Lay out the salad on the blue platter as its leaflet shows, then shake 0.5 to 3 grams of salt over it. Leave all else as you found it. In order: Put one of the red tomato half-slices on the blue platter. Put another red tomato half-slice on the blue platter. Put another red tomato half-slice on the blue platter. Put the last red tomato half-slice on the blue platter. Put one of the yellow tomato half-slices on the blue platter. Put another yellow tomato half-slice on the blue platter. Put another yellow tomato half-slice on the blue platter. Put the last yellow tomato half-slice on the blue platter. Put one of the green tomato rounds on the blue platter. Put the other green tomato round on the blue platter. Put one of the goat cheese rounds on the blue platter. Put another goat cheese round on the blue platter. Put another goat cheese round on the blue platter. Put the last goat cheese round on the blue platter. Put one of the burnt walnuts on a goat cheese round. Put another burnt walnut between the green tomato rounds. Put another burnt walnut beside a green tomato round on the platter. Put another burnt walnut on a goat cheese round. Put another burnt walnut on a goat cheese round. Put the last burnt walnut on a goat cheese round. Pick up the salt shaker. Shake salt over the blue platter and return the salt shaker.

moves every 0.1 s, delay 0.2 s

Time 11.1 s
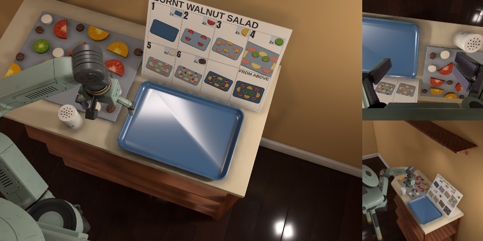C570 R448738344500600500402500522120e368713323

hold
R500498500
R500492500e500492500
R500483500e500483500
R500477500e501478500
R500474500e502477500
R500475500e501478500
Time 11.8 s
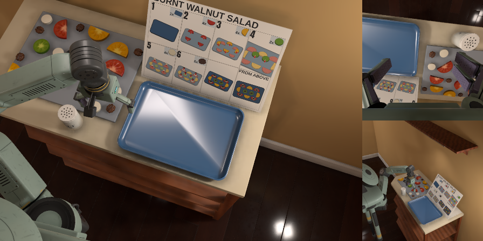C570 R448731344500600500402500522120e368707322

R500480500e500479500
R500480500e500479500
R500481500e500480500
R500480500e500480500
R500483500e499481500
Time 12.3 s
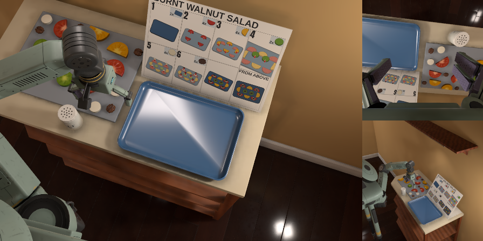C570 R448719344500600500402500522120e369695322

R500488500e498484501
hold
hold
hold
hold
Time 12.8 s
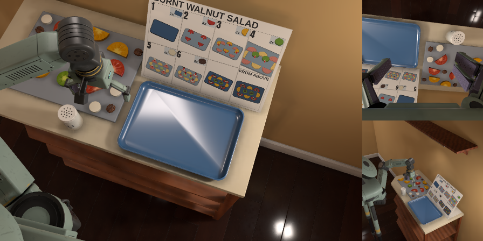C570 R448714344500600500402500522120e368689323

hold
B501501500
B503507500
B506516500
B510525500
B513532500
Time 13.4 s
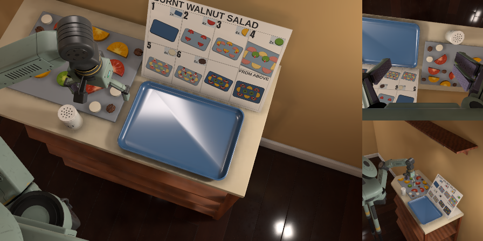C570 R447714345500600500402500522120e367689323

B514535500
B513534500
B512530501
B510524500
B506516500
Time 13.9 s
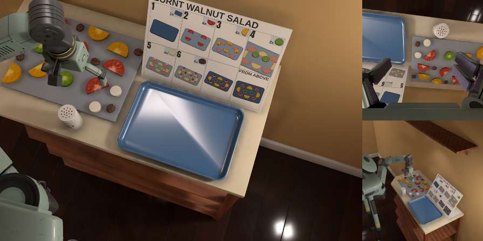C570 R429714357500600500402500522120e350689335

B502507500
hold
hold
hold
hold
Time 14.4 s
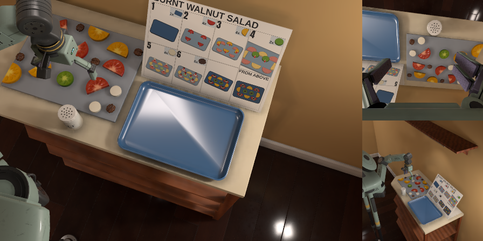C570 R426714359500600500402500522120e346689338

hold
hold
R492504506500499500460
R483508513500498500460
R474513520500497500460
R467517526500496500460
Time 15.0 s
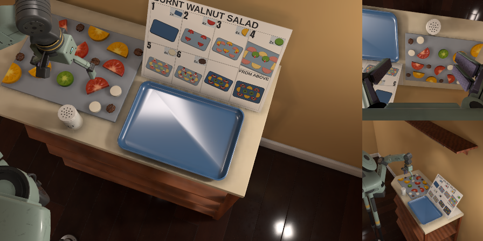C570 R422716362500600500402500521115e343691338

R464519530500496500460e479519493
R464519530500496500460e481515491
R465520531500495501500e484504485
R465520533501495501500e486503486
R467519534501495500500e490509494
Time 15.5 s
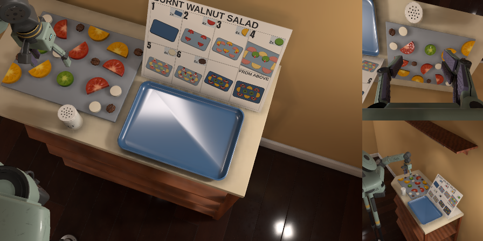C570 R403726377500600499401500513072e333700333

R468520535501496500500e492514500
R471521535501496501500e496513503
R473521536501495501500
R477521539501495500500
R480521541501495500500
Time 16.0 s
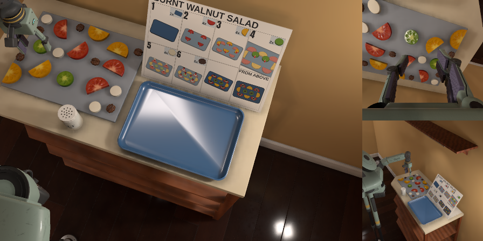C570 R386737397500600499400500504060e330706333

R485522543501496501500
R492522545501496501500
R502521546501496500500
R510519544501496500500
R518516539
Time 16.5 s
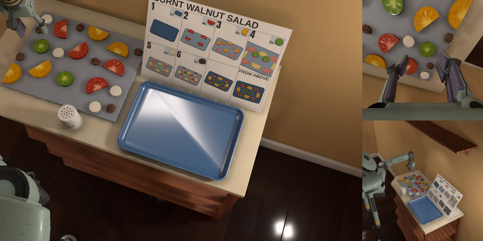C570 R380749420501600499400500496060e338713344

R522512533502498501500
R520507523
R515503514501499500500
R508501507
hold
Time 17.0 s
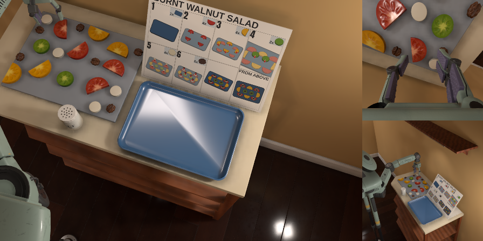C570 R388755435500600499400500492060e352715356

hold
hold
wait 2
R501499500
hold
R501500500
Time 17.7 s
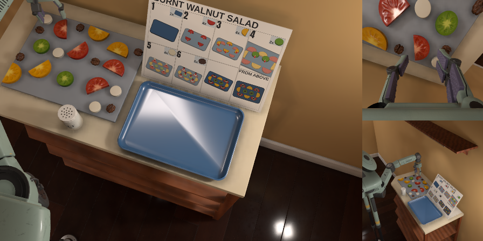C570 R389755436500600500400500492060e353715356

hold
hold
R500514499
R501527499500499500500
R501533499
R501531499
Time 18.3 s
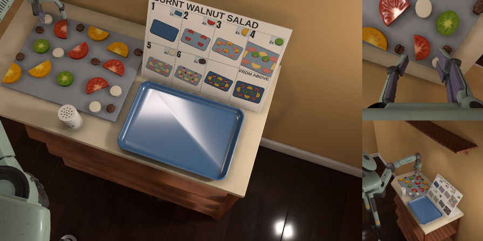C570 R389759436500600500400500492060e351718356

R500524499
R500515500
R500507500
R500503500500500500480
R500502500
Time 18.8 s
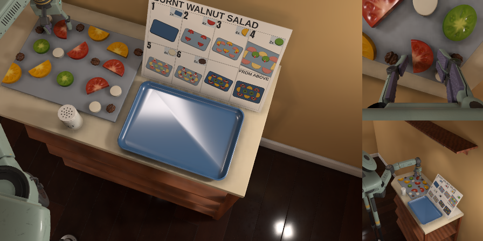C570 R390772435500600500400500491060e349723356

hold
hold
hold
R500497500
R500492500
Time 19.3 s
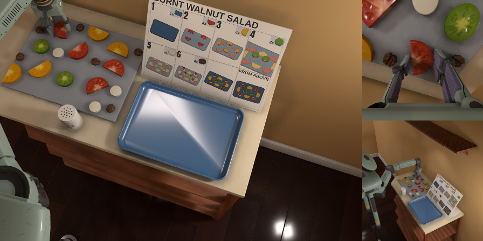C570 R390773435500600500400500491043e349724356

R500483500
R500478500
R500485500
R500495500
hold
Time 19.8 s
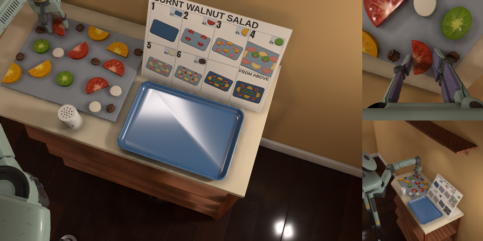C570 R390765435500600500400500491041e350720356

hold
R508499492500497500500
R518499483500495500500
R528498474500493500500
R536497467500491500500
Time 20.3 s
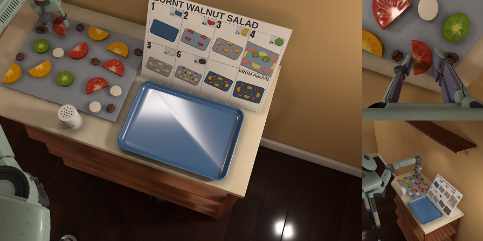C570 R393765432500600500401500487041e349719355

R538497464500489500500
R539497463500489500500
R539497462499490500500
R539497463499490499500
R539497463499489499500
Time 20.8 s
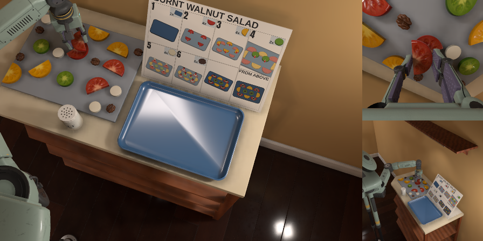C570 R414763413499600501405500469041e347717353

R540498463499489499500
R540498463499490500500
R540497463499490500500
R540498463499489499500
R539499464500489499500
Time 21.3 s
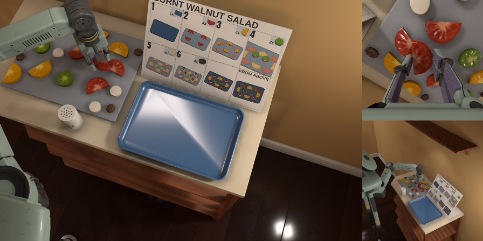C570 R435762393499600500413500451041e354712356

R538498464500490500500
R538498464499490500500
R538499464499490499500
R539500463500490499500
R539500463500490500500
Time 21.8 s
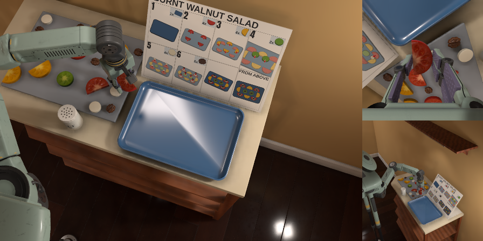C570 R456762373500600500424500435041e367707360

R538500464499490500500e537503510
R539500464499490499500e539507510
R539501464500490499500e540500505
R539501464500489500500
R539502463500489500500e545501501
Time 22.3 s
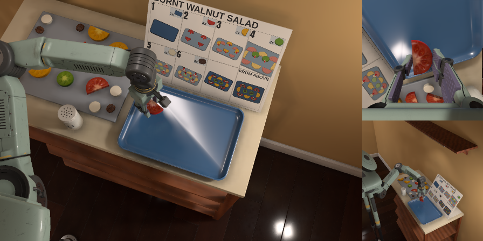C570 R478762353500600500438500421041e388705364

R538502464500490499500e545508501
R538502464500490499500e546506497
R539503463500490500500
R538503464500490500500
R536503465500490499500
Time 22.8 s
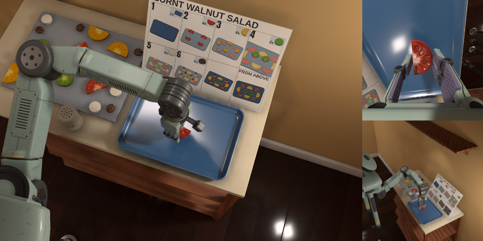C570 R497763335499600500453500411041e409706363

R532505469500491499500
R523507478500494499500
R514507488500497499500
R506505495
hold
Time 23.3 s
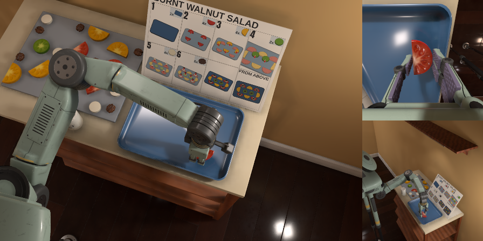C570 R514766319499600501468500405041e431706356

hold
hold
hold
R500508500
R500516500
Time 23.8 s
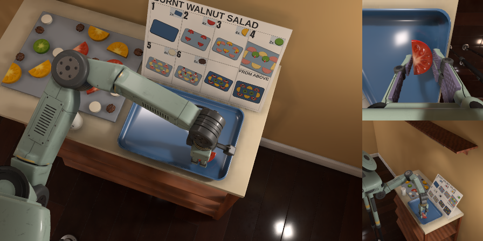C570 R514767319500600500468500405041e432706356

R500517500
R500513500
R500507500
R500504500500500500510
hold
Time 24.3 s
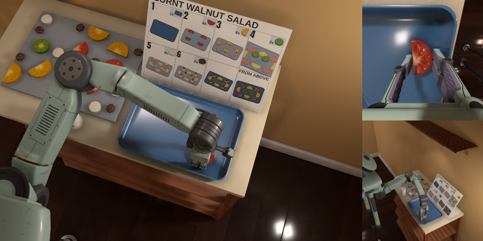C570 R514774318500600500468500405041e432709357

hold
hold
hold
hold
R499489501
R496478503500499500500
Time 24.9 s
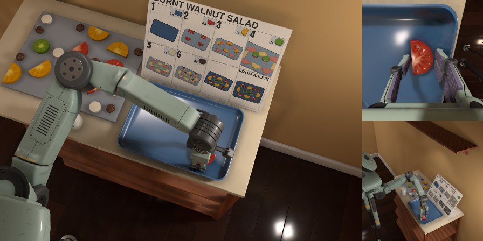C570 R514774319500600500468500405051e432709357

R485475514500495500500
R472479525500492500509e467503515
R464486533500490500500e458510519
R461494536499489500500
R461497535500489501500
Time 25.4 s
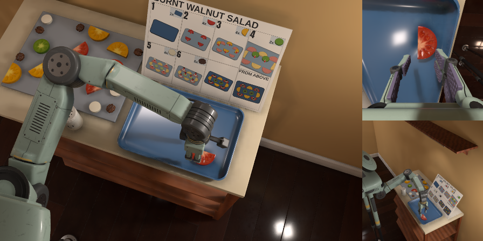C570 R506764326501600500476500403052e419708361

R460497536500489501500
R460498535500489501500
R461499535500489500500
R460499536500489500500
R461499535500489501500
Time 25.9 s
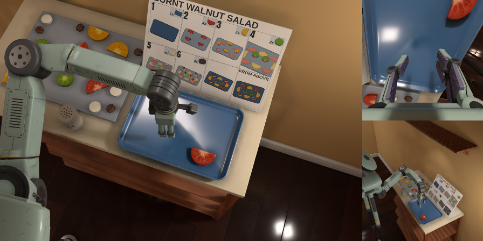C570 R484762346501600500497500400060e393708365

R461499536500489501500
R460499537500489501500
R461499535500489501500
R460500536500488501500
R461501535500489500500
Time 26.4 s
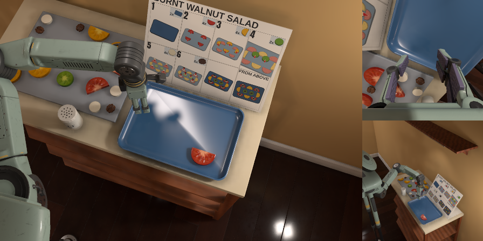C570 R462761365500600500518500402060e370709361

R460501536500489500500
R462501535501489501500
R462502535501489501500
R461503536500489500500
R459503536500489500500
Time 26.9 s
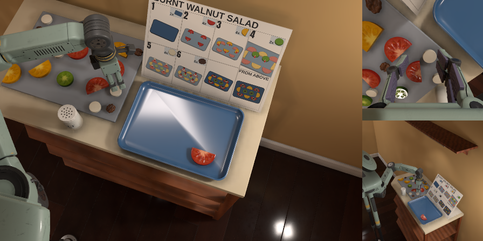C570 R441762384500600500538500408060e354711355

R461503535500489501500
R462503534501489501500e487507494
R464503533501490500500
R468504530500491500500
R476504522500493501500
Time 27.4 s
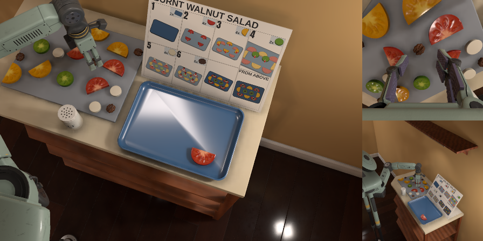C570 R419763404500600500556499417060e345715351

R485504513501496501500
R493502506
hold
hold
R501509500
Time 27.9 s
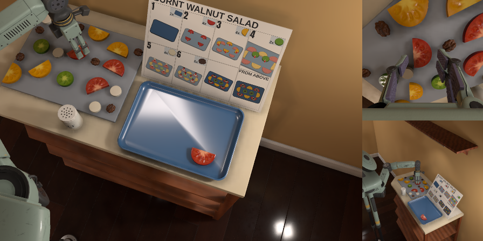C570 R409765412500600500563500423060e344716351

R500516499
R500517499
R500512500
R500507500
R500503500500500500480
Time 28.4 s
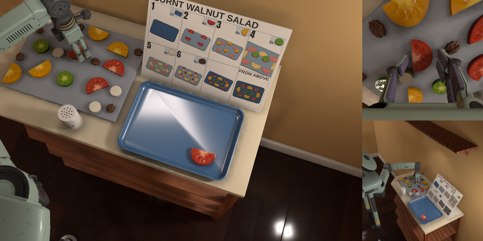C570 R410771412500600500563500423060e343719351

R500502500
hold
R500501500
R500500500
R500497500
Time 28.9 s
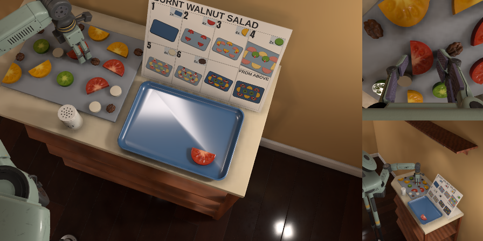C570 R410772412500600500563500423060e343719351

R500492500
R500484500
R500479500
R500484500
hold
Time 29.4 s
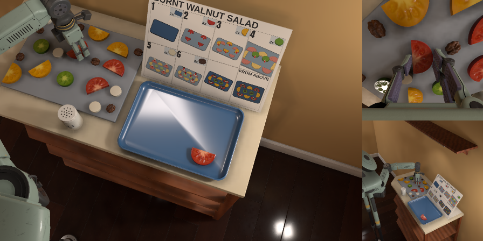C570 R410768412500600500563500423042e344716351

hold
hold
hold
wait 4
R506499491500503500500
R515498481500507500500
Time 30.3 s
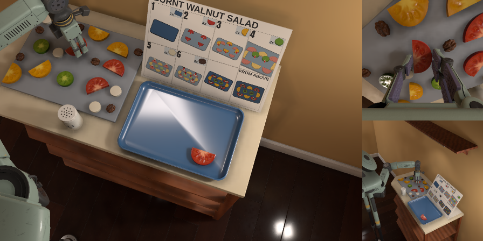C570 R410765412500600500563500423041e344716351

R524496469500511500500
R530495462500514500500
R532496458500515500500
R533496458499515500500
R533496458499515500500
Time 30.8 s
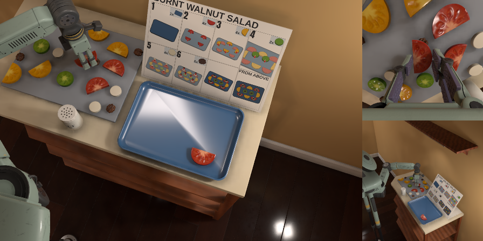C570 R421764397500600501548501412041e344714350

R534497457499516499500
R533497458499516499500
R533498457500516500500
R533499458500515500500
R533500458499515500500
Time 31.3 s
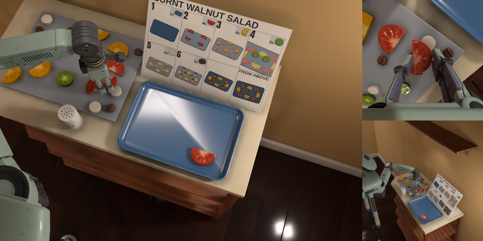C570 R439762374500600501521501402041e350712354

R533501458499516500500
R533502458499516499500
R532503458499515499500
R532503459499515500500
R530505462500514500500
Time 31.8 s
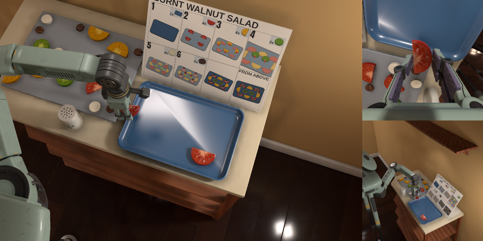C570 R459763349500600500488500401041e370709361

R528507465500513499500
R519508475499509499500e528505505
R511507486499505500500e516506504
R505505494
hold
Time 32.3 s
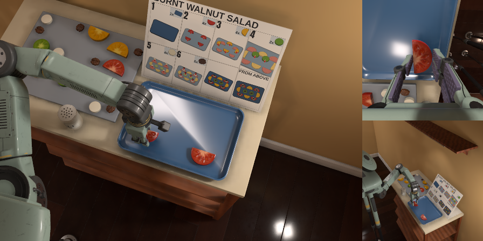C570 R471766333500600500469500405041e387709365

hold
hold
R499508501500498499500
R497516501500496500500
R497516501500496500500
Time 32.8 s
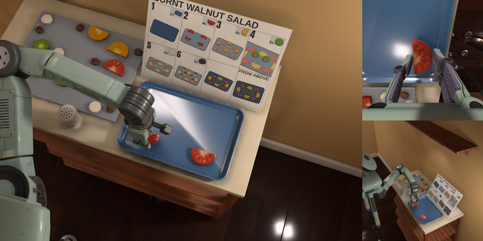C570 R471768333500600500470500405041e387710365

R499513500
R500508500
R500505500500500500510
hold
hold
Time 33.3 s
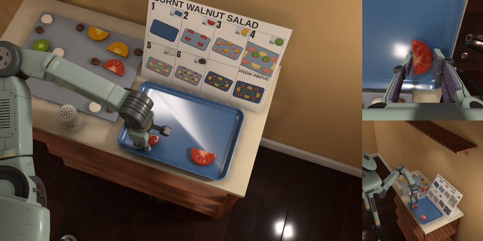C570 R471774333500600500473500404041e386712366

hold
hold
hold
R500490501
R498480503500499500500
R488475513500495500500
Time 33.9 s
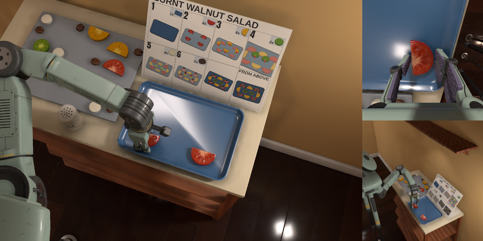C570 R471773333500600500473500404051e386712365

R477477525500490500509
R469484533500487501500
R467492536500485501500
R467497537500485500500
R466499538500485500500
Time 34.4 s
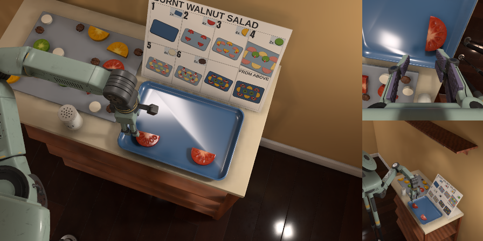C570 R458763347500600500492500400060e369709361

R465500538500484501500
R466501537500484501500
R467502537501485500500
R467503537501485500500
R469504534500486501500
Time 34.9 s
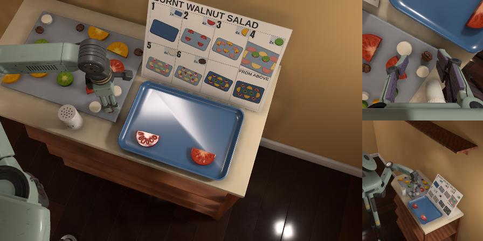C570 R439763367501600500521499402060e350711353

R473505530500488501500
R481505522501491500500e490507495
R488504513501494500500
R494502506
hold
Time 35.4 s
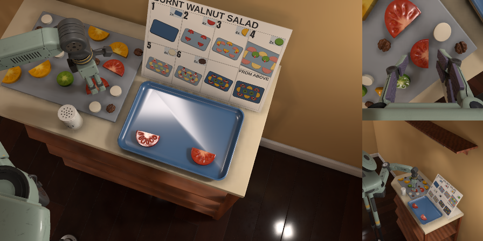C570 R427765380501600500539499408060e343714349

R500500500
hold
R500502500
R500508500
R500515500
R500516500
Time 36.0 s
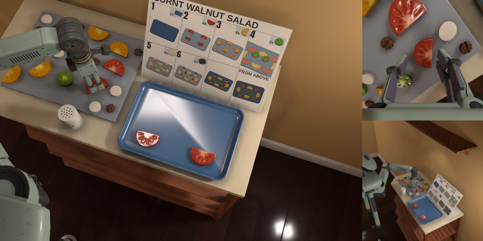C570 R426767381500600500540500409060e342715349

R500513499
R500508499500499500500
R500503500500499500480
R500501501
R500501501
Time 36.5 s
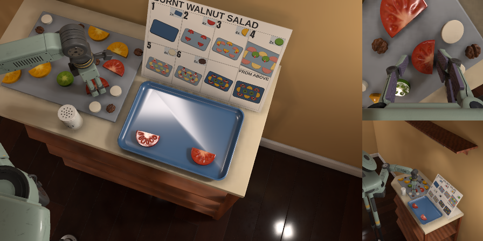C570 R426772381500600500541500409060e342717349

hold
hold
R500497500
R500492500
R500484500
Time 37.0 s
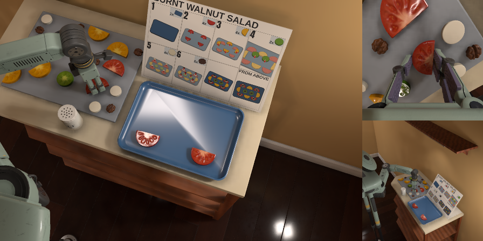C570 R426772381500600500541500409042e342717349

R500479499
R500485499
R500495500500500500497
R500500500500500500496
R500500500500500500508
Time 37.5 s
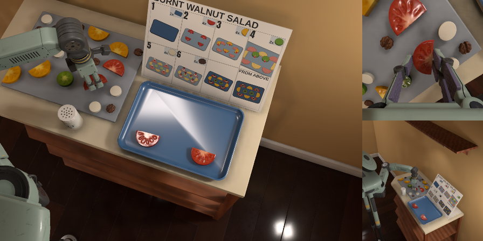C570 R426765381500600500541500409041e342714349

R500500500500500500490
R500500500500500500510
hold
hold
R509499498500504500497
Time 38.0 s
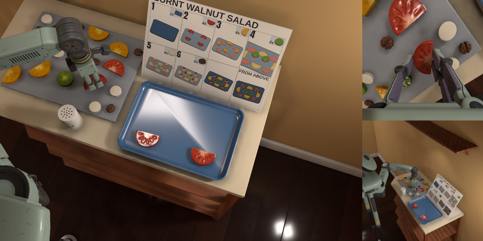C570 R426765381500600500541500409043e342714349

R520498495500508500500
R533496491500512500500
R543496488500516500500
R545496488500517500500
R526498493500510500500
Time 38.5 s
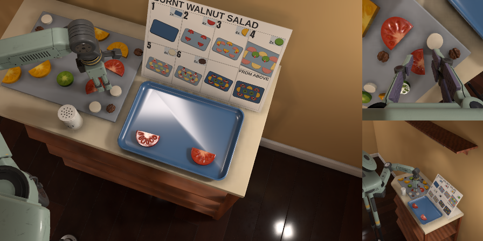C570 R439764378500600500524500403040e353713355

R507499498
hold
R499500500500500500520
R495500501500498500500
R488498503500496500500
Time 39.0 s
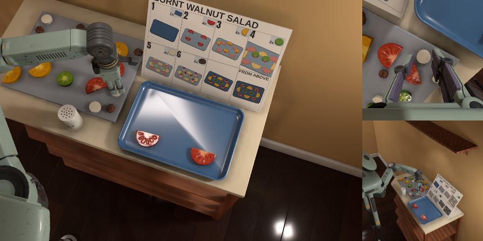C570 R446763376500600500516500401041e358712358

R476496507500492500500
R466496509500488500500
R465497509500488500500
R469498508500489500500
R478499506500492500500
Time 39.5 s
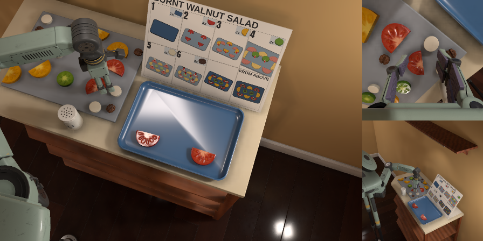C570 R433762379500600500531500405060e347712352

R485500504500495500500
R493500502
hold
hold
R501516500
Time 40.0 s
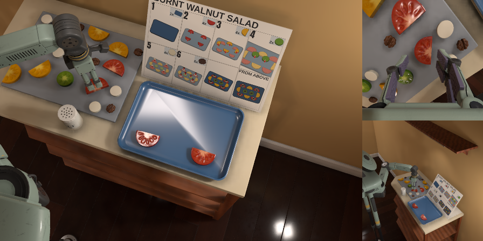C570 R426761381500600500539500408060e342712348

R501530500
R500527500
R500516500
R500507499
R500503500500500500480
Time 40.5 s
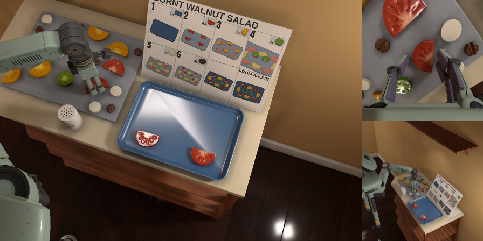C570 R426772381500600500539500408060e342717349

hold
R500501500
R500501500
R500500500
R500497500
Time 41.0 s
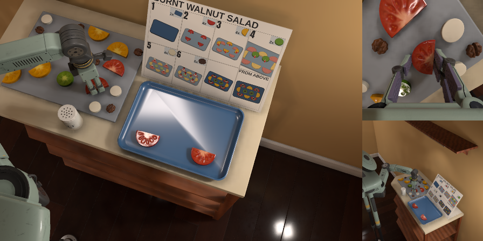C570 R426772381500600500539500408045e342717349

R500493500
R500484500
R500479500
R500484500
hold
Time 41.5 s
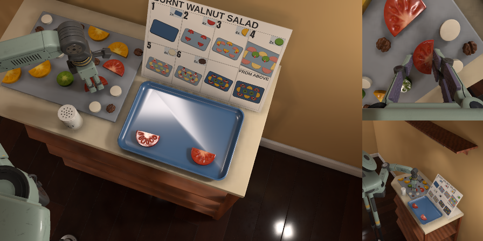C570 R426768381500600500539500408041e342715349

hold
hold
R509499498500503500500
R520498495500507500500
R533497491500512500500
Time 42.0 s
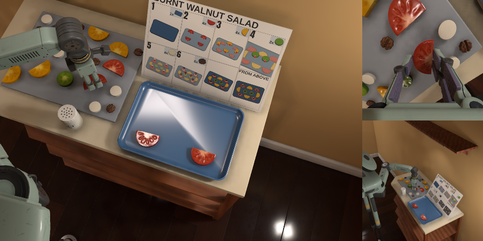C570 R427765381500600500537500407041e343713349

R542496488500516500500
R546496487500517500500
R548496487500517500500
R548497487500518499500
R547498486500518499500
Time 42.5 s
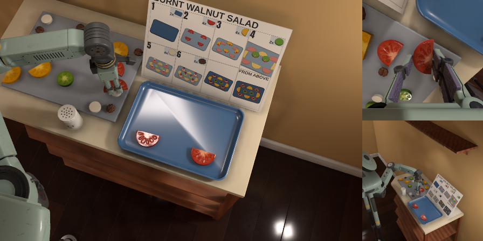C570 R447763376500600500513500401041e357712357

R547501487500517500500
R547503487501517500500
R543505488501516499500
R536506490500514499500
R525507493500510499500
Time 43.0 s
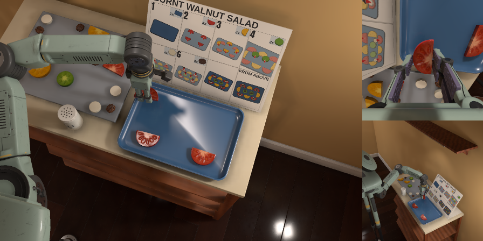C570 R475764368499600500478500402041e385712365

R514507496500505499500
R506505498500502499500
hold
hold
hold
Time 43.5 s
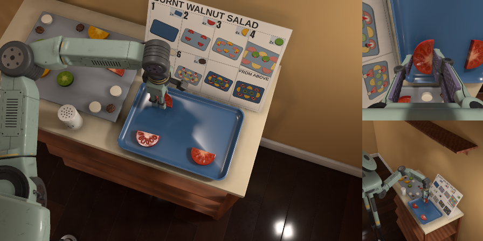C570 R482767366500600500468500405041e392714367

R500508500
R500515500
R500517500
R500513500
R500508500
R500504500500500500510
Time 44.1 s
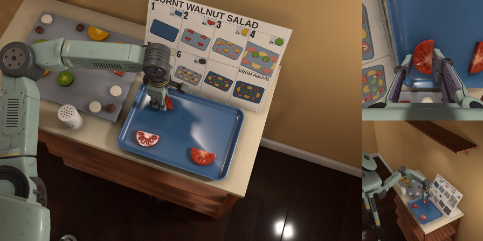C570 R482772366500600500468500405041e392717367

R500502500
hold
hold
hold
hold
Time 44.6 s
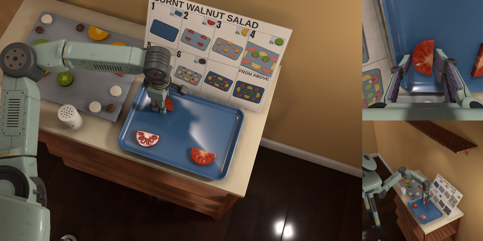C570 R483774366500600500468500405051e392717367

R500490501e501499500
R497480502
R485477509500502500500
R471478517500504500503
R463484523500504500500
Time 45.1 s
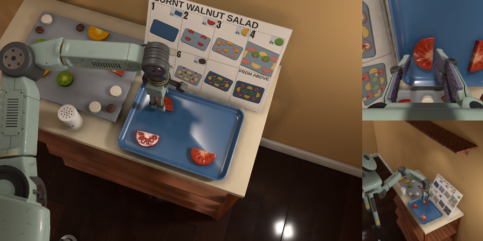C570 R480767367500600500467500406051e390715367

R458492525500504501500
R458497527500505501500
R459499528500505500500
R460499530500505500500
R463501531500505500500
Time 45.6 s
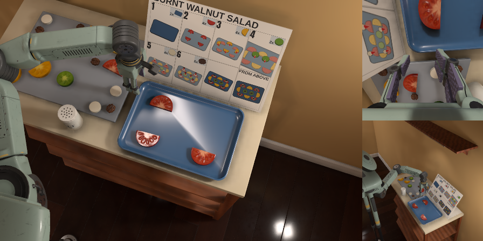C570 R458763381500600500459500409054e370716363

R469503533500505501500
R476505530500504501500
R484506522
R491506514500501500500
R496503507
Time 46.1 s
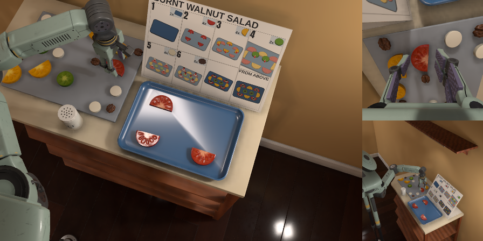C570 R443764396500600500452500412054e362718361

hold
hold
hold
R500508500
R499516500500501500500
R499517500
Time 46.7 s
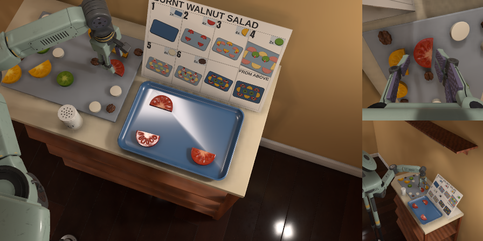C570 R442765399500600500452500413054e361720361

R500513500
R500508499
R500504500500500500486
R500501500
R500501500
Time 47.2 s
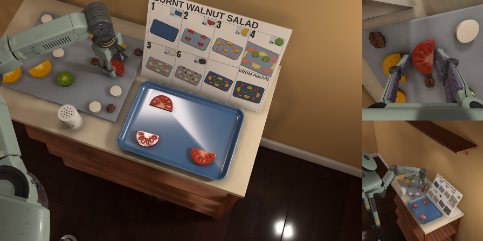C570 R441772398500600500451500413054e360723361

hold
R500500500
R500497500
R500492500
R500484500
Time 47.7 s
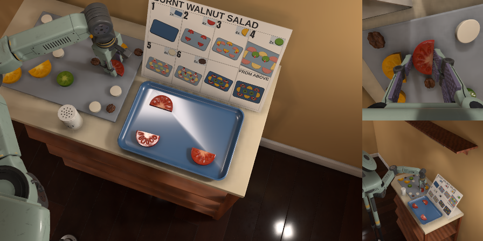C570 R441772398500600500451500413042e360723361

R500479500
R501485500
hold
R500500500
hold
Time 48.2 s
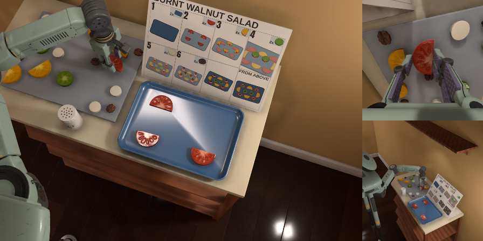C570 R442765398500600500451500413042e361719361

R500499498500500500497
R505497491500499500500
R511495482
R522493473500498501500
R533493467500497500500
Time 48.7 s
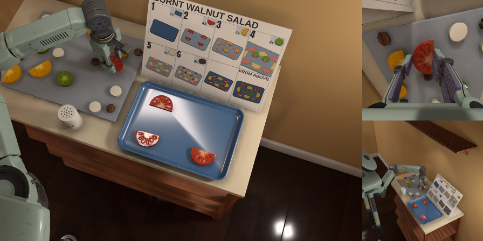C570 R443764396500600500451500413041e361718361

R540495466500497500500e528495508
R543497469500497500500e533496509
R545498472500498500500
R545500475500498500500
R547501476500497499500
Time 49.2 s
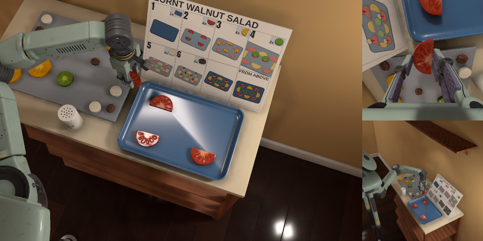C570 R462762379500600500456500410041e377715365

R547501479500497499500
R547501479500497500500
R548502479500497500500
R548502480500497499500
R549502480500497499500
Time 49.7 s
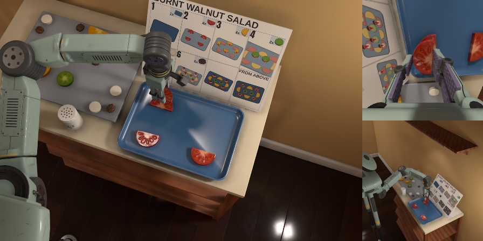C570 R488762367499600500461500408041e402712366

R548502480500497499500
R548503480500498499500
R544504482500498499500
R538505484501498499500
R528506489501498499500
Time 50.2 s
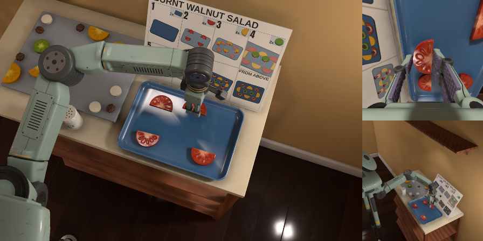C570 R515764356499600499466499406041e427713360

R516507494
R506505498
hold
hold
hold
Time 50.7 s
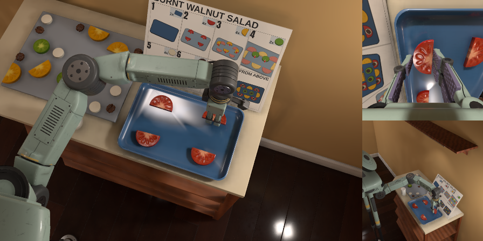C570 R525767351500600500468500405041e435714357

R500508500
R500516500
R500517500
R500513500
R500507500
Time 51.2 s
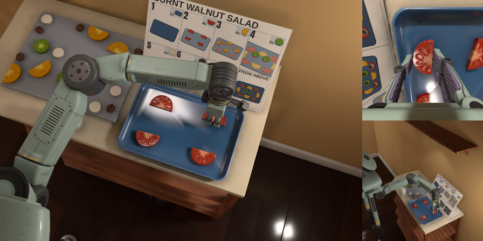C570 R525771351500600500468500405041e435717358

R500504500500500500510
hold
hold
hold
hold
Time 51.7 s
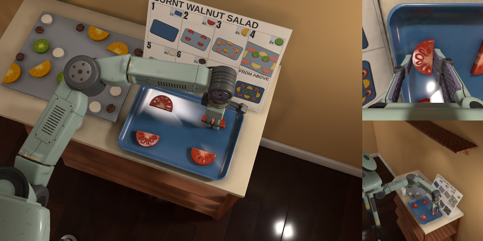C570 R525774351500600500468500405049e435718358

hold
R499489500
R496478501500499500500
R480474506500496500500
R463478512500493500509
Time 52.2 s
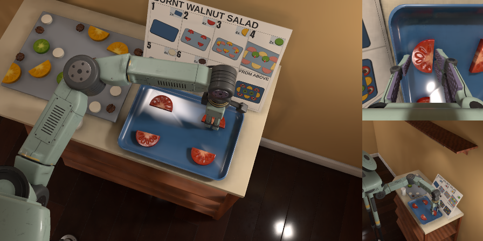C570 R525771351500600500468500405051e435717358

R453486515500491500500
R449493515499490500500
R449498514499490501500
R449499515500491501500e451500508
R448498515500491501500
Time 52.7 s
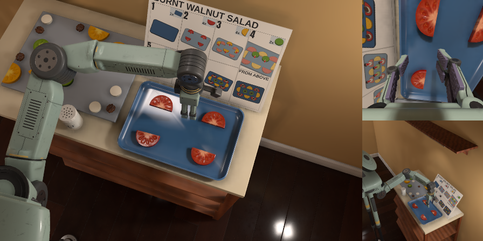C570 R500763359501600500484500401060e410710364

R447498516499490501500
R448498516499490501500
R448499515499490501500
R449500515500490500500
R449500515500490500500
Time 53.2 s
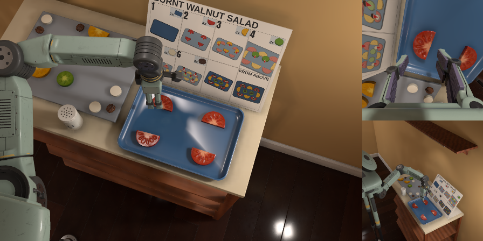C570 R472762367500600500502500400060e382710364

R449500515499491501500
R449500515499491501500
R449500515500491501500
R448500515500490501500
R448500516500490501500
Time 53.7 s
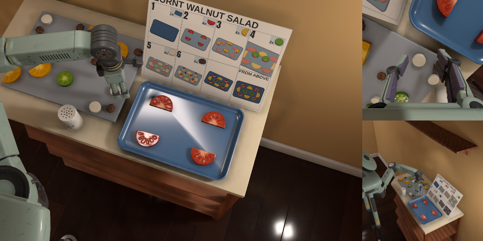C570 R444762375501600500520500402060e356711356

R450501515499491501500
R449502515499490501500e465508477
R449503515500490500500e467510476
R450503515500491500500
R448502516500490501500
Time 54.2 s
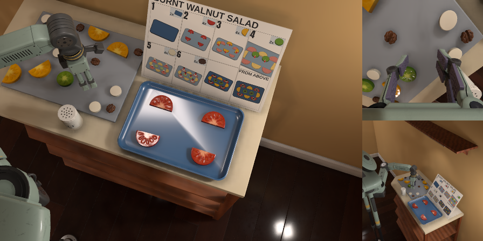C570 R416762383501600500537500407060e336715344

R449502515500490501500
R451503515500491501500
R453504514500491501500
R457504513500492501500
R469504509501495500500
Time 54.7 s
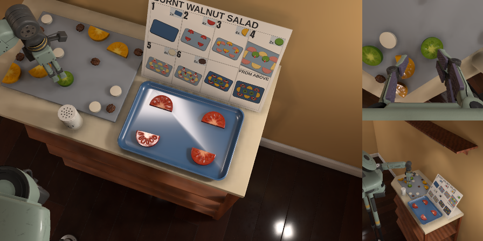C570 R389764391500600500553499416060e323718331

R480504506501496500500
R491502503
hold
hold
R500508499
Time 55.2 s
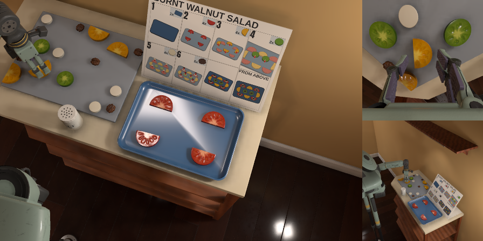C570 R379765394501600500559500419060e320719327

R500516499
R500517499
R500512500
R500507500
R500504500500499500480
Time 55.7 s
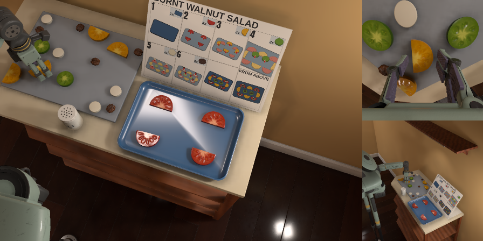C570 R379771394500600500559500419060e320722326

R500502500
R500501500500500500500
hold
hold
R500497500
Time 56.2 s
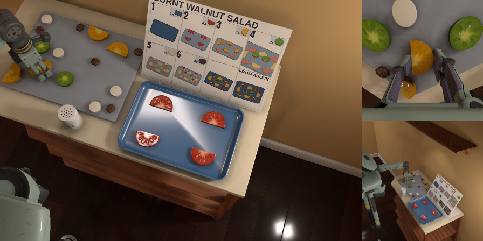C570 R379773394500600500559500419043e319723326

R500492500
R500484500
R500479500
R500485500
hold
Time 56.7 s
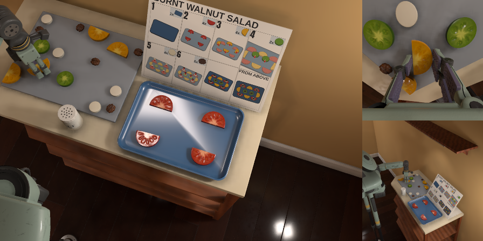C570 R379768394500600500559500419041e320721326

hold
hold
R510499495500502500500
R522498489500505500500
R533497483500508500500
R541497479500510500500
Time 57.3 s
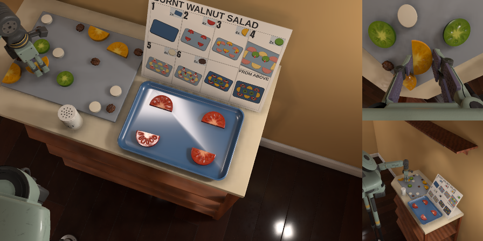C570 R381765393500600500558500419041e321719327

R547497476500511500500
R547497475500511500500
R545497476499511500500e518497521
R546497475499511500500e522497524
R546497475500510500500
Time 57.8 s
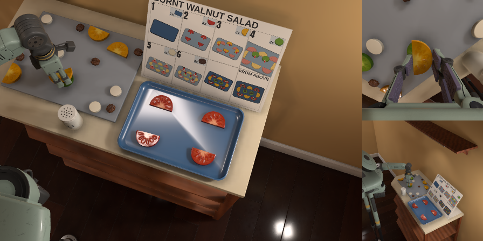C570 R405763380500600501540501409041e329715337

R546497475500510499500
R546498474499511499500
R546499474499511499500
R545499474500511499500
R545499473500511500500
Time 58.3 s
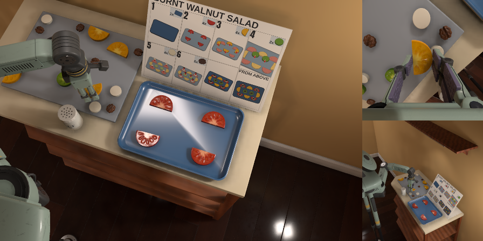C570 R428762368500600500523500403041e341712347

R544499474500511500500
R546500472500511499500
R543501472499510499500
R542501472499511499500
R543502471500511499500
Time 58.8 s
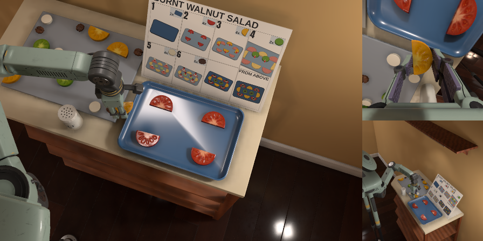C570 R455762352500600500500500400041e368707360

R543503470500511500500
R542503470500511500500
R542503469500511499500
R539504472500510499500
R535505476500508499500
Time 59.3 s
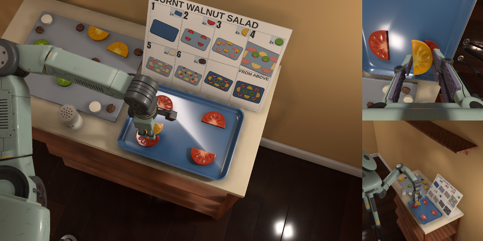C570 R476763337499600500482500402041e391705364

R525507483500506499500
R515507490500504499500
R506505496
hold
hold
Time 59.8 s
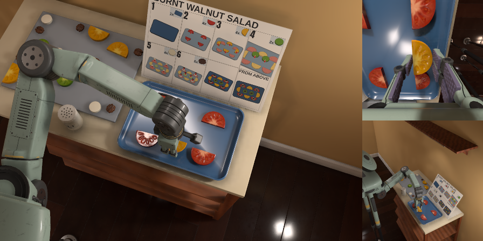C570 R493766326500600500468500405041e411706363

hold
hold
R500508500
R500516500
R500517500
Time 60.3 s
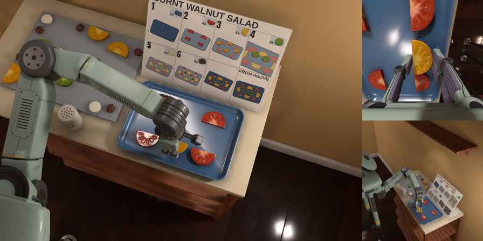C570 R493768325500600500468500405041e410707363

R500513500
R500508499
R500504500500500500510
hold
hold
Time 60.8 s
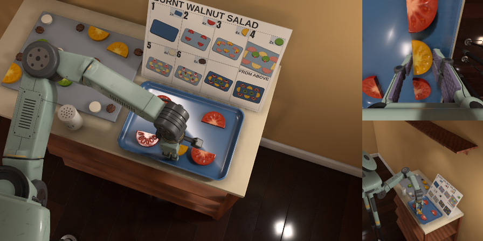C570 R493774325500600500468500405041e411709364

hold
hold
hold
R499489500
R496478503500499500500e494494499
R483475513500494500500
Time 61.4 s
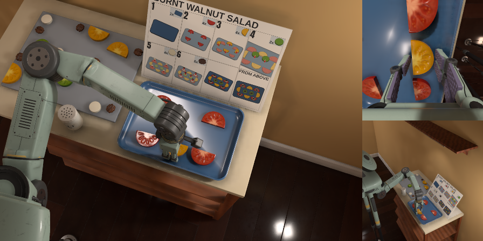C570 R493774325500600500468500405051e411709364

R469479524500489500509
R461487530500486500500
R458494531500485501500
R457497532500484501500
R457498531500484500500
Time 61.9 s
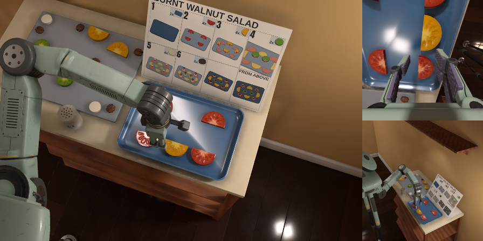C570 R481763334501600500482500402055e395705364

R457499531500484500500
R456498531500484501500
R455498529499484501500
R455499529500484501500
R454499529500484501500
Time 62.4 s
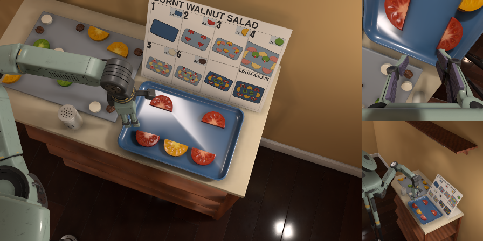C570 R457762351501600500512500401060e367706359

R454499527500484501500
R454499525500484500500
R453500525501484500500
R451500524500484501500e467507475
R452500522500484501500
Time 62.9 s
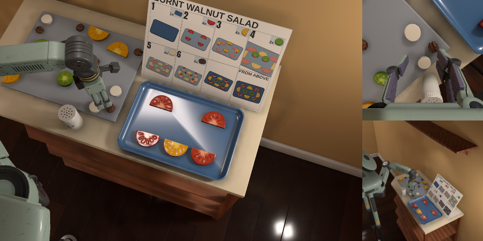C570 R429761368501600500545499410060e339709344

R450501521500484501500
R450501519500484501500
R450502516500484501500
R448502515500484501500
R450502513501485500500
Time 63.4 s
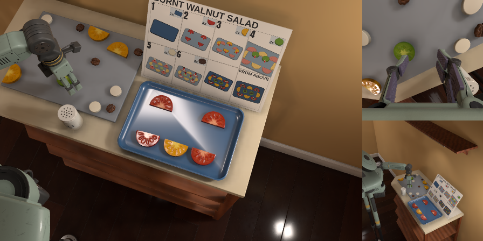C570 R402762379500600500570499428060e325712330

R448503513501485500500
R449503513500485501500
R449503513500484501500
R452503512500485501500
R457503510500487501500
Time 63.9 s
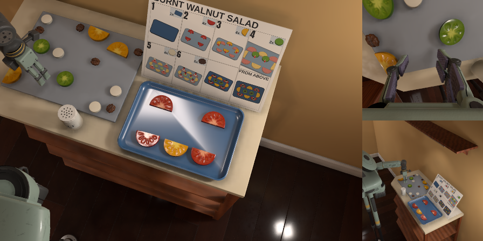C570 R374763386500600500587500451060e316714316

R469504507500491501500
R480504505500494500500
R491503502
R498501501
hold
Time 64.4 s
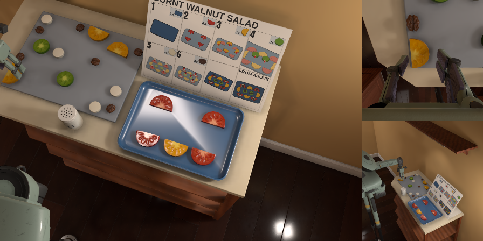C570 R356765390501600499595499468060e314716311

hold
R500508500
R500516500500499500500
R501516500
R501512499
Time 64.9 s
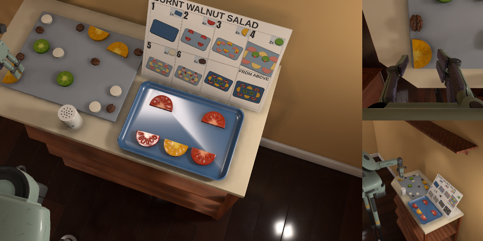C570 R356768390500600500595499469060e313717311

R500508499
R500504500501500500480
hold
R500501500
hold
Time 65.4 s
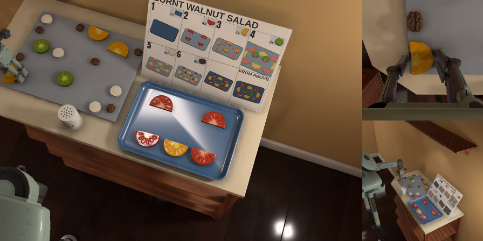C570 R356773390500600500595500469057e312719311

R500500500
R500497500
R500492500
R500484500
R500479500
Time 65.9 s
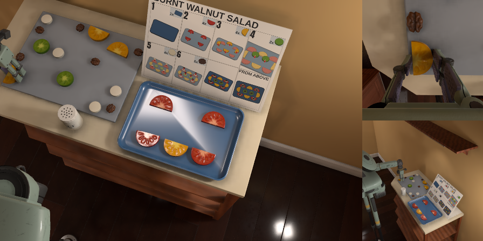C570 R356772390500600500595500469042e313718311

R500485500
R500495500
hold
hold
R511499497
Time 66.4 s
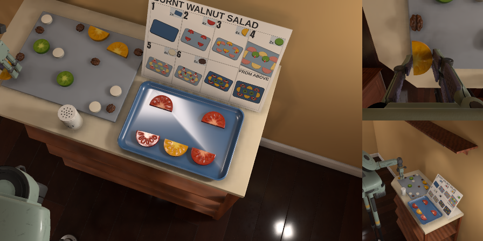C570 R356765390500600500595500469041e313715311

R524499493e503500507
R538498489
R547497487
R551497486
R552497485
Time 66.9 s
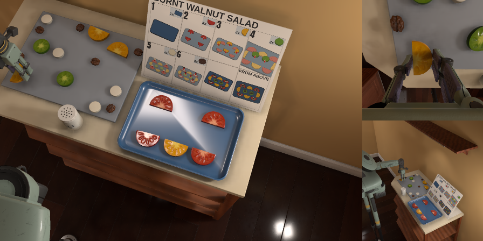C570 R371764386500600501595500469041e315714315

R552498484
R552498484
R551497485
R551497485
R551498485499501500500
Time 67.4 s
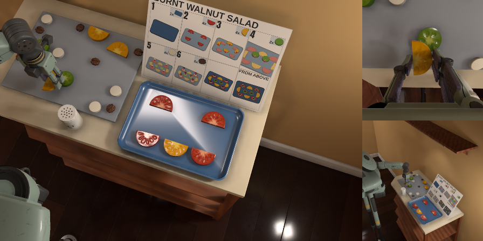C570 R396763379500600501595500469041e322709324

R551498484
R552498484e530502533
R551498484e531510535
R552499484500500499500e537504532
R551499484
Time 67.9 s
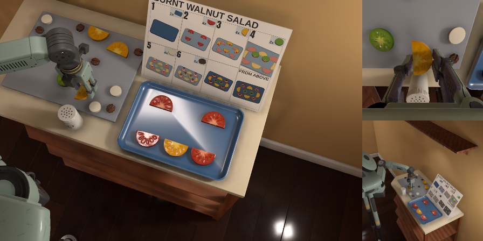C570 R424762370499600500595501469041e337704340

R551499483e542500526
R551499483e544508527
R551500483e547505523
R549500483e547497516
R550499482e549494512
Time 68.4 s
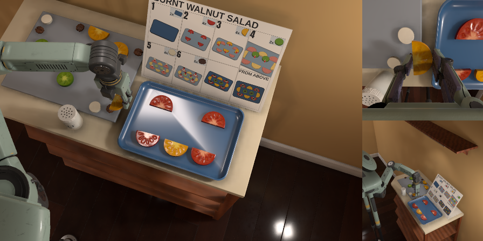C570 R452762361499600500595500469041e360706356

R550500482e549495509
R551501481e551498507
R550501481e552512509
R550501481e553514506
R549503481e551507499
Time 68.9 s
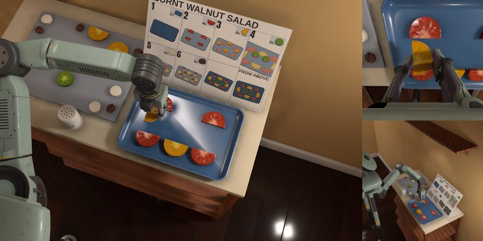C570 R483762350499600500595500469041e394706364

R548503480
R549502480
R549502481
R549502481
R547503482
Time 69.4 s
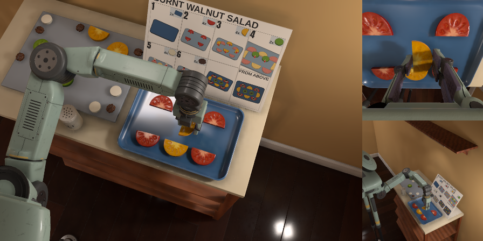C570 R510763339499600500595501469041e422708360

R541505484
R529507488
R517507494
R508504498
hold
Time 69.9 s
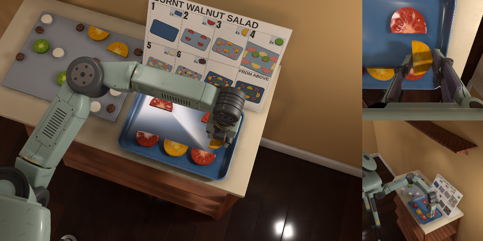C570 R529766332499600500595501469041e441710352

R500500501
hold
hold
hold
R500508500
R500516500
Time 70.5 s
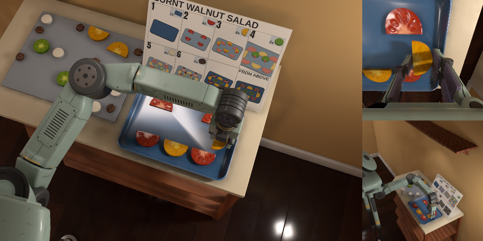C570 R529766332500600500595500469041e441711352

R500517500500501500500
R500513500
R500508500
R500504500500500500510
R500502500
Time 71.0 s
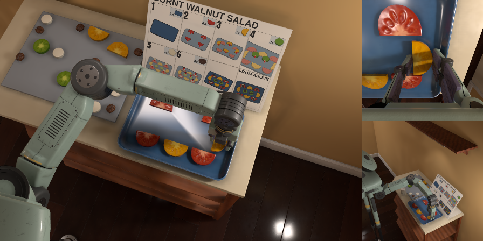C570 R529773332500600500595500468041e441714353

hold
hold
hold
hold
R499488500
R495476503500501500500
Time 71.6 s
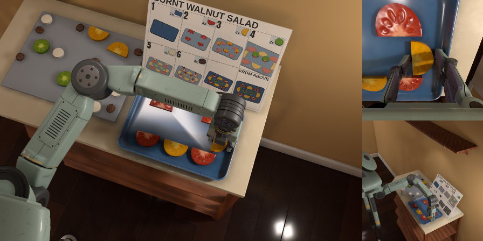C570 R529774332500600500595500468051e441714353

R480473512500507500500
R464480521500514500509
R455487527500517500500e455498521
R452494528500518500500
R453498528500518501500
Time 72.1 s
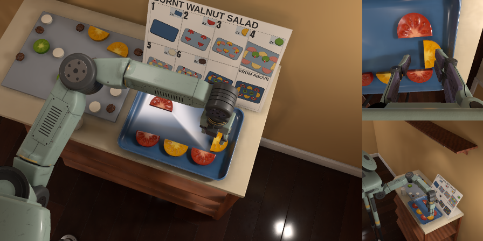C570 R521764336500600500591500458051e433709357

R454498529500518501500
R453498531500519501500
R453499532499519501500
R455499532499518501500
R456499532500518501500
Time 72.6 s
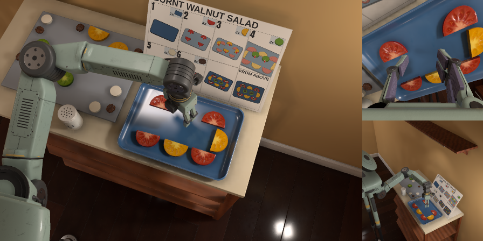C570 R495762352501600501571500430060e406711365

R456499534500518501500
R457499536500518501500
R458500537500519500500
R459501537500519500500e464499492
R461501538500519501500e469496491
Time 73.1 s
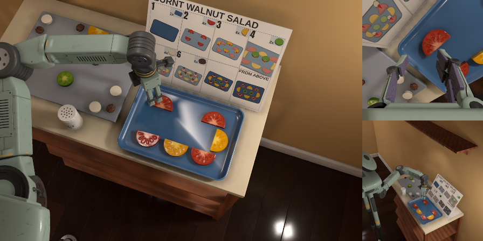C570 R471761370500600500543500410060e382715366

R462500540501519501500
R464501542501518500500
R465502544500518500500
R467503544500518501500
R469503544501518501500e493494496
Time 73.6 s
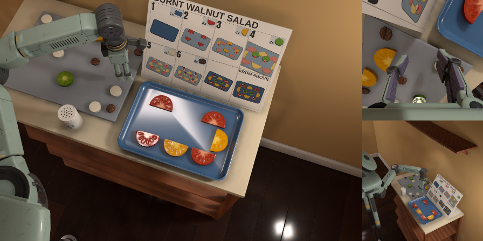C570 R448762394501600500506500400060e364718362

R469503546501518500500e496492497
R470502545501518500500
R471504544501518500500
R475504538501515500500
R481504529501512500500
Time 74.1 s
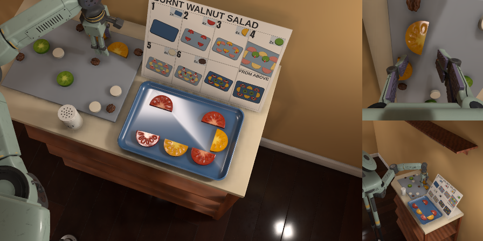C570 R430763418500600499472499404060e363718361

R488504518501508500500
R495503509
hold
hold
hold
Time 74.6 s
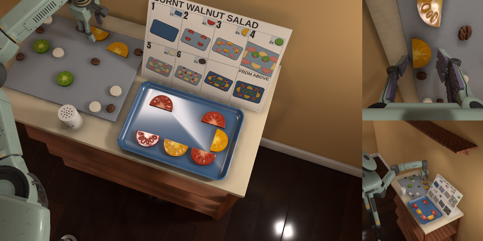C570 R423765430501600499457500410060e364720362

R501508500500501501500
R500516500500502500500
R500517500
R500512501
R501507500
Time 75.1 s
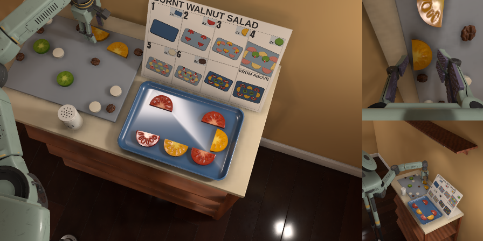C570 R423769430500600500456500410060e364721362

R500504500500500500480
hold
R499501500
R500501500
R500500500
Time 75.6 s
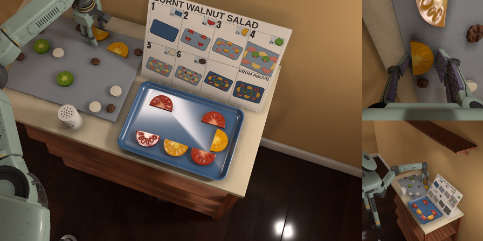C570 R423772430500600500456500410051e363723363

R500497500
R500492500
R500484500
R501479500
R501485500
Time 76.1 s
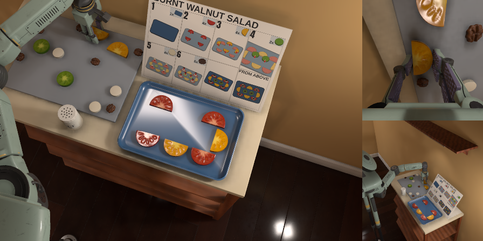C570 R423770430500600500456500410041e364721362

R500495500
R500500500
hold
R501499498500501501500
R505499490500505501500
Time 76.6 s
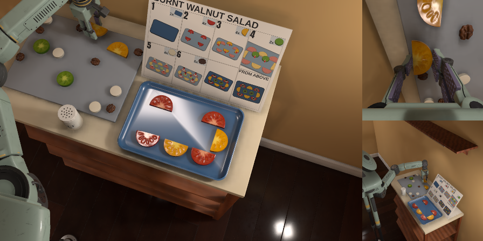C570 R423765430500600500456500410041e364719362

R512498480500511500500
R519496468500518499500
R523495458500522500500
R526495454500524500500
R527496453499525500500
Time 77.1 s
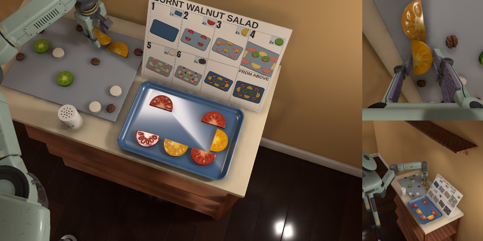C570 R429764419500600500438500421041e362719361

R527497454499525500500
R528497453499525500500e504493500
R528497452499525500500e507485499
R527498452499525500500e510489501
R526500454499525500500e512497504
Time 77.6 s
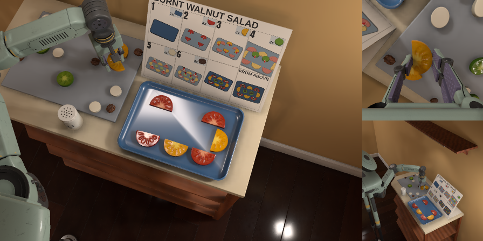C570 R445762391500600501407500462041e362715360

R527501453499525500500
R528503453499525500500
R527504454499525500500
R525505456499524499500
R522506463499520499500
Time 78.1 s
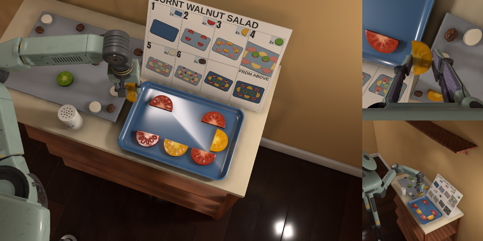C570 R460763365499600500400499509041e371714363

R516508472499514500500
R509508484500508500500
R504505493
hold
R500500500499500500500
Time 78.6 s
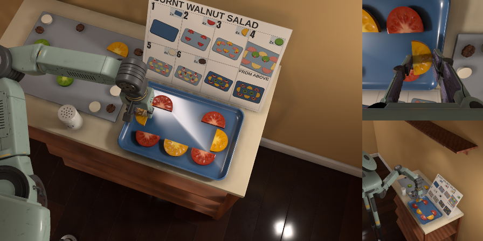C570 R467766352500600501405500532041e378716365

hold
R500501500
R500508501
R500515501
R500516500
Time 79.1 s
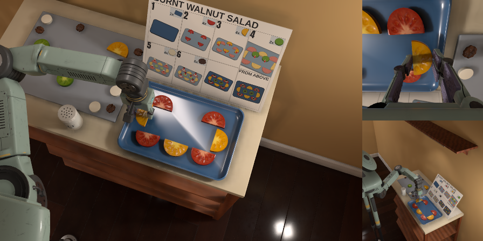C570 R468767352500600500405500532041e379716366

R500513499
R500508500
R500504500500500500510
R500502500
hold
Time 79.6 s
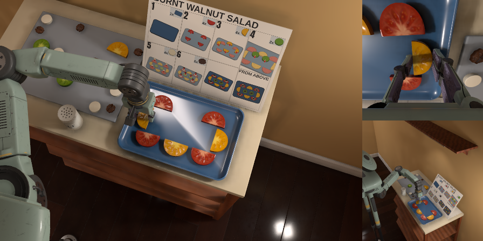C570 R468774352500600500405500532042e379720366

hold
hold
hold
R499489500
R498479503500498500500
R489475515500489500500
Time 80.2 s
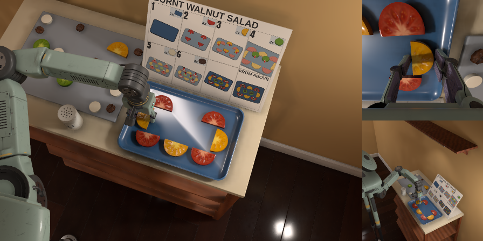C570 R467772352500600500405500532051e378719366

R480478527500480500509
R475485534500475500500
R474492536500474500500
R475497538500473500500
R477498539500473500500
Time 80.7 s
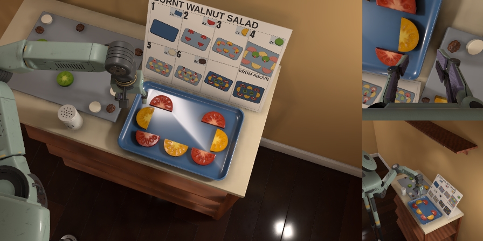C570 R457763366500600500400500497060e368714362

R481499539501473501500
R483500541501472501500
R487501542500473500500
R490501544500473500500
R494503544501473500500
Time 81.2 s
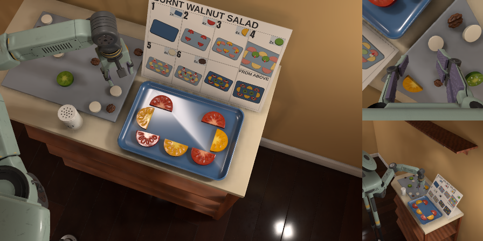C570 R447762389500600499415500447060e362713360

R496504543501474500500
R497504542501476500500
R498504537501478501500
R499504527501484501500
R500504517501490500500
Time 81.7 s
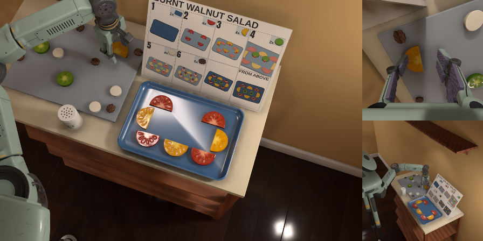C570 R444764411500600499449499414060e369713362

R500503508
R501502503501499500500
R501500500
hold
hold
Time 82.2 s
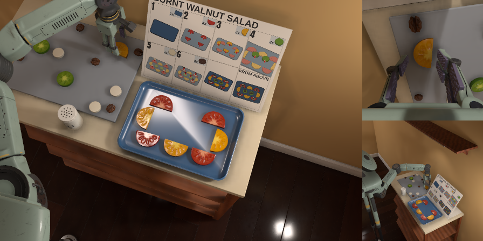C570 R444765416500600500457500410060e371714363

hold
R500508500
R500516500
R500518500
R500513500
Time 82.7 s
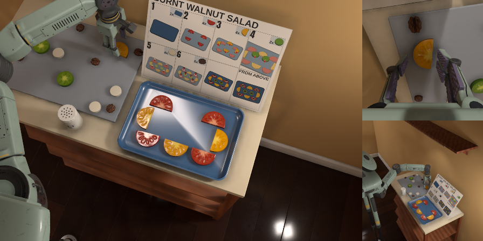C570 R444767416500600500457500410060e371714363

R500507500500501500500
R500503500500501500480
R500502500
hold
hold
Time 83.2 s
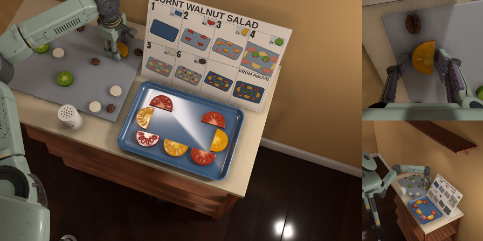C570 R444772416500600500456500410056e370717364

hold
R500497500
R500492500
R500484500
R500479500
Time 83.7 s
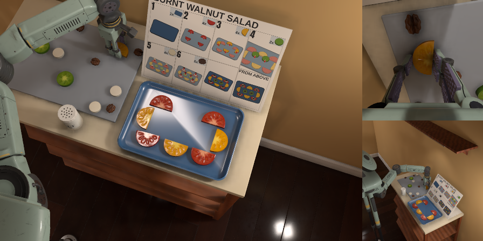C570 R444771416500600500456500410041e370716364

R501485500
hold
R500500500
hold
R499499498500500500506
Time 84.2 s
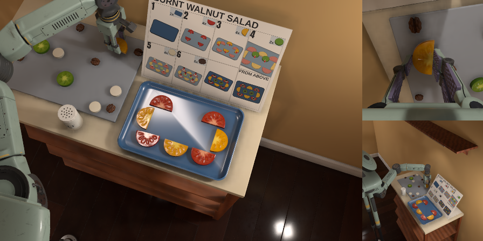C570 R444765416500600500456500410043e371714363

R497498489
R495496477500499500500
R499494463
R506493452500498500509
R517495451499498500490
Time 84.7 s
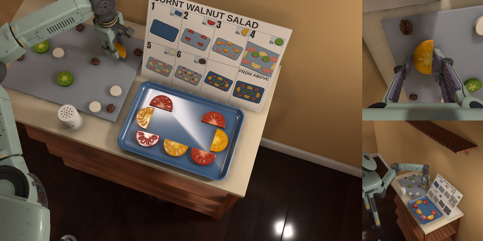C570 R443764406500600501457501410040e365712361

R527497453499498500500
R536498459499498500500
R541499465499497500500
R546501468499497500505
R547502472499498500500
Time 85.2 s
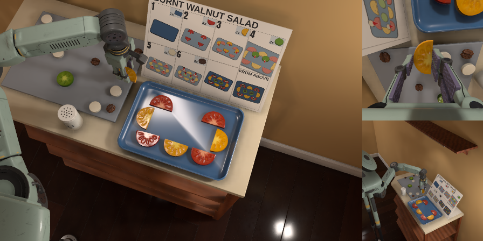C570 R459762383500600500461500408036e371707361

R548502474500498499500
R550502474500498499500
R549502475500498500497
R548503476500498500500
R546504477500498499500
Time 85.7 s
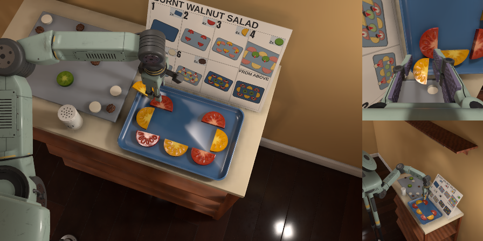C570 R482763369500600500465500406043e390706364

R541505480500498499500
R529507486
R517508492500499499500
R507504496
R502501499
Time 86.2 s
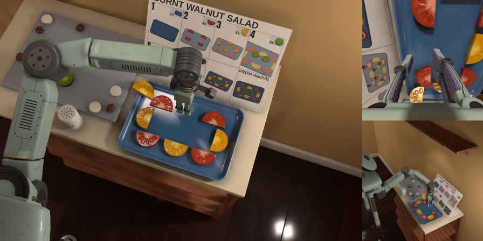C570 R504766359499600500468500405040e413707363

R500500500
hold
R498500501500500500516
R491497505501501503500
R482494510502502506500
R469492517503503509500
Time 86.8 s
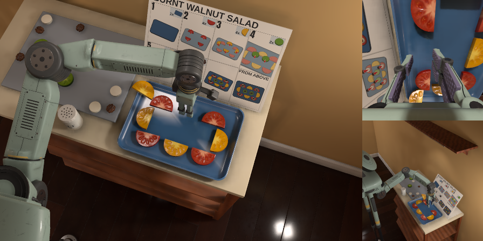C570 R504767359500600500468500405041e413707363

R460492522503504512500
R456492524503505514500
R455494524503505514500
R457496523502504513500
R462498520501504512500
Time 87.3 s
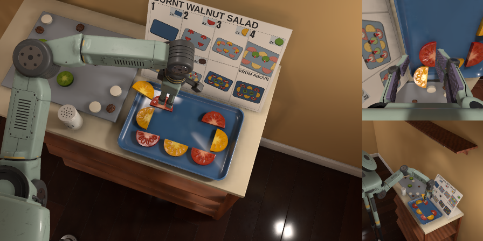C570 R484762369480598506461498408056e405701362

R473500514501503510500
R484500508501501506500
R492500504
R497500502500500501500
hold
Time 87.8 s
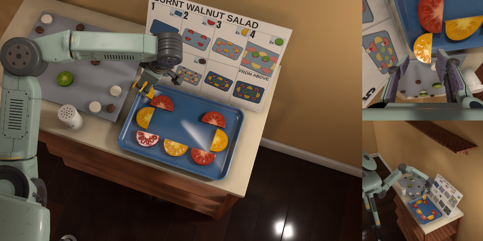C570 R469762377465593509458493410056e400700361

hold
R497509500
R494517501
R494517502
R496511502
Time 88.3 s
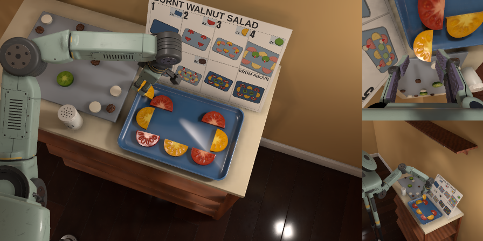C570 R468763377464593509458493410056e400700362

R497507501
hold
R499502500
R500501500500500500483
hold
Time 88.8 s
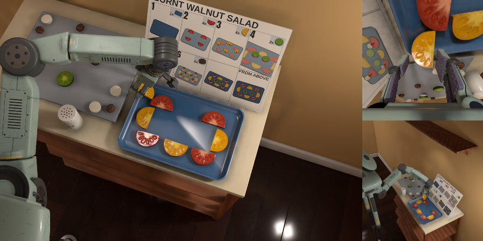C570 R466769378464593509458493410056e398703363

R500500500
hold
hold
hold
R500500500
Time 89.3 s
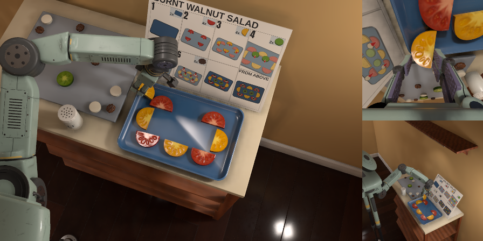C570 R466769378465593509458493410043e398703363

R499497500
R499494500500500499497
R499490500500498493500
R498488501498496487500
R497487501497495484500
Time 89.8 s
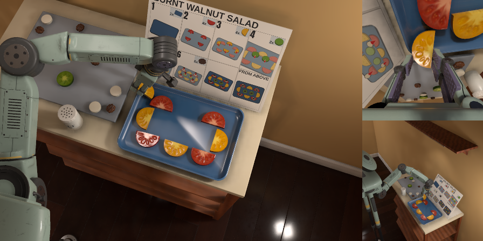C570 R466767378466594509458493410040e395702363

R498490500497494483500
R498494501496494484500
R498496501495495485500
R499498501497497491500
hold
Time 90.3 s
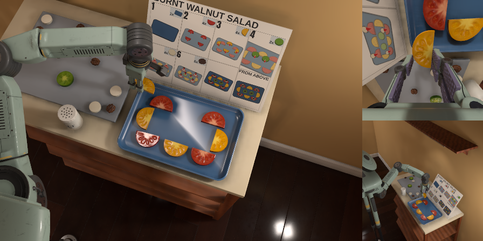C570 R464762379494600502466500406039e377705362

hold
R500500500500500500500
R501500499
R508500495
R519500490
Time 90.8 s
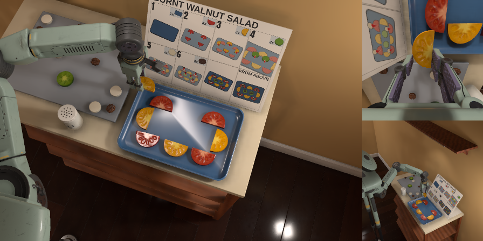C570 R464762379500600500468500405039e376705362

R532500483
R542500478
R545501476
R545503476
R542505478500500499500
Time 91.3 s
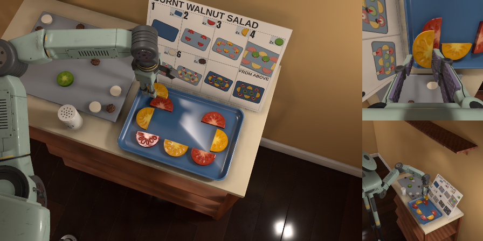C570 R480762371499600500468500405039e393704363

R537506481
R526507486
R515508492
R506505497
hold
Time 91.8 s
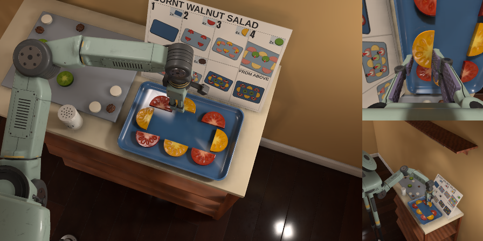C570 R498765361500600500468500405039e408705363

hold
hold
R500508500
R500516500
R500517500
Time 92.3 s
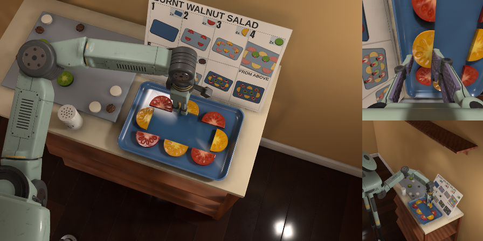C570 R500767360500600500468500405039e409707363

R499513500
R500508500
R500504500500500500512
hold
R500501500
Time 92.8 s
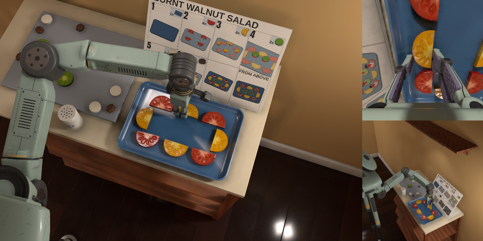C570 R499773360500600500468500405039e409709364

hold
hold
hold
R498487501
R494476503500500500519
R478475510500499500500
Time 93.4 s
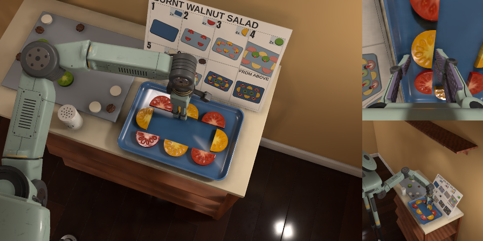C570 R499773360500600500468500405051e409709364

R461481518
R452489523500499500500e453506504
R450495524e452513504
R449498524500499500500e452508499
R449497524500498501500e454504495
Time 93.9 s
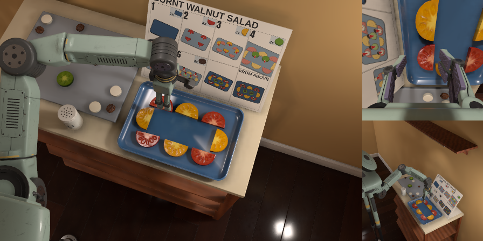C570 R482763368501600500469500405070e389708365

R450498523e456503492
R449499524499499501500
R449499524
R450499523500499500500
R450499524500498500500e463498483
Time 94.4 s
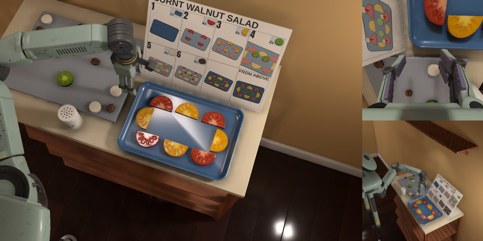C570 R454762381500600500471500404070e364710360

R450500524e467496482
R450500523500499501500e470501483
R450501523500498501500
R449501524
R450501524
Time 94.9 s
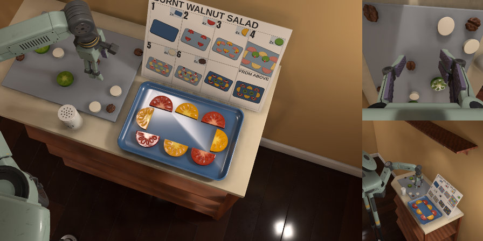C570 R429762393501600500473500404070e349710352

R449502524500499501500
R451503523501498500500
R450503524
R451503523500499501500
R452504522500499501500
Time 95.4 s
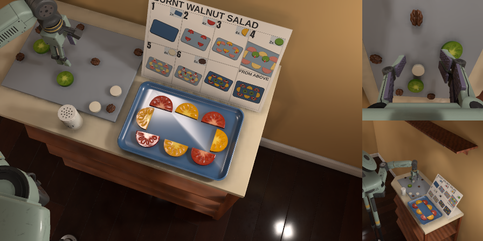C570 R399763407501600500476500403070e335715342

R457505520
R469505515500499500500
R480505509
R491503504501499501500
hold
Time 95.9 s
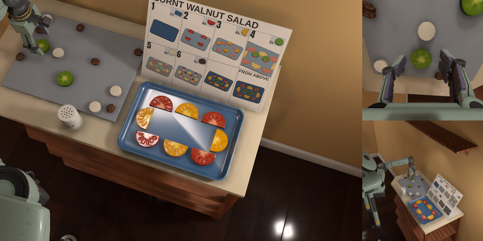C570 R377765417501600499477500403070e332717340

hold
hold
hold
R500508500
R501516500
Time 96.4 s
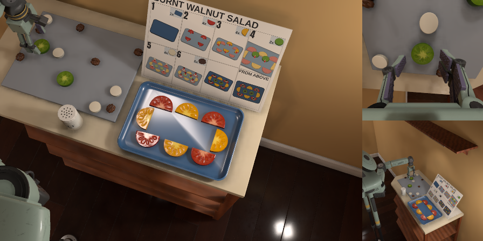C570 R375765418500600500478500402070e331717340

R501517500
R500512501
R500507500
R500503500500500500480
R500502500
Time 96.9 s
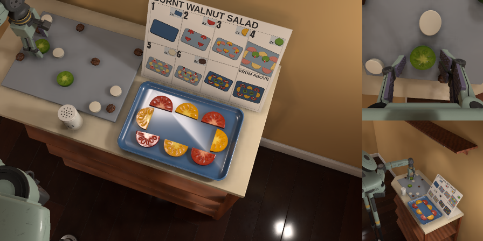C570 R375772418500600500478500402070e330721340

hold
hold
hold
R500497500
R500492500
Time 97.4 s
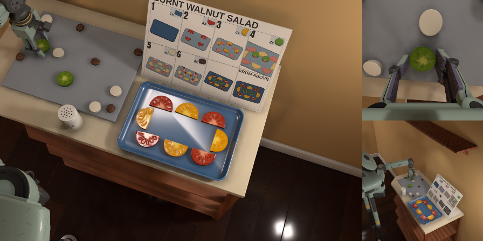C570 R375773418500600500478500402053e330721340

R500484500
R500479500
R500485500
hold
R500500500
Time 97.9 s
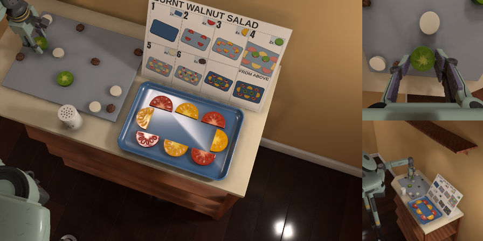C570 R375766418500600500478500402051e331717340

hold
R502500499
R511499494500498500500
R522498487500495500500
R534497479500492500500
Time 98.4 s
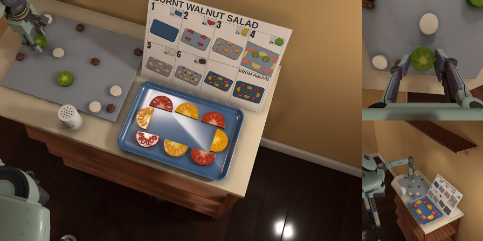C570 R377765417500600500480500402051e331717340

R544497473500490500500
R548497471500489500500
R548496472499489500500
R548496472499490499500
R548497471500490499500
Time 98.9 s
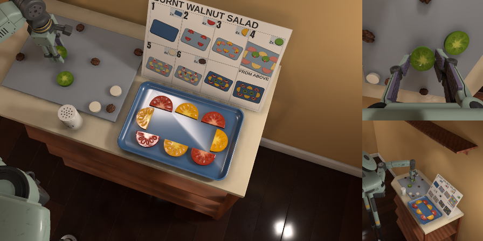C570 R400764403499600500498500400051e335713342

R548497472500489500500
R549497471499489500500
R547498472499489499500
R548498471500489499500
R547498472500489500500e529492515
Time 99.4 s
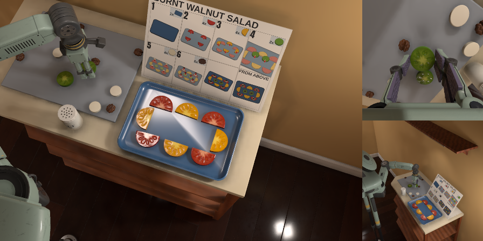C570 R427762387500600500518500402051e345707348

R548499472500490499500e531505520
R548500472500490499500e534506520
R547500472499489499500
R547499471499489500500e540501516
R548500471500489500500e543507517
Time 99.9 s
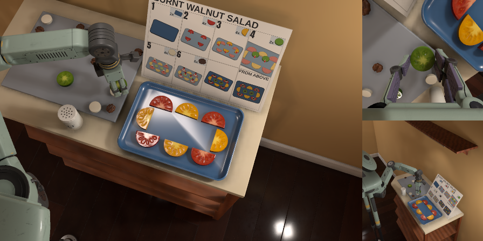C570 R450762374500600500535500407051e359706356

R549501472500489499500e545502512
R549502471500489499500e547495507
R548502471500489500500e548497505
R548502471500489500500e550508506
R548503471500489499500e551510503
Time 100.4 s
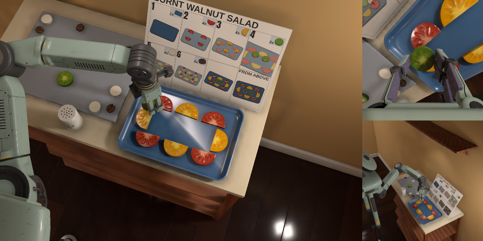C570 R479762356499600500556500417051e389705364

R546503473500490499500e548502497
R545503474500490499500e546498493
R540505476500491499500e542500492
R528508483501494499500
R517508490501496499500
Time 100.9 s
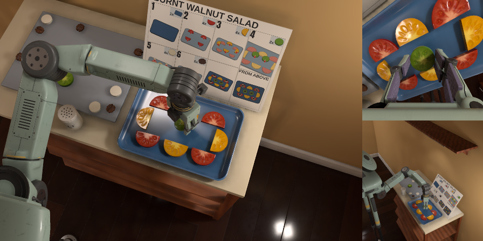C570 R504764342499600500571500430051e416707362

R508505496
hold
R500500500
hold
R500501500
R500508500
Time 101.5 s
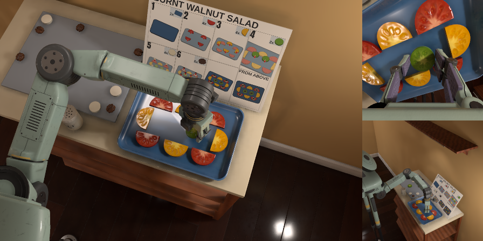C570 R508767339500600500573500432051e421708361

R500515500
R500516500
R500513500
R499508500
R500504500500500500510
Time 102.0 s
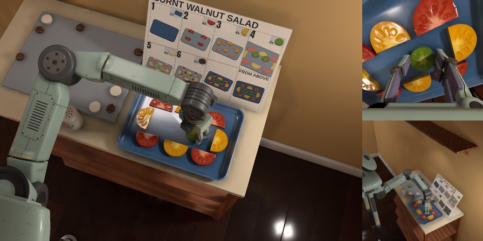C570 R508773339500600500573500432051e421710362

hold
hold
hold
hold
hold
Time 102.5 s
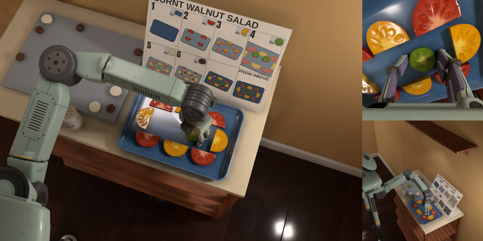C570 R508774339500600500573500432061e421711362

R499489501
R495478502
R480474508
R465478516500500500509
R455485521
R452493521
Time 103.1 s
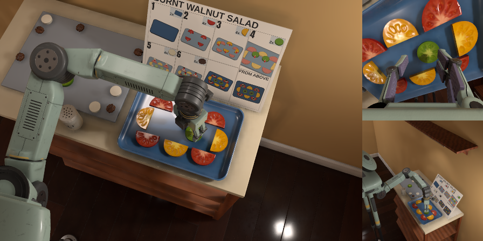C570 R500764343501600501573500432061e412706362

R450497522
R451498521499500501500
R451498521e451506498
R449499522e449507495
R450499523e450507492
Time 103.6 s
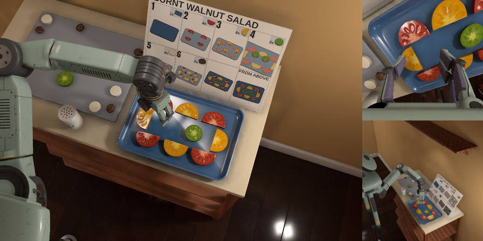C570 R476762353501600500573500432070e389705364

R451499522e453507489
R451500521e455509487
R451500522
R450501522
R450502522
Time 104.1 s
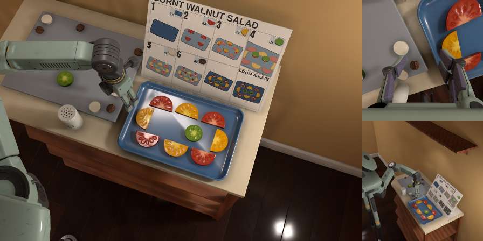C570 R449761365501600500573500432070e362710359

R451502522
R450503522
R451503521
R452504521
R454504521e477500477
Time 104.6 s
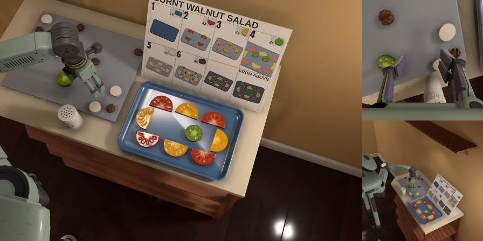C570 R419763377501600500573499432070e336716344

R459505519e481492477
R470504513e487494483
R481504508
R491503504
hold
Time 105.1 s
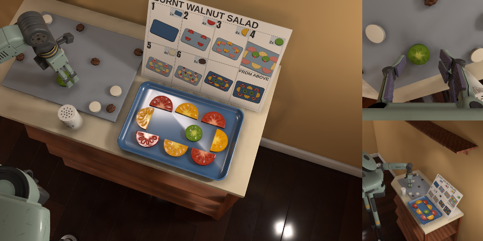C570 R400765386500600500573499432070e327716334

hold
hold
R501508500
R501516500
R501517500
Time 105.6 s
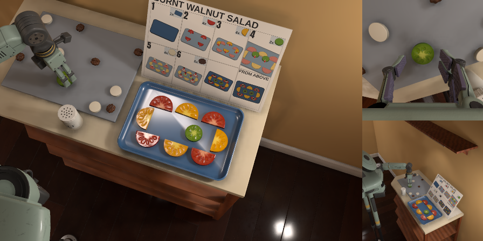C570 R400767386500600500573500432070e327717334

R500513500
R500507500
R500503500500500500480
R500502500
hold
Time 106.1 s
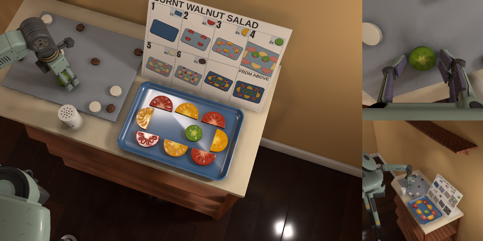C570 R400772386500600500573500432070e326719335

hold
hold
R500497500
R500492500
R500484500
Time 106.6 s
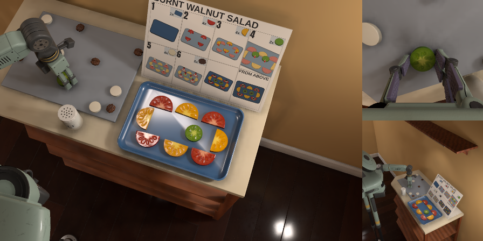C570 R400772386500600500573500432052e326720335

R500479500
R500485500
hold
hold
hold
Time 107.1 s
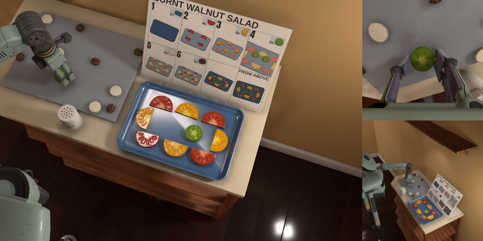C570 R400765386500600500573500432051e327716334

R510499495500499500500
R521498490
R534496485500499500500
R543496480500498500500
R546496478500498500500
R547496478500498500500
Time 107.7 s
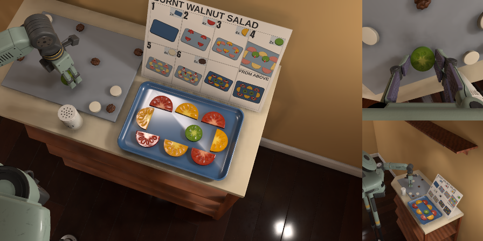C570 R411764381500600500575500433050e333713340

R547496479
R547496478500498499500
R546497478500498499500
R548498478500498499500
R548499478499498500500e541495520
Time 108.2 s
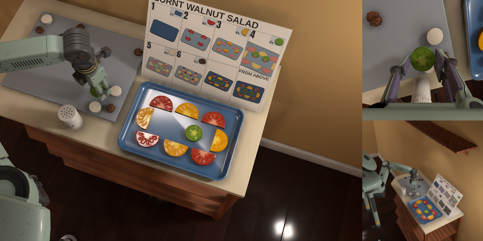C570 R437762369500600500577500436051e351706351

R548499478499498500500e544510524
R548501478500498499500e546511521
R546503479500498499500e545502514
R547503478500498499500e548496509
R546503479500498500500e547496506
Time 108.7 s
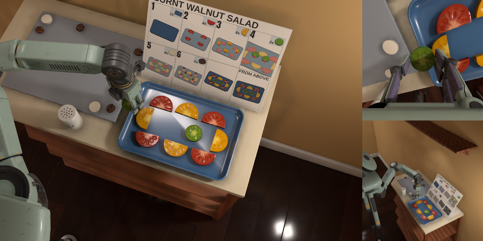C570 R460762359500600500579500439051e370707361

R543505480500498500500
R538507482
R526508488
R514508494500499499500
R506505497
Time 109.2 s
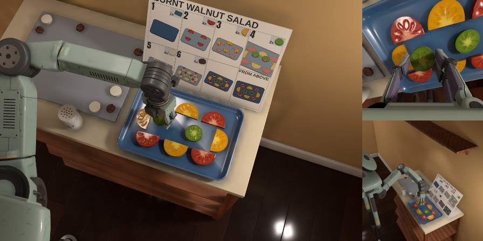C570 R486765346499600500581501442051e399705364

R502501499500500499500
R500500500
hold
hold
hold
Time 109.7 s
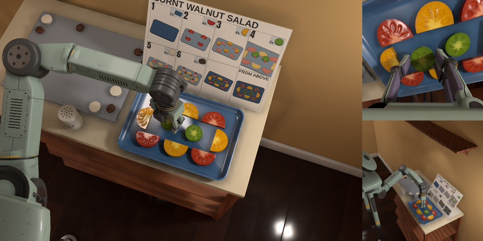C570 R488767346500600500582500442051e400706364

R500508500
R500516500
R500517500
R500512500
R500508500
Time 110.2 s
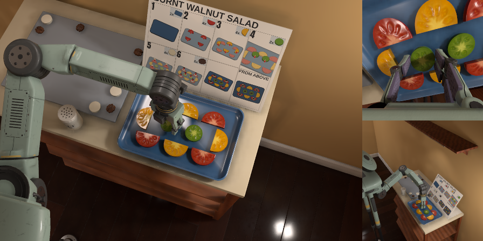C570 R488771346500600500582500442050e400707364

R500504500500500500510
hold
hold
R500500500
hold
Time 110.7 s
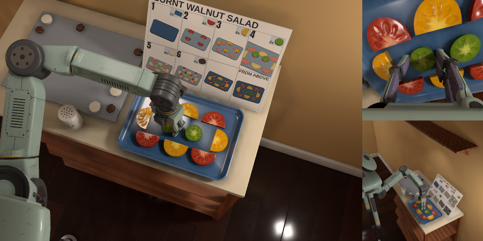C570 R488774346500600500582500442060e400709365

hold
R500491500
R497480502
R485475509
R473476518500500500491
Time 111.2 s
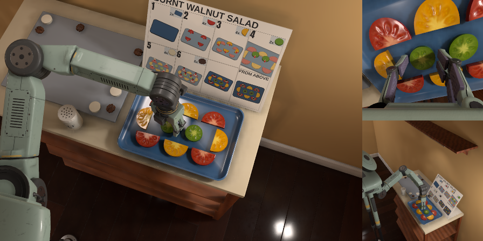C570 R488771346500600500582500442061e400708365

R463483525
R460492526
R458498527
R457500528e458509495
R458501528
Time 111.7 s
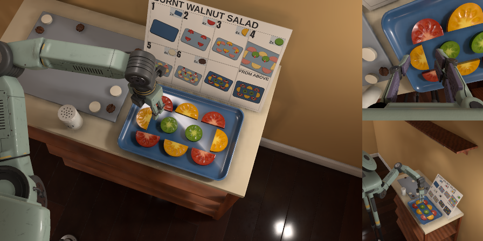C570 R469763358500600500582500442052e378705362

R459503527
R461504525
R466504522
R477504516
R486504510
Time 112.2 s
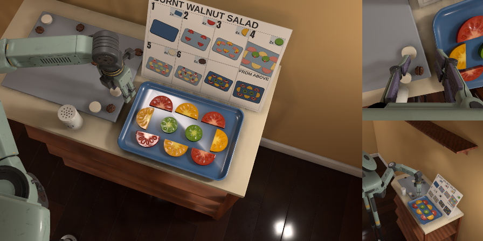C570 R447764372500600499582499442052e358710357

R494503504
R498501501
hold
hold
R501508500
R501516500
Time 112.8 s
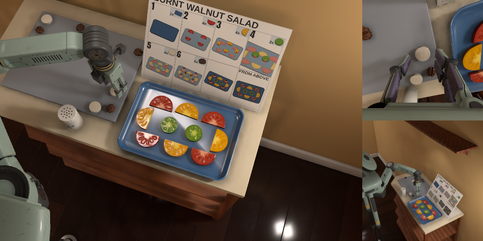C570 R443765375500600500582500442052e355711356

R501517500
R500513500
R500507500
R500503500500500500480
R500502500
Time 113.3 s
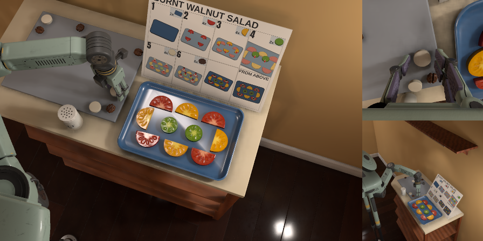C570 R444772375500600500582500442052e355714357

hold
hold
hold
R500497500
R500492500
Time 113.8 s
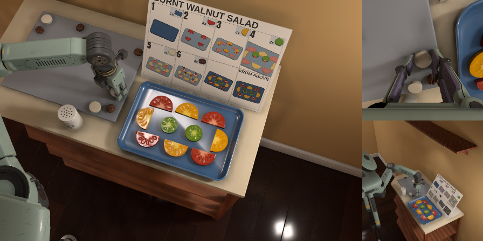C570 R444773375500600500582500442036e355714357

R500484500501500500495
R500479500
R500485500
hold
R500500500
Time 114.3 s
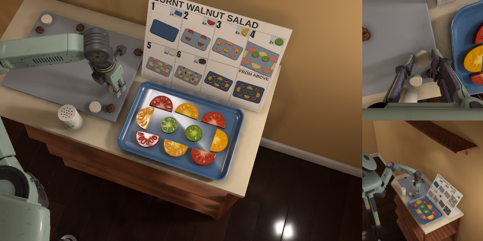C570 R444765375500600501582500442036e355711356

hold
hold
hold
R510499498
R522497495
R536496492
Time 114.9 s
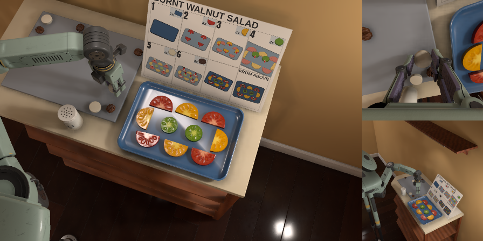C570 R444765375500600500582500442036e355711356

R545496490
R549497489
R549499488500500499500e545500511
R546500489e543503509
R540501491
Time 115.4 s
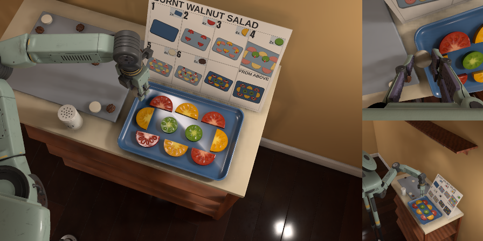C570 R469763369499600500582500442036e379708363

R529501493
R518501496
R508500498
hold
hold
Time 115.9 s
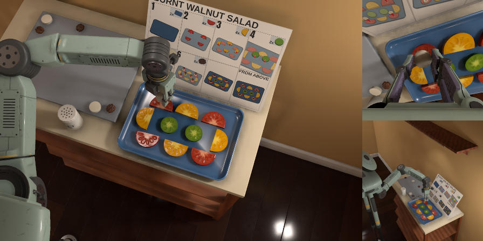C570 R483764366500600500582500442036e392708365

hold
R500508500
R500516500
R500517500
R500513500
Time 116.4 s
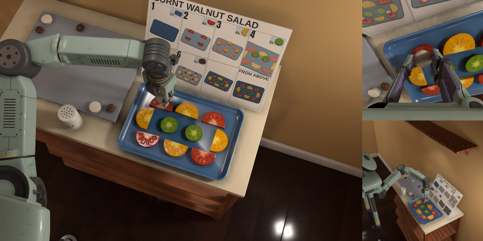C570 R483767366500600500582500442036e392710365

R500508500
R500504500500500500510
R500502500500500500507
hold
hold
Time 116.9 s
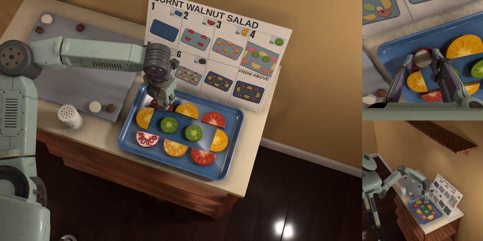C570 R483771366500600500582500442040e392711366

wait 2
R499490501
R495480503
R481478509
R465483517500500500509
R456489522
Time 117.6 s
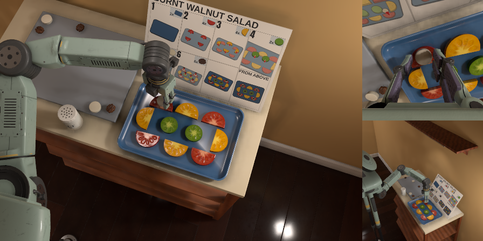C570 R482767366500600500582500442043e391710365

R454494523
R454497523
R455498522
R453498524
R453498524
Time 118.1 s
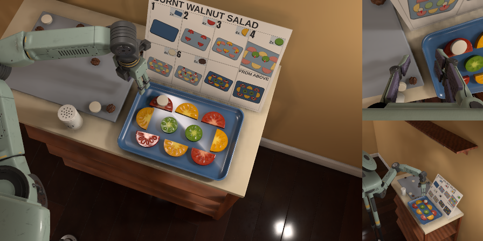C570 R457761378501600500582500442052e366709360

R454499523
R455500522e471507487
R454500522e473509487
R453501524
R455502523
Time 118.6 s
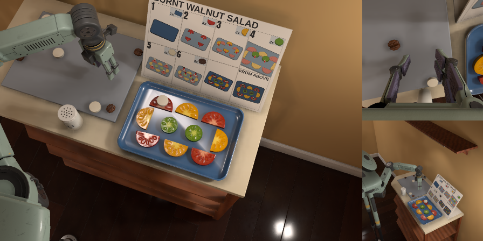C570 R431761391501600500582499442052e348712352

R453503523
R454503523
R455504523
R458505521
R463506518
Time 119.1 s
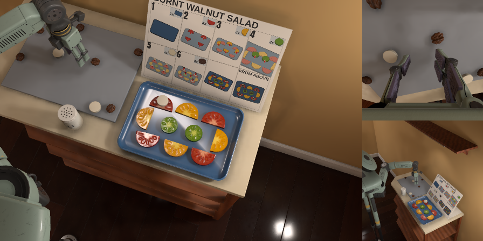C570 R406762404501600500582499442052e337716345

R474507513
R484506508
R493503504
hold
hold
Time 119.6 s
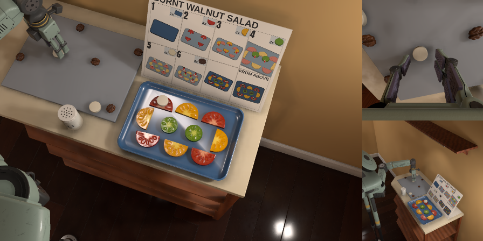C570 R392765411500600500582499442052e334718343

hold
R500509500
R500516500
R500517500
R500513500
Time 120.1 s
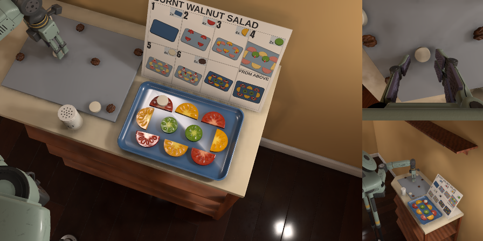C570 R391768411500600500582500442052e333720343

R500507500
R500503500500500500480
R500502500
hold
hold
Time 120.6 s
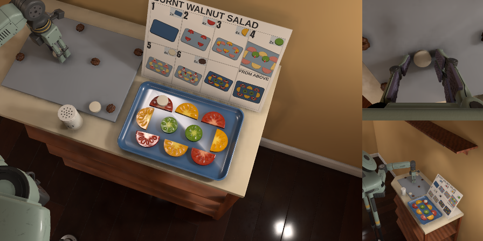C570 R391772411500600500582500442048e333722343

hold
R500497500
R500492500
R500484500500500500495
R500479500
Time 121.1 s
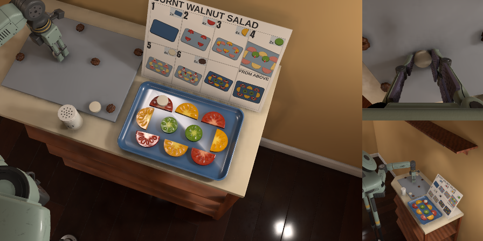C570 R391771411500600500582500442036e333721343

R500485500
hold
hold
hold
hold
R510499496
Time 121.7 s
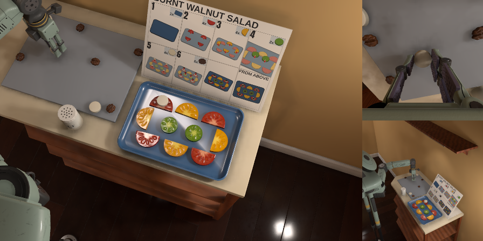C570 R391765411500600500582500442036e334718343

R522498490
R535497485
R544496481
R548496479
R549497478e519499515
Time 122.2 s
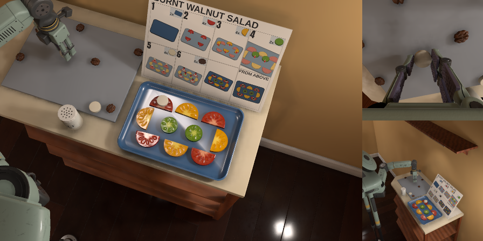C570 R405764405500600500582500442036e338716346

R548497478e522498516
R548498478
R549498478
R547498479
R548498479
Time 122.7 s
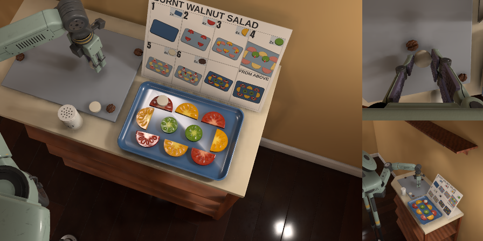C570 R432763393499600500582501442036e351713354

R548499478
R548499478
R549499478
R548500479
R549500479
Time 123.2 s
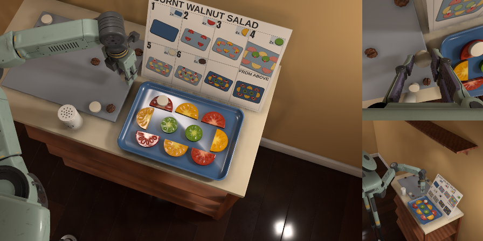C570 R458762381499600500582500442036e371709362

R547500479
R549500478
R548500479
R549500478e547502500
R547501478e545504498
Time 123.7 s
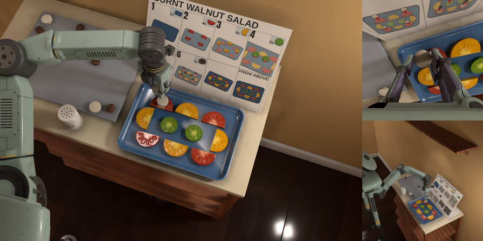C570 R482762371499600500582500442036e390708365

R548502478
R548502479
R546502480
R545503480
R541502482
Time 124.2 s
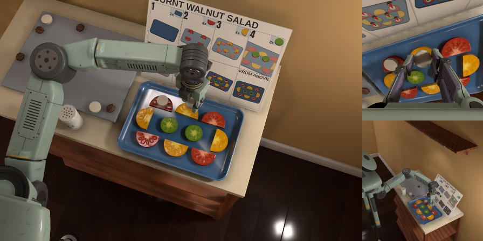C570 R508763359499600500582500442036e416709362

R530502487
R519501492
R509500496
R503500499
hold
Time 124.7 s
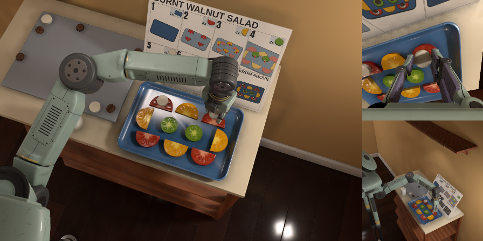C570 R525764352500600500582500442036e435710356

hold
hold
hold
R500508500
R500516500
R500517500
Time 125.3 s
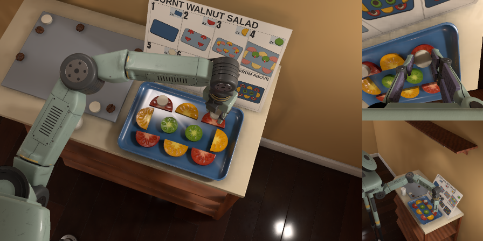C570 R525764352500600500582500442036e435710356

R500513500
R500508500
R500504500500500500510
R500501500500500500507
hold
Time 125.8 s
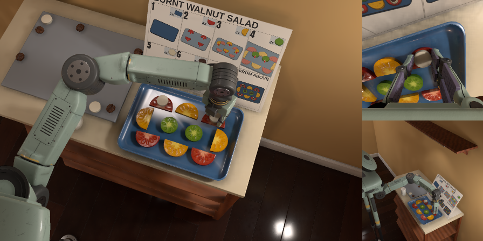C570 R525771352500600500582500442036e435714357

R500500500
hold
hold
R498489500
R493478500500501500500
R475477502500504500500
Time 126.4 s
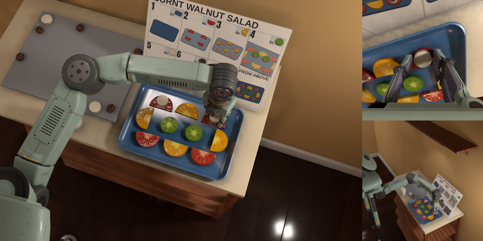C570 R525771352500600500582500442043e435713357

R457484504500507500509
R447490506500508500500
R445494506500508500500
R445496506499508501500
R445497505499508501500
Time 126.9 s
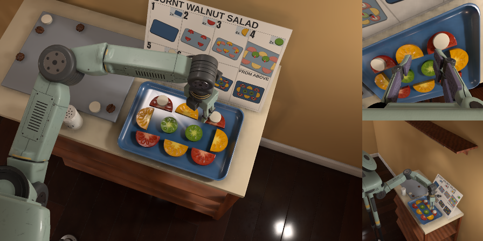C570 R509762353501600501576500435050e419708361

R445499505499509501500e447504505
R444499506500509501500e446506502
R444500506500508501500
R445501505499508501500
R444502505499509501500
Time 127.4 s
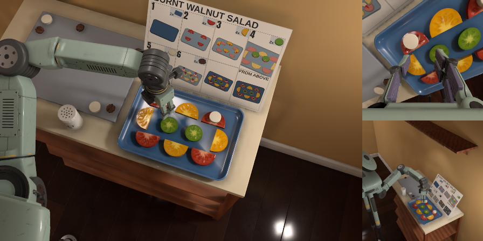C570 R476760356501600501564500423052e383708364

R445502506499509501500
R445504506499508501500
R445505505500508501500
R447506505500508501500
R455506505499507501500e459509477
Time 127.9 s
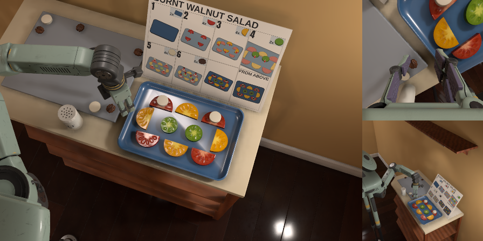C570 R446762359501600500551500414052e353714356

R468506504499505501500e469497478
R480506502500503501500e481496485
R490504501e491499493
R497502500500501500500e497501498
hold
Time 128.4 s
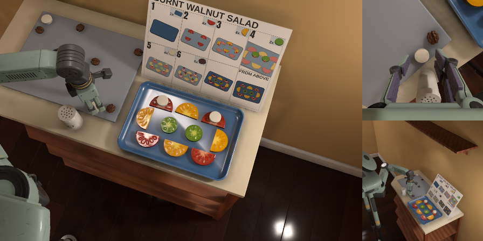C570 R428764361500600500543500410052e340716347

R500500500
R500502500
R500509500
R501515499
R501515499
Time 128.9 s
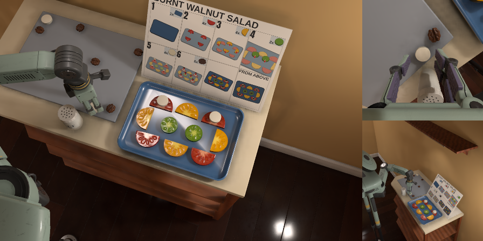C570 R428766361500600500542500409052e339717347

R500512499
R500508500
R500504500500500500480
hold
R500501500
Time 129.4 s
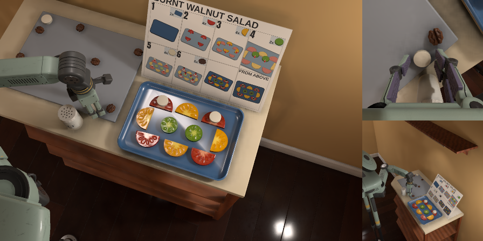C570 R428772360500600500542500409052e339719347

hold
hold
R500497500
R500492500
R500484500500500500494
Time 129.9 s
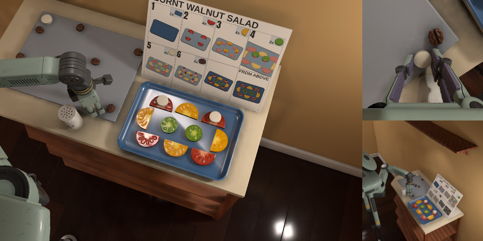C570 R428772360500600500542500409036e339719347

R500479500
R500485500
R500495500
hold
hold
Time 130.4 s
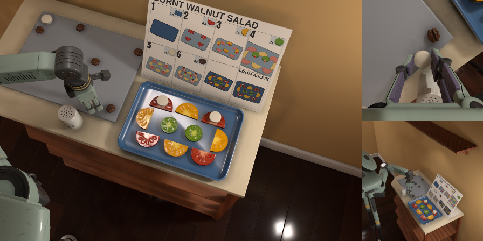C570 R428765360500600500542500409036e339715347

hold
hold
R508499495
R518498488
R531496480
R540496475
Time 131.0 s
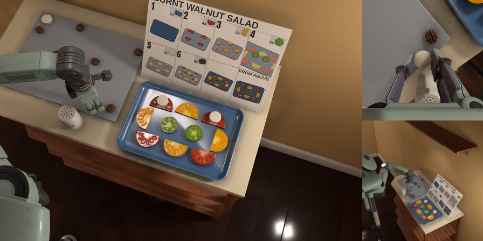C570 R431765358500600500542500409036e342714349

R544497473
R543498472
R544498472
R543499473
R540501475e547499513
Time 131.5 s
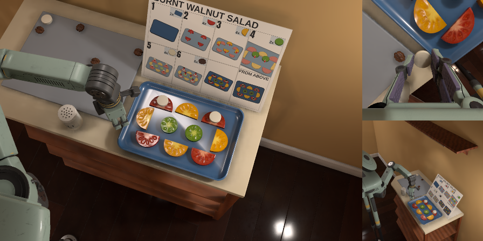C570 R455763344499600500542501409036e366705359

R536502477e545513515
R526502484e533512510
R516501490e519504504
R507500495
hold
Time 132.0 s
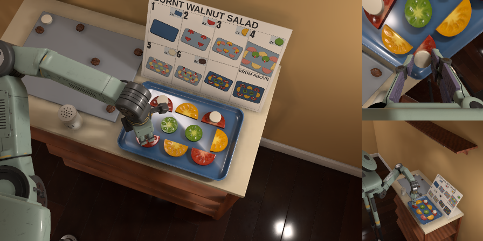C570 R470764334500600500542500409036e385707364

R500500500
hold
R500501500
R500508500
R500515500
R500516500
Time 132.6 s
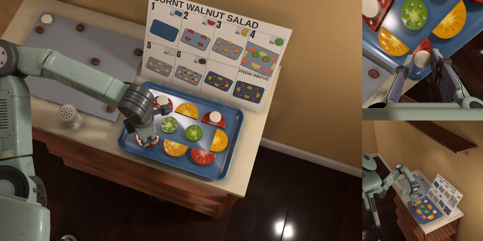C570 R472764333500600500542500409036e387708364

R500513500
R500508500
R500504500500500500510
R500502500500500500507
hold
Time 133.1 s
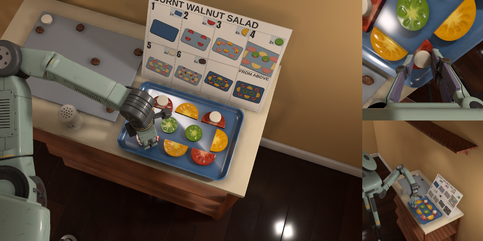C570 R472771333500600500542500409036e387710365

hold
hold
hold
R498488501500499500500
R495478506500498500500
R484479520500492500500
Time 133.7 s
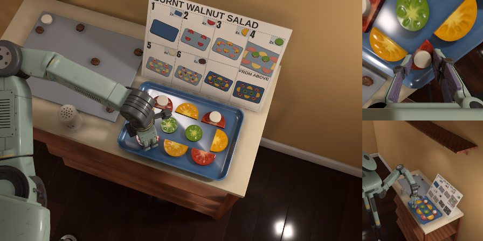C570 R471771333500600500542500409043e387709365

R472485534500486500509
R465491542500484500500
R464495543500483500500
R465498541500483501500
R464498542500483501500
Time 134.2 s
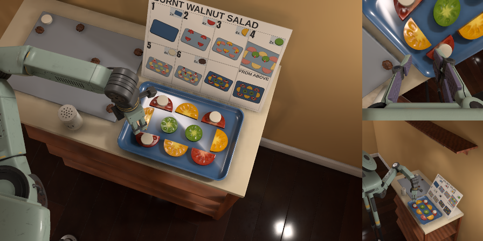C570 R459762348501600500560500420051e367708360

R465498542500483500500e468506487
R465498543500483500500e472505487
R464499544500483501500e476504488
R464499543501483501500
R464499542501483501500
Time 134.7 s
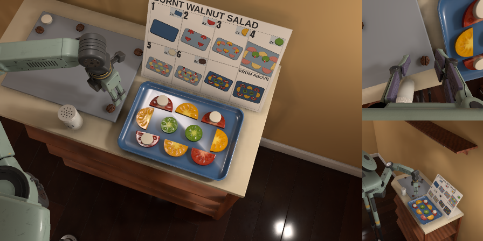C570 R439761371501600499582499443052e350711353

R464499543501483501500
R465500542501484500500
R465501543501483500500
R465501543501483500500
R465500542500483501500
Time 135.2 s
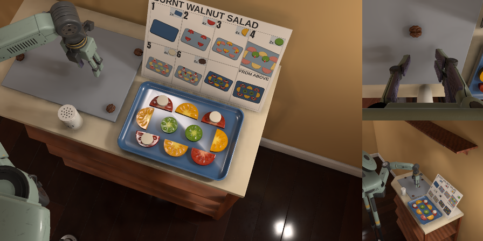C570 R421760392500600500595500469052e343712349

R465501542500483501500
R466502542501484500500
R466503542501484500500
R466503542501483501500
R466503543501483501500
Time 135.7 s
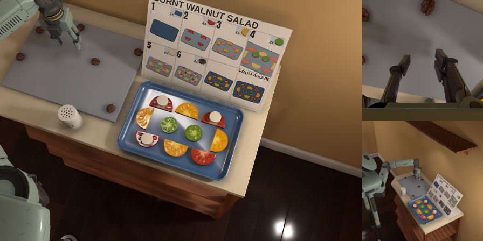C570 R400761418501600499600499504052e343713349

R467503542501484501500
R468504540501485500500
R471505536501486500500
R479506528501489501500
R489506517502494501500
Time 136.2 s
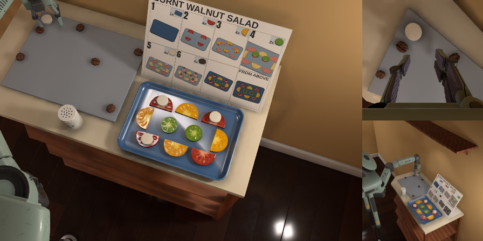C570 R381763440501600499594499534052e353716357

R496504508502497501500
R499502503501499501500
hold
hold
hold
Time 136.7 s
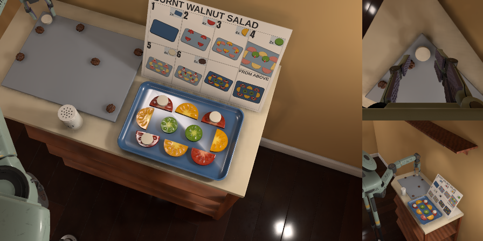C570 R376765446500600500591500542052e357717359

hold
R501508500
R501516500
R500517500
R500512501
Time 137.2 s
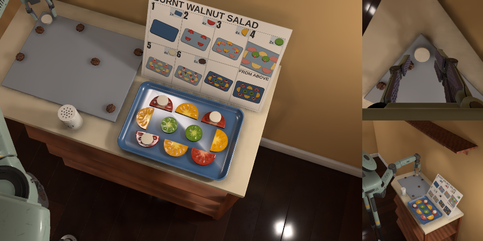C570 R376769446500600500591500542052e356719359

R500507500
R500504500500500500480
hold
R500501500
R500501500
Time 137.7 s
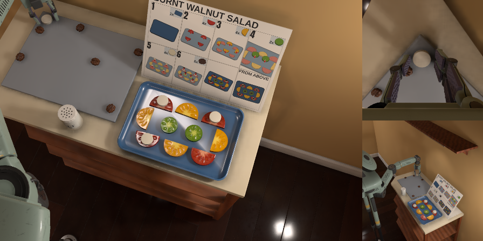C570 R376772446500600500591500542045e356721359

hold
R500497500
R500493500
R500484500500500500495
R500479500
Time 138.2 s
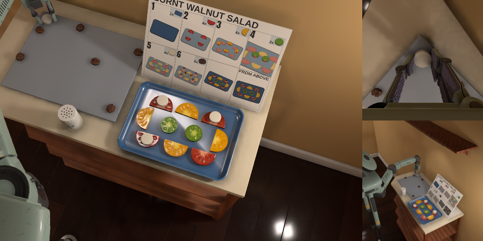C570 R376771446500600500591500542036e356720359

R500484500
hold
R501500500
hold
hold
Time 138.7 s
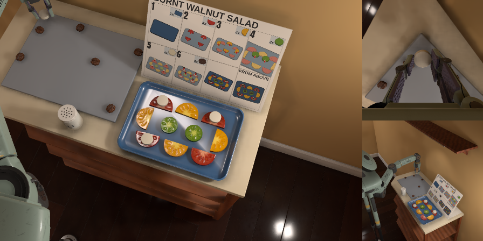C570 R376765446500600500591500542036e357717359

hold
R508499492500501500500
R519499482500502500500
R529497472500503500500
R536497466499503499500
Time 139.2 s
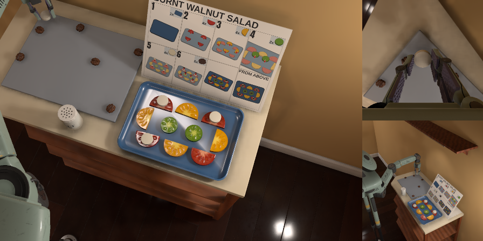C570 R379765444500600500591500541036e356717358

R539497464499503499500e486496490
R540497463499503500500e490497492
R539497463499503500500e494497495
R540498463499503499500
R540498463499503499500
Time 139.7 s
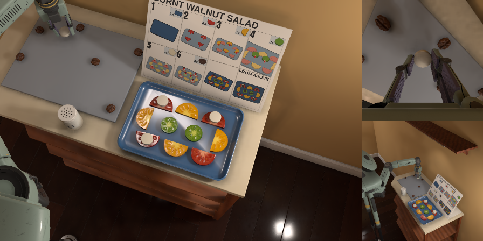C570 R401763423499600501594500535036e347713352

R541498462499503500500
R541498462499504500500
R541498462499504499500
R539498463499503499500
R540499463499503500500
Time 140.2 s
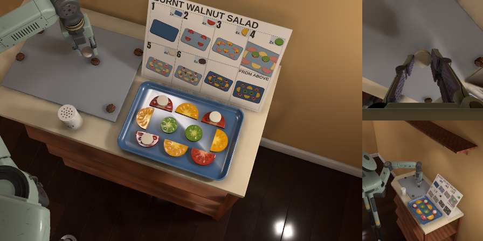C570 R423762403500600501596500529036e349710352

R541499463500503500500
R541499463500503500500
R541499462499503499500
R540499463499504499500
R540500463500504500500e528497510
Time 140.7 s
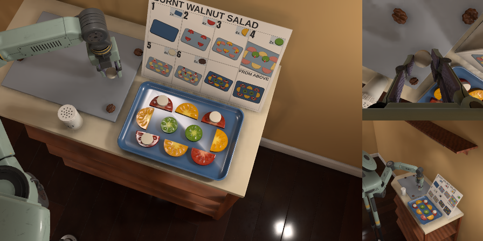C570 R445762382500600500597500524036e359706356

R540500463500503500500
R540500462499503499500
R540500462499503499500e537503511
R539501464500503500500e540512513
R540501463500504500500e543508510
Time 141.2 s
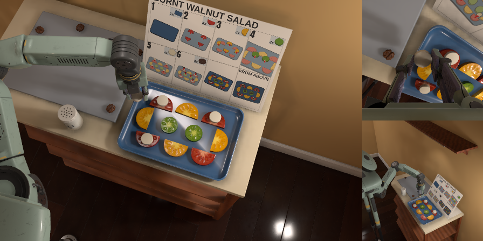C570 R467762362500600500598500518036e377705361

R540501464500504500500e543500504
R541501462500503499500
R541501462500503499500
R539501463500503499500
R540501463499503499500
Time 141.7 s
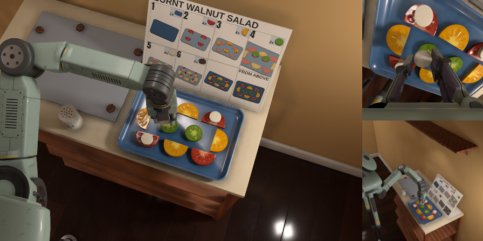C570 R489762342500600500599500511036e402705363

R539502464500503499500
R537502466500503500500
R534501468500503500500
R525501476500502499500
R516501485500502499500
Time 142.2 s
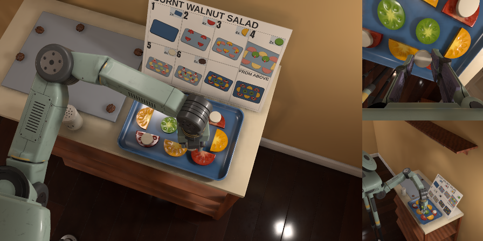C570 R510763323499600500600501506036e427704357

R508501494
hold
R500500500
hold
R500501500
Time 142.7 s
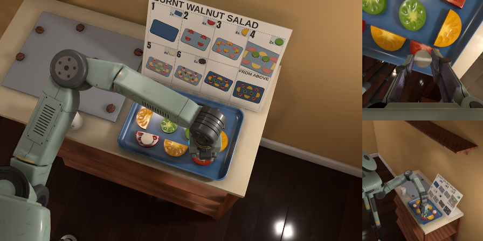C570 R514764319500600500600500504036e432704355

R500508500e501507503
R500515500
R500516500
R500513500
R500508500
R500505500500500500510
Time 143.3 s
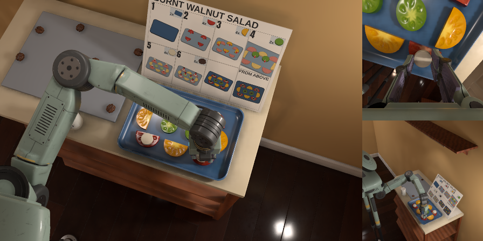C570 R514769319500600500600500504036e432708356

R500502500500500500507
hold
hold
hold
hold
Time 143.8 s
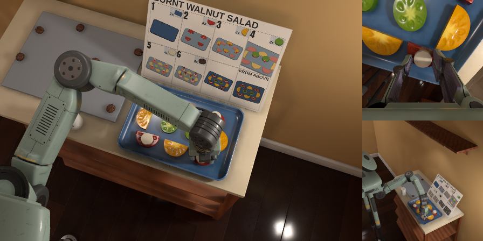C570 R514771319500600500600500504043e432708357

R498489501
R494479503
R479478511
R464483520
R454489526
R453494527
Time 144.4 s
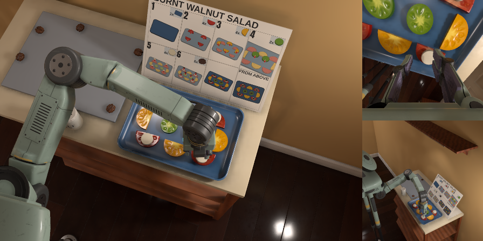C570 R508764322500600500600500504043e428705357

R453497527e448504511
R453498526
R451499527
R452500526
R452501526
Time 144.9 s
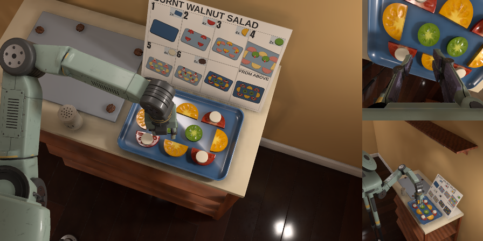C570 R480761338501600500600499504043e393705364

R454502526e449511495
R452504527e448514492
R452505527e450514489
R456505524
R463506521
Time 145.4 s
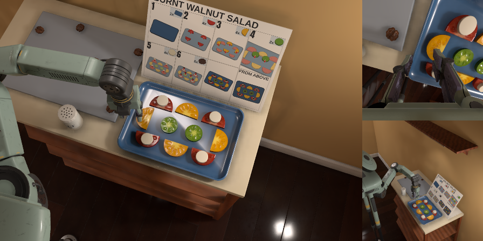C570 R453762352500600500600500504043e364711360

R473507516
R483507510
R492504505
hold
R500500500
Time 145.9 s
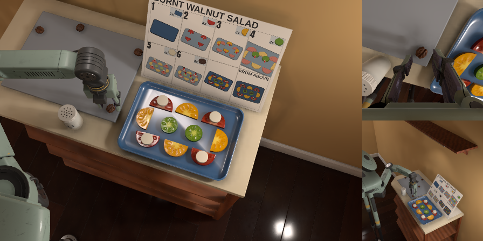C570 R441765359500600500600500504043e351715355

hold
R500502500
R500508500
R500515501
R500516500
R500512500
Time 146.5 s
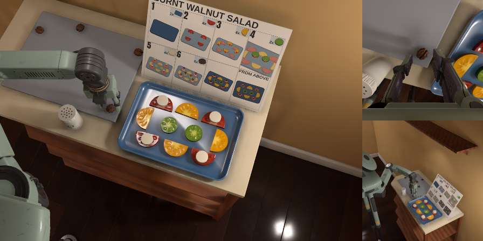C570 R440768359500600500600500504043e351716355

R500507500
R500503500500500500479
R500502500
hold
R500501500
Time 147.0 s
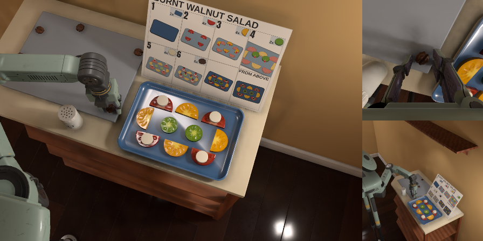C570 R440772359500600500600500504043e351718355

R500500500
R500497500
R500492500
R500484500500500500492
R500479500e501494499
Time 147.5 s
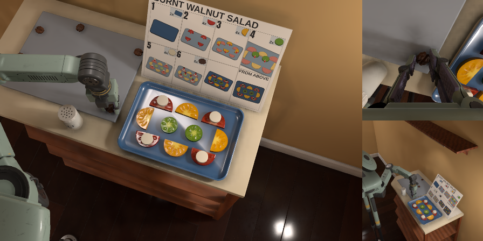C570 R441772359500600500600500504028e351717355

R500485500
hold
hold
hold
hold
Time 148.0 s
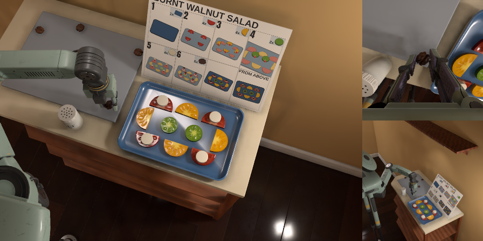C570 R440765359500600500600500504028e351715355

hold
R508498493
R517495485
R528493477
R535493470
R539494466
R539495466
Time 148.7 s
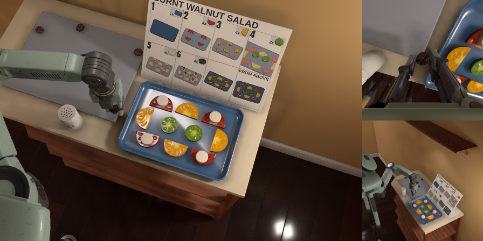C570 R450763352499600500600501504028e363710359

R537496468e543489508
R532498472e538494506
R523500480
R515500487
R508500494
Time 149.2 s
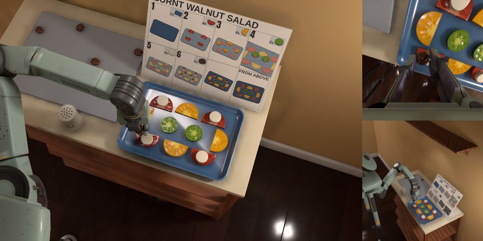C570 R469761335499600500600501504028e384704363

hold
hold
hold
R500508500
R500516500
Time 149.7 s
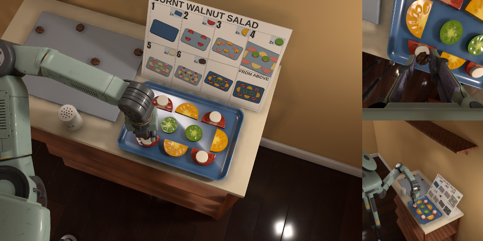C570 R472761333500600500600500504028e387704363

R499517500
R499513500
R500508500
R500504500500500499510
R500502500500500500505
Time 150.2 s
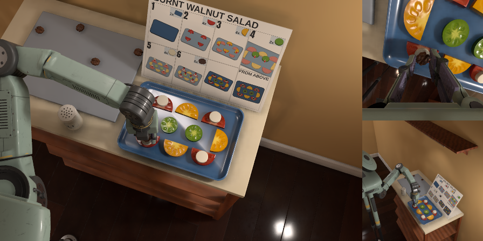C570 R471767333500600500600500504028e387706364

hold
hold
hold
hold
R498488501
R494477504
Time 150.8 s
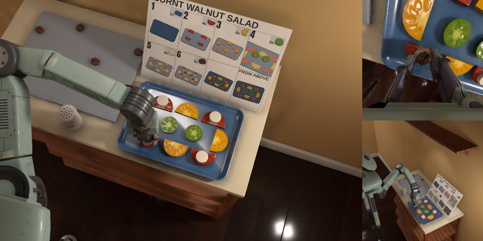C570 R472769333500600500600500504033e387707364

R479477514
R463484524500500500509e455505494
R455491529e447512492
R454496531e447513488
R453498531e450515485
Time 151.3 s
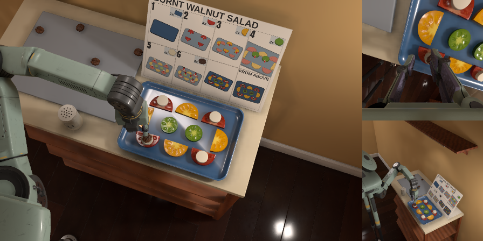C570 R460759340500600500600500504036e369707360

R453498531
R452498532
R453499531e458504474
R454499531e461496470
R454499531e466502473
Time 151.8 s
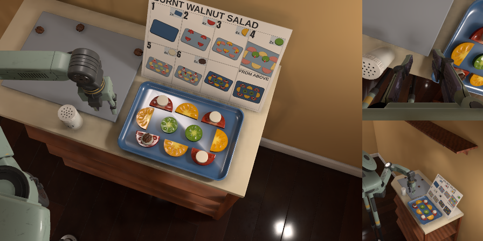C570 R437758356500600500600500504042e348714353

R453499531e470498472
R453500531e474493471
R453500531e478499475
R453501532e482507481
R454502531e485499480
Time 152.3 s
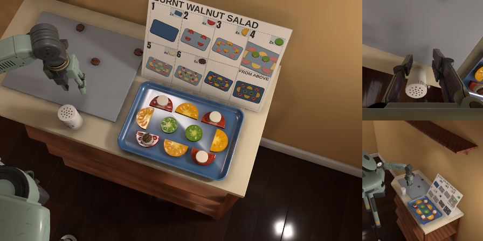C570 R409758374500600499600500504042e328713334

R455502530e489491481
R454502531e491496485
R453503531
R455503530
R454504531
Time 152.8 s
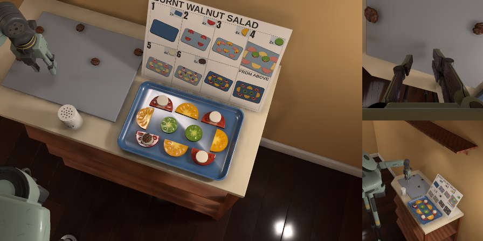C570 R383759391500600499600500504042e322713326

R458507529
R462510526
R474513518
R487513510
R496508504
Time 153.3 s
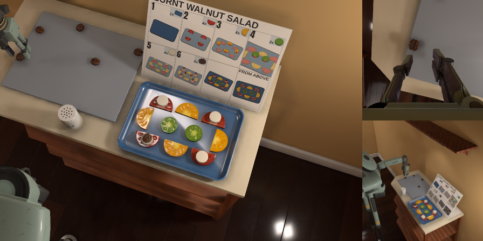C570 R362762405500600499600500504042e321716326

hold
hold
R501500500
R501502500
R501508501
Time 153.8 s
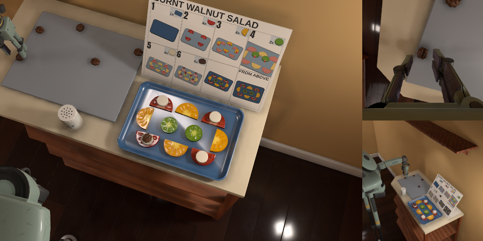C570 R358765407500600500600500504042e321718326

R500515501
R500516501
R500513501
R500507500
R500504500500500500480
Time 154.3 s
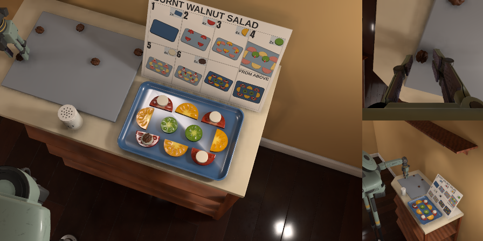C570 R358771408500600500600500504042e320721327

hold
R500501500
hold
hold
R500497500
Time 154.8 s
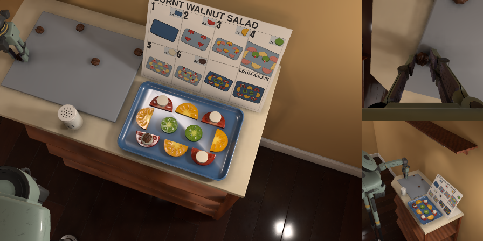C570 R358773408500600500600500504027e320722327

R500492500500500500493
R501484500500500500504
R501479500
R500485500
hold
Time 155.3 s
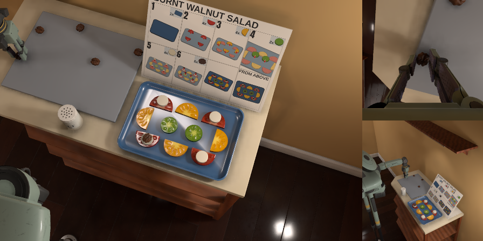C570 R359768408500600500600500504027e321719327

R500500500
hold
hold
hold
R509499495
R521497490
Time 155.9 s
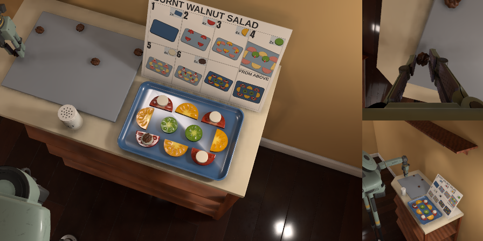C570 R358765408500600500600500504027e321718327

R534495484
R543494480
R547494477e505496506
R547495477
R547495478
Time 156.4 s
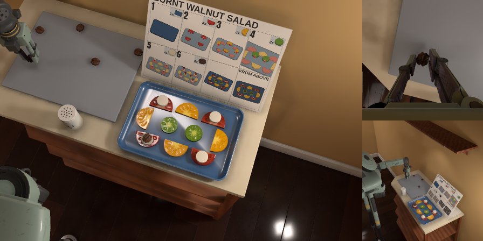C570 R375763400499600500600501504027e322716327

R547495478
R548495477
R548495477
R548496477
R547496478
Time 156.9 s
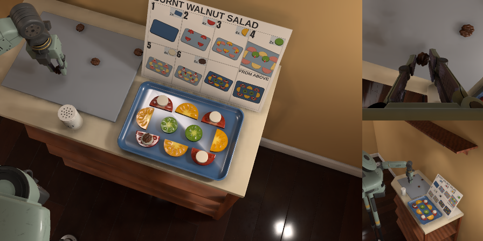C570 R403760386499600500600501504027e330710336

R548497477
R547497478500500499500e526493520
R547498478
R547498477
R547499477e535493520
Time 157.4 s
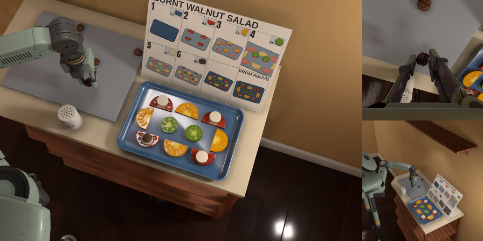C570 R429758374500600500600500504027e344705346

R548499477e538505525
R547500478e540507524
R548502477e543500519
R547502477e544496514
R547502478e546504515
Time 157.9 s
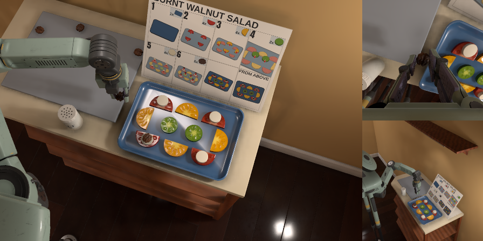C570 R455758362499600500600501504027e366704358

R548503478e549512516
R546504478e548509511
R542505479
R538507481
R526509488
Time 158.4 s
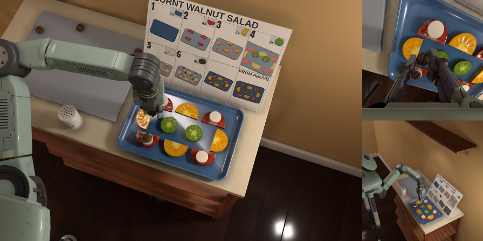C570 R481760349499600500600501504027e392706364

R515509493
R506506497
hold
hold
hold
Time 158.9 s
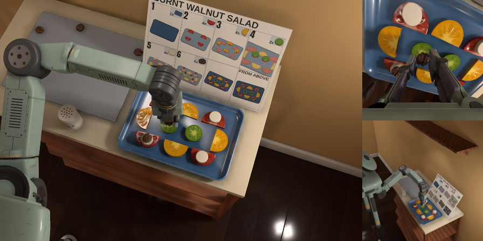C570 R489764346500600500600500504027e400707364

R500508500
R500516500
R500517500
R500513500
R500508500
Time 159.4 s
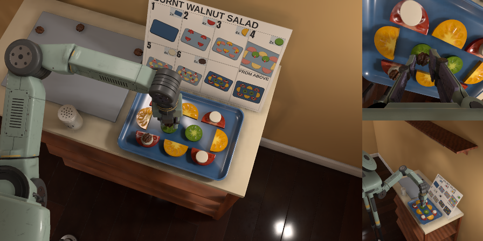C570 R489769346500600500600500504027e400709365

R500504500500500500510
R500502500500500500506
hold
hold
hold
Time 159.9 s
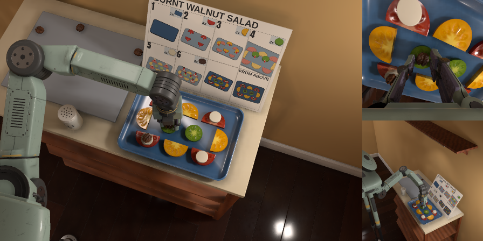C570 R489771346500600500600500504033e400710365

hold
R499489500
R497477502
R485473512
R472476522500500500509
R463484529
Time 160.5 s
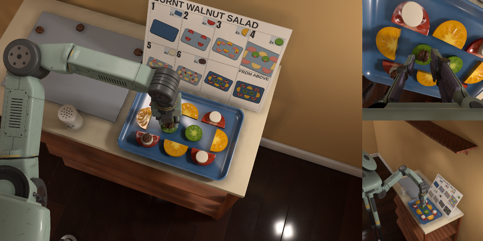C570 R486764348500600500600500504033e397707364

R459492531e458505498
R458497532e458508497
R458498533e460506494
R459498531e463505492
R458498532e464507491
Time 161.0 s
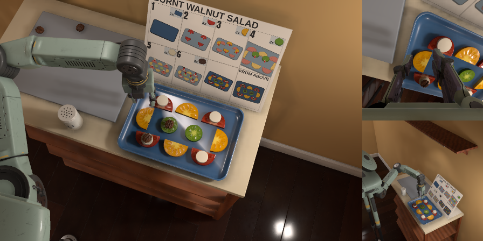C570 R464759364501600500600499504042e374708362

R458498533e468508491
R459499533
R459499532
R459499531
R459499531
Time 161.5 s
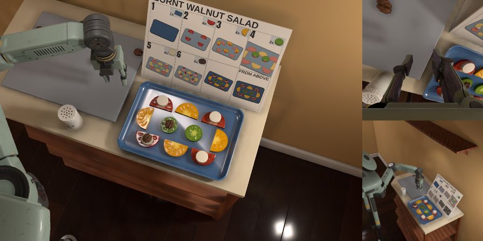C570 R441758382501600500600499504042e356712357

R457500533
R458500532
R459501531e485497489
R459501532e487491488
R458501533e489494490
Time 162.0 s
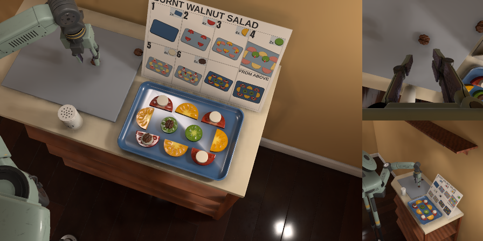C570 R419758399501600500600499504042e344714350

R460501531e492501494
R459502531e494505497
R459503531
R458503533
R459503532
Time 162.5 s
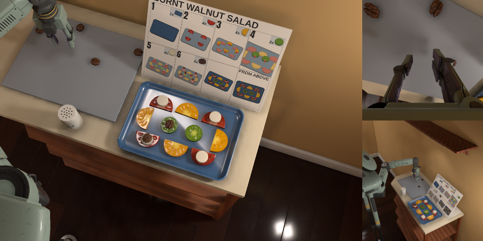C570 R395759417501600499600499504042e340715347

R460504531
R463507529
R469510525
R479512517
R489512510
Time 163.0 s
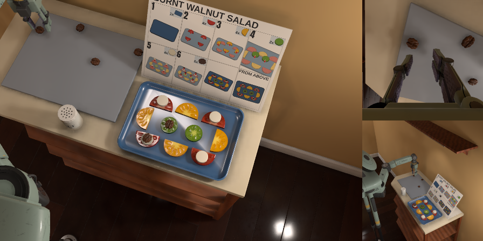C570 R374762432501600499600499504042e342717350

R497507504
hold
R501500500
hold
R501502500
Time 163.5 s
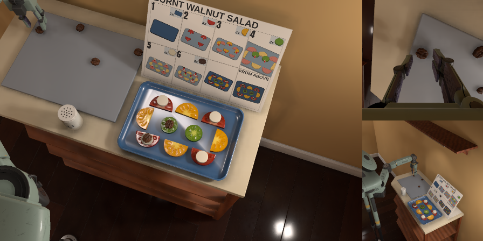C570 R371765435500600500600500504042e343719350

R500508500
R499515500
R499516501
R500513501
R500507500
R499504500500500500480
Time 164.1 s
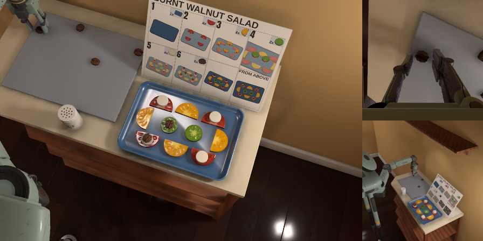C570 R371771435500600500600500504042e342722350

hold
R500501500
hold
hold
R500497500
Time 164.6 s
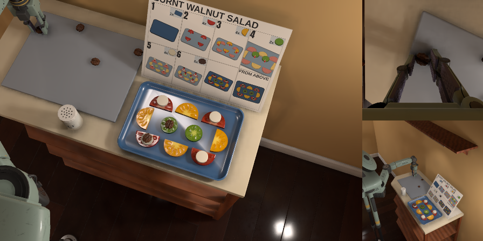C570 R371773435500600500600500504028e342723350

R500492500500500500493
R500484500
R500479500
R501484500
hold
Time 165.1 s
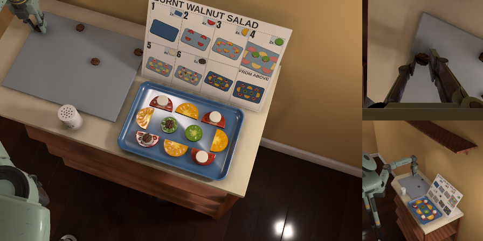C570 R371768435500600500600500504027e342720350

hold
hold
hold
hold
R509499493
R519497486
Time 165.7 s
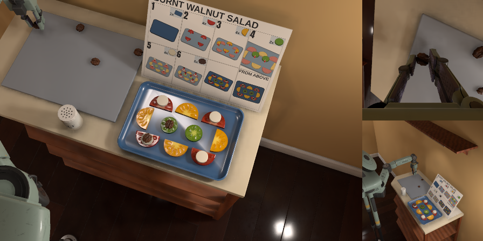C570 R371765435500600500600500504027e343719351

R530495478
R539495473
R542495471
R544495469
R542495470
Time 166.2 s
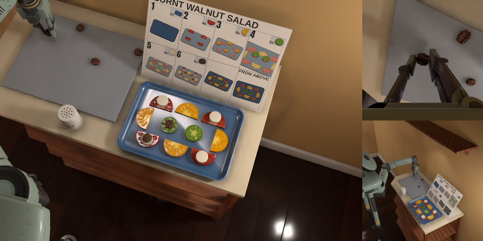C570 R386763425500600501600500504027e340717348

R544495469e506497504
R544495470e508497505
R544496470e511496507
R543496470
R544496469
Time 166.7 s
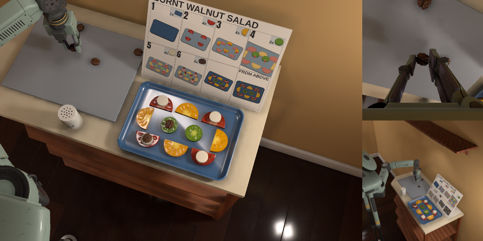C570 R412761407500600500600500504027e343714349

R544497469
R543497470
R543497470
R543497470
R543498470
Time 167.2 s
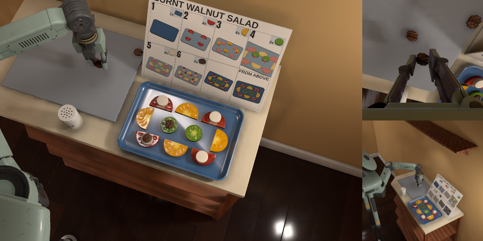C570 R436759390500600500600500504027e353710354

R542498470
R542499470e531496511
R544499469e535497511
R543500470
R542501470
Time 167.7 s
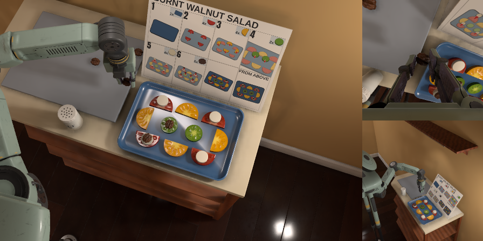C570 R459758373500600500600500504027e370706360

R542501470
R543501470
R543502470
R543503470e545508504
R543503469e547516504
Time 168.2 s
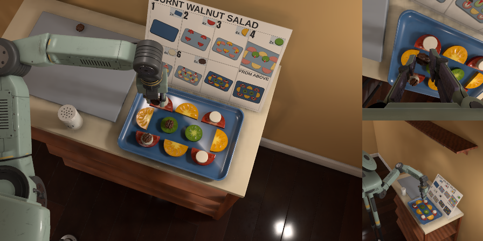C570 R480758359500600500600500504027e388703363

R543503470e547511499
R540505472
R534507476
R525509483
R514509490
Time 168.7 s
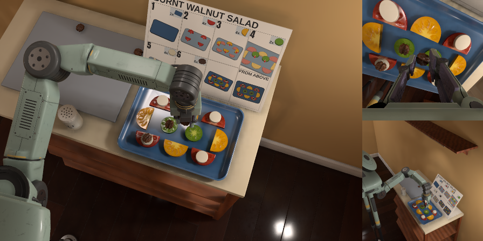C570 R505761342499600500600501504027e417707362

R505506496
hold
R500500500
hold
R500501500
R500508500
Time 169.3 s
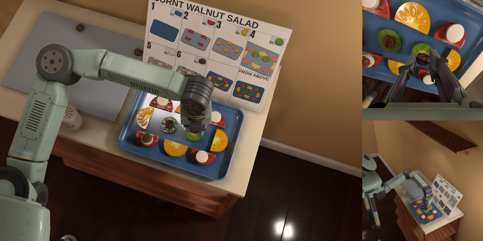C570 R509764339500600500600500504027e421708361

R500515500
R500517500
R500514500
R500508500
R500503501500499500510
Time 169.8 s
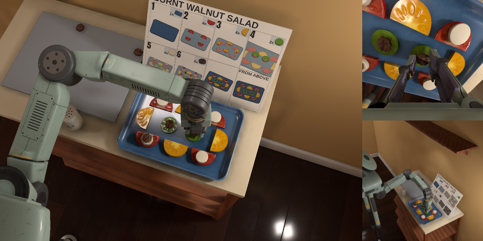C570 R509770339500600500600500504027e421711362

R500501501500499500505
R500501500500500500500
hold
hold
hold
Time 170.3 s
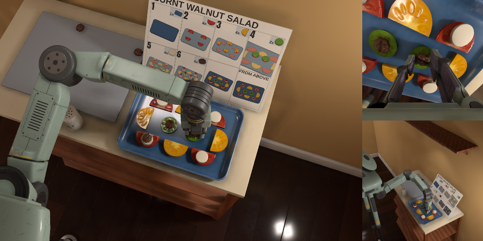C570 R509771339500600500600500504032e421711362

R499488500
R496476503
R484471513
R470476523500500500509
R461484530
R458492532e456502507
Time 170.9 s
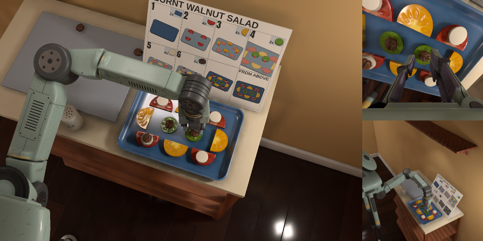C570 R504762343500600500600500504033e413706362

R457496533e455505506
R456497534e455504503
R457498532e458504500
R456499534
R456499534
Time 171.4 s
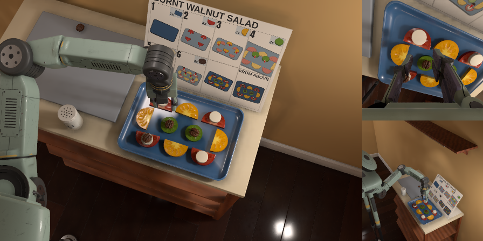C570 R480758360501600500600499504041e388708365

R457499533
R457500533
R458501532
R457503533
R457503533
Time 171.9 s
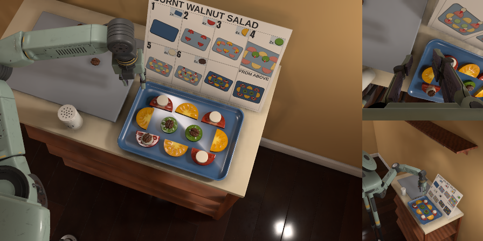C570 R459757377501600500600499504041e370710362

R456504534e473510491
R458505532e477511492
R460508531
R464511527
R476513518
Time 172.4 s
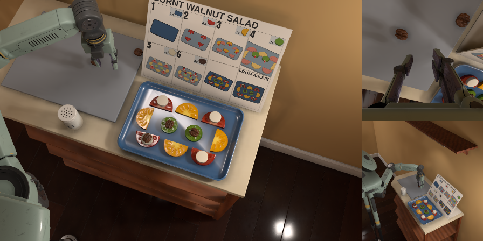C570 R433760396501600500600499504041e352716356

R488512509
R496507504
R499503501
hold
hold
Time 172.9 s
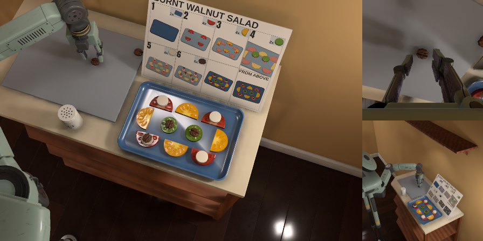C570 R424765403500600500600500504041e349719355

R501508499
R501516499
R501516500
R500512500
R500508500
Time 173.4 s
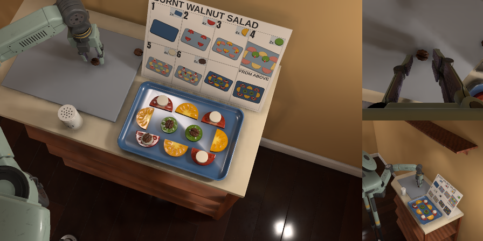C570 R424770403500600500600500504041e348721355

R500504500500500500480
hold
R500501500
hold
R500500500
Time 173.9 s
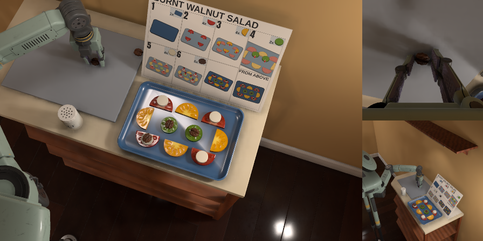C570 R424772403500600500600500504030e348722355

R500497500
R500492500500500500493
R500484500500500500504
R500479500
R500485500
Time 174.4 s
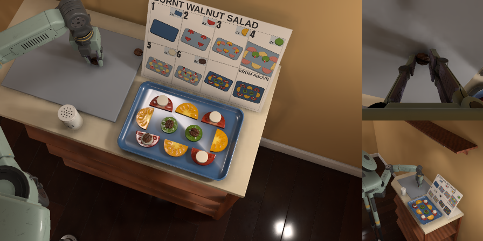C570 R424770403500600500600500504027e348720355

hold
hold
hold
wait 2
R510498494
R521496486
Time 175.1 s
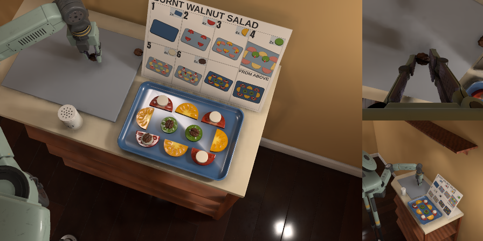C570 R424765403500600500600500504027e349718355

R534494478
R543493473
R547493471e529496513
R546495471e531495512
R547496470e533494511
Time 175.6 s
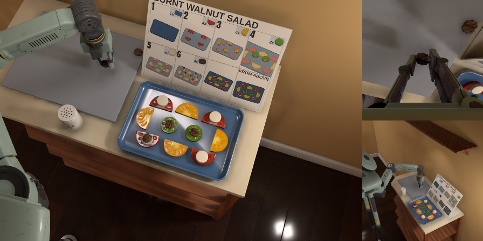C570 R438763394500600500600500504027e356715358

R548497469
R548498470
R547499470
R544500472
R539500475
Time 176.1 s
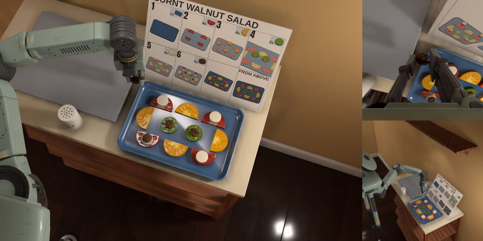C570 R464761378500600500600500504027e375712364

R530501481
R519501489
R508500495
hold
R500500500
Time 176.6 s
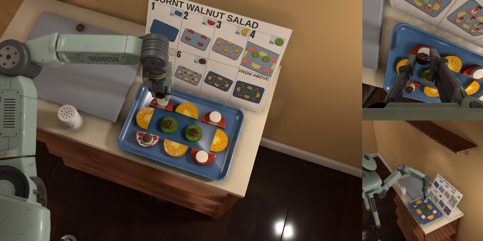C570 R483761366500600500600500504027e393710365

hold
R500502500
R500508500
R500515500
R500516500
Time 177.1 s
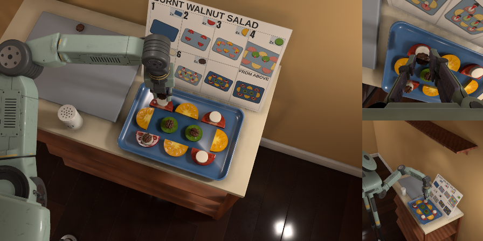C570 R483762366500600500600500504027e393711366

R500514500
R499508500
R500503500500500500510
R500501500500500500506
hold
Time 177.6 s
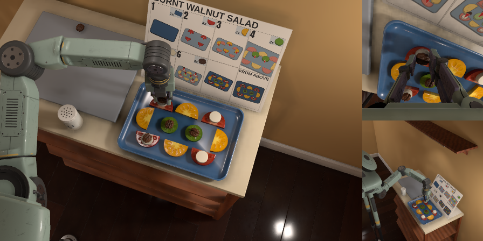C570 R483768366500600500600500504027e392713366

hold
hold
hold
R499489501
R496479503500499500500e497494498
R482477513500496500500
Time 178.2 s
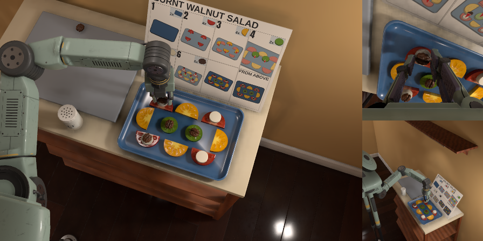C570 R483768366500600500600500504033e392713366

R467481523500493500509
R458487530500491500500
R458492531500491500500
R459497533500491500500
R459499535500490501500
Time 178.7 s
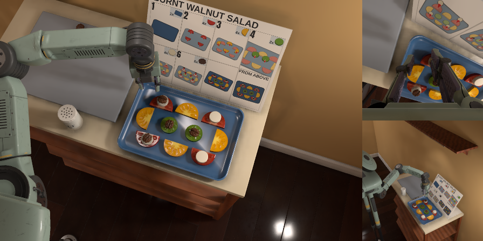C570 R470758375500600500599500514039e381710364

R460500537500490501500
R463500536500490500500
R463501537500490500500e481506495
R462502539500490501500e484507496
R464502539500491501500
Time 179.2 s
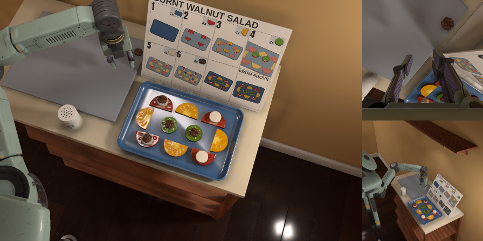C570 R449757394501600500595500531042e365711360

R465502539501491500500
R464503539501490500500
R465503538501491501500
R464503540500491501500
R465504539500491500500
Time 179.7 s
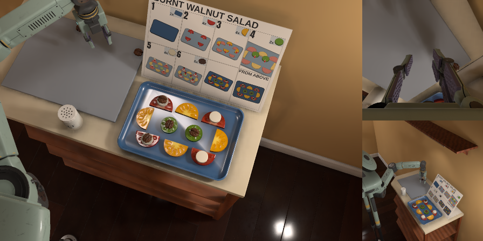C570 R426759417500600500587500550042e359714359

R468507536501491500500
R473510531502492500500
R483512521501495501500
R490512512501497501500
R498508504
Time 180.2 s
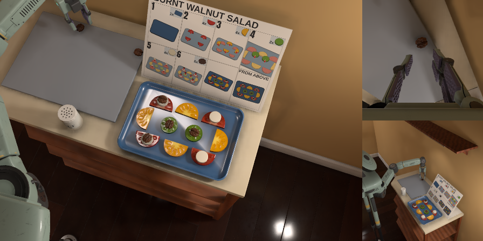C570 R409762436501600499578500563042e362717361

hold
hold
hold
R500508500
R500516500
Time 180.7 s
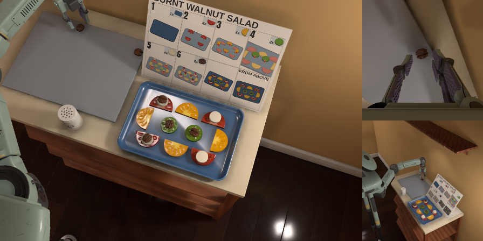C570 R407765438500600500577500564042e362718361

R500516500
R500512500
R500507500
R500504500500500500480
hold
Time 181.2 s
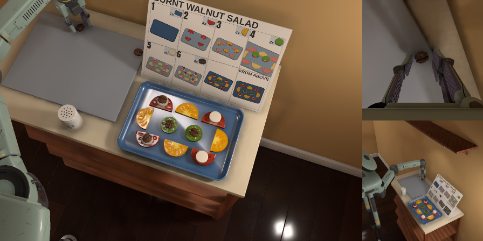C570 R407772438500600500577500564042e361721361

R500501500
hold
hold
R500497500
R500492500
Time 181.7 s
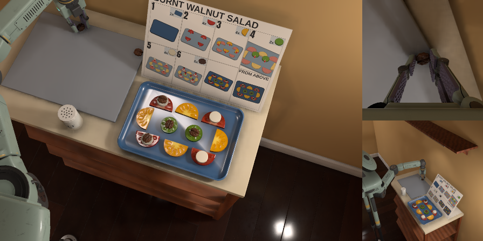C570 R407772438500600500577500564029e361721361

R501484500
R500479500500500500490
R500485500
hold
hold
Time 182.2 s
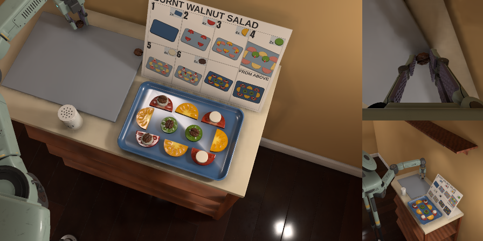C570 R407765438500600500577500564028e362717361

R500500500
hold
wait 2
R507499490500501500500
R515498480500502500500
R524495469500503500500
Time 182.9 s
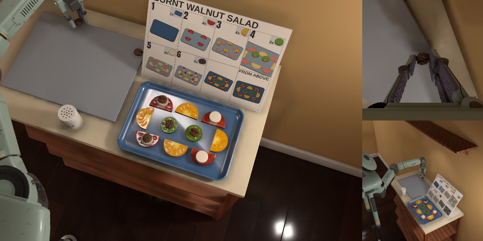C570 R407765438500600500577500564028e362717361

R530494462499503499500
R533494458499504500500
R534494457499504500500e497498498
R535495458499504500500
R536495460499504500500
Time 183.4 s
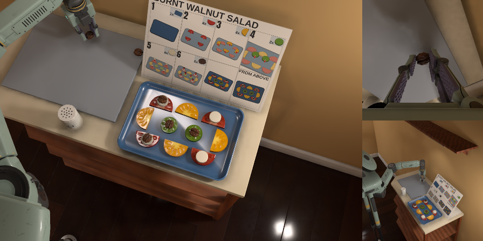C570 R423762419500600501581500559028e357714358

R537495460499504499500
R537495461499504499500
R538496461499504500500
R539496463499504500500
R540496464500504500500
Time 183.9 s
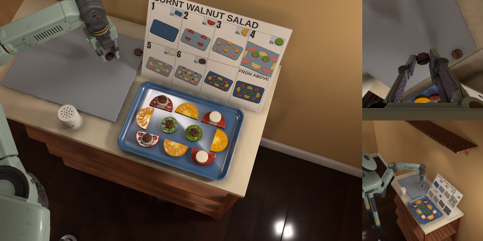C570 R442760397500600500585500553028e362711359

R542497464500504500500
R542498467499504499500
R543498468499505499500
R544498470500505500500e537498506
R545499473500504500500e542500505
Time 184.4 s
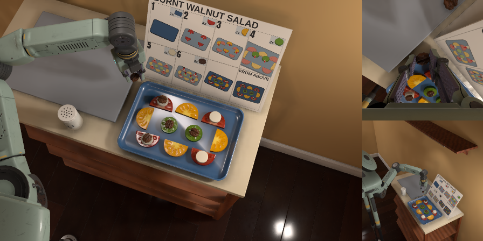C570 R463758379500600500588500547028e375708362

R548501475500504499500
R549502478500504499500
R550502480500504500500
R551502482500504500500
R550502483500504499500
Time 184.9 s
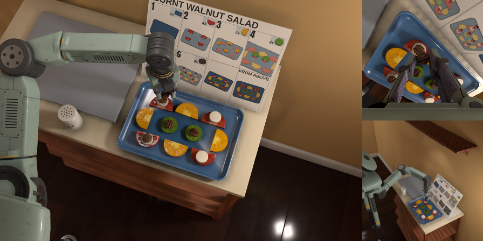C570 R488758365500600500592500539028e398707364

R551503482501504499500
R548503484501504499500
R542503486500503499500
R531504490500502499500
R520504493501502499500
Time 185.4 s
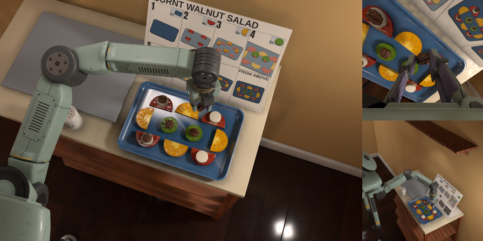C570 R518760354499600500595501532028e431709357

R510503498
R503501500
hold
hold
hold
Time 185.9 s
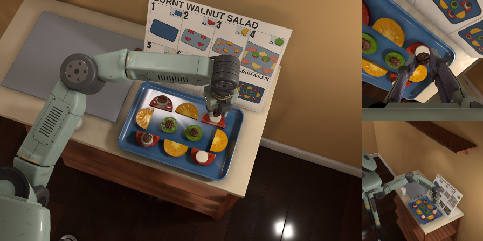C570 R525761352500600500595500530028e436710355

R500508500
R500516500
R500517500
R499513500
R499508500
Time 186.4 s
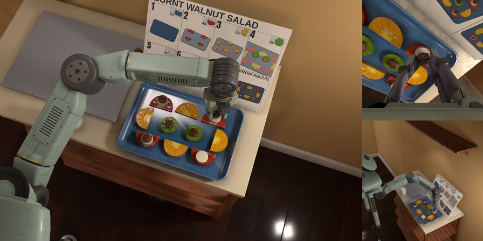C570 R526765352500600500595500530028e436711356

R500504500500500500510
R501501500500500500505
R500500500
R500500500
hold
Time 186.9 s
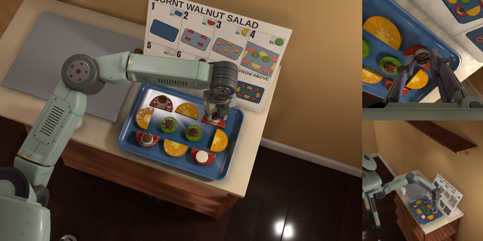C570 R525769352500600500595500530033e435713356

hold
R498489501
R494478503499498500500
R478477509499492499500e478491508
R461484516499487499509
R451491520498484499500
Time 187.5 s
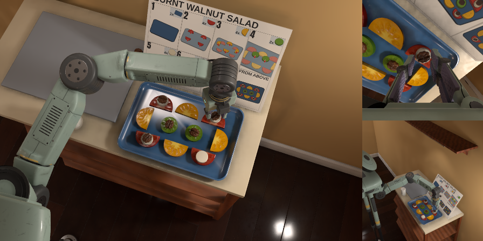C570 R523763353500600500595500532033e431710358

R449496520497483500500
R449498521497483500500
R450498522498483499500
R449498523498482499500
R450498523498482499500e449501501
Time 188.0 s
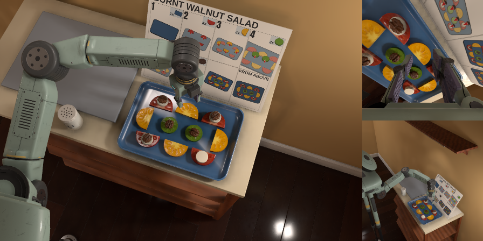C570 R497759363503600497581499559042e402707364

R451498525498483499500
R452499526498483499500
R453499527498483499500
R455499530498482499500
R459500534498482499500
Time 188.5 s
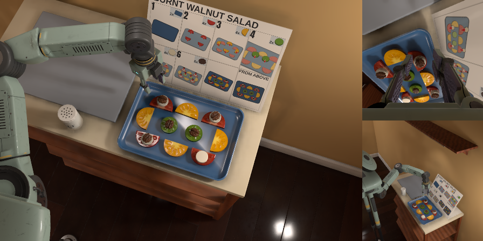C570 R470758377508600496557499582042e375707362

R465501538499483499500
R479503544500486499500e493507500
R496505548500489499500e512510508
R509509546500492500500
R515512541500494500500
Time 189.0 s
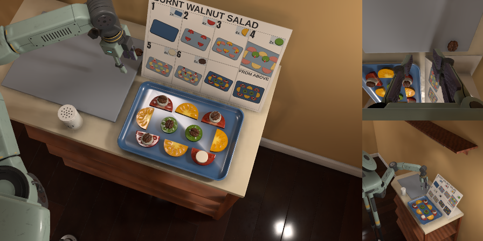C570 R453758397512599496530500595042e367710361

R513513527501496500500
R507513514
R503508506
hold
hold
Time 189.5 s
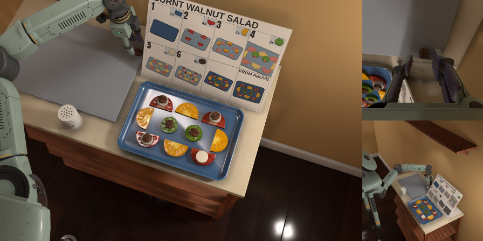C570 R458764413512599497522501598042e376714364

hold
R502508500
R503516500
R503517499
R502512499
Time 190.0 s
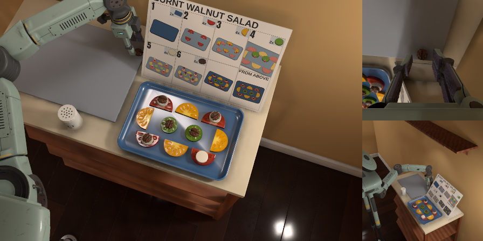C570 R458767413512599497522500598042e376715365

R501507500
hold
R500502500
R500501500500500499479
R500501500
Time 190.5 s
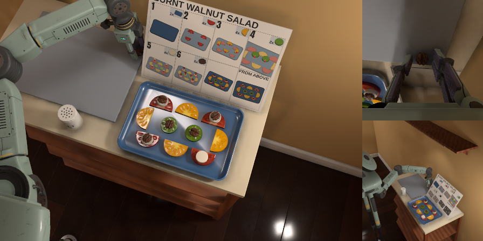C570 R459772413512599497522500598042e376717365

hold
hold
hold
hold
R500499500
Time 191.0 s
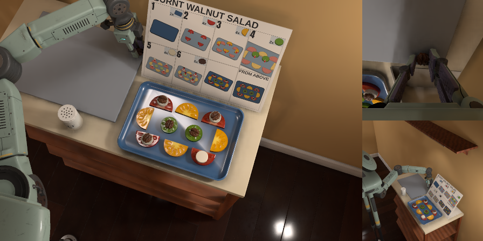C570 R459772413513599497522500598026e376717365

R500497500500500500495
R499492500
R498484500
R497479501
R498485501
hold
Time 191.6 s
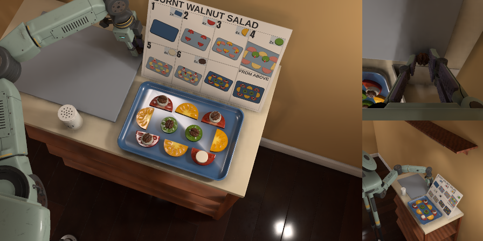C570 R459767413513599498522499598026e376714364

hold
hold
R494498491500502501500
R487495480500505501500
R484492467500509500500
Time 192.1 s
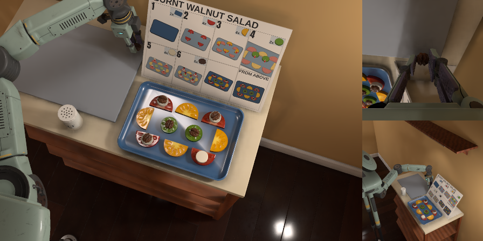C570 R458765413513599497522500598026e376714364

R485492457499514501500
R492493451500519502500
R501494448500522502500e489498495
R511495449500524502500
R518496452499524502500
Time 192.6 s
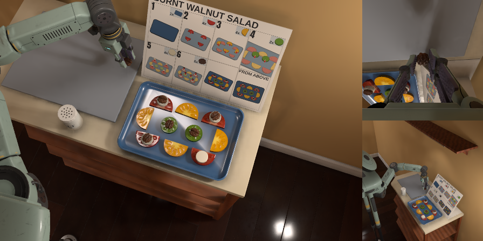C570 R452761392510599496546499589026e363710359

R524497453500525502500
R526498454501525501500
R529499457501525501500
R533499458501526501500
R534500461501525501500e540502509
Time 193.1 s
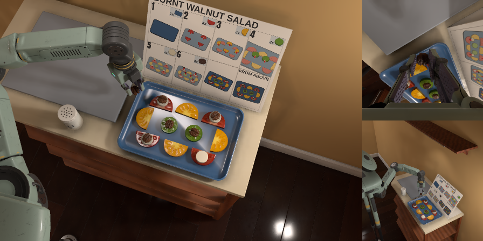C570 R462759368505600494578500563026e370709361

R535500462501524500500
R536501463501524500500
R538501464501524500500
R539501464501524500500
R539501465502523499500
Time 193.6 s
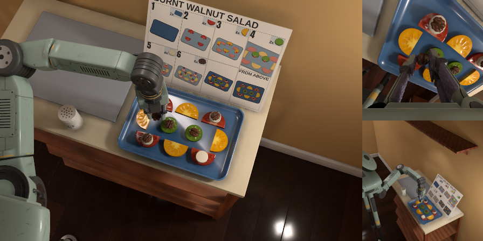C570 R483759345500600495599500515026e397708365

R540501465502524499500
R539501468501523499500
R537501471501521499500e544506489
R533501474501519498500
R525501480501514499500
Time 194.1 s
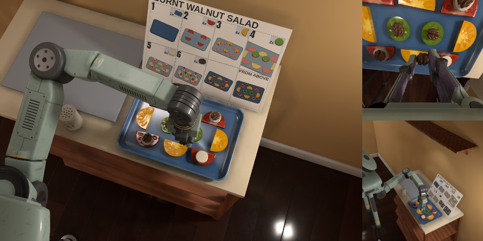C570 R504760326499600498596501471026e424709360

R516501487501509499500
R507501495
R502500499500501499500
hold
hold
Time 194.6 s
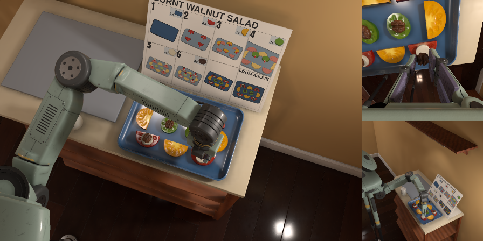C570 R514760319500600500589500454026e433710357

R500508500
R500516500
R500517500
R500514500
R500508500
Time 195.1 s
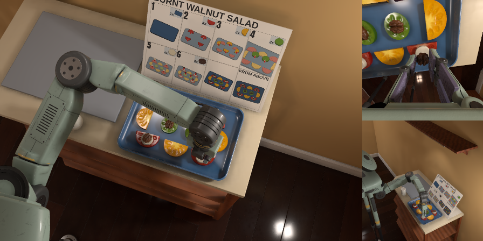C570 R514764319500600500589500454026e433711357

R500504500500500500510
R500501500500500500507
hold
R500500500
hold
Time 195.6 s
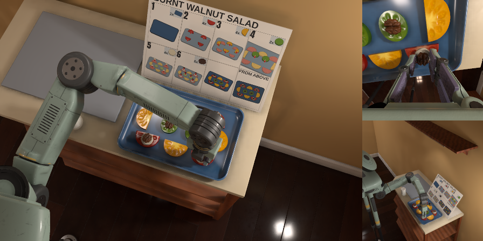C570 R514768319500600500589500454033e433713358

hold
R499488501500501500500
R497476503500504500500
R486473512501517499500
R474476522501531499540
R467485528501537499540e464506515
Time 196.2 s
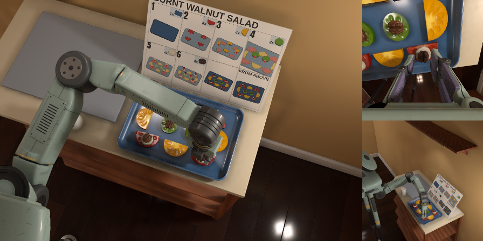C570 R513761320501600500586500448033e429710358

R466493529502539499540e461514516
R464497530502541498540e455517516
R463497530501541497538e449505511
R461497530501541496500e445506508
R459497530501541495500e444515506
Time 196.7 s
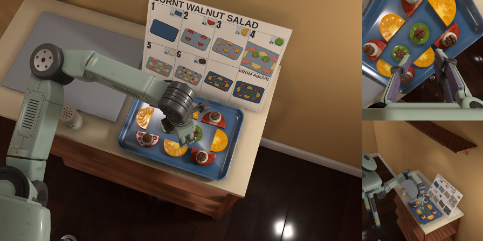C570 R495755335506600501530500405058e406714366

R458498529499540494500e441514501
R456498529498539494500e441519498
R453498528497538493500e443523494
R453498526495535492500e446519489
R451498525493532491500e448515485
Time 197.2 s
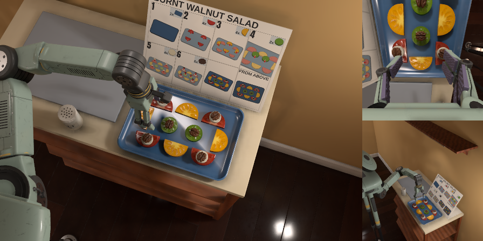C570 R471753351516598493457500410084e374724366

R452499522491528492500e454510483
R450500520488525491500e459504481
R449500518486521491500e462497479
R448499515485516491500e464492477
R447500512483512491500e469492478
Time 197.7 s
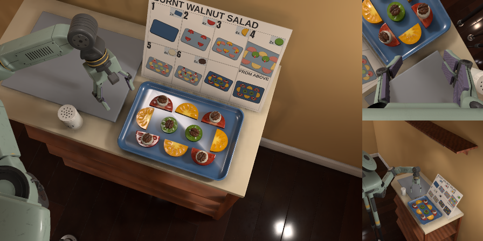C570 R444753363523591466416500445084e348728356

R447502510481510492500e476491481
R446503508480509492500e482489484
R451507502481509493500e487486486
R457510496483508495500e492486490
R473511491488506497500e495489493
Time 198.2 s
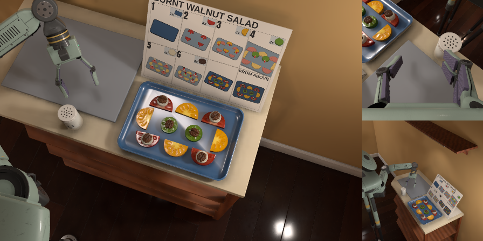C570 R415754369527569433407501463084e335723345

R490510489494503499500e496495495
R499507492e498497497
R500503497e500500500
Re501500501
hold
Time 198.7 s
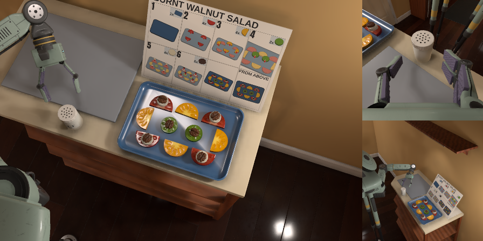C570 R406758364525557422405500470084e333721343

R501501498
R504507490
R507514480
R509519473
R509520471e491507492
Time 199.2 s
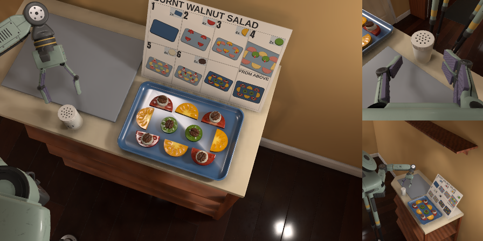C570 R406759363525558422405500470084e332721342

R508519475e492506493
R506515480500500500460e495504495
R504510486500500500460
R502506491500500500460
R501503496500500499460
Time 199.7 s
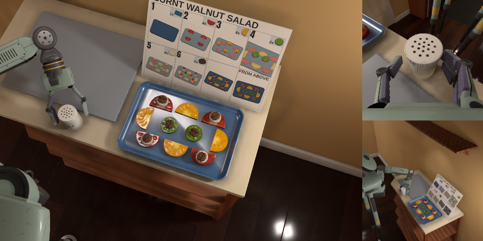C570 R411770348524558422405500470080e327725338

R501501499500500499460
R500500500500500500460
R500500500500500500490
R500498500500500500490
R500488500500500500490
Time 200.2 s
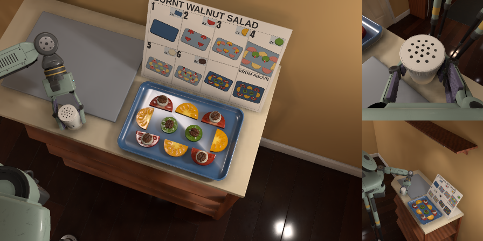C570 R412771347525558422405500470054e327726337

R500475500
R500460500e502478497
R501452500499499501500e504473497
R511452498495493506500e508468498
R524457497491486513500e514464501
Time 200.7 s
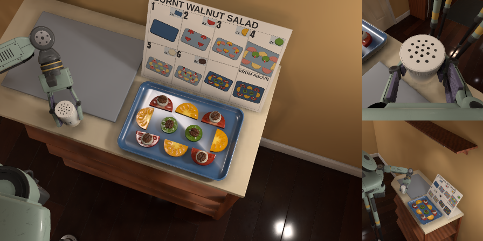C570 R412758347525558422405500470054e328718336

R538472496485477520500e517474507
R549485495480470526500e516492513
R553493494476468529500e513506516
R552496494475469530500e513506515
R549497494474470530500e512502512
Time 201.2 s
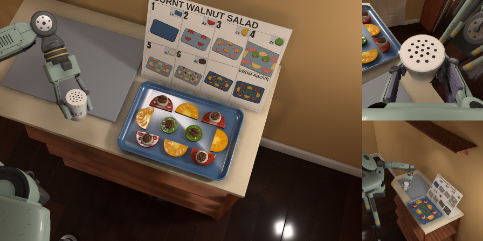C570 R430742345536549420429459443054e336708341

R545497495473471529500e510503510
R542497496472473529500e510501509
R540498496470474529500e510501508
R537499497469476527500e508502507
R535499497467477527500e509500507
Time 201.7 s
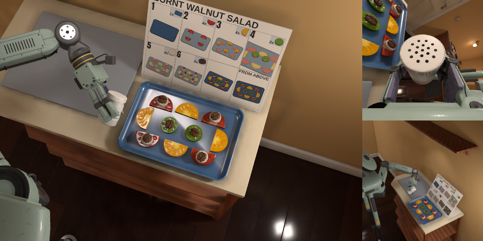C570 R455740342554534423497409458054e343708347

R532500497467479527500e507504507
R530500497467481526500e507500505
R527500497465482525500e505501504
R525500498464483524500e506501504
R523501498463484523500
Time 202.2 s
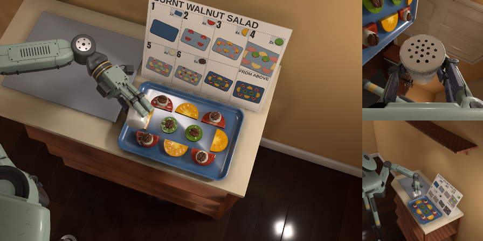C570 R473739340570519431548416526054e348708351

R521501498463486522500
R518501498464488519500
R515502499468490517500e502509505
R510501499475493513500e500509504
R506500500484496508500e500503502
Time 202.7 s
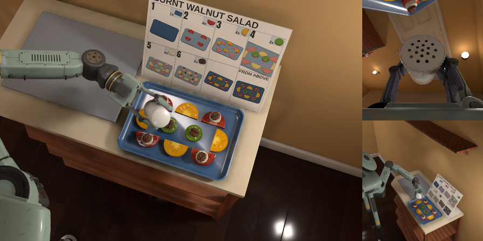C570 R485740339582507442557477579054e351709353

R503500499492498503500e502500501
hold
R499500500
hold
hold
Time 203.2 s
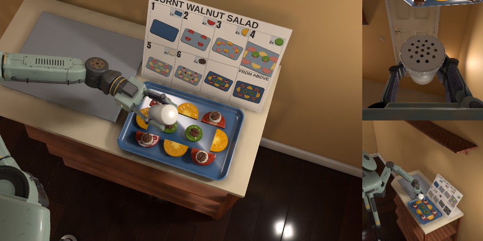C570 R487740339584503446554500584054e352709354

R500500500
R503490491
R508471476
R498478472e488499492
R476512484e472516489
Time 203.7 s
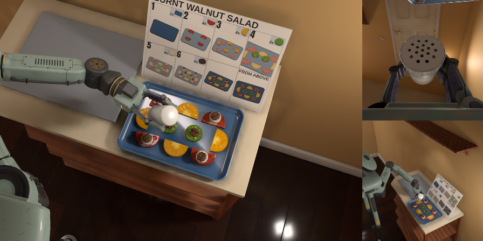C570 R489734334584503446554500584054e352707352

R474517500e476515490
R497487508e498495497
R504484519
R487512534
R485517536
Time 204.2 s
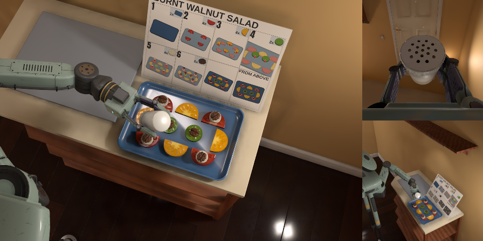C570 R483733334584504446554500584054e346707349

R508488518
R516483510501500501500
R500510520
R499517525
R524489515e522497512
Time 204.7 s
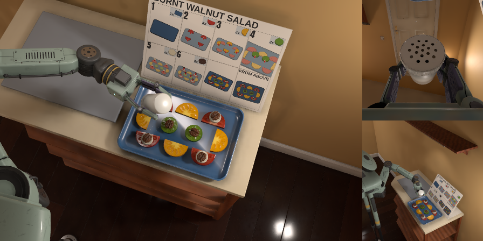C570 R482736347584504446554500584054e348709351

R534482511e531490514
R518510522
R517516520
R541488496
R551481480
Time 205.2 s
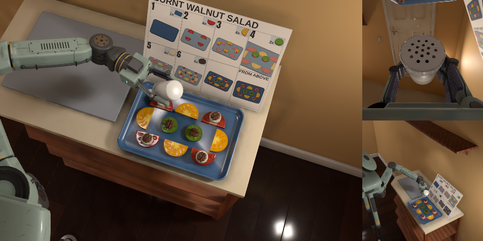C570 R492738358584503446554500584054e360713359

R535509487
R524515495e520511509
R532487488e526495505
R530481484e524490503
R510510496e510507504
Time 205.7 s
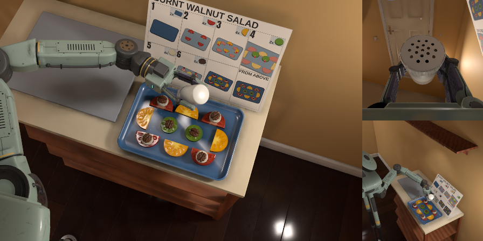C570 R513735351584503446554500584054e375713364

R501516495e500512503
R511488472e506497500
R510482456e502490498
R490510464
R488517480
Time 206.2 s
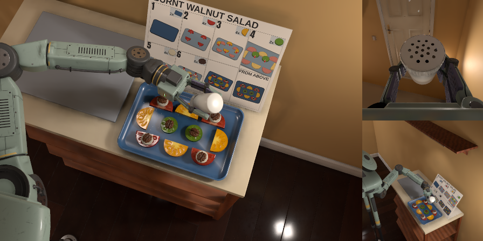C570 R519733339584504446554500584054e379712365

R512489481
R521482485
R504512499
R505517512
R531489513
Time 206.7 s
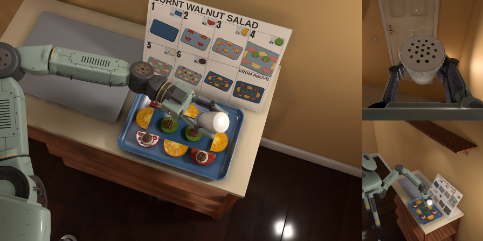C570 R521736331584504446554499584054e380716366

R541483516
R524511529
R514516523
R523489489
R520482466
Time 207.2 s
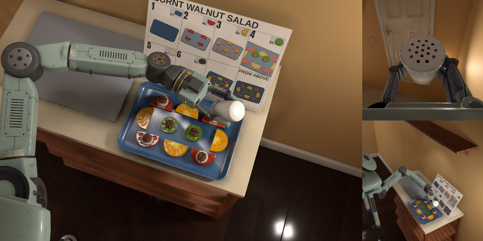C570 R534738343584503446554500584054e394718367

R499510471
R491516481
R505488475
R506482473
R487511485e489505501
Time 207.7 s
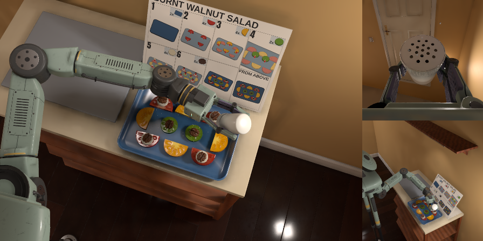C570 R538735328584503446554500584054e397719368

R478518491e481513503
R489489479
R488482472
R469512483
R461518497
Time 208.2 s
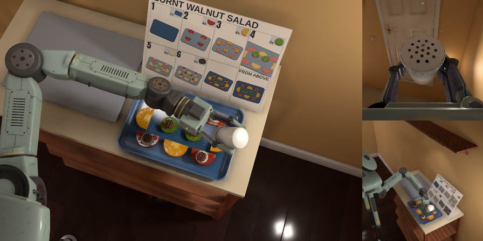C570 R532733316584504446554499584054e393718368

R473488498
R471483502
R452512517
R453518522
R481489506
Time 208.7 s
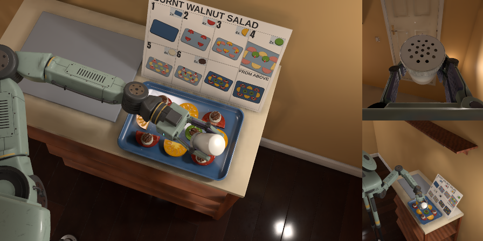C570 R512736318584504447553499584054e372718364

R493483498
R477512509
R476517522
R502488522
R513483526
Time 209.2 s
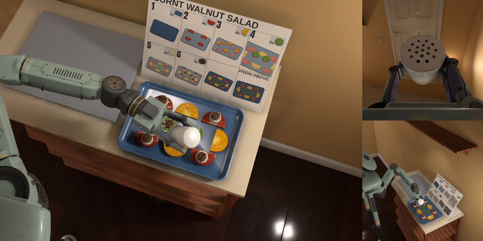C570 R499737324584503447553500584054e359717360

R498511540
R489517538
R500488512
R501482498
R482510506e485498493
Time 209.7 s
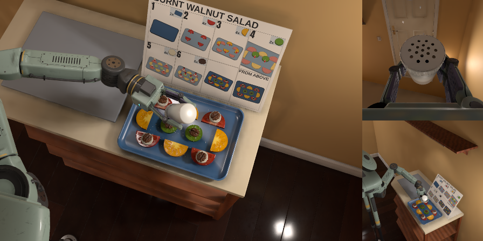C570 R500737339584503446554500584054e361715360

R473527515
R484515509
R497503501
hold
hold
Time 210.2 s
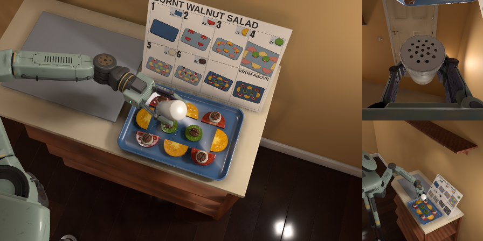C570 R494740342584503446554500584054e356714358

hold
hold
hold
hold
R496500500509502497500
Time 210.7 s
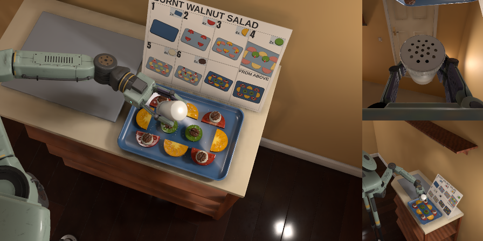C570 R494740342584504446554500584054e356714358

R492500500519505493500
R487499501529509489500
R482500501538512486500
R479500501540514484500
R477501501539516482500
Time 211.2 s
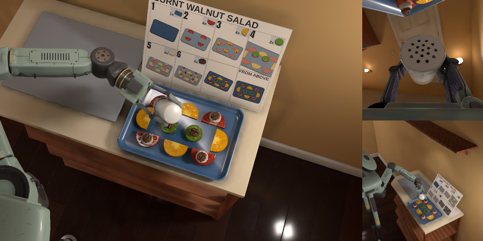C570 R488740342578515440560458568054e354712356

R475502502539519480500e492504497
R473502501537521479500e491507497
R470502501535523478500e490513498
R467503502534525477500e488519498
R465504502531526476500e489524499
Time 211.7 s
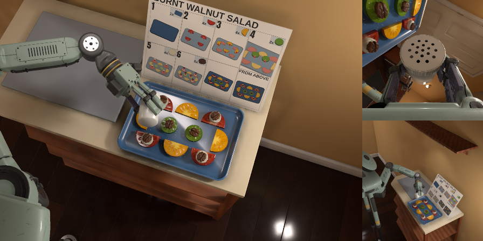C570 R474741343565535432545411497054e349715354

R462505502531528474500e488527498
R459505503529529473500e488529497
R455506503527531472500
R451507503525532471500
R450508502523532471500
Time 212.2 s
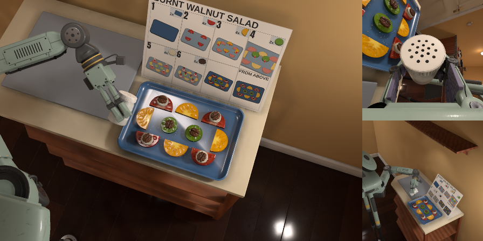C570 R452744344548548427482424438054e341730352

R447509502521533471500e489537490
R446510503518534472500e491532490
R447514503515533473500e486517486
R451520503513530474500e481502482
R462529502509523480500e481492482
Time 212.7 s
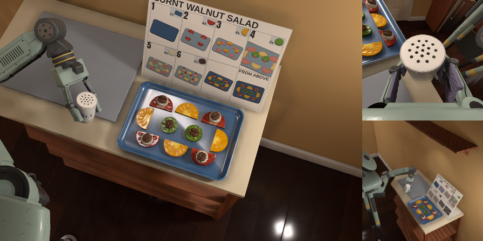C570 R424750346532556423417477449054e334748345

R476535501506515488500e484489485
R488531500503508494500e489487490
R496520500e494487495
R499509500e498490498
hold
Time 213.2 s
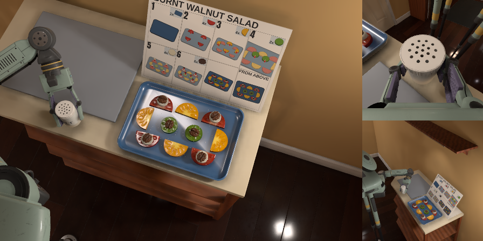C570 R412765347525557422405501470054e327743338

hold
hold
R500505500e500499500
R500511499e500496500
R500511500e499494499
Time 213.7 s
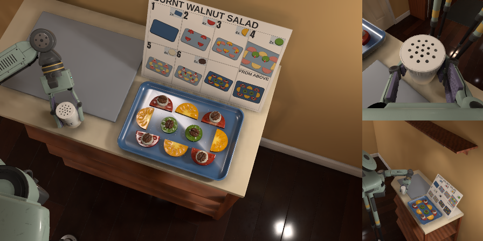C570 R412766347525557422405500470054e327742338

R500508500e498493501
R500504500e501495501
R500502500500500500530
hold
hold
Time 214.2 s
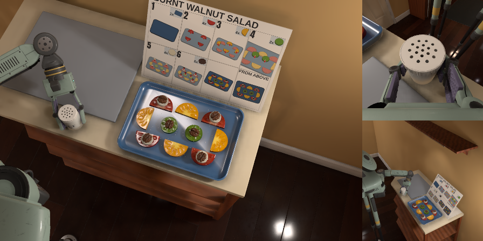C570 R412771346525557422405500470054e326739338

hold
hold
hold
hold
hold
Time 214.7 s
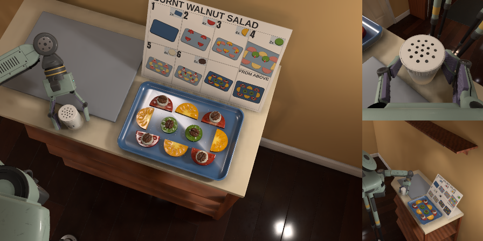C570 R412771346525557422405500470084e326740338

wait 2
R497494508
R494487518e504480505
R491479529e509466509
R490473534502500501500e513458510
R490467534506500502500e513455506
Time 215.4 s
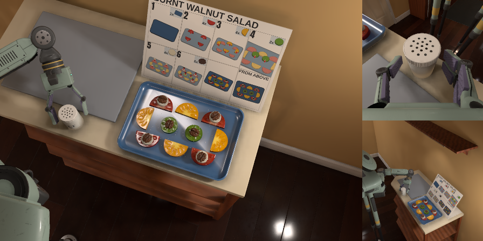C570 R409766354525557422405500470084e328732340

R490463531511500503516e513448500
R492462525515500505500e511449494
R495464518517500506500e508459490
R497471512515500505500e505471491
R498483507509500503500e502483493
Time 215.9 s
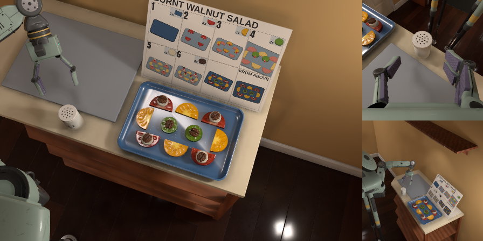C570 R405746369520574436405500470097e334707339

R498493503504500501500
R499498501
R500500500
hold
hold
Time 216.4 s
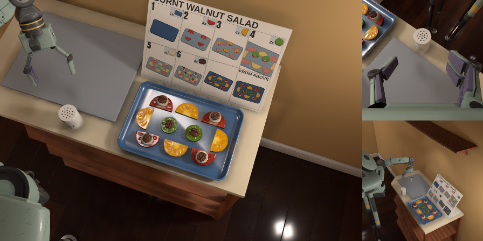C570 R404742371518580443405500470100e335702337

hold
hold
hold
hold
hold
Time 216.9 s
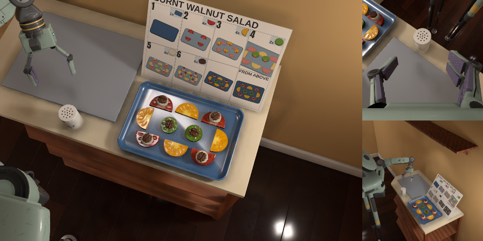C570 R404742371518580443405500470100e335702337

hold
hold
hold
hold
hold
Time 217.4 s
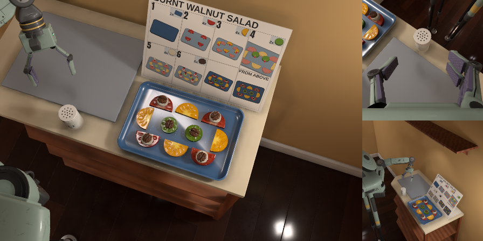C570 R404742371518580443405500470100e335702337

done
